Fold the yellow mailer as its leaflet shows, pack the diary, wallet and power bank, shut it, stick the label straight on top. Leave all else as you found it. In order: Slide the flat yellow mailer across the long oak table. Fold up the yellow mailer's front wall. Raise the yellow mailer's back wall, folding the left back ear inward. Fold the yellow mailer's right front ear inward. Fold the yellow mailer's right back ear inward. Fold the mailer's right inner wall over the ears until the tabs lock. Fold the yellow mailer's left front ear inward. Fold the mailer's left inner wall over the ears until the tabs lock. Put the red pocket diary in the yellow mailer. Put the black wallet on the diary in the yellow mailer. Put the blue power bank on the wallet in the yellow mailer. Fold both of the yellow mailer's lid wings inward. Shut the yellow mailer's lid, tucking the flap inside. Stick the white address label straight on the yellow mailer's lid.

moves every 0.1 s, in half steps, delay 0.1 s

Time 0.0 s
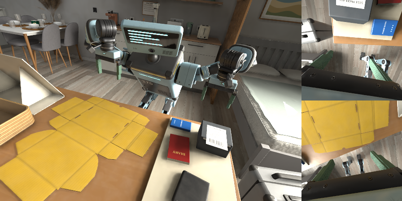C532 R455582425499600500411500546110e419556487 L588597401500600501411499545110e639554457

hold
B500498502
B500492507
B500485513
B500478519
B500473524
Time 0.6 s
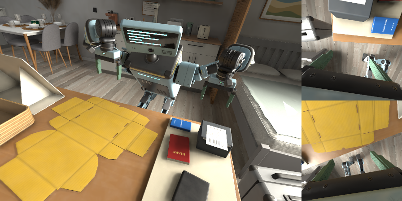C532 R454582425499600500409499542110e416556486 L588597406500600501409499542110e637554463

B500470527
B501468528
B501468528
B500470527
B500474524
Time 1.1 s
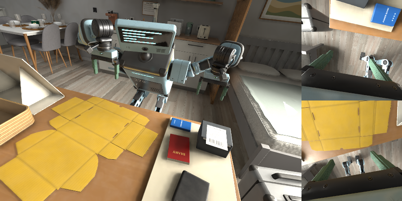C532 R450582425500600500405500532110e406556481 L586597420500600501405499532110e629554482

B500479519
B500485513
B500493507
hold
hold
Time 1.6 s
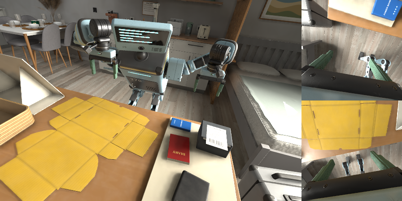C532 R450582424500600500404500528110e403556478 L585597425500600501404499528110e625554489

hold
hold
hold
hold
R500498500 L500498500
R500490502e500502494 L500490502e504496498
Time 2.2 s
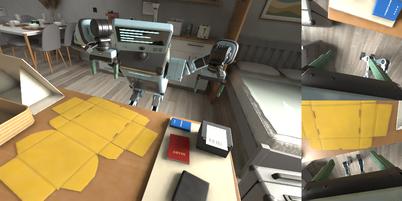C532 R450582424499600500404500528110e403556478 L585597425500600501404499528110e625554489

R502476502e502500490 L500476502e508488498
R502462502498500500500e504488492 L502464502e506472498
R500452502e508478496 L500454502e504462500
R500448502e514470499 L500448500498500500500e502458500
R500456500e512466503 L500456500e502460500
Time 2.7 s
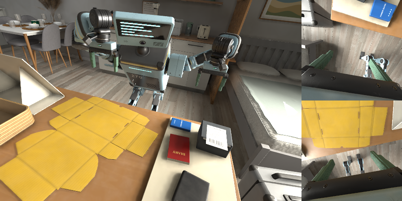C532 R450572425500600499404500528110e404553477 L585587426500600500404500528110e626549489

R500462500e508462504 L500462500e502460500
R500460498e508460506 L500460498e500456500
R500458498e510458506 L500458498e498454500
R500462500e508460506 L500460500e500458500
R500462500e508460506 L498462500e500460500
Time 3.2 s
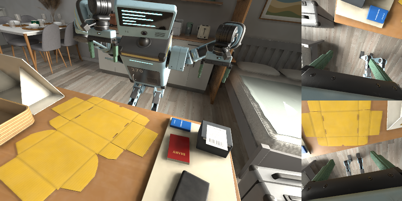C532 R450559425499600499404500528110e408541479 L585574426500600500404500528110e626534489

R500460498e508460506 L498462500e498460500
R500464498e508462506 L500462498e498460500
R498466498e506464504 L500464498e498462498
R498468498e506464504 L500466498502500500500e500464498
R500474498e504468504 L500474500e502468496
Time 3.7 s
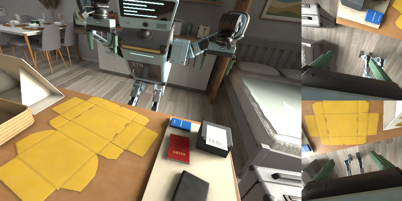C532 R450550425500600499404500528110e409532480 L585565425500600500404500528110e626526489

R500488498502500500500e500480502 L498488500e504482496
hold
L500500498
hold
hold
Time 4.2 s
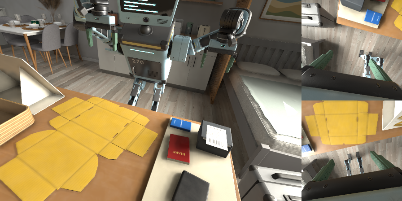C532 R450548424499600500404499528110e410528480 L585563425500600501404499527110e626521488

hold
hold
L506500498500498504500
L516502495500494508500
L528508491497490512500
L537514488497486518500e526540511
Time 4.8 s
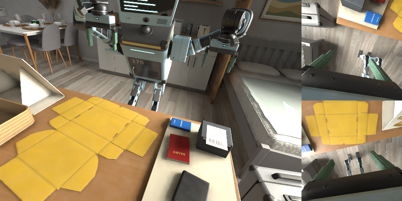C532 R450548424499600500404500528110e410527480 L587563424496600500403496525110e629525489

L541518484499484524500e529548515
L543526480499482526500e530560507
L543536476499482528500e530574501
L537546474501482532500e526582495
L525554469503484534500e520588489
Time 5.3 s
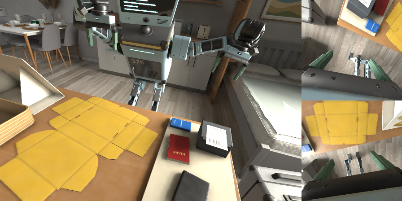C532 R450548424500600500404500528110e410527480 L597570420475597497404475511110e635539491

L512560462505488532500e511592478
L496564458505492530500e501586466
L480564455507494528500e494584460
L466560455507498526500e484576453
L454556454507500522500e476562449
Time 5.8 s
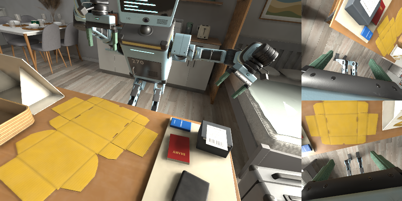C532 R450547424499600500404500528110e410527480 L597588408444583498417444499110e636567481

L446544454505504518500e470550447
L442536459505506516500e468542451
L443528466503504512500e470532457
L451520472504504508500e472524463
L461514478502504506500e477514469
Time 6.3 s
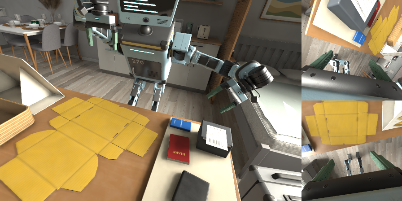C532 R450547424499600500404499528110e410527480 L583598397433574504426433499110e629577469

L471510487502504504500e485508481
L484504493
hold
hold
R487520487496502500460e486498507 L478502489494500496460
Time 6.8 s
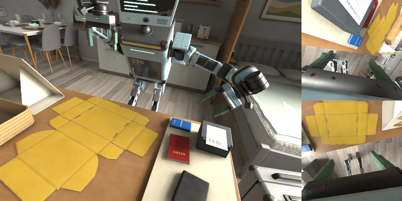C532 R450547424499600500404499528110e410527480 L576600394431572508428431500110e625579464

R469542475490504502500e468506511 L451504474488502493500
R448564460484506501500e454524508 L422506461482504491500
R436582447482508503500 L404506450478504489500
R432590445480510503500 L396508446479504487500
R434588445480510503500 L396508446477504487500
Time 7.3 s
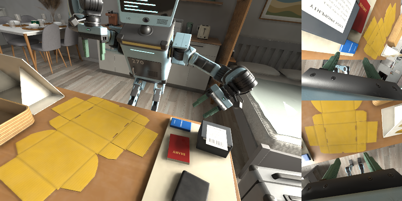C532 R438563414497599488406501533070e398535482 L557601384437578499423438512070e614583453

R432588445480510503500 L396508446477504487500
R432588443478510503500 L396508446477504487500
R432590443478508503500 L394508445475504487500
R434590445480508503500 L396508446475504487500
R432588445480510503500 L396508446477502487500
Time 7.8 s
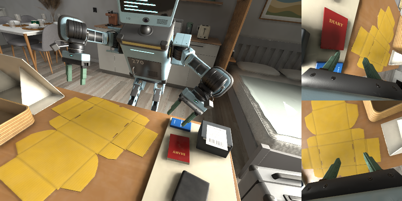C532 R419588399492595469409506541070e389549484 L528603370447583483417453529070e594584440

R434584445480510503500 L396510446477502487500e415486464
R446570456482508501500 L396510446477504487500
R463550468488506501500 L398510446477504487500
R481524483494502502500 L396510448477504487500
L400510448476504489500
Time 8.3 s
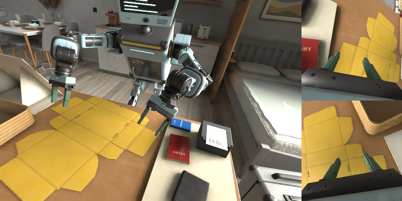C532 R405607387488589457412510546070e387559484 L499605355456583466413471541070e567580432

R500498500498500500500 L420508457480502491500
L443506470486502493500
L473504483492500496500
hold
hold
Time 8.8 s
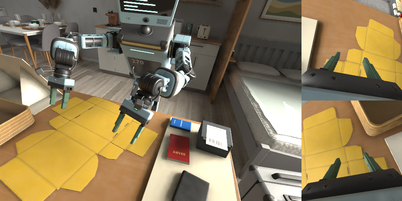C532 R405607387488589456412511546070e386559484 L482606347461581456413483546070e551576431

L500502500
hold
hold
hold
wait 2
R498516502 L498516502
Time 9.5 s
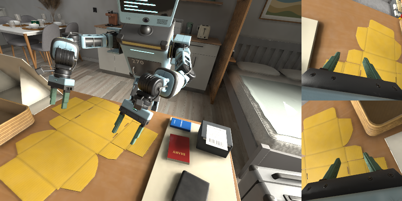C532 R405607387488589456412511546070e386559484 L482606346461581455413483545070e551576431

R494534502 L494536504
R492554502500502500500 L490554506500502500500
R490564504 L486564507
R492556502 L490558508
R496540502 L494544504
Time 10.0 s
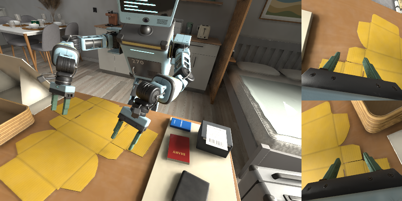C532 R403619388487589456412510547070e385566485 L480619348460581456413483546070e550584433

R500526500 L498526502
R500516500 L500516500
R502508500 L500508500
hold
hold
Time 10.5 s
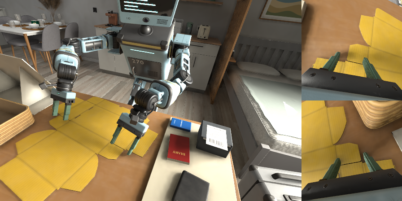C532 R403624388487589456412511547070e385568485 L479623348460580455413483546070e549585433

R500504500
R500506500
R500508500
R500510500
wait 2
R519508515508496494500 L517506527504498498500e542508498
R537508532516492491500 L534506553508496496500
R546508538523490487500 L543506566510492496500
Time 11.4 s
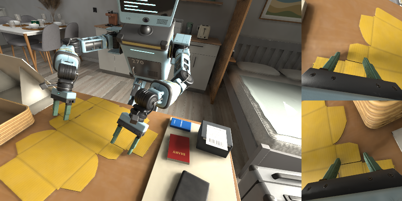C532 R403624388488590457412510546070e385567485 L480623350461581455413484546070e553586433

R545508536525490485500 L543506564512492497500
R539508534527488485500 L541506562512492497500
R535508533527488487500 L539506564512492497500
R535508535516490491500 L539506564514492495500
R534506537506490494500 L541506564514490495500e550502510
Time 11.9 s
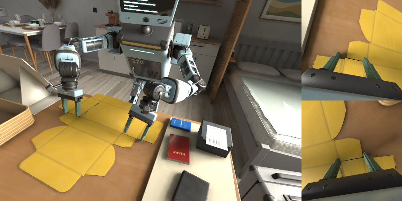C532 R414625398501598478407509537070e387567483 L493624369468586460409483538070e574591436

R532506539502490496500 L539504566514490497500
R532506539502492498500 L539504566514492497500
R530506539502492498500 L535504562512494497500
R526506539502494498500 L530504557510494498500
R518506537 L520504545506496498500
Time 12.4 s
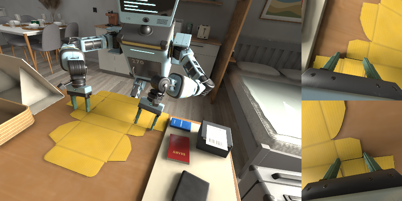C532 R422625408504598479404509528070e383567487 L503624385473590467406483529070e586593440

R511506530 L513504531
R491506522 L505504516
R475506513 L500504504
R476506507
hold
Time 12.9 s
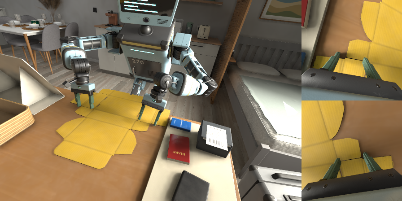C532 R422625413505598480404510527069e379567490 L505624391474591467405483528070e588593441

hold
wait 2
R492506502500500500500
hold
hold
R492506500
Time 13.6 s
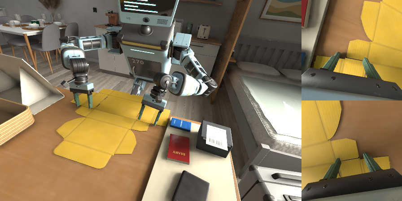C532 R422625414505598480404511527069e379567491 L505624391475591468405484528070e588593440

hold
R492504500500502500460 L496500500
R494490502500506498460 L490488500504500500500
R502474506498514496460 L478474499506500496500
R515470525494534490460 L452472502512500489500
R526478545491556484463 L423484511523500481500
R532488555489566480500 L407496516527502477500e371464469
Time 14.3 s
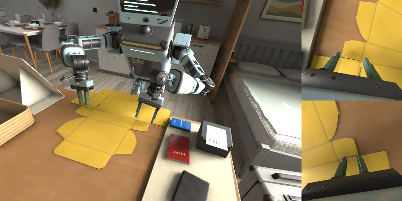C532 R423621416506597478410515540022e376566493 L500620391479594473405486527070e580590437

R536494558487570479500 L405500518525502477500
R538496560487572479500 L423500515521502481500
R538498560489572478500e485504521 L443502512517502487500
R538498560489572478500 L468502507508500492500
R538498560489572478500
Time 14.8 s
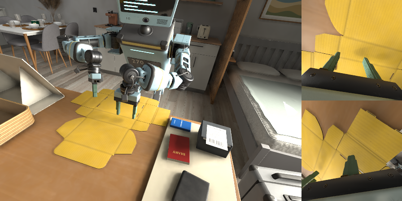C532 R432619432504592462457536582000e370567502 L478620395497600494404499527070e548582433

R532498551491562482500
R524498539493548486500 L502500498500500500500
R515500523496530490500
L498500500
hold
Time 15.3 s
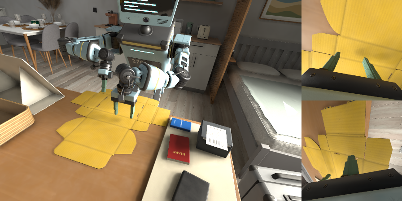C532 R440618445497588454508547588000e371571501 L477620395499600495404500527070e545581433

R500500500
hold
B494500500
B480500500
B467500500
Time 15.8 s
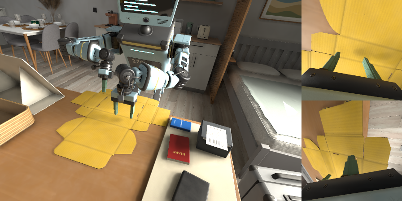C532 R440619447497589454508546589000e372571504 L477621398499600495404500527070e546581437

B461500500
B467500500
B482500500
hold
hold
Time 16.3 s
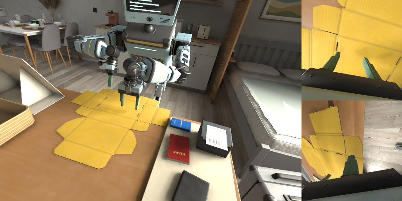C532 R445618461497589454508546588000e376571517 L482619412499600494404500527070e550581450

hold
hold
hold
hold
hold
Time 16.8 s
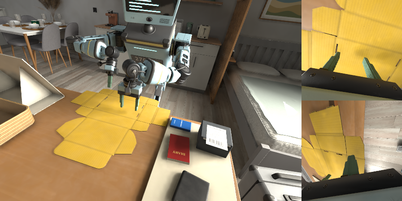C532 R444618461497589454508546588000e375571516 L481620411499600495404500527070e550581449

hold
hold
R517506515498508496500 L502512498
R537516530496516494500 L502526498500502500500
R554526542492524492500 L502532498
R560536547488526490500 L502532498
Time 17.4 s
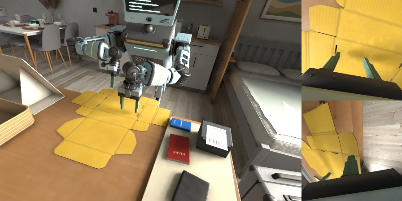C532 R452622466495587451519548585000e379575512 L482624411499600495404500528070e550583450

R545552532486520491500 L502532500
R522564511486510497500 L500530500
R506564492488504501500e514540499 L500538500
R499554480492502504500 L500544500
R493526470496500502500 L500546500
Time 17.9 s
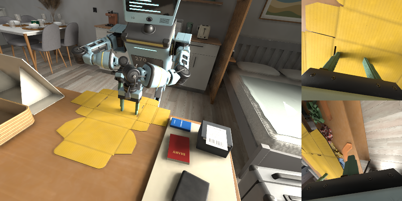C532 R458637469492581442529558576000e386587509 L482626411499600494404501528070e550584450

R490496464
R491466472
R497444486
R499438488506500498500
R495438482512498497500
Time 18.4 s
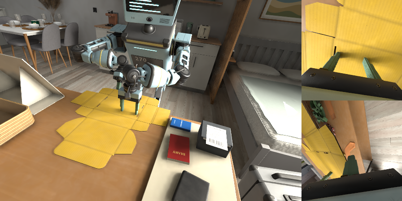C532 R457629464492581442529558577000e385583508 L482626411499600494404501528070e550584450

R491440470518498495500e492446496
R490448462524498491500
R486456453529496487500
R484466447531496485500
R482476443533496485500
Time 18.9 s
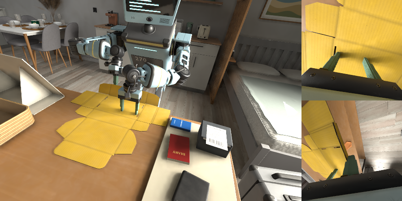C532 R454614455502593464530534589000e383571507 L482626411499600494404501527070e550584450

R483488439533496483500
R483504437527496485500
R483518437521496487500
R484534443516496493500
R486542453510498496500
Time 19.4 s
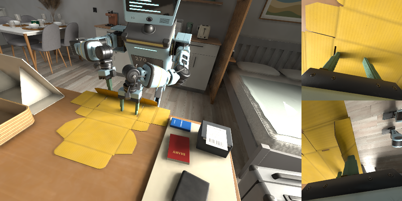C532 R450615442514598487529508595000e387572503 L482626411499600494404501527070e550584450

R489538466
R491536474
R493534478
hold
R495528484
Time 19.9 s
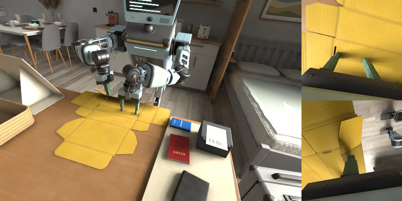C532 R449619438515598491528504596000e391574501 L482626411499600493404501526070e550585450

hold
hold
hold
R497516488
R496504492
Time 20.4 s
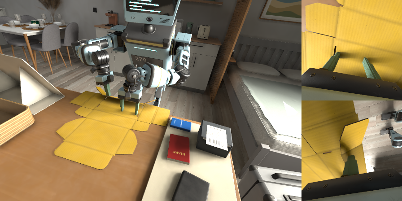C532 R449619438515598491529505596000e391574501 L482626411499600493404501526070e550585450

R498486492
R496470490
R493460486
R491460482
R491466482
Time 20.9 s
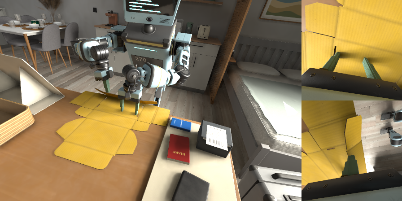C532 R448610436515598490529506596000e391569500 L482626411499600494404501526070e550584450

R491478486
R494490490
hold
hold
hold
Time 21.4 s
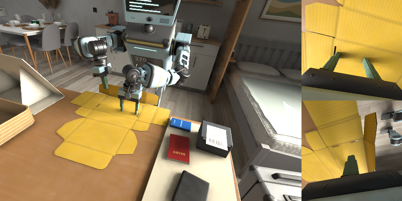C532 R447606435515598490529506596000e392568499 L482626411499600494404501526070e550584450

hold
R498504494
R496506492
R496508490
hold
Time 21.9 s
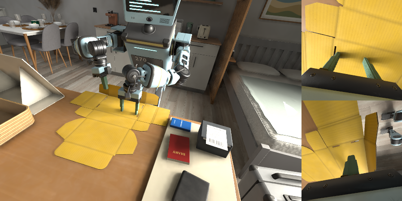C532 R447607434515598490529506596000e392568499 L482626411499600494404501526070e550584450

hold
R504496508498500502500
R509488524492500504500
R514490547484502507500
R521496569476504511500
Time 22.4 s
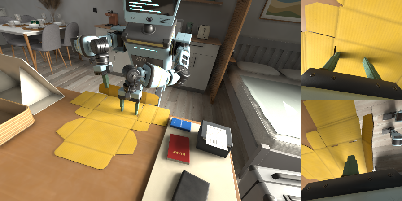C532 R448605438513598485529511595000e390567501 L482626411499600494404501526070e550584450

R525500581473504513500e465490533
R523506577473502513500e475490525
R518528553480502509500e487506513
R509546524490502506500
R496546490502500500500
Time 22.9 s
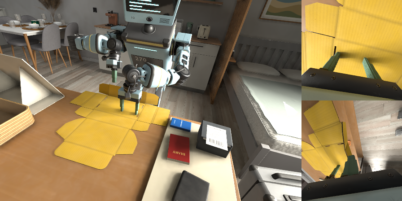C532 R454608457502593462529536589000e382566508 L482626411499600494404501526070e550584450

R490532460512498495500
R484516443522496491500
R483504435527494487500
R483508435527496487500
R483520437524496489500
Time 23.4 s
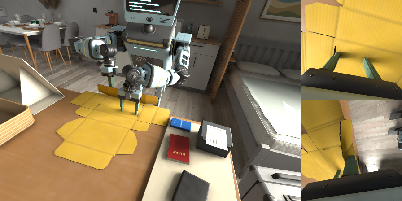C532 R451613446510597478528518594000e385570506 L482626411499600494404501526070e550584450

R484532443518496493500
R486540453510498494500
R489536466
R491534472
R493532478498502502500
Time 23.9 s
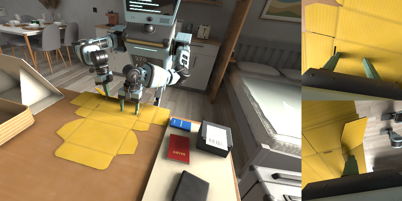C532 R448619436516598491527504596000e391573500 L481626411499600493403501526070e550584450

R495530482
hold
hold
hold
hold
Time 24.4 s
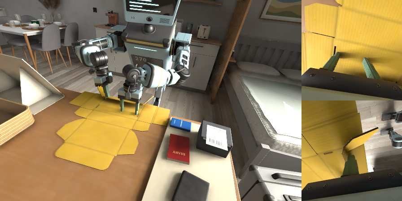C532 R448620435516598491527504596000e392574500 L482626411499600493403501526070e550584450

hold
hold
hold
hold
hold
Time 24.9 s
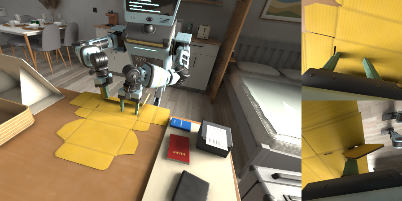C532 R448621435515598491527504596000e392574500 L482626411499600493403501526070e550584450

hold
hold
hold
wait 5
R498504494
R498494496
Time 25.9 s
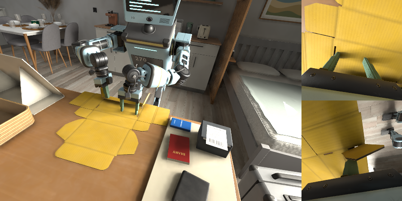C532 R448621435515598491527505596000e392574500 L482626411499600493403501526070e550584450

R498480496
R498464494
R496456490
R493456484
R491466484
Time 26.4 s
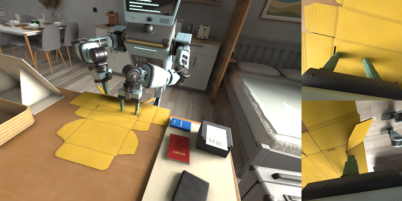C532 R447612434515598490527505596000e392569499 L482626411499600493403501526070e550584450

R493478484
R494490490
hold
R498502496
hold
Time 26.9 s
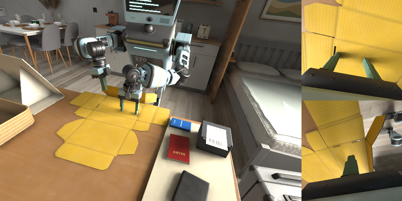C532 R446607433515598490527505596000e393567499 L482626411499600494403501526070e550584450

hold
hold
R500520494502498498540 L502522500
R502540492504498496540 L508498496502502504500
R506558492506496496540 L527472485499500516500
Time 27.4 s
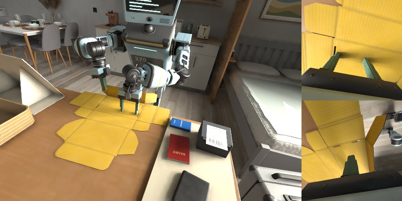C532 R446610432516598491527504596010e393569498 L482626411499600494404501526070e550584450

R510566494506496494540 L549448472499496530500
R510564498506496494538 L570444463502496540500e604502496
R506554500 L578454457504496544500
R502538500 L576460453502496546500
R500524504 L568466449502496548500
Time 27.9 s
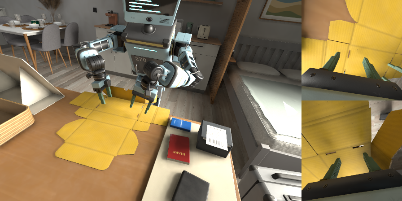C532 R448624431520598496524499597070e395576498 L496615403472596495406474523070e571585449

R500516504496500500500 L547478436504494550500
R500514504492500502500 L525494425504494550500
R500512502486500503500e481498513 L511502432502496542500
R500512502480500505500 L504504450501496530500
R500512504476500507500 L499504474501498516500
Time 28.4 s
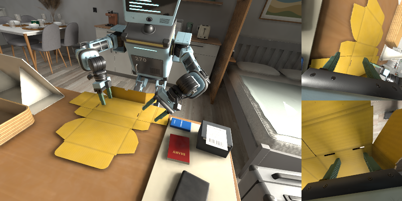C532 R448625431519597487524508597070e391576500 L507609384431572496429432518070e580591452

R500512504476500507500 L498504490
R500514502476500507500
R500514502476500507500
R500516502480500505500
R500516500486500503500 L498504498
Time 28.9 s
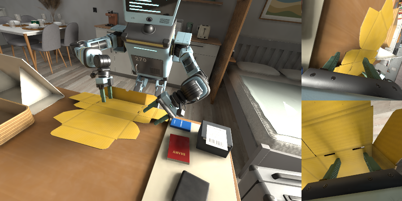C532 R448623432513593465523531592069e386576505 L507610383428569496432429517070e580591452

R500518500 L492510498
L482518497
L472528497
L468532497
L472530497
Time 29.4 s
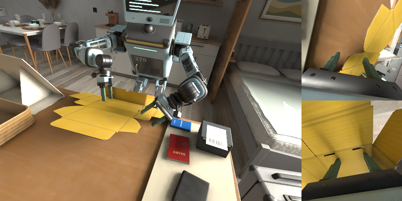C532 R448623432512591461522535591069e386576506 L502614382428569497432429517070e576593452

L478522497
hold
L496504498
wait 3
L500502498
L500504496
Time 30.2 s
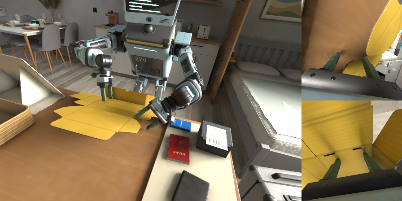C532 R448623432512592462522535591069e386576506 L499617382428569496432429517070e573594452

hold
hold
hold
R498522498504500500500 L498502498500500500460
R498522498512500499500 L498502498500500500460
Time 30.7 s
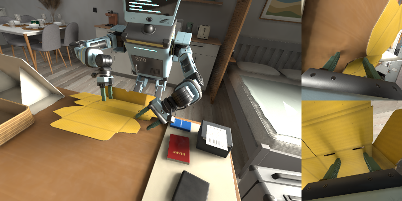C532 R448623432512592462522535591069e386576506 L499618382428569496432429517070e573594452

R498524498520500495500 L500502498500500500460
R498524498524500493500 L500502498500500500467
R498524498526500495500
R498524498526500495500
R500524500524500495500 L500502498502500500497
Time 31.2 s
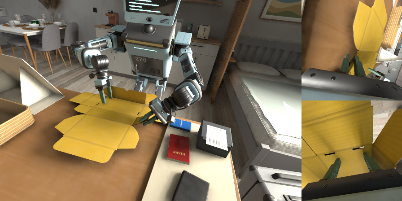C532 R448625431517597483523513596069e392576500 L499618382428569496432429517015e573594452

R500526500522500495500
R500530502514500497500
R498532502
R498534502504502500500
hold
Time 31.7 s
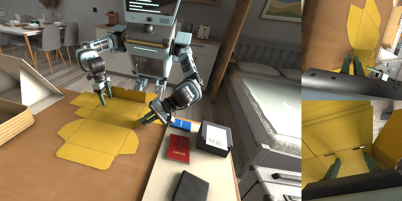C532 R448625431521598495523500597069e395576498 L499618382428569497432429517012e573593452

L498502498500500498503
hold
L498502496500500500500
hold
hold
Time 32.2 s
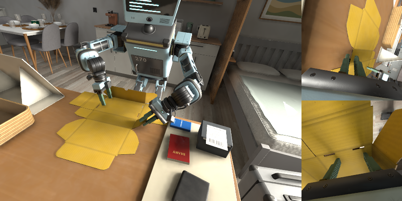C532 R448625431521598495523500597069e395576498 L499617382428569497431429517015e573593452

hold
hold
L498504496
L498506496
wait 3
L498502496500500500497
hold
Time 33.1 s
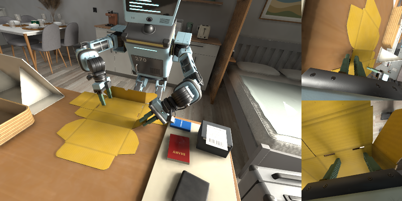C532 R448625431521598495523500597069e395576498 L499618382428569496431429517012e573593452

L498502498500500500497
hold
L498504496502498500497
hold
hold
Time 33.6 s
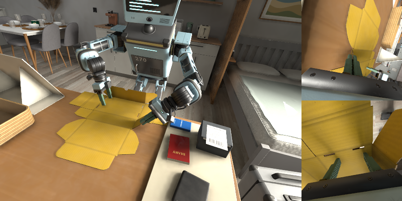C532 R448625431521598495523500597069e395576498 L498617382427569497432429517003e573593452

hold
L500502498494500496500
L500496502484498491500
L500490506473496487500e542508510
L497486512463496482500
L497484518457496478500
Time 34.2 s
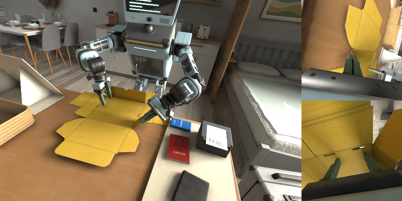C532 R448625431521598495523500597069e395576498 L498616383431571488428435524003e577595453

L495484524455496476500
L493488528459494474500
L493492532463492470500
L490498536469490467500
L488504540475486465500
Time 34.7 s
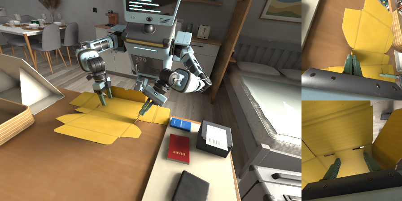C532 R448625431521598495522500598069e395576498 L497610390452572450413469539003e586595455

L486512541485482465500
L486520543495478466500
L486528541505474468500
L488536542517470475500
L488542542529466483500
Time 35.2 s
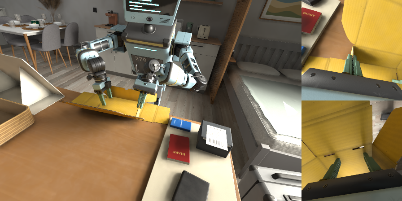C532 R448625431521598495522500598069e395576498 L494609399482573435403497523003e576593452

L486546537536464492500
L485548531538468500507e446506502
L485550523536472508500e466512505
L489552516528480511507
L494554506516490509507
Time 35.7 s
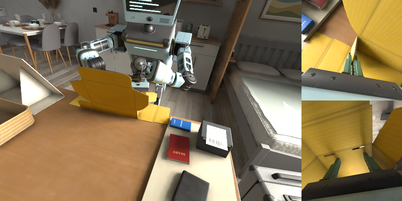C532 R448625431521598495522500598069e395576498 L492616409506588453400503493005e560593451

L496550498
L496540494
L496530494
L496520494502502502507
hold
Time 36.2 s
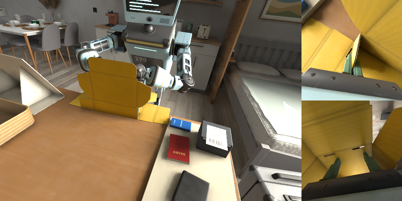C532 R448625431521598495523500597069e395576498 L492624410506591459401501488004e560598453

hold
L496510496
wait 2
L496516496502500502490
L496520496
L496528496
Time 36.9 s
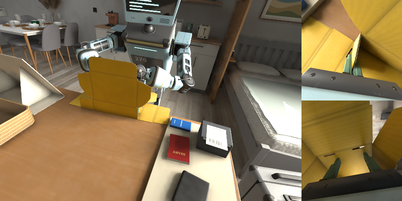C532 R448625431521598495523500597069e395576498 L492625410506591459401501488003e560598453

L496536496
L496542496
L496546496
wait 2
R498534504504504500500 L496546494504504502500
R500534508504506500500 L494546494504508502500
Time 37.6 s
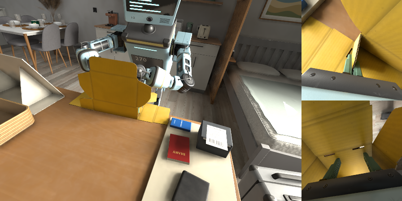C532 R448625431521598495523500597069e395576498 L492625410506590458401501488003e560598453

R501534512506510500500 L492546492504512502500
R503534516506512500500 L490546490504514502500
R505534514506512500500 L492546490504514502500
R506534510506510500500 L492546490504512502500
hold
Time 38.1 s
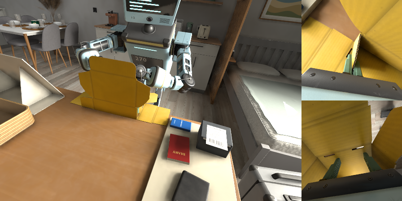C532 R449625433520598494529500596070e393577499 L491625410503591458400501494003e561598453

R502534504
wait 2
R498512500502502500492
R492488498
R476452497496498498500
R460420500492496498500
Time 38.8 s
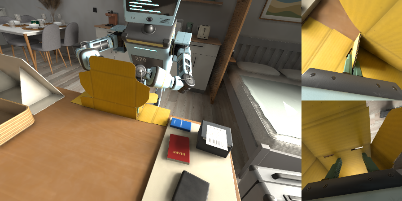C532 R448624434519598494531500595062e393576499 L491625409503591458400501495003e561598453

R455420514494496498500
R461432528494496498500
R482458553e456476542
R505484576
R518498591
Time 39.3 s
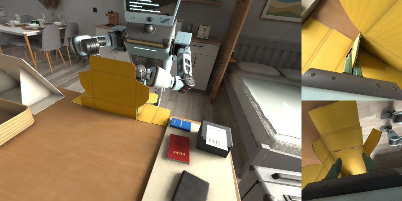C532 R440605442521597488528506596062e382568508 L491625409503591458400501495003e561598453

R524504595
R524508595
R522514589
R513536563
R503560532e485522525
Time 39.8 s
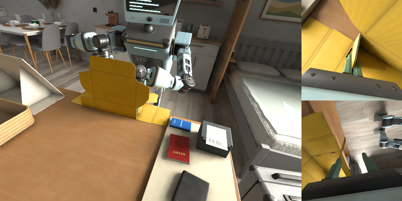C532 R446606471521597487528507596062e372570521 L491625409503591458400501496003e561598453

R488564503
R477554483
R465534468
R460512458
R462500452
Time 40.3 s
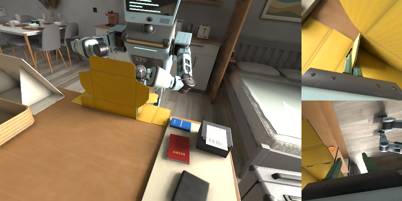C532 R440618470521597488528506596062e370574525 L491625409503591458400501496003e561598453

R470500447500500500500
R482500441
R495500440
R511500440
R522500445e530492455
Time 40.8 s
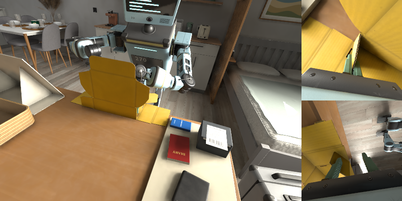C532 R436617456522597488527506596062e374574518 L491625409503591458400501495003e561598453

R534502451
R542502460
R549504470
R553504480
R555506486
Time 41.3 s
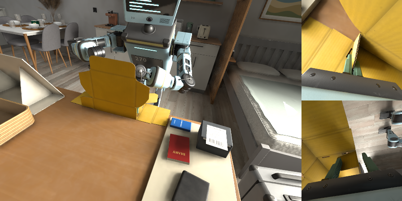C532 R447616447521597488527506596062e383573507 L491625409503591458400501495003e561598453

R554508490
R544508494
R530508495
R516506495
hold
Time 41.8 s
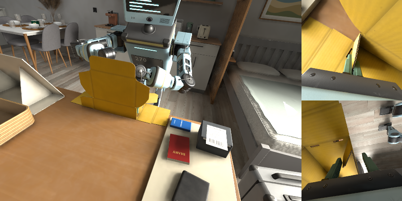C532 R459617446521597487528506596062e389574502 L491625409503591458400501495003e561598453

hold
hold
hold
R498504494502498498460
R498504494502498500460
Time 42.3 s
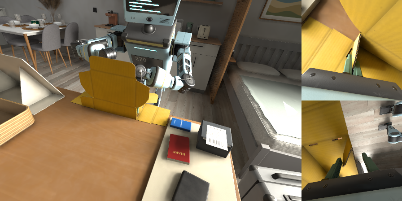C532 R459617446522597488527506596052e389574502 L491625409503591458400501495003e561598453

R498506496500500500460
R498504496500502500473
R498504494
hold
hold
hold
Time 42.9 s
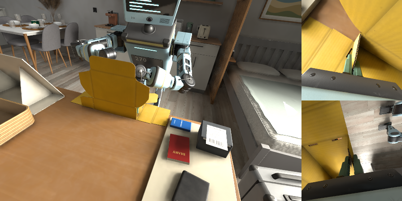C532 R459617446521597488528506596012e389574502 L491625409503591458400501496003e561598453

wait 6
R498504492
hold
hold
hold
R498504494500498500540
R498504494500498500540
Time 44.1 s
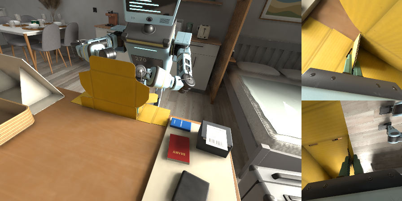C532 R459617446521597488527506596017e389574502 L491625409503591458400501496003e561598453

R498504494500500500538
hold
hold
hold
R490504496
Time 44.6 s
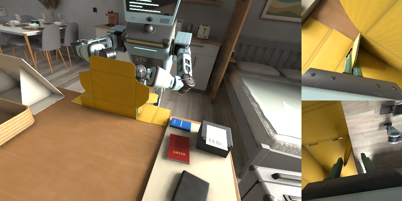C532 R459617446521597487527507596055e389574502 L491625409503591458400501496003e561598453

R474502495
R452502496
R432500499
R420494501
R414484500e458484544
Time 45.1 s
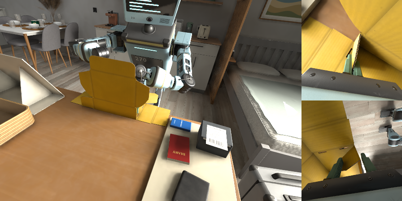C532 R447616446521597487527507596055e384574507 L491625409503591458400501496003e561598453

R418478495498496504500
R427476485489486512500
R443482470479472519500
R460492456469460529500
R468500449462452536500
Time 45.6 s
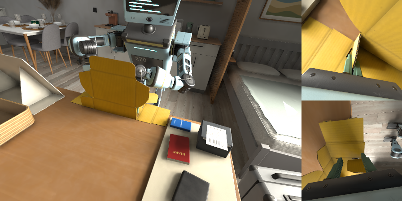C532 R429610443514597478511521597055e376570516 L491625409503591458400501496003e561598453

R472500447458450538500
R472500447458450536500
R472502447458450536500
R472502447458450536500e483502527
R474500449460450536500
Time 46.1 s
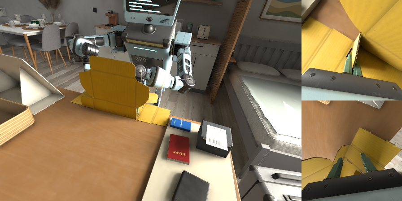C532 R420609429499581441449551570055e373570521 L491625409503591458400501496003e561598453

R472498447460452536500
R470504445460454536500
R471508437467460529500
R473516427479474517500
R477530429490486510500
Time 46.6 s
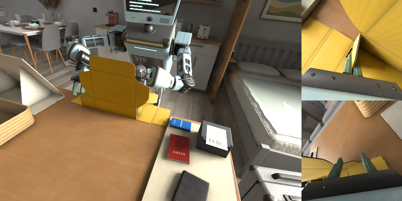C532 R413609413507559419416546527055e371573524 L491625409503591458400501496003e561598453

R484548445
R491552474
R496542502504500502500
R499526526510498506500
R502512542512496507500
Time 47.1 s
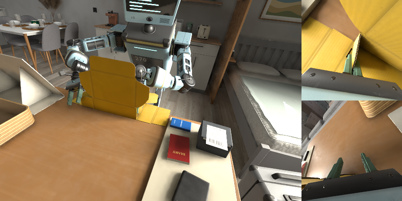C532 R411618409507559420413543524055e373577521 L491625409503591458400501496003e561598453

R508504548516496509500e483474521
R514502549520496511500
R524502543520494511500
R530502537522494509500
R539504532522494505500
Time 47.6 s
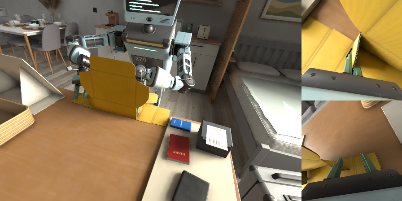C532 R415618423504571430409531526055e370572525 L491625409503591458400501496003e561598453

R547504522520492499500
R550504510520492497500
R554502498522494495500
R548504492520496495500
R536504492514496495500
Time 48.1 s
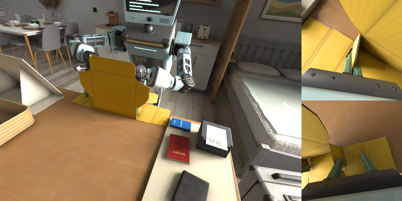C532 R430617428509584446407527526055e376568516 L491625409503591458400501496003e561598453

R522504493510496496500
R508504492
hold
hold
R507506488502500498500
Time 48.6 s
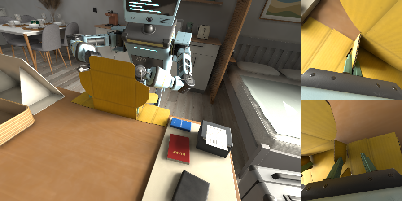C532 R433617427511586450407527526055e378568513 L491625409503591458400501496003e561598453

R517506481504500498500
R523504471508498498500
R526504463510496498500e532492465
R524504459510498496500e536492463
R518506457508498496500
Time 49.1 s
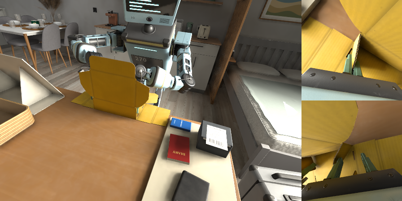C532 R439617421514589457408527526055e385566505 L491625409503591458400501496003e561598453

R512506462506498498500
R507506470506498498500
hold
R498506490
hold
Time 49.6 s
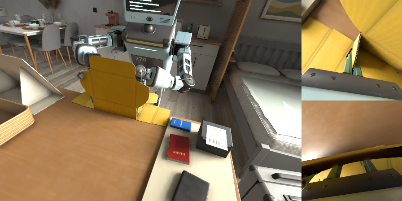C532 R441617415516590460407528526055e390567501 L491625409503591458400501496003e561598453

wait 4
R496506494
hold
hold
R498506494
hold
R498504496
R500488500
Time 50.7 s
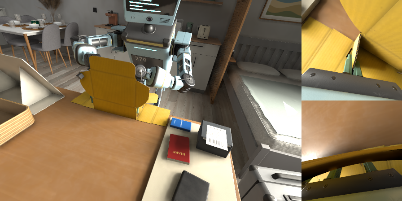C532 R441618415516590460407528526055e390567501 L491625409503591458400501496003e561598453

R502468506498500502500
R503450512492502506500
R501440516483504513500
R497446516469508527500
R495456514456510536500
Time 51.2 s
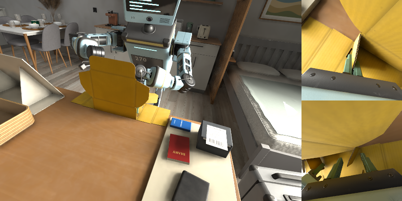C532 R441605420507586450406523526055e386559505 L491625409503591458400501496003e561598453

R504456502459508534500
R514448489467506527500
R527442467481504517500
R534444449494502506500
R519464437
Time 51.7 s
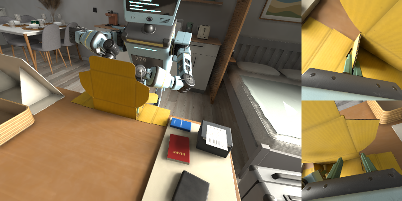C532 R446589418484567427404507527055e392551500 L491625409503591458400501496003e561598453

R499490432
R485508427500500500500
R483516429
R484520441
R488522457
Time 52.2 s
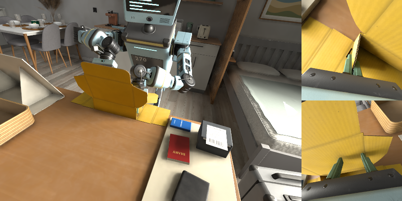C532 R445587401484567427404507527055e400553495 L491625409503591458400501496003e561598453

R491516474
R494510490
R489504514e481490513
R482504539
R473504567
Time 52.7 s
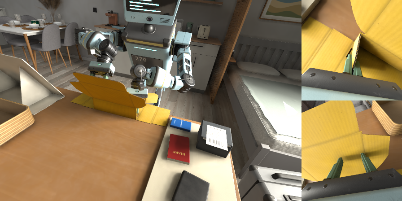C532 R443588401484566427404507527055e397552497 L491625409503591458400501496003e561598453

R468504589
R464508593502500496500
R460518590504498492500
R452538582505498484500
R445556574507496478500
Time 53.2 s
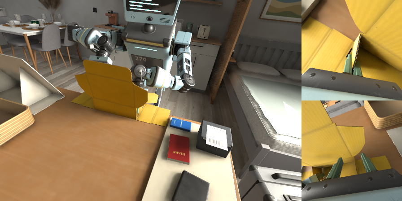C532 R435589423486567427404509526055e382553510 L491625409502591458400501496003e561598453

R439568567507496474500
R439572563507496472500
R439574563509494470500
R439572563509494470500
R437572563507494472500
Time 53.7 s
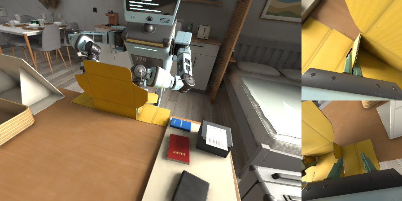C532 R419606443506572431408531524055e364564538 L491625409502591458400501496003e561598453

R437574561507496472500
R439574561507496472500
R441570560507494472500
R450556548505496478500
R463540530505498484500
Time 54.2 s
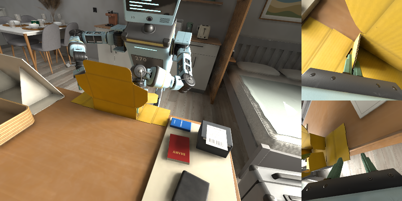C532 R401627463531571437419555522055e360569569 L491625409503591458400501496003e561598453

R481524513
hold
R500506496
hold
hold
R498504494500500498500
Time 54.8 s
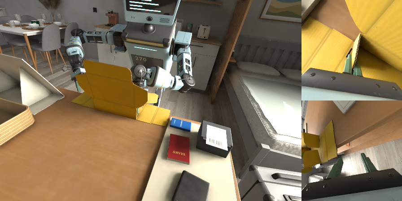C532 R398631467535570438422558522055e360569572 L491625409503591458400501496003e561598453

hold
hold
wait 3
R500502496
hold
R500502496
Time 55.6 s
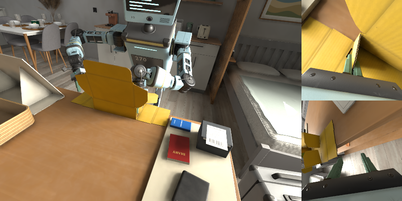C532 R398630467535570438422559522055e360569572 L491625409503591458400501496003e561598453

hold
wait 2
R502522490
R509540484
R515552477
R517556471e500512452
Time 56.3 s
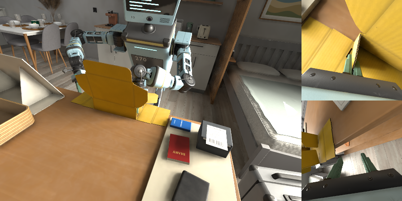C532 R399634466535570438422559522055e360570569 L491625409503591458400501496003e561598453

R520540463
R522512457
R515484469
R507462482
R502448490
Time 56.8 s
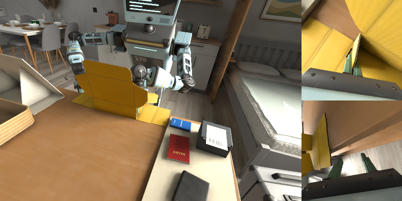C532 R405640458535570438422559522055e360572558 L491625409503591458400501496003e561598453

R502442492
R504442492500500498500
R510444492500500494500
R516446489498500492500
R525448487498500492500
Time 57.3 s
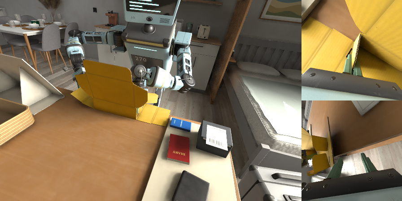C532 R406624457536569437423561522055e360569561 L491625409503591458400501496003e561598453

R531452483498500490500
R535456479498500490500
R539462476498500490500e501488476
R543468472498500490500e503486466
R546478464498500492500
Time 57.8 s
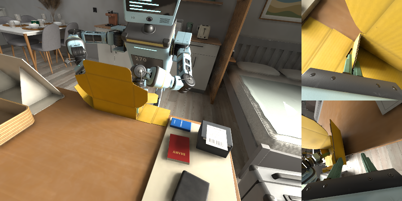C532 R415610454542564436429567520055e360566558 L491625409503591458400501496003e561598453

R546488458498500494500
R542496454500500498500
R538502450502500504500
R532508443504500510500
R527512441505500514500
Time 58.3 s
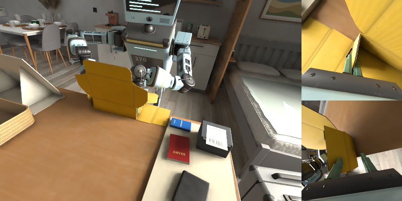C532 R428605442544563435430569520055e364565540 L491625409503591458400501496003e561598453

R523510441507500520500
R518508443507500524500
R516504447507502524500e535472433
R516500451507502522500
R524506453505500516500
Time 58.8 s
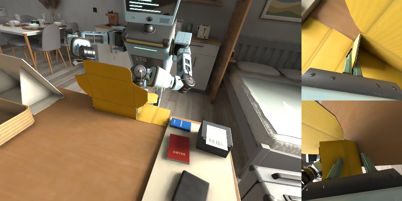C532 R434606429530574439418552523055e372559521 L491625409503591458400501495003e561598453

R530516457503500514500
R527526465505502516500
R525534473507502522500
R517540483511500532500
R508544492514500543500
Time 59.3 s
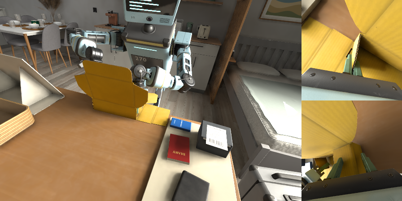C532 R440609421518580442411538525055e381557510 L491625409503590458400501495003e561598453

R500550496514500545500
R494550498512500541500
R490540498509500528500
R492532498505500514500
R492522498e508496494
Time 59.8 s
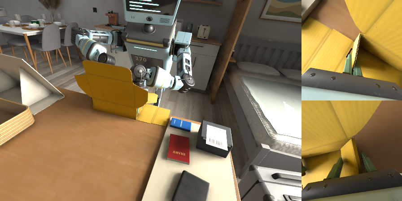C532 R441619421487586451404502527055e393555499 L491625409503590458400501495003e560598453

Re504492498
hold
R498506496502500500500
hold
hold
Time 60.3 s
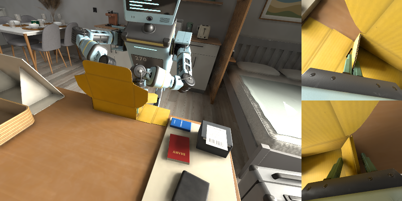C532 R440621421486586452404500528055e394554499 L490625409503590458400501495003e561597453

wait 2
R496506494502500500460
R492508494502500500460
R488510491500498500460
R484510491500498502463
R486508489
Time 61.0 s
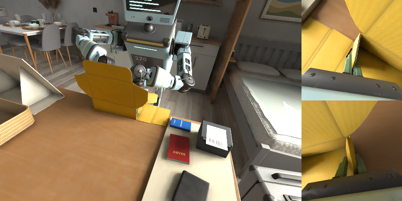C532 R439621421487587452404500527020e393555499 L490625409503590458400501495003e561597453

R495510488
R499510488500500500500
R499510488
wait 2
R499518488500500500508 L496546496504506502508
R499526488
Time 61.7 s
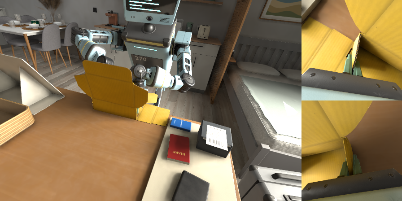C532 R437621421487587452404500526009e392555500 L490625409503590458400501495003e560597453

R499536488
R498542492
R498546492
R498548492
R498546492500500498508
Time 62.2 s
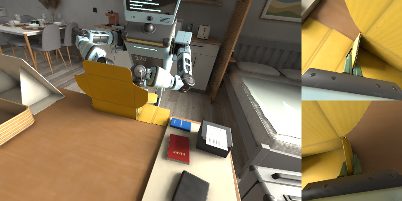C532 R437623421486587452404499526009e393556499 L490625409503590457400500495003e561597453

hold
R498544490498500500500
R498542490
hold
hold
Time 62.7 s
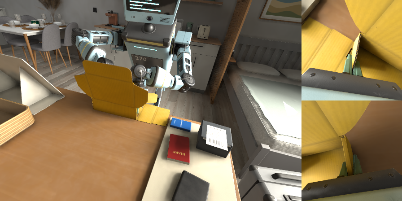C532 R437624421487587453404500527010e393556499 L490625409502590457400500495003e561597454

hold
hold
R498528492498500500540 L496546496504506502490
R500514492500500500540
R504502494508500498540
R512494499522502497539
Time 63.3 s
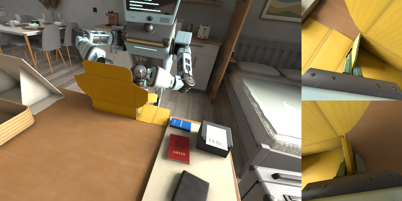C532 R438624421487588455404500526029e393556499 L490625409502590457400500495003e561598453

R522496505536502494500
R528504509546500490500
R524516509544500492500
R520522505536500494500 L498544496
R512528501520500495500 L498536496
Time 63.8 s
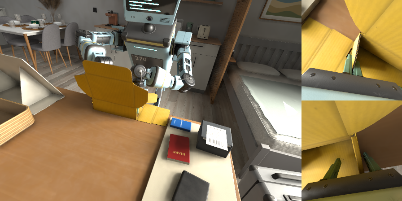C532 R443624424493599487404497527068e403557493 L491625409502590457400501495003e561597453

R504532498 L496526496
R498534498502500500500 L496514496
R498540498 L496506496
R498540498 L496504496
hold
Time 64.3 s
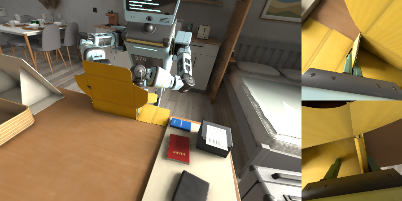C532 R445626425498600495403499526067e405560491 L491625409503591458400501496003e561597453

hold
L494492498501510512540
L496478500499520520540
L494458504497528534540
L500456506498532538537
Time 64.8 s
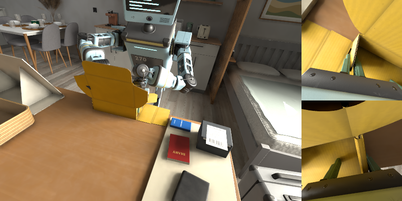C532 R445626425499600496403500526067e405560491 L490622409494591458400495504018e565598453

L490462506501528530500
L472474503503522520500e512498497
L456490498508512508500
L448502490510506500500
L445504480512504499500
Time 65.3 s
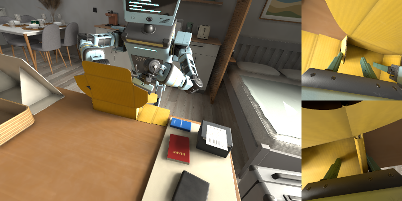C532 R445626425499600496403500526067e405560491 L486613411465587465407473525055e572598454

L453506472512504499500
L465504473508502498500
L475504475506502498500
L487504483
hold
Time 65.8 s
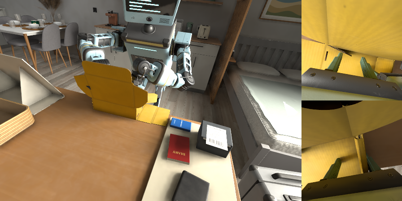C532 R445626425499600496403500526067e405560491 L474613406466590474407473525055e557593452

hold
L500500496
L502484502
L506464508
L521456521504500496500
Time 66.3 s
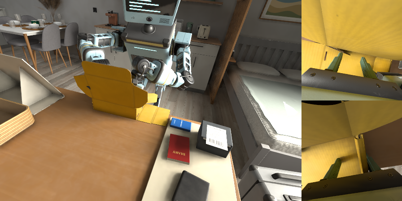C532 R445626425499600496403500526067e405560491 L474610407466590473407472526055e558593451

L543460534510502494500
L564480541514504491500
L580500545516504489500e564492497
L588512548519504487500e586472496
L590512548521504485500e592460500
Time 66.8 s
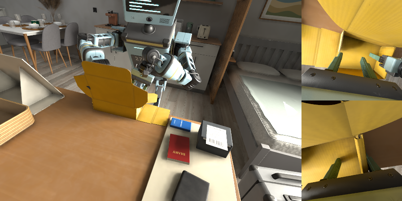C532 R445626425499600496403500526067e405561491 L493603419474595485406478525055e572588450

L590512548521506485500e594456506
L590512550521506487500e588460512
L584514554518504489500e581466517
L574518559516502489500e571480521
L551528562510502492500
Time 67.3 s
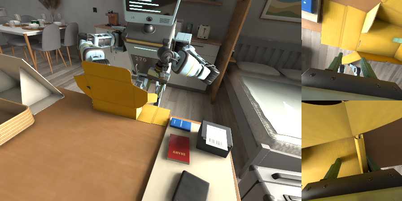C532 R445626425499600496403500526067e405560491 L516606435485599501404485526055e595578453

L530538557506502496500
L515550531
L508554500
L511542476
L514524459
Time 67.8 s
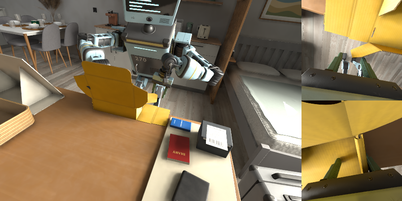C532 R445626425499600496403500526067e405560491 L521617441486599504404486526055e602583458

L514510449
L512504444
L502502442
L490500444
L476500449
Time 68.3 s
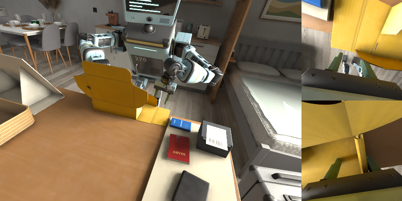C532 R445626425499600496403500526067e405560491 L523618427487599504405486526055e599583456

L466502455
L458502462e455492480
L451502472e455490482
L447502486
L444504496
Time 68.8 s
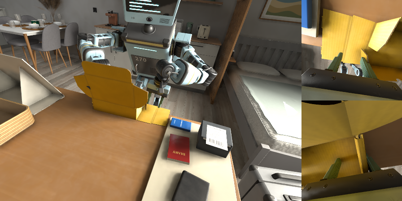C532 R445626425499600496403500526067e405561491 L512618420487599504404486526055e589582452

L446504508
L451504520
L461504532
L468504539
L477504533
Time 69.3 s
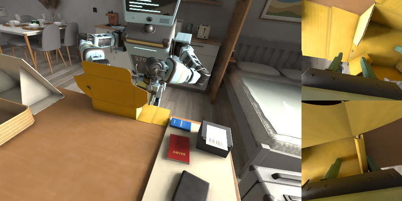C532 R445626425499600496403500526067e405560491 L500618426487599503404487526055e578582449

L487506523
L493504512
L498504502
hold
L500504492
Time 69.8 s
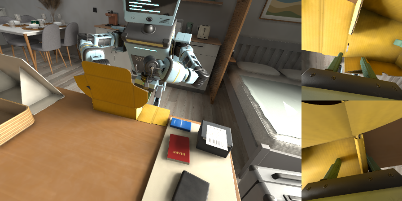C532 R445626425499600496403500526067e405560491 L497618431487599503404486526055e577584449

L507502478
L518502461
L540502448
L560502446
L578502463e560490513
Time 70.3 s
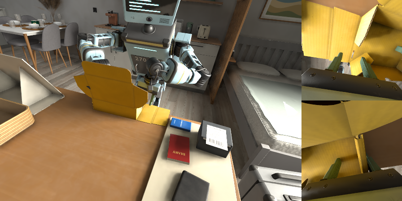C532 R445626425499600496403500526067e405560491 L503618423487599504404486526055e579583450

L589504482500498502500
L592504494494496508500
L590508502489494518500
L578512501481490531500
L566514499474484543500
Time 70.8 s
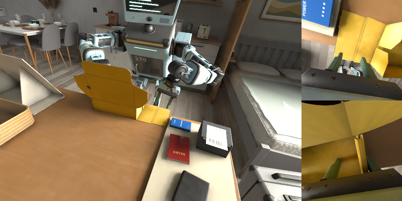C532 R445626425499600496403500526067e405560491 L529619420472596494406474523055e609584462

L560514499470484549500
L556514498470484549500
L558522500474486541500
L564532505481490531500
L558536506487494519500
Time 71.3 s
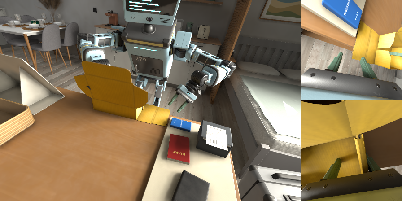C532 R445626425499600496403500526067e405560491 L546625422440573467420444521055e637577491

L546536508
L526526503
hold
L500506496
hold
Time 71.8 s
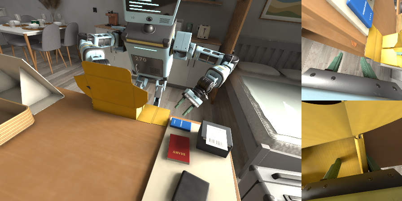C532 R445626425499600496403500526067e405560491 L552629424438570465422441521055e640572496

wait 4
L492520496
L486538493
L478554491
L472560489502498500500
L465546484
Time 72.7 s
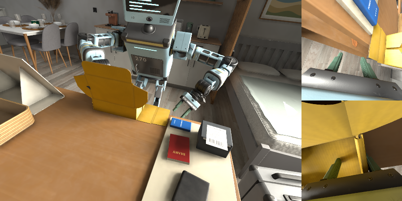C532 R445626425499600496403500526067e405560491 L549636423438570465422441522055e638577494

L461520478
L469488481
L483464487
L492450494
L496442496
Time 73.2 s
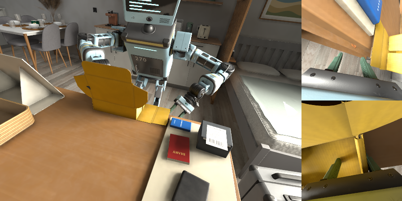C532 R445626425499600496403500526067e405560491 L541638420438570465422441521055e634585488

L494440498500500502500
L488442499502500506500
L480444499504500508500
L474446501504500508500
L468450503502500510500
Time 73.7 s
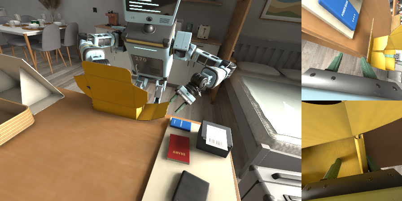C532 R445626425499600496403500526067e405560491 L539621420436568465424438520055e635581488

L462456502502500510500
L456460500504500510500
L450466500504500510500e477510471
L444476496504500508500
L440486489502500506500
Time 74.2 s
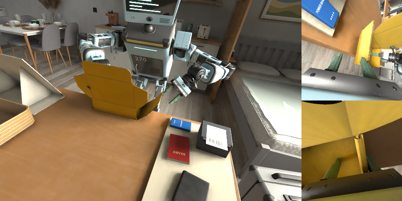C532 R445626425499600496403500526067e405560491 L527607422430563467430431518055e629583481

L441494481
L441502475500500496500
L443508470498500490500
L447512464497500486500
L454510460497500482500
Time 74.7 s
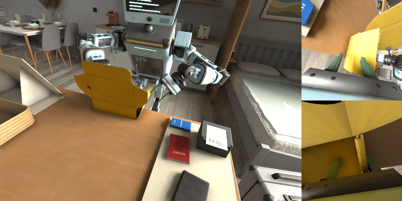C532 R445626425499600496403500526067e405560491 L511606417431564466428433519055e614590468

L456508460495500478500
L459502464495498476500
L461500468495498478500
L459504474495500482500e441482465
L455512480497500486500
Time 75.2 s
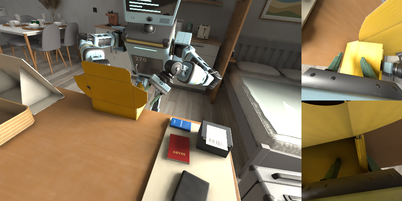C532 R445626424499600495403500526067e405560491 L501606409444574463417449522055e600589458

L459524486497498484500
L464534492495498478500
L476538495493500468500
L488542497492500458500
L498544496490500456500
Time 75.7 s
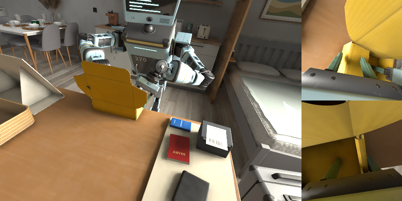C532 R445626424499600495403500526067e405560491 L491611407461582458408468524055e585586452

L506546494490500460500
L510542494495500472500
L508534494499500484500
L504520496
L502510496
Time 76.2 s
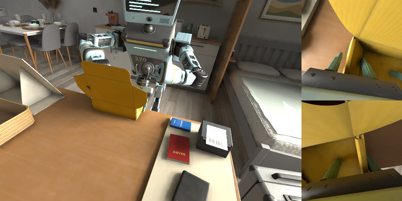C532 R445626424499600495403500526067e405560491 L492620407487586452403500526055e575585449

L502506496
hold
hold
hold
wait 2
L502506494500500498460
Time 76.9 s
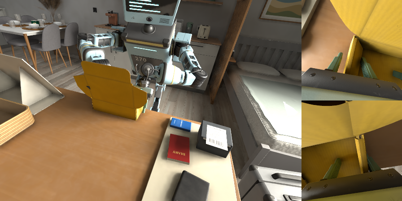C532 R445626424499600495403500526067e405560491 L492621407487586452403499526055e575585450

L504508492500502498460
L507508488500502500460
L511508486500502500468e510494500
L513510485
L507514484
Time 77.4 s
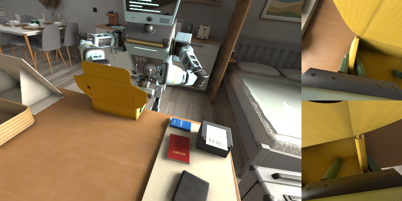C532 R445626424499600495403500526067e405560491 L494621406485586452404499528009e578585450

L501514488
hold
hold
L499522488502500500508
L499530488
L498540490502498500508
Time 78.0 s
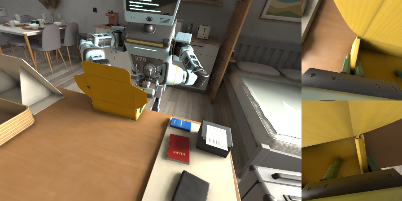C532 R445626424499600495404500526068e405560491 L494621406486586452404500529010e577584450

L498546492
L498542494
L498542492
L498542492
hold
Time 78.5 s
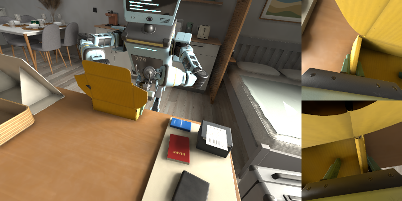C532 R445626424499600494404500526068e405560491 L494624405486587453404500528010e577586450

hold
R498520502504500508482 L498530492
R498500500 L498520494
R494466500502500506500 L500510494498500500500
R504430496 L496502498500500502500
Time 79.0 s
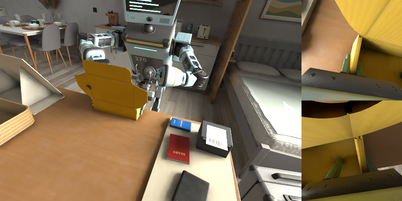C532 R444625425497600496404499527050e405559491 L494624405487587453404500528010e577586450

R506408494498498500500 L496500498
R508406496e506448504 L498502498496498496508e492502500
R504410496498500498500 L501504488e490492496
R500414498500506498500 L503504474
R480434509508532490500 L508504458
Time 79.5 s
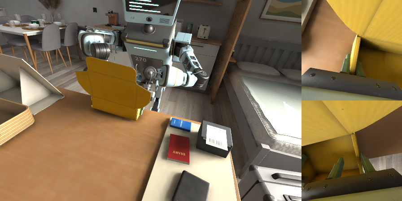C532 R445604424498600495404500526050e406549492 L494624404485587454404498528010e577586450

R459456520519560485500 L508504446498500502508
R449468524523574481500 L509502440
R449468524523576479500 L511502440
R451468526525574479500e465494525 L510502442
R451468526525574481500 L510504442
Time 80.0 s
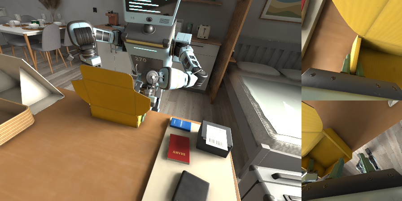C532 R435590429514599507431505572050e400545496 L497624391487588454404500528010e575584449

R451468526523576481500 L510504442
R451466526523574481500 L512504444
R451466526525574479500 L510504452
R455470522523570481500 L506504464
R471482513514544489500 L503504480
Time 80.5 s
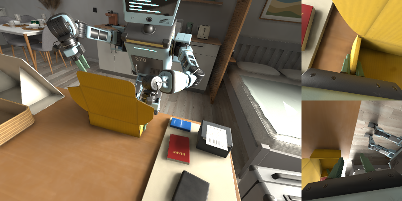C532 R422581436540591510495492600050e388545506 L500624376486588454404500528010e569582448

hold
hold
hold
hold
R500502500
L500500500500500500500
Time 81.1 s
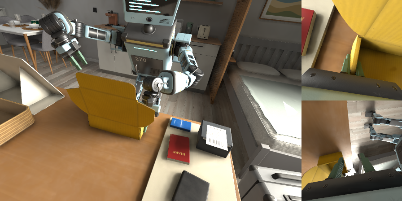C532 R418578438546589507514485598050e384545509 L500624374487588454404500527010e568582448

hold
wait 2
R490494506504516496500 L498500500500500502540
R480488509508530492500 L498498502500500502540
R484490507506522494500 L502486508498500502540
R496496502 L505468516498500500532
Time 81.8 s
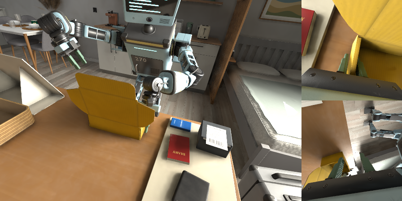C532 R416577439549587504524482595050e382545512 L500623374487588454404500527028e568582448

R502498500 L511446528500500500500
L510430538
L512422543
L518426543504500500500
L540446546510498498500e542472504
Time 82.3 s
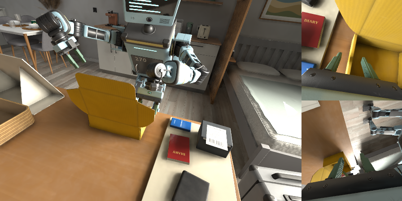C532 R415576440550587504527481594050e381545513 L503606384486587453404500528060e577576448

L564466551518498495500e554474508
L584484556524496493500
L594492558528494495500
L598498558530494493500
L596498556530494493500
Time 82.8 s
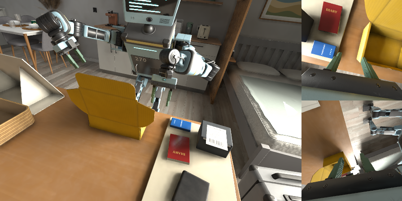C532 R415577439550587504527481594050e381545513 L524599398492595470403499524060e594572452

L578498545526494495500
L557500532518496497500
L529500517510498496500
L510500506504500498500
hold
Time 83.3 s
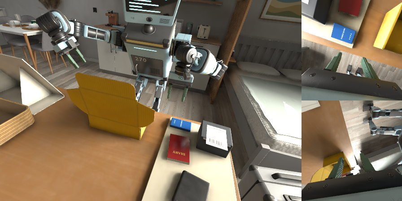C532 R415577440550587504527481594050e381545513 L539598407496599486402499520060e602572456

hold
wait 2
R500500502
R502498504 L502500502
R502496504
hold
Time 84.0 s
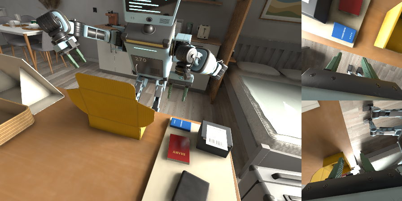C532 R415576440550587504527481594050e381545513 L540598408496599486402499520060e602572456

hold
L500500500
hold
B505502500
B516505500
B529508500
B540511500
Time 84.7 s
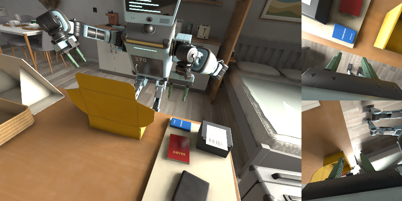C532 R416575436550587503527481594050e381545506 L540598404496599486402499520060e602572449

R498504494 B549514500
B555516500
B558516500
B558516500
B555516500
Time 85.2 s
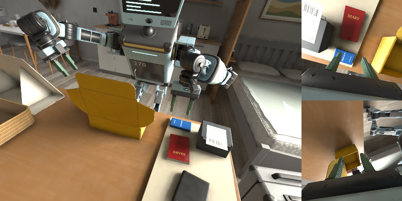C532 R415576409550587504527481594050e381545482 L540598376496599486402499520060e602572425

B549514500
B540511500
B528508500
B516505500
hold
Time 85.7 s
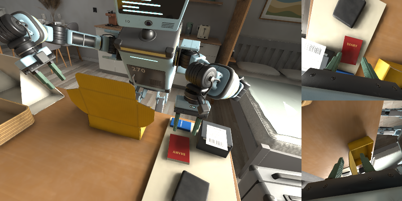C532 R415577382550587504527480594050e381545455 L539599349496599487402499520060e602572397

hold
hold
hold
hold
hold
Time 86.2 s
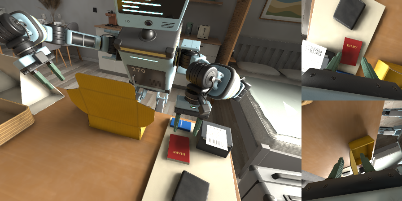C532 R415576382550587504527481594050e381545455 L539598349496599486402499520060e602572398

hold
hold
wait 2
L500510506510502498540e496494498
L499524512518506495540e490486494
L499540512518506495540e498486498
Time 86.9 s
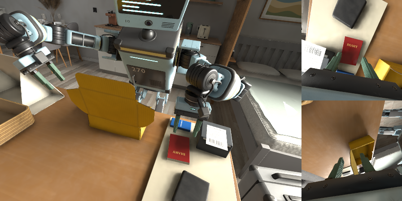C532 R415576382550587504527481594050e381545455 L539601351498600493402499522075e601571397

L500554510514504497535e500498500
L502562506
L502566502502500498500
L500560500
L498550498
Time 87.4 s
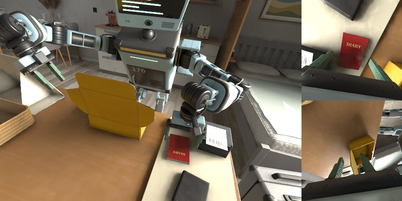C532 R415576382550587504527481594050e381545455 L540616352500600500403500523110e602573397

L500536500
L500522500
L502510500
hold
L500500500
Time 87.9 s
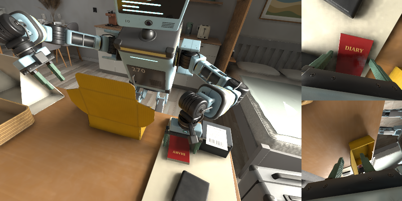C532 R415576382550587504527481594050e381545455 L540623352500600500403500524110e602577398

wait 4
L500498502
hold
L500500500
hold
hold
L500500500500500500460
L500500500500500500460
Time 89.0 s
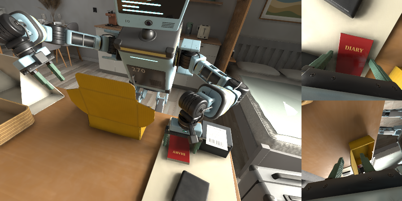C532 R415576382550587504527481594050e381545455 L540623352500600500403500524108e602577398

L500500500500500500460
L500500500500500500460
L500500500500500500490
L500500500500500500490
L500490500500500500490
L500470500
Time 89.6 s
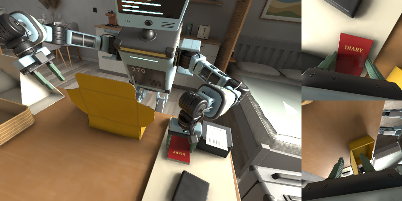C532 R415576382550587504527481594050e381545455 L540623352500600500403500524084e602577398

L500446500
L498424500e496464494
L498418504500506500500e496460494
L498424510500514500500e500464498
L495444524500532500500e506464502
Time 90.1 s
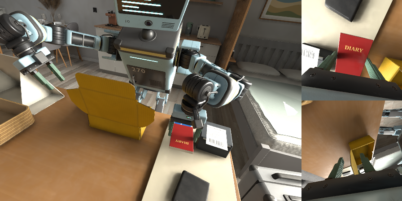C532 R415576382550587504527481594050e381545455 L539604353500600500404500528084e601568397

L490468540500556500500e510472504
L490486550500570500500e514488507
L490494554500578500500e516498509
L488494556500580500500
L488496558500580500500
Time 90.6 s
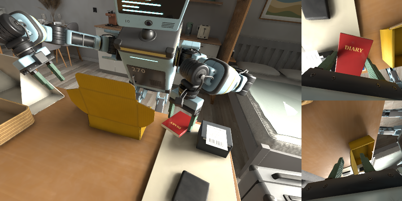C532 R415576382550587504527481594050e381545455 L537599365500600500436501576084e604565398

L486496555500580500500e512482507
L482496553500576500500e508476504
L462496548500564502500
L430502539500548500500
L403504530500532500500
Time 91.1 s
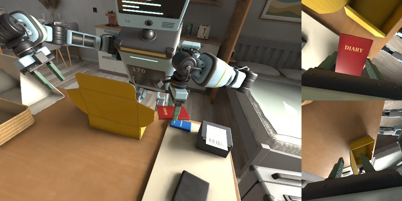C532 R415576382550587504527481594050e381545455 L527598380500600500502500600084e601562397

L385504525502520500500
L379504523502514500500e393494465
L377506523500514502500e385494473
L377504523500514502500e385492483
L377504523500514500500
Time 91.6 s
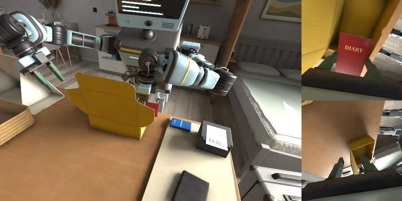C532 R415576382550587504527480594050e381545455 L494600387500600501519499598084e571561388

L391504519498512502500
L415504514498508502500
L448502508500506502500
L480500503
hold
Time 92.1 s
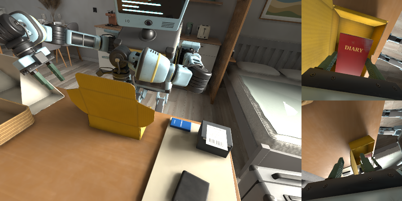C532 R415576382550587504527481594050e381545455 L475601391500600500526500596084e552561389

hold
hold
hold
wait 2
L500520500
L498544500
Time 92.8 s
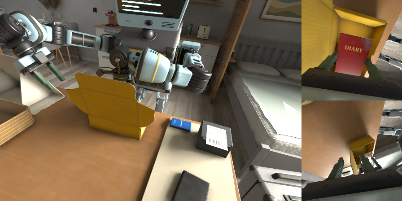C532 R415576382550587504527481594050e381545455 L475602391500600500526500596084e552562389

L500568500
L500582498500498500500e502540500
L500580500e504536500
L500566500
L500542500
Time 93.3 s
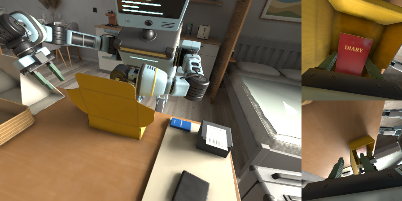C532 R415576382550587504527480594050e381545455 L475622390500600500526500597084e553572389

L500522500
L500508500
hold
hold
L500502500500500500526
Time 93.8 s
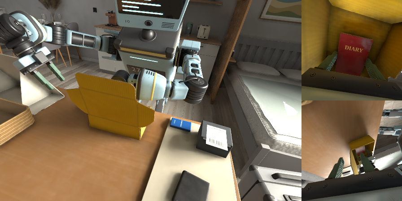C532 R415576382550587504527481594050e381545455 L475625390500600500526500597084e553573389

hold
hold
hold
L500486500
L500466500
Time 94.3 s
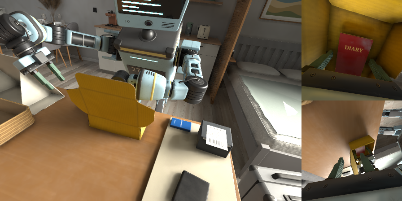C532 R415576382550587504527481594050e381545455 L475625391500600500526500597110e553574389

L502438500
L502414500
L516412497500496500500e516450497
L540428494500492502500
L571450487500486502500
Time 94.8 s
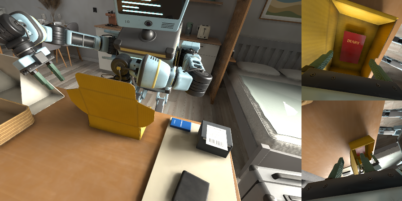C532 R415576382550587504527480594050e381545455 L479604390500600500523500597110e557563388

L597472482498480502500
L613486481498478500500
L619492479500476500500e615500515
L621494479500476502500e617500525
L621492479498476502500e619498535
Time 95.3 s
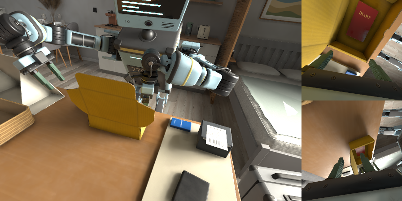C532 R415576382550587504527481594050e381545455 L506599385498600498504502600110e580562389

L613494471498474502500
L600494456498470502500
L581498435500464502500
L560498408498458502500
L543498392498452502500
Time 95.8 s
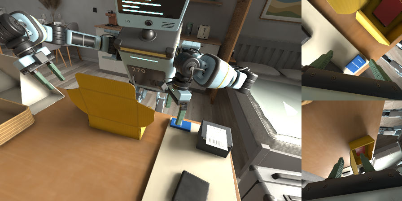C532 R415576382550587504527481594050e381545455 L534598369496600495470503595110e607563400

L535500383498450504500e488494493
L533500381496450504500e477494487
L533500379494448504500e465494480
L531502381496448504500e459492480
L531502379496450504500
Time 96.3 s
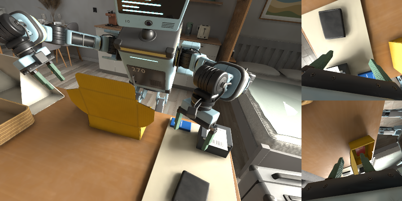C532 R415576382550587504527481594050e381545455 L544598336495599491428503570110e600562396

L527500393496456504500
L520500417496464502500
L512500448496478500500
L503500478
L498500494498498500500
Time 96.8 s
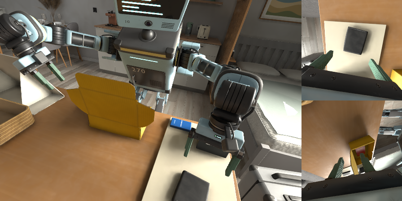C532 R415576382550587504527481594050e381545455 L549598317496599487412503548110e588560391

hold
hold
hold
hold
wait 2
L498520502504500498500
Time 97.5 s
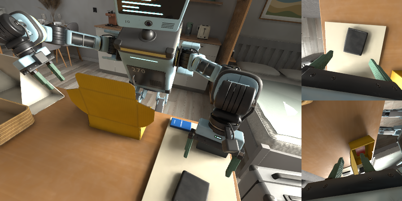C532 R415576382550587504527481594050e381545455 L549598317496599487412503548110e587560391

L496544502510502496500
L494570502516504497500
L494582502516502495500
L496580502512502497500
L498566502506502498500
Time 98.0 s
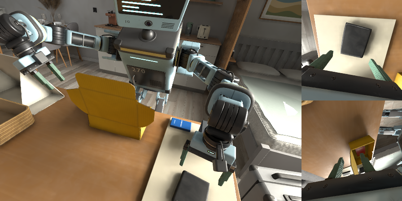C532 R415576382550587504527481594050e381545455 L548612318499600497413501549110e581565390

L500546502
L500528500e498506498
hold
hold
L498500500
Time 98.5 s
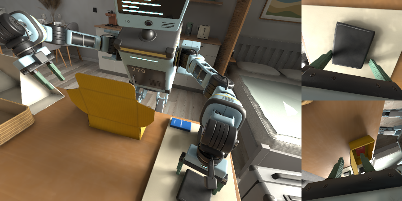C532 R415576382550587504527481594050e381545455 L548623318500600500413500550110e578570389

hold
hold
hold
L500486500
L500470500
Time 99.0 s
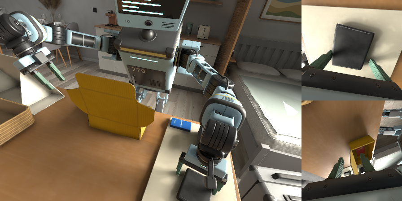C532 R415576382550587504527481594050e381545455 L547623318500600500413500550110e578570389

L506466500
L512476501
L512504501
L508530500
L504534500
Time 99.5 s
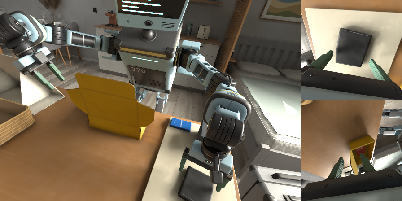C532 R415576382550587504527481594050e381545455 L550620318500600500413500550110e580569390

L502522500
hold
L500504500
hold
hold
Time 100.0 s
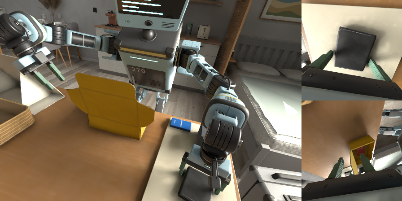C532 R415576382550587504527481594050e381545455 L550623318500600500413500550110e580570390

L500500500500500500460
L500498500500500500460
L500500500500500500460
L500500500500500500460
L500496500500500500490
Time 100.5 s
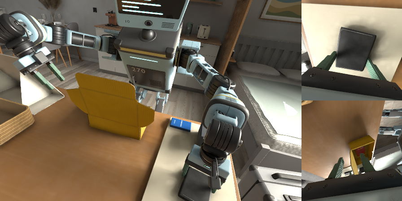C532 R415576382550587504527481594050e381545455 L550623318500600500413500550087e580570390

L500482500500502500490
L500460500500502500490
L500436500500500500490
L498420502500500500500
L495422512500506500500
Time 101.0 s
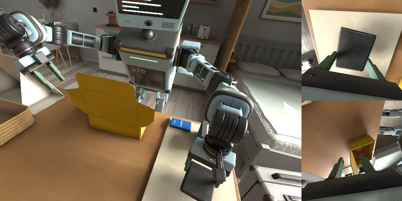C532 R415576382550587504527481594050e381545455 L550610318500600500414500550087e580564389

L493432526500514500500e524464505
L488456550500526500500e550484512
L481476569500536500500e563504519
L478490583500542500500e565508521
L474494597502550500500e563508525
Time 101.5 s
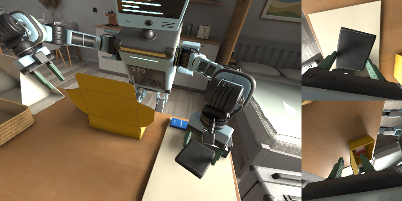C532 R415576382550587504527481594050e381545455 L546599333501600499430501572087e593561393

L471496607502556500500e557508524
L469496615502558502500e551508524
L469496619502560502500e539506520
L467494619502562500500e527502515
L461498612502560500500
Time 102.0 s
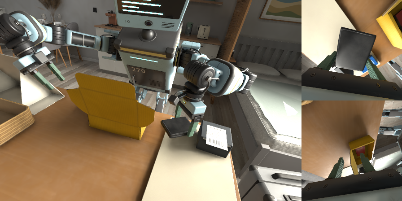C532 R415576382550587504527481594050e381545455 L539598361500600499473501596087e604563398

L448500596502552500500
L429502575502540500500
L404502550502528500500
L387506531500518502500e404498460
L379506523500514502500e395482466
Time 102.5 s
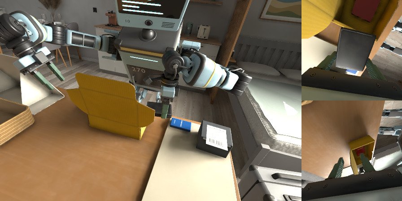C532 R415576382550587504527481594050e381545455 L520599382501600500512500599087e597563395

L379504521500512502500e395468476
L379504519500512502500e391478481
L387508517500512502500e394492490
L409506514500510502500
L438500509500508502500
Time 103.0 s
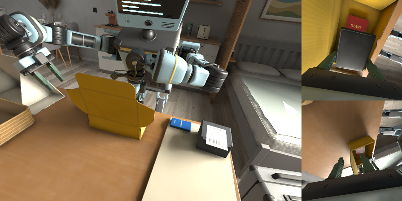C532 R415576382550587503527481594050e381544455 L486600388500600500524500597087e563558388

L472506505
L494500500
hold
hold
hold
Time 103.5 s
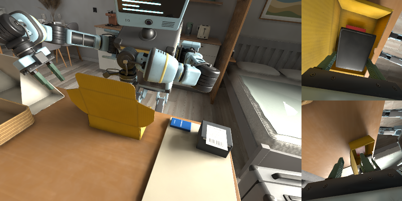C532 R415576382550587504527481594050e381544455 L482601389500600500526500597087e559559388

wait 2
L500518500
L500538500
L500560500
L500572498
L500570500
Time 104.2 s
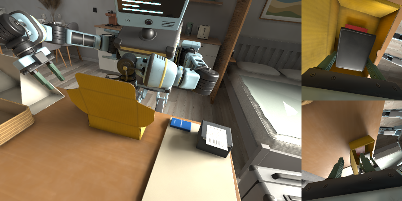C532 R415576382550587504527481594050e380544455 L482608388500600500526500597087e560563388

L500554500
L500534500
L500520500
hold
hold
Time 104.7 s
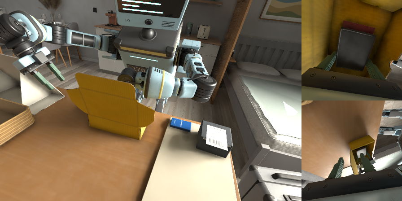C532 R415576382550587504527481594050e380544455 L482622388500600500526500597087e560571388

hold
L500500500500500500516
hold
hold
hold
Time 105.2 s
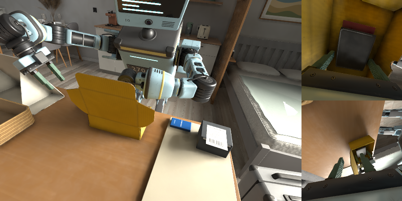C532 R415576382550587504527481594050e380544455 L482622388500600500526500597103e560571388

L500488500e500484498
L500466500
L504440500
L508420500
L526422495498500500500
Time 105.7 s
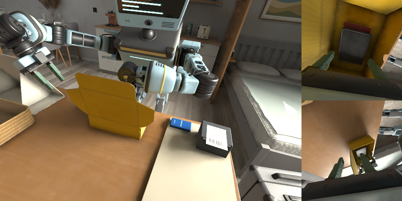C532 R415576382550587504527481594050e381545455 L483610388500600500526500597103e561564388

L552440490
L581462485498500500500
L605478482e600492510
L617488481498502502500e617492521
L619492481
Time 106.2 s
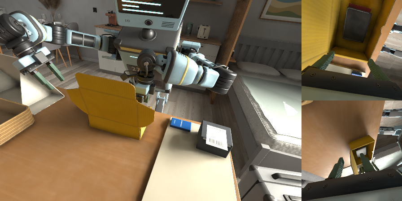C532 R415576382550587504527481594050e380544455 L506600384499600498526502596103e584559391

L619492485496500500500
L616494491494500500500
L614494503492502500500
L611496523490502502500
L595496532488502501500
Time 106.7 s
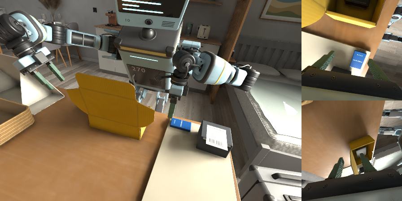C532 R415576382550587504527481594050e380544455 L535598383498600493527508596103e608561401

L573498531490502502500
L543500522
L516502509498500500500
L502500500
hold
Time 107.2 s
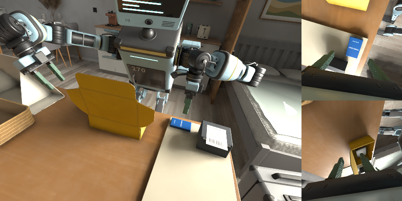C532 R415576382550587504527481594050e380544455 L549598389496599486528514595103e625561414

hold
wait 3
L498522500506502498483e500502498
L498544500510502496500e498508496
L498568498514502495500e494522492
L496582498516504495500e487528487
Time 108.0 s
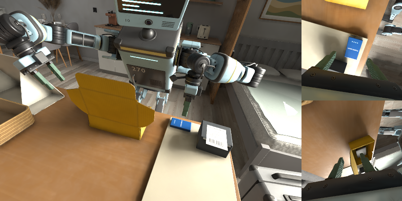C532 R415576382550587504527481594050e380544455 L549602389497599490529510595086e624562414

L498580500512504497500e494526494
L498566500506502498500
L500546500
L500526500
L500512500
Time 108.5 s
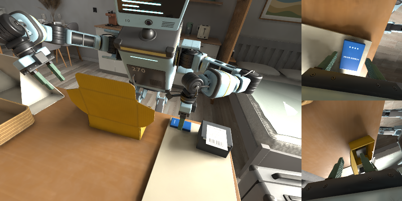C532 R415576382550587504527481594050e380544455 L548622389500600500532500595086e622569412

hold
hold
hold
L500500500500500500460
L500500500500500500460
L500500500500500500460
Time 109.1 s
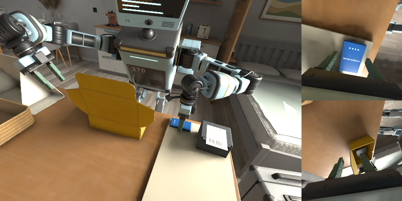C532 R415576382550587504527481594050e381544455 L548623389500600500532500595072e622569412

L500500500502500500460
L500500500500500500490
L500500500500500500490
L500490500500500500490
L500472500
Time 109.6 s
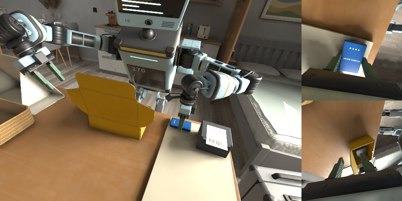C532 R415576382550587504527481594050e381544455 L548623388500600500532500595061e622569412

L500448500
L500424500
L494416496
L482422489502498500500e479472479
L459442478502496500500e459472464
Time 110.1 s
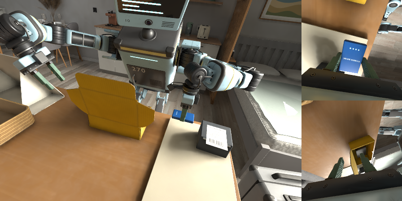C532 R415576382550587504527481594050e381545455 L547605388500600500531500595061e620563409

L430464463500494500500
L405482464500494500500
L391494481
L384502503500498502500
L379504517e394494457
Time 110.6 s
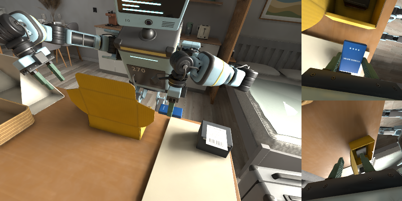C532 R415576382550587504527481594050e381544455 L527598381501600501527499596061e602560397

L379504521e389492465
L379504523e389490475
L379506523500498500500
L379506521
L393506519
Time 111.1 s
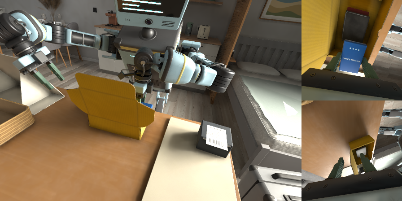C532 R415576382550587503527481594050e381544455 L494600387501600500526500597061e571558389

L417504516
L452502510
L482500503
hold
hold
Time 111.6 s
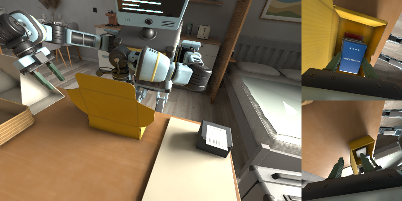C532 R415576382550587504527481594050e380544455 L475601390500600500526500597061e552558389

hold
hold
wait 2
L500514500
L498532500
L500550500
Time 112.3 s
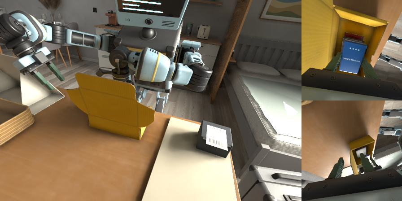C532 R415576382550587504527481594050e380544455 L475603390500600500526500597061e552561389

L500558500
L500552500
L500538500
L500524500
L500516500
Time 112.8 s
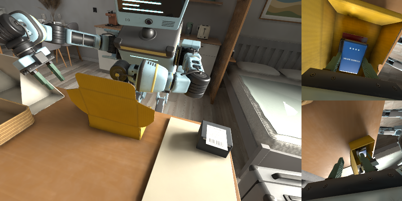C532 R415576382550587504527481594050e380544455 L475615390500600500526500597061e553567389

hold
hold
L500502500500500500515
hold
hold
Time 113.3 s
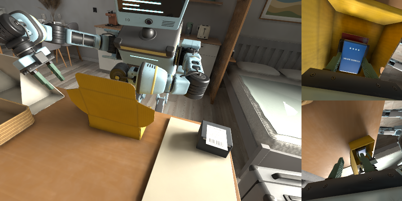C532 R415576382550587504527481594050e380544455 L475617390500600500526500597061e553568389

hold
L500496500
L500476500
L502452500
L508428498502500504500
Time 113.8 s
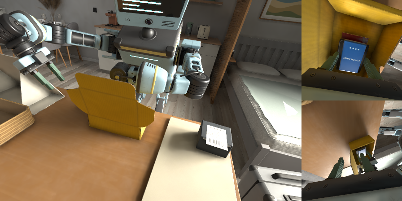C532 R415576382550587504527481594050e380544455 L475615390500600500526500597076e553567389

L520416497504498506500
L546422492507498512500
L571436489509498520500e596486498
L589450486513496527500e624500505
L597456486515496529500
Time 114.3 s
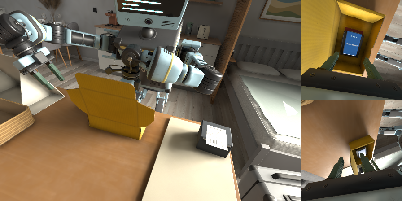C532 R415576382550587504527481594050e380544455 L484596389490599504525498597076e566560388

L601460486515496529500
L599458482515496529500
L591464472515498529500
R502500500 L578470457517496529500
R512508503500502500500 L559478432517496531500
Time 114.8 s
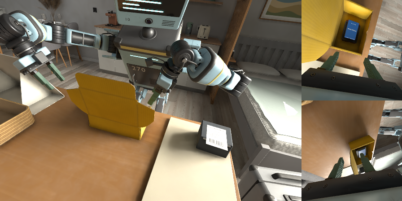C532 R415576382550587504527481594050e380544455 L511584384463591518523491597076e599565396

R522516505 L540486412517496531500
R526518499500502502500 L524494399517496531500e492514496
R524516491500504502500 L512500398515496529500e473510485
R519510485 L497506420509496518500
R509502484 L484512447504498508500
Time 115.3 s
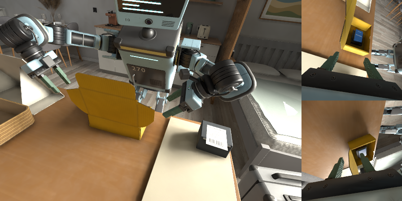C532 R421580381549587502529481594050e380545455 L521580360438573530524481595076e603570398

R502500490 L485510475
hold
L500500500
hold
hold
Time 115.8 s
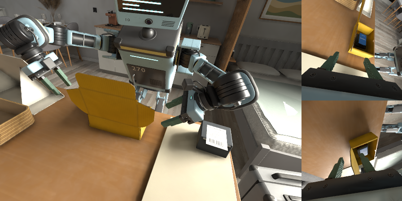C532 R422580379549587502530481594050e382545453 L519582353435570530523481595076e598571396

hold
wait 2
R506508500500500500490 L492506504500500500464
R512516499 L484512507500498500500
R518524497502498500500 L474518511
R524530497 L469524513502498500500
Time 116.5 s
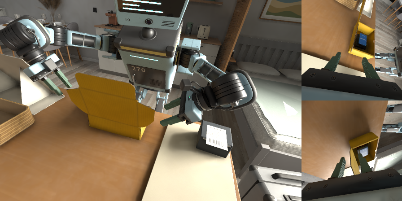C532 R424582379549587502529481594040e382546452 L517584354435570530523481595051e597572396

R526532499 L465528515502498498500
R526530499500500498500 L467524515500496498500
R522526499 L471518513
R516518499 L482516509
R508510498 L490508504
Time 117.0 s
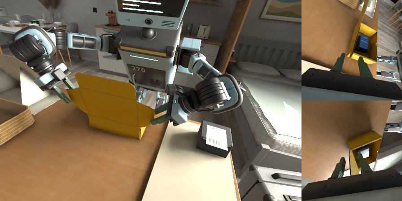C532 R430590379550587504528480594040e383550451 L508590358435570529520480596040e596576395

hold
L500500500
hold
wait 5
R500500500502500500460 L500500500502500500460
hold
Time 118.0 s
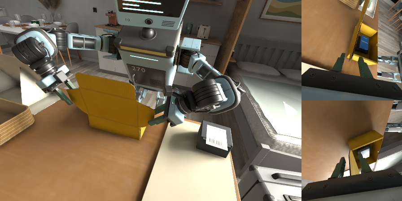C532 R431591378550587504528480594040e383550450 L508591358435570529520480596040e596576395

R500500500500500500500
hold
hold
hold
R502498502500504502500 L500498502500496500500
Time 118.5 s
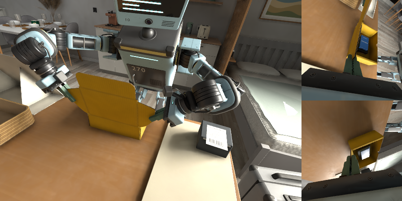C532 R431591378550587504529479594002e383550450 L507591358435570529520479596002e595576395

R504498506500512502500 L500498506498488498500
R506496510500520504500 L500498510498478496500
R507496512502528506500 L501496514498470494500
R509496514502534506500 L499496516498466494500
R509496514500536508500 L499496516498466494500
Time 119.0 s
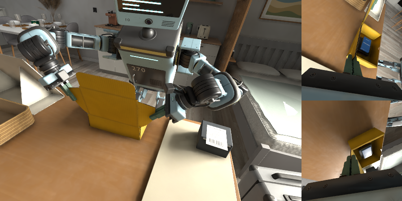C532 R431591381546589495546481587002e379548456 L508590360433573515501481598002e603576399

R509496514500536508500 L497496518496464494500
R511496512500536508500 L497496518496464494500
R511496512500536508500 L495498518498466494500
R513496513500536508500e497470518 L493498516498466494500
R514496509498536508500 L493498514496464496500
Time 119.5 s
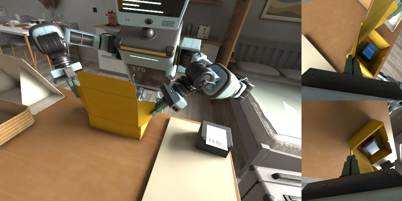C532 R434590384537591482572485568002e376544461 L507590364436576492470485594002e609573402

R514498507496536508500 L493500514494466496500e504484500
R514498505496536508500 L490500512494466496500
R514498503496534506500 L488500509496464496500
R514500501496534506500 L488502505496464498500
R514500497494536506500 L488502503494466498500
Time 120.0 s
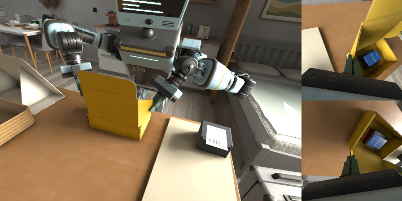C532 R438590386521592468593492537002e378535463 L505589368447577464437493577002e607570400

R514500495494536506500 L486504501494466498500
R514502491492534506500e517492481 L484504499494466500500
R514502489492534506500e519496477 L484506497492464500500
R515502487490534504500e525488477 L482506495492464500500
R513504487490534504500 L482508493494466502500
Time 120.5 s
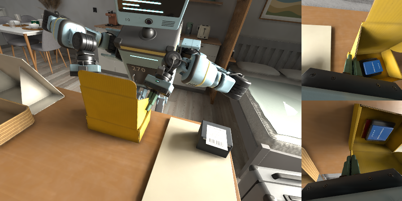C532 R441590385505591458600498507002e382532459 L502589369462574444416499555002e598569396

R513504485490534504500 L482508491494466504500
R513504483488534503500 L482510489492466504500
R513506481488534501500 L483510487492466504500
R509508478484528503500 L485514483488472505500
R503512476478518505500 L489518478482484507500e478512497
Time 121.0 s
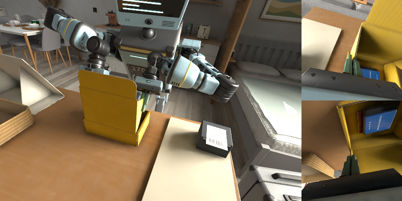C532 R444591380485586450596500471002e392528451 L497590367483566426402500522002e580571390

R499516476472508507500 L493522474474494509500e500514502
R495520474468500509500 L495524472470500509500
R495522474468496509500e503516488 L497526470468502507500
R493524474468496509500e503522486 L499528470468502507500
R495526476466496511500e503528482 L499528472466502507500
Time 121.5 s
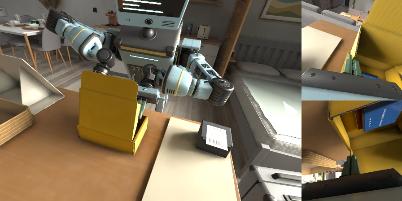C532 R444596374477566429594498467002e394532447 L495595360481540411402497520002e582576391

R493528478466496511500 L499530474466502505500
R495524482472496507500 L501526478470502503500
R497520488478496505500 L501522486478500501500
R498514494486496501500 L500514490486498499500
L500508494
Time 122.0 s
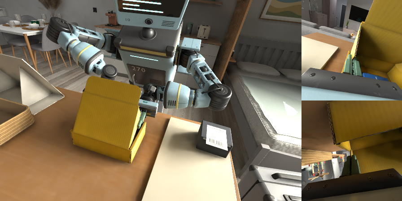C532 R442601369474541413596499471002e395540442 L495601356476513404403497524002e583584393

L502504496500498498500
hold
hold
hold
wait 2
R500502498500498496540
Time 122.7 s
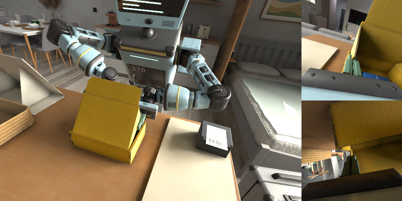C532 R442602369474540412596499471002e395541442 L495601356475511404403497524002e584584393

R500502498500498496540
R500502500500498498540
R500500500500500498533
hold
hold
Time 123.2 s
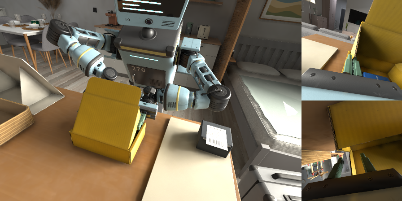C532 R442602369475540412596498471056e395541442 L495601356475511404403497524002e584584393

R502496506
R507490518500502500500
R511482532502502502500e508480502
R512472547506500506500e504464510
R500456552515490513500e484450535
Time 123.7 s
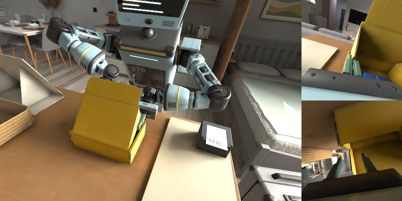C532 R444599375474541413596499471056e395539443 L495601356476511404403497524002e584584393

R480438553531478523500e445450572
R468430549539468530500e428464591
R468430541541462532500e442460594
R479432531541460530500
R497436516541458524500
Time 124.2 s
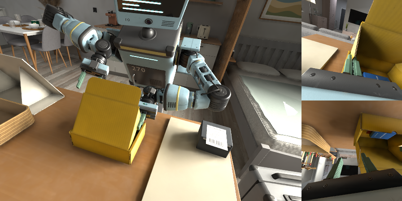C532 R438581388482561423596527500056e383527461 L495601356476511404403497524002e584584393

R510440504541456518500e497478528
R516442499541454518500e498506496
R520444497543452518500e507522466
R524444493545450518500e522526443
R531448483543448518500e543524424
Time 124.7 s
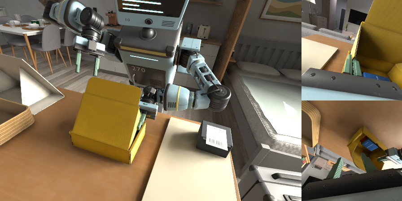C532 R443563389498588453576532557056e384525462 L495601356476511404403497524002e584584393

R537462472541450516500e566512419
R546484454533458513500
R551500438526466511500
R553508430522468511500
R549512430518470509500
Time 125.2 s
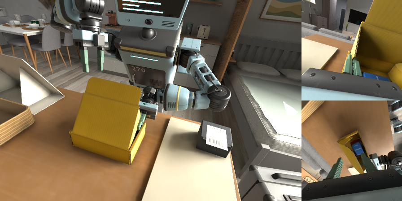C532 R455558376500598482544516589056e407526441 L495601356476511404403497524002e584584393

R543518438516476507500
R532524449512482507500
R517536469506488504500
R503542488498496504500
R500542504488500503500
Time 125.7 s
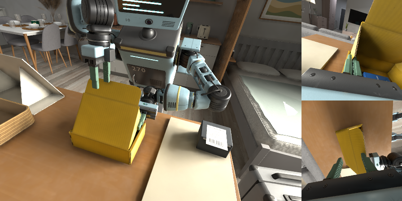C532 R463566365497600491529509595056e423531432 L495601355476511404403497524002e584584393

R503538514482500505500
R505540518478500507500
R503548514476502507500
R500552504478502505500
R498550494484500503500
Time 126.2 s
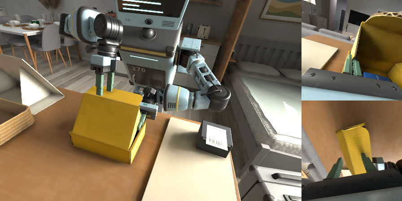C532 R464576369492596472528529591056e412533436 L495602356476510404403497524002e584584393

R496542490494500502500
R497532488
R496520492502500500500
hold
hold
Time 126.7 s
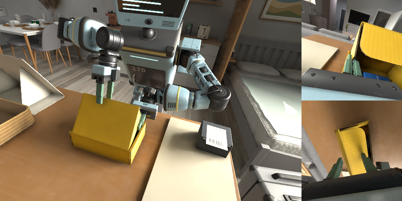C532 R463582367491595471528531591056e411536435 L495601355476511404403497524002e584584393

R498506496500500500474
R496514494
R496520490
R496528490498502502500
R496534490
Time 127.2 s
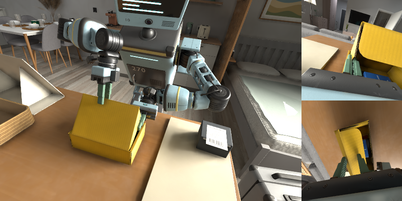C532 R463583366490595469528533590031e411537434 L495602355476511403403497523002e583584393

R496532492
hold
hold
hold
hold
hold
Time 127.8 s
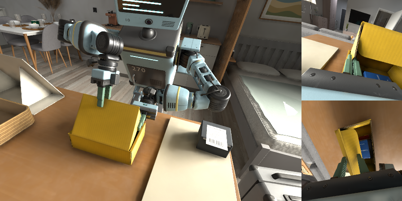C532 R463585365490594468528533590031e411537434 L495602355476511403403497523002e583584393

hold
L500498498502500498516
hold
hold
hold
L502504508
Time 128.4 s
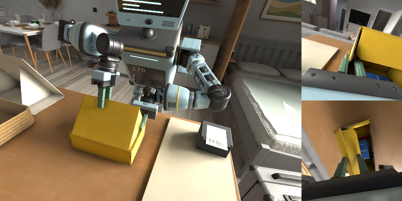C532 R463586365490595469527533591031e411538434 L495601355476512404403498523018e584584393

L505504520e500498500
L511502534500500498500e502498500
L516500547500500496500e506502502
R496510498496500500500 L528496539499504484500e522488503
R496516498490498502500 L543488516496510464500e546464506
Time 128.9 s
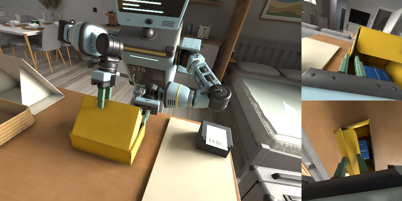C532 R463587365491594468527533590031e411538434 L499601365476513404403504525018e586583393

R498522502484498505500 L554480496492514450500e566444511
R500528508478500507500e484494511 L559474486490516442500e575432519
R501534514476500507500 L563472481491516436500e579430527
R503536518478500507500 L563472477493516436500e579430535
R503538518484500503500 L553478476494516444500
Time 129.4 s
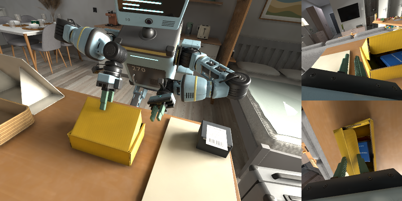C532 R464592368486587452524550583031e407537436 L514595362471519406421551534018e602569397

R503540518 L541482480494512456500
R503536516502500500500 L525488487495506472500
R501530512508500498500 L508494492499502488500
R502520508
R500510504
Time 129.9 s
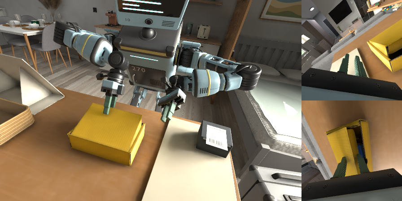C532 R465601372486585449523553582032e406540436 L522591358471524407442573537018e613560404

L500500500
hold
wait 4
R500502502502500500520 L500500500500500500512
hold
hold
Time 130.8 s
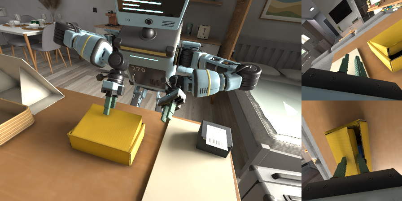C532 R465601372486585450523552582034e406541436 L522591358471524407442573537025e613560404

hold
R500502500504502498500
R502502506510502496500
R503504512518500495500
R503508514524500493500
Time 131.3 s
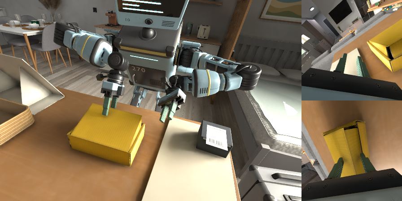C532 R465602373487588455524547585052e406541435 L522591358471524407442573537030e613560404

R503512514528500491500
R502512510530500491500
R502512508532500491500
R502514506532500491500
R502518506528500491500
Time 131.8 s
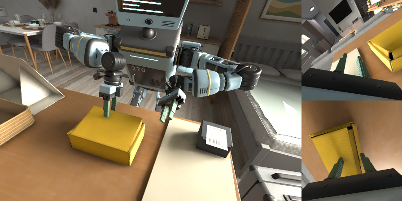C532 R466604376495598481527520594052e408545433 L522591358471524407442573537030e613560404

R500528506526500493500 L500502500
R500536504524500495500
R500542504518500497500
R500544504514500497500
hold
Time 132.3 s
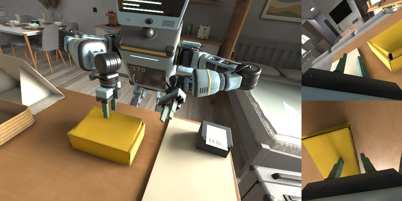C532 R466603376499600495528505596052e410547432 L522591358471523407442573537030e613560404

hold
hold
hold
L498502494
L498504490
hold
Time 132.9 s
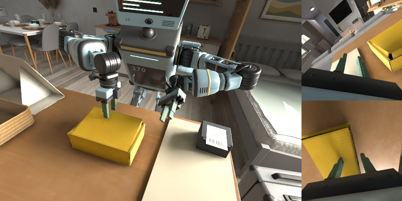C532 R466603376499600495528505596052e411548432 L522591358471523407442573537030e613560404

hold
R500544504510500498460 L500502496500500500470
R500534504510500498460
R502518508510500498460 L498504496502502498500
R500498510506500498463e498490504 L494508496510510496500
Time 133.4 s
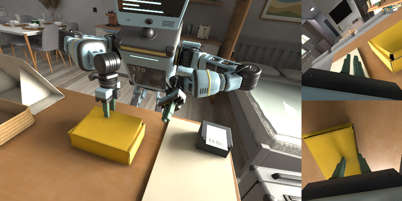C532 R466603375499600495528505596036e411547431 L522592357470523407442573537003e613560404

R494480506500500496500e488484509 L490512496518518495500
R472472503492502490500 L482520495528530493500
R448470504485502481500 L476526497538540490500
R429476511479504475500 L474526499540544490500e515460521
R423486513477504473500 L474524501538542492500e498446508
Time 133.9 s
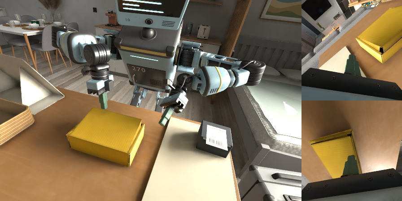C532 R456596378511598484531512594000e395546441 L517598356449551431465561571000e619553410

R434496509481504477500 L478520501532534493500e488450499
R450504506487504481500 L482516499526528493500
R458508504487502483500 L488516497524524493500e480468491
R460512504487502485500 L488516497522524495500e479486487
R464524502489502488500 L486518497522524493500e479508481
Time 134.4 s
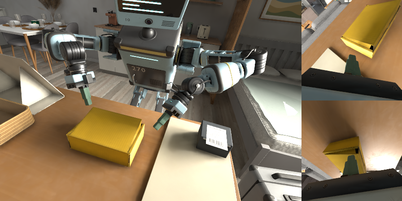C532 R442597380527592470536520591000e379551454 L513602356439568459488543589000e615544409

R468538501491502488500 L486520497522524493500e479526477
R470544499491502488500 L484522499524524493500e479538475
R480552497490502490500 L480532503520522495500e475546473
R490560496492502492500 L476544507514516497500
R502552496 L478544507508508498500
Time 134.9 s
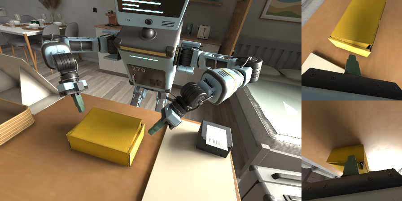C532 R435610379536584461540524588000e371563465 L507611356438578488511523597000e608553401

R508538496 L484534505
R506520498 L492518502
R502506500
hold
hold
L500502500
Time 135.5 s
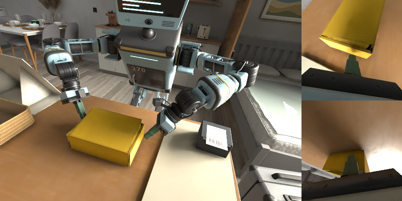C532 R436615379537584460540524588000e371565464 L505615357438578490512522597000e605555400

hold
L500500502
L500500504
L502500504
hold
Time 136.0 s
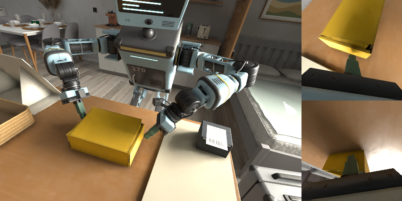C532 R436615379537584460540524588000e371565464 L505615357438578490512522597000e605555400

L500500500
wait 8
L500498500
hold
hold
hold
R504500498 L496500504
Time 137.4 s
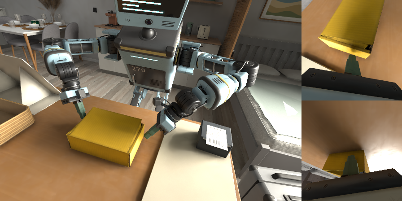C532 R436615379537584460540524588000e371565464 L505615357438578490512522597000e606555400

R508500496 L492500508
R512500495500498500500 L488500511500498500500
R514500495 L485500513
R512500495500498500500 L486500511500498500500
R508500494500498500500 L490500508
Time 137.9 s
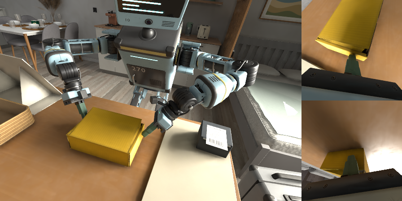C532 R439615378537584461539524589000e373565462 L502615360438578489511522597000e605554399

L492500506
R508500498
hold
hold
R508494496502498498500 L490494500502502502500
R508488494504498496500 L488488497506502500500
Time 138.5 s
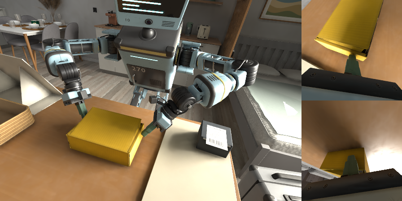C532 R438615377536585461539524589000e373565461 L502615360439578488510522597000e604554399

R508480490506500494500e509486488 L486480495510500500500e484490495
R507476486510500494500 L486474491512500499500
R507474484512498495500 L486472491512502499500
R507476484512498495500 L486476489514502499500
R505474482512498495500 L485474487514502501500
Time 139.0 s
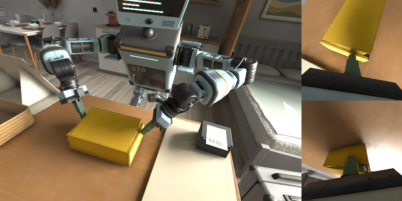C532 R438610375538587468540516590000e376562457 L501610358441581495510514598000e601552398

R505474480512498495500 L485472485514502501500
R505472478510500492500 L487474485514500499500
R503474478510500492500 L487474483512500499500
R503476478510500494500 L487476483512502501500
R503476478512500495500 L487478481514502501500
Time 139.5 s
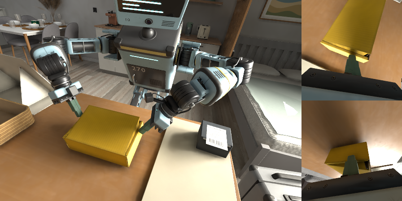C532 R436604369542589480540502592000e382559450 L500603352444583506511500599000e593551394

R503478476512500495500 L487478481514500499500
R495482476510500494500 L491482480512500499500
R493486482508500496500 L495486482510500498500
R495490488506500498500 L499492486508500498500
R498494492504500500500 L498494492
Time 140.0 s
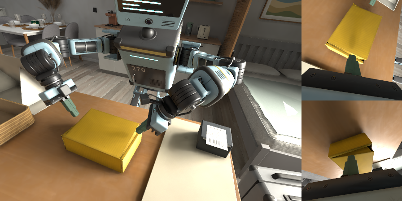C532 R436599364545588489539491591000e389558444 L497599348445583515511490599000e585551392

hold
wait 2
L500500500
hold
hold
R500496506490488504540 L502496502504492502540e508492504
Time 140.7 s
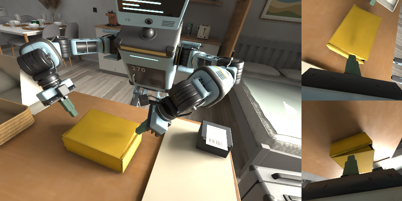C532 R436598363545589490539490591000e390558442 L497598347446582516511488599000e583551391

R500494510478476507540 L504492502510482504540
R497488516465464513540 L506488506518474505540
R497486522457452516540 L508486506524468507540
R497484522453448518540 L508482508524464509540
R497484522451448516540 L508482508524464507540e533492513
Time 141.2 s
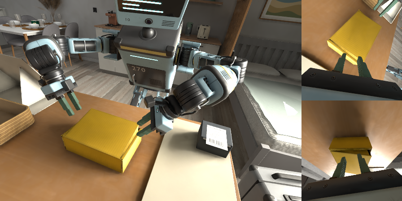C532 R435596366541589480513516598042e384557448 L498596348440578515493476597042e588550393

R497484522451448516540e462504544 L506486510524464507540e531492513
R499488522453448518539e466504543 L501492512524464509539e533494513
R507494518453448518500e472512539 L497502516524464509500e527496513
R515508517453448516500e477522533 L491514522524464507500e524498511
R519516513453448516500 L487522525524464507500e524500511
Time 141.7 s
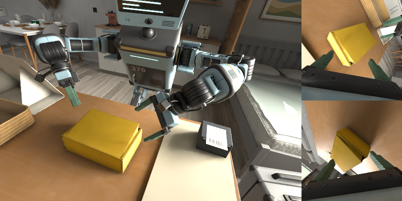C532 R436593372542582461462555574110e374559460 L499593351430571508463454581110e597549396

R526522511451448518500 L485526527524466509500e522498511
R530524511451448518500 L485528525520470507500e514500507
R528524509453450516500 L483526521516474505500e504498502
R528532507463460512500 L483530517512482505500e496500498
R526534503474470509500 L484530511506490502500
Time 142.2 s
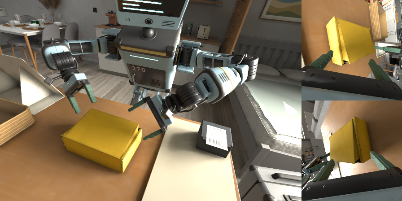C532 R443599376553567449426567511110e370569467 L494601358424565498445437554110e601548398

R522534497486484505500 L488526507
R516528495 L490518506502500500500
R516514495 L488508503
R516504495 L484502505
R516500493 L482500507
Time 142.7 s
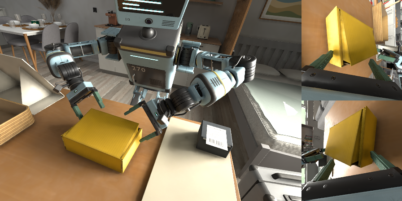C532 R449606375556564448424565497110e372573464 L491606360424565498444435551110e598549397

R516500493 L484500507
L486500505
hold
L488498505
hold
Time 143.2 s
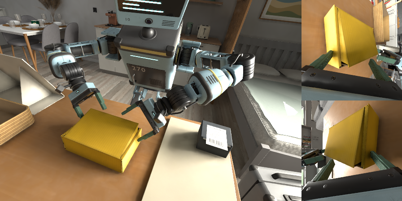C532 R450606374554566448422563499110e372572463 L489606361425566496442437551110e597547397

R514498499
R518498497 L486498507
R520496495 L482496509
R520492493502496492500 L480490507506504504500
R518484491509496488500 L480484505514504503500
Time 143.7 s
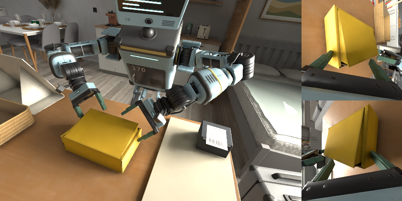C532 R450606373553568449422562501110e373572462 L489606360426567497440437550110e596546396

R516474489515496485500 L478474501520504501500
R517468487519496483500 L478468499524504501500
R517470487517496485500 L478472501522504501500
R518476491511496486500 L480478503518504503500
R520484495505496488500
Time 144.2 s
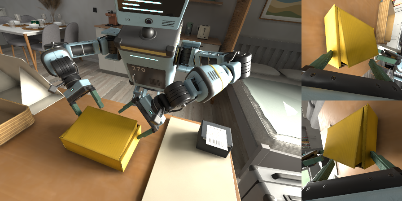C532 R449601371557572461426566512110e376569457 L488600358431572508436434539110e590545394

L482492509
R520494497496498490500
hold
R520494497 L482494509506502508500
R518488493503498488500 L480490505510502506500
R516482489509498486500 L480484503516502505500e484520491
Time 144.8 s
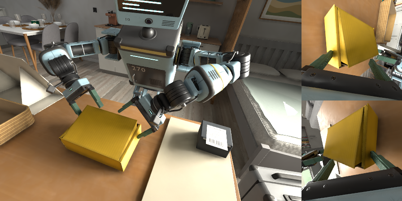C532 R449600371558572462426566513110e377569456 L488600357432572509435434538110e589545394

R515476483515498485500 L478476497522504503500e471530485
R513472479521498481500 L476472491528504501500e457530482
R511470474525498479500 L475472487532502499500e447528482
R511470474525498481500 L475474487532502499500e439530483
R511472474523498481500 L475476487532502499500e431528485
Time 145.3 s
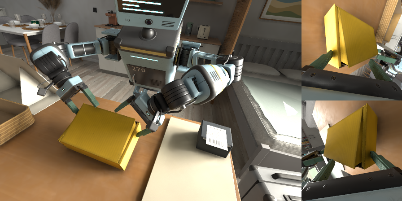C532 R447594366564574478432568528110e384566447 L486594353437574525430433523110e577550390

R511476472523500481500 L475478487530500499500e426530487
R511482476519500483500 L474482491526500501500e430526491
R515486483513500485500 L478488495520500505500e444522494
R516490491 L480492503512500507500
R518494495 L482494507
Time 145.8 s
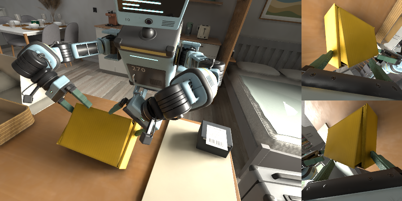C532 R446590361569572492436566540110e393564440 L484590348442572539425434510110e563554389

hold
R518496497498502492500
hold
hold
R522500505490500494500 L485500517495500512500
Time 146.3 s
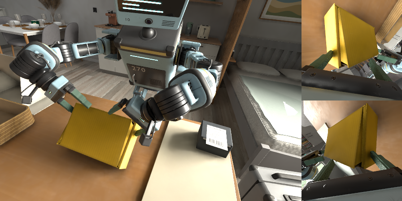C532 R445590361569572493437566541110e393564440 L484590348442572539425435509110e562554389

R525506515480498497500 L489506530487498513500e570520501
R529510523474498499500 L494510540481496515500e588520504
R531514527470498501500 L496512544475496519500
R531518531466496503500 L496516548471496519500
R531522533464494502500e458518546 L496522552469496519500
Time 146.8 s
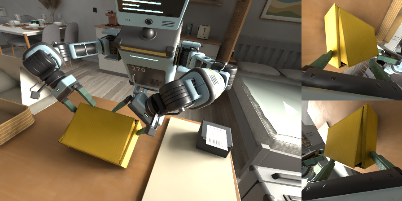C532 R447593366566573483432568529110e385566447 L486593353438574527429433519110e580556390

R529526533464494500500 L496524550469496519500
R529528531464494500500 L496528548471498519500
R529526527468494501500 L492526542473498517500
R527522521474494499500 L490522536479500515500
R525518517478494497500 L489518532483500513500
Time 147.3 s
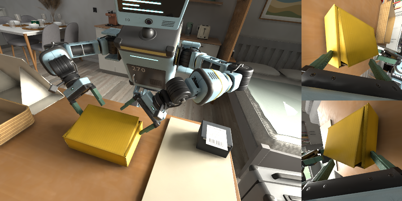C532 R450601375559571463425566505110e375570459 L489601364430571502434434537110e599558396

R523516515478494495500 L487518527483500513500e518500509
R524514511482496495500 L487514523487502513500
R524510509486496495500 L485510519491504512500
R522504505490496494500 L485506515496504510500
R522500503
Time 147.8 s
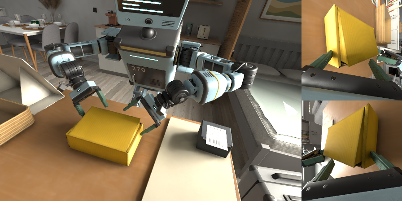C532 R451606378556567452421561493110e371573465 L491606368427567489437438547110e604557399

hold
hold
R510498500 L492498506
R498494500 L504494500
R482480499500496492500 L518480493
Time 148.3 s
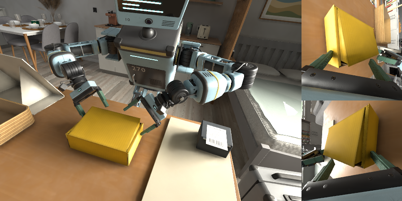C532 R451606378557566452422562492110e371573466 L491606368426566490438438548110e605558399

R466468501 L531468487504502504500
R468462505 L528462489
R478462505 L520464493
R490476504 L510476496
hold
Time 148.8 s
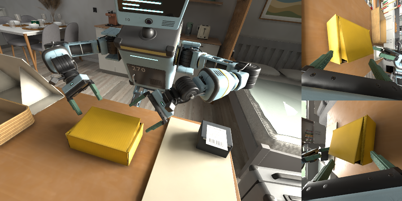C532 R444597379560565453424564491110e369571469 L497598366424565492440435547110e610557402

hold
hold
R504498498510514496460e500484496
R508494494520528493460
R512490493530542491460
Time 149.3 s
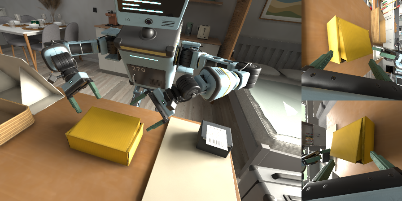C532 R445597379557567451426567504094e369568468 L497597366424565492440435547110e610557402

R514490491539554488460
R516490491543560486460
R516490491543562486460
R516490489545564486460
R518494489545564486463e538466452
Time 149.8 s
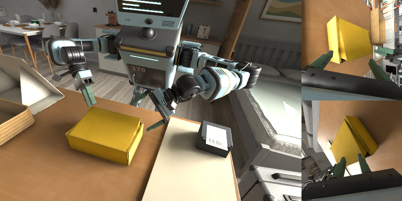C532 R449594376539580454454560565022e376560457 L497597366424565492440435547110e610557402

R524502489545562486500e540468454
R531510487543562486500
R535514487543562486500
R535518487543562486500
R528520489538554490500
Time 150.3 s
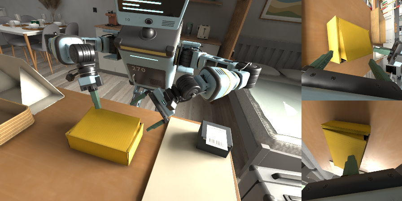C532 R457597372527592470511528595000e389555444 L497597366424565492440435547110e610557402

R522524493528542491500
R512524497516524495500
R504520498506508498500
R500512498
R500506498
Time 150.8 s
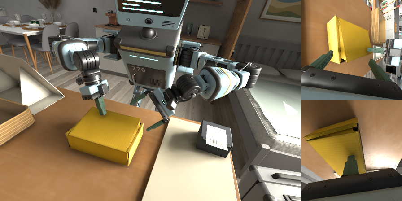C532 R460602372525594479531513594000e394556440 L497597366424565492440435547110e610557402

L502500498
hold
L500500500
R500504500
R500508500
R500512500
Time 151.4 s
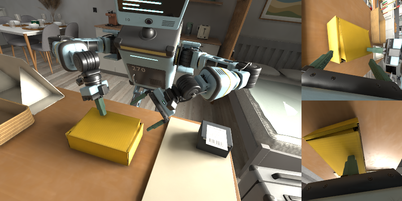C532 R460602371525594478531513594000e394556440 L497597366424565492440435547110e610557402

R500512498
R500512498
R500514498
R500514500
R500514500
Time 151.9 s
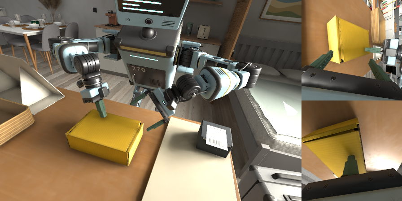C532 R460605371525594479531513594000e394558440 L497597366424565492440435547110e610557402

R500512500
R500512498
R500510498
R500508498
hold
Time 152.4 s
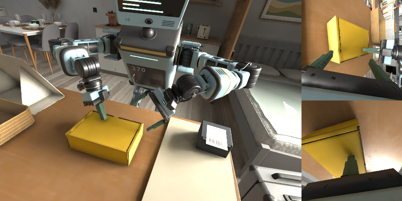C532 R460608371526594478531513594000e394559440 L497597366424565492440435547110e610557402

hold
R500508500
hold
R500510500
R500512498
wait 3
R498498498 L512488501500500500460
R496486496500500498500e498488502 L528476501500500498460
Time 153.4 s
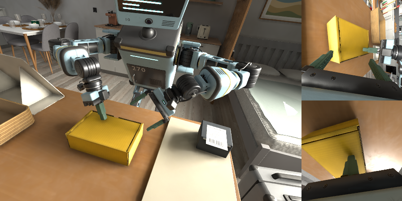C532 R460608371526594478531513594000e394559440 L497597366424565492440435547110e610557402

R485476485494502490500 L542472500497496484460
R471474477491504482500 L548476498495494468460e504450510
R459482468489504474500 L548486492494492454460
R454490462485504471500 L547496488492490446466
R452494460485504469500 L549504486491490440500
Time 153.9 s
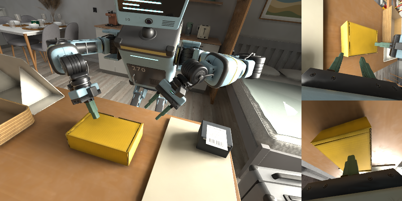C532 R452603364541586470536515592000e387563445 L511591364449585484420461545035e610546404

R454492460485504469500 L549504486491490438500e447440486
R461496468489504476500 L549504486491488436500
R473498477493504484500 L549504484489488435500e431460479
R489496488494502492500 L549506484489488435500e431476477
L551508484491488436500
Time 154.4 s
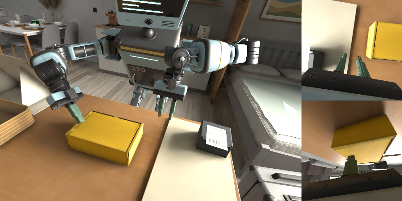C532 R443601357556573461542516590000e383570449 L525592360508595471409519536030e595534400

R500500500 L549506486491488436500
L549506486489488435500
L549508484489488433500
L549508484491488436500e416486490
L549506486491488436500e418492493
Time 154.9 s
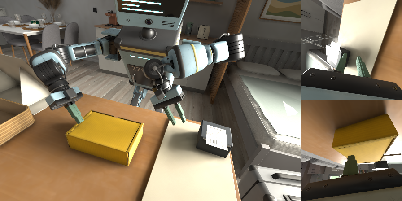C532 R443601357556573461542516589000e383570449 L539593355564569466434572522030e574530396

L549502486491490438500e428508491
L539506488492492450500
L528504491494494464500
R500500500 L514502497497496482500
hold
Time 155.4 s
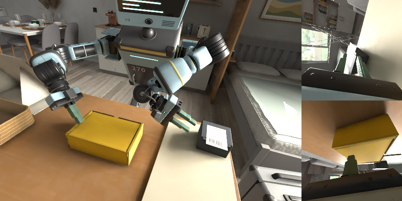C532 R443601357556573461542516589000e383570449 L548593352588536468466593512030e562532394

L500500500500500500500
hold
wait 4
L510510494500500496500
L522520489498500494500
L537528484496500490500
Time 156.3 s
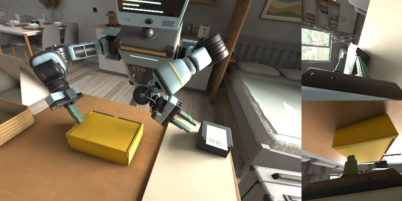C532 R443601357556573461542516589000e383570449 L549594352589534468469594512030e561535393

L543532482495500488500
L543528484496500490500
L537520486498500494500
L533512487498500496500
L531506487
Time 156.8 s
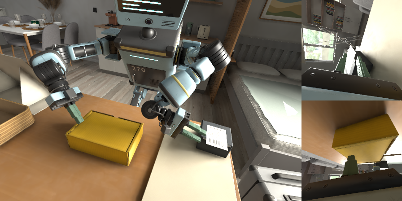C532 R443601357556573461542516589000e383570449 L559601347591526467476597509030e564539392

L526504491
L518504495
L508502496
hold
hold
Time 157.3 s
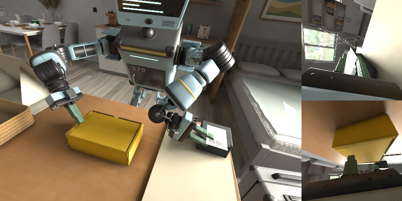C532 R443601357556573461542516589000e383570449 L565602345591525467477597508030e568540392

hold
L500502500500500500470
L500504500
hold
L500500500
L498494496
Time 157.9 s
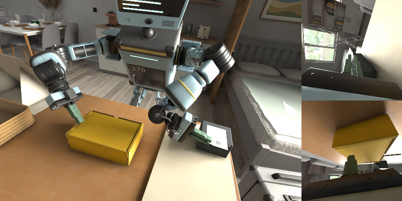C532 R443601357556573461542516589000e383570449 L565603345591525467477597508000e568540391

L496490490
L493480482
L491468476
L491456472500502500500
L489450472500504500500
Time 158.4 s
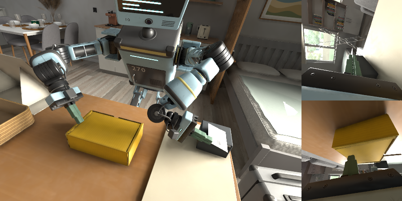C532 R443601357556573461542516589000e383570449 L563597341591525467477597508000e566538392

L481448477500512500500
L468452489500524500500e497458516
L452466504502542500500e511452520
L439480517504558502500e537464518
L433490525504568504500e562488511
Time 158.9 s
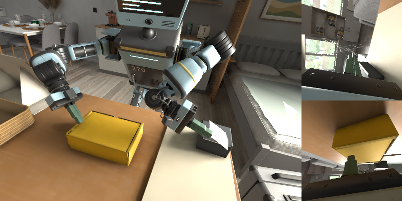C532 R443601357556573461542516589000e383570449 L554585338580525446480597515000e570528396

L429494527504572502500e578512505
L427496529504574502500e586534502
L425496529504576504500e592548504
L427496529504576504500e590546512
L429496529502574502500e585546518
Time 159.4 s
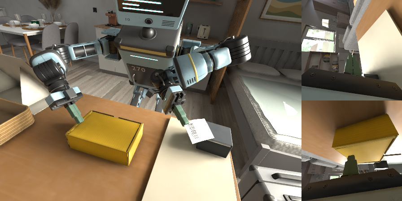C532 R443601357556573461542516589000e383570449 L536584346533531411491595530000e588533397

L427496527502576502500e585550524
L427498527502576504500e579542529
L427500527500576504500e569528533
L427504529498576504500e561524533
L429504527498576506500e545524528
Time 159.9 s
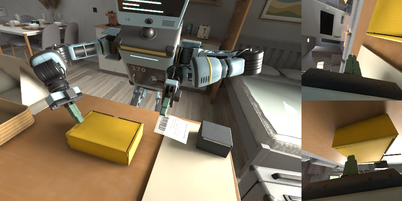C532 R443601357556573461542516589000e383570449 L515583354466533412512594531000e609544404

L429506525498576506500e529522517
L429508527498576506500e512520505
L429508527498576506500e490518490
L429508527498576506500
L429508525498576506500
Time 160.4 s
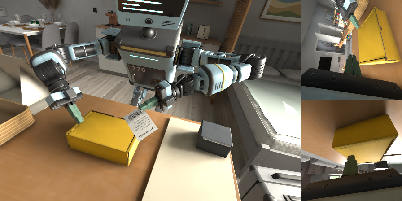C532 R443601357556573461542516589000e383570449 L493585363412528462525596513000e612550405

L431508525498576506500
L433508525498574506500
L445506522498560506500
L459504516498542504500
L480502509500522502500
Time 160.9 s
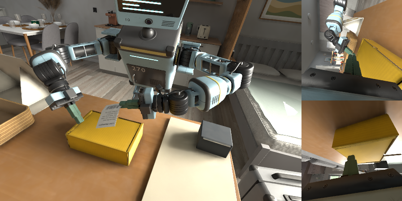C532 R443601357556573461542516589000e383570449 L476587370405523523523597495000e593557394

hold
hold
hold
hold
hold
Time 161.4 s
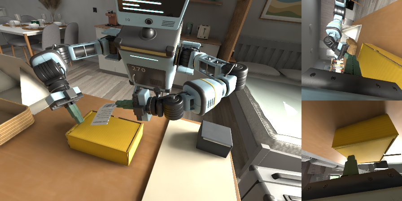C532 R443601357556573461542516589000e383570449 L474587371407523528522597494000e591557393

hold
R510500498 L504510498
R522500497 L508522496500498500500
R536498494500498500500 L512536493500496500500
R546498492 L514542491500496500500
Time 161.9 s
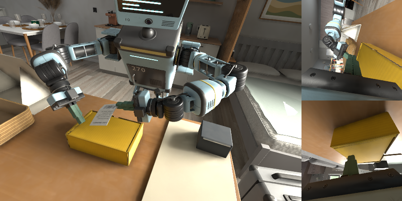C532 R445601357556573461542516589000e384570448 L475589370407523528522597494000e592558393

R548498492502498502500 L514536493
R548498492 L510528496500498500500
R548498492500498502500 L508524496
R548498492 L508524498
R548498492 L510522498
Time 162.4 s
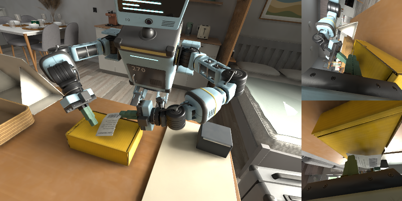C532 R459601354556574463540516590000e391569442 L478598369406522526522597495000e594564394

R548498492500498502500 L508520496
R544500492 L506516496
R540502494 L504512500
R528508495 L502506500
R514516497 L502502500
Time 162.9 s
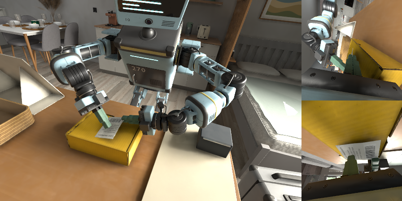C532 R471601352555575463539516591000e398568437 L480603368406522526522597495000e594567394

R504522500502500500500
R500524500
R500520500
R500514500
hold
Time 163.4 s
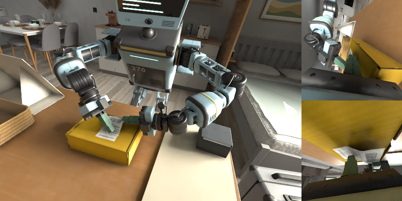C532 R473606352556575464539516591000e400570436 L480603368406523525522597495000e595567394

R500510500
R500508500500500502500
hold
hold
R498508496
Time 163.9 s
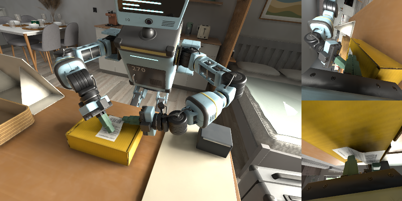C532 R473606352555575463538516591000e400570436 L480603368406523525522597495000e595567394

R498508492
R497508486
R497506482
R495504480
R495506480
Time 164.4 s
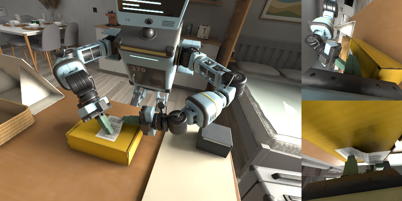C532 R472606349555575464538516591000e402571434 L480603368406523525522597495000e595567394

R495506480
R493506480
R493506480 L498498504
R495508484
hold
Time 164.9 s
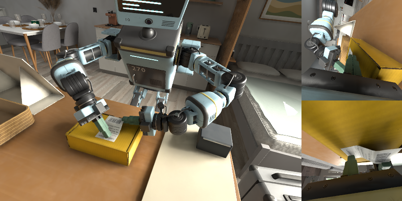C532 R471606345556575464538515591000e405571433 L480603368406523524522597495000e595567394

hold
hold
hold
L500500500500500500500
hold
hold
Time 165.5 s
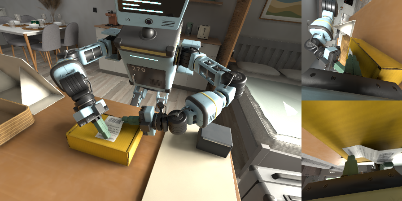C532 R471606345556575464538516591000e405571433 L480603368406523524523597495000e595567394

hold
L500500498500500500500
hold
hold
L500502500
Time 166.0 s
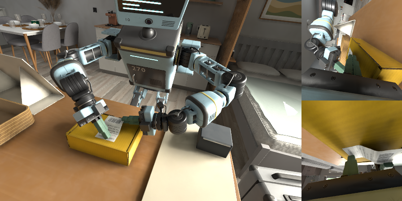C532 R471606345556575464538516591000e405571433 L480603368406524524523597495000e595567394

L500502500500500500514
hold
hold
hold
L502500498
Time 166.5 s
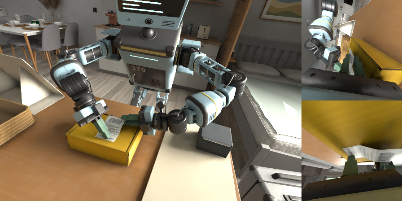C532 R471606345556575464538516591000e405571433 L480603368406524524523597495014e595567394

L512496499500502502500
L522492497500504502500
L532490493
L534482491
L522472491500500498500
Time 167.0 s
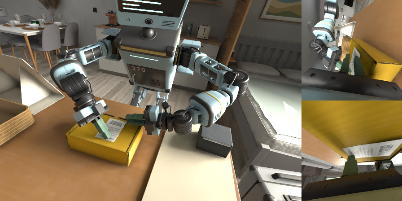C532 R471606345556575464538516591000e405571433 L486600367406523525522597494014e599566396

L500468490498498490500
L473482483495496476500
L451500476494492462500
L441514471492490458500
L447524472492492462500
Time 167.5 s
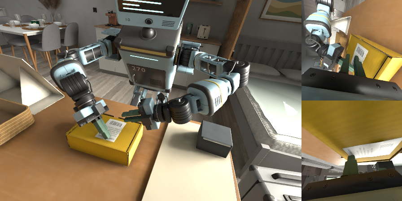C532 R471606345556575464538516591000e405571433 L479597362414547519546588491014e588550393

L467530475495494476500e434460491
L485532479497496488500e462494492
L495528486e482512493
L498522490e492512496
L498512494
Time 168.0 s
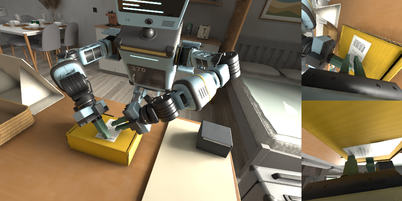C532 R471606345556575464538516591000e405571433 L474604357420558514557582490014e579547391

hold
hold
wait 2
L500500498
L500500496
hold
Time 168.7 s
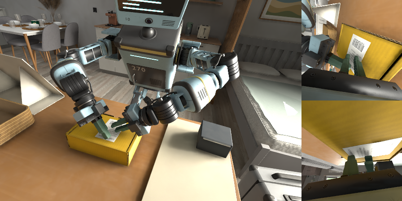C532 R471606344556575464538516591000e405571433 L474605356419557514557582490014e578548391

hold
L500502500500500500486
L500502502
L502500508
L503502514
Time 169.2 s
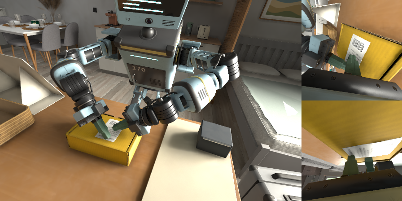C532 R471606344556575464538516591000e405571433 L474605357419557514557582490000e578548391

L507506520
L507508524
L507508526
L507508526
L505506524
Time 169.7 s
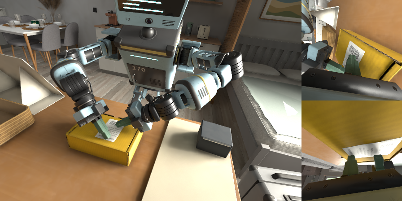C532 R471606344556575464538516591000e405571433 L476607364419557514557582490000e583546392

L505506522
L505508516
L504508510
hold
hold
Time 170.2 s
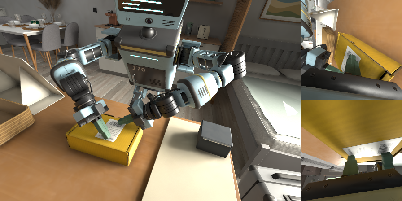C532 R471606345556575464538516591000e405571433 L477608368419557514556582490000e585546393

hold
L500506502
L500508502
L498508498
L498508494
L497510486
L493510478
L491510470
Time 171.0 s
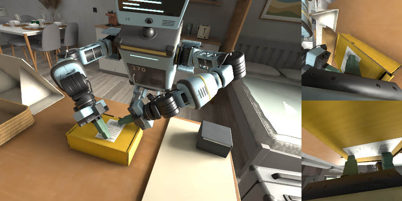C532 R471606344555575463539516591000e406571433 L477608367419557515556582490000e584547392

L491508470
L493508470
L493508468
L491508468
L493508468
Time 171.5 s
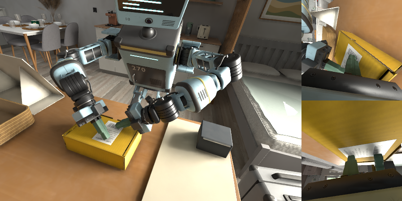C532 R471606344555575463539517591000e405571433 L475607362419557516556582490000e581549391

R504510502 L493510472
L495510478
L497510482
hold
L499510488
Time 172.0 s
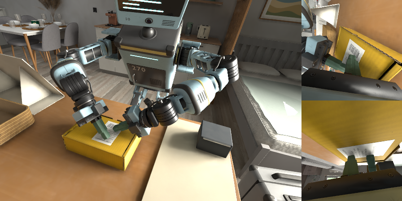C532 R471606344555575463539517591000e405571433 L474607357419557515556582490000e578550390

hold
hold
R500500502 L502502490
R496488504 L508490490
R490466508 L514472491
R488446511 L520450497
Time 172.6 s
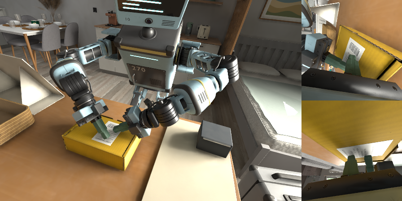C532 R470605345555575464538516591000e404569433 L475606356419557515557582490000e580548391

R490454510 L516458499500500500500
R494480504 L508482498
hold
hold
hold
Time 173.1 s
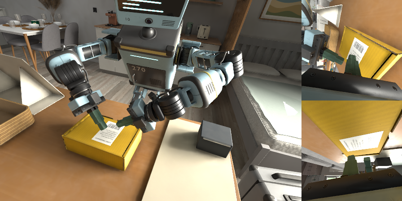C532 R468597346555575464538516591000e402566434 L478599355419557514557582490000e582545392

hold
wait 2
L500500502
hold
hold
R496498502500500500540e496508498 L504498500500500500540
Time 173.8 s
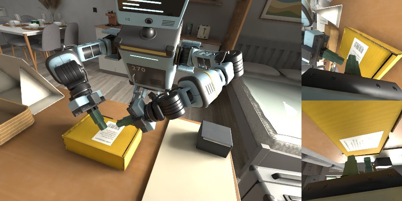C532 R468597346555575464538516591000e402566434 L478599355419557514557582490000e582545392

R477478513500500500540e475500513 L530484497500500500540
R457458528500500500540 L560468493500500500540
R449442534498500500540 L572454491500500500540
R446452536 L572464495500502500532
R447452534 L570464491
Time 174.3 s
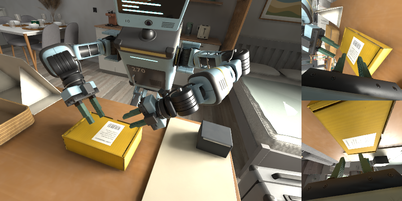C532 R461589351555575463538517591049e395564438 L489593354419557514557582490042e590543395

R449452532 L570464491e547500520
R459460526 L558468494e541502520
R471470519 L540478496
R486488509 L520490497
hold
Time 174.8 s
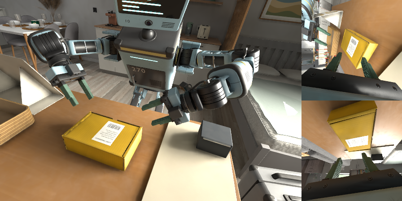C532 R448577359555575463539517591060e386560446 L506584352419557515556582490060e602542401

R500502500
R500500500
hold
hold
hold
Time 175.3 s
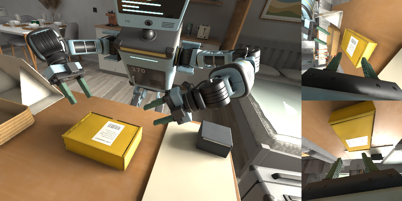C532 R448577359555575463538516591060e386560446 L506584352419557515556582490060e602542401

hold
hold
hold
hold
hold
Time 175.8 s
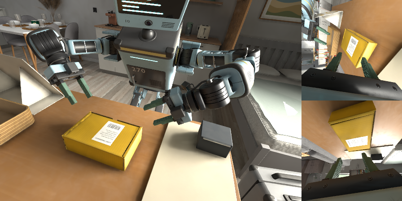C532 R448577359555575463538516591060e386560446 L506584352419557515556582490060e602542401

done
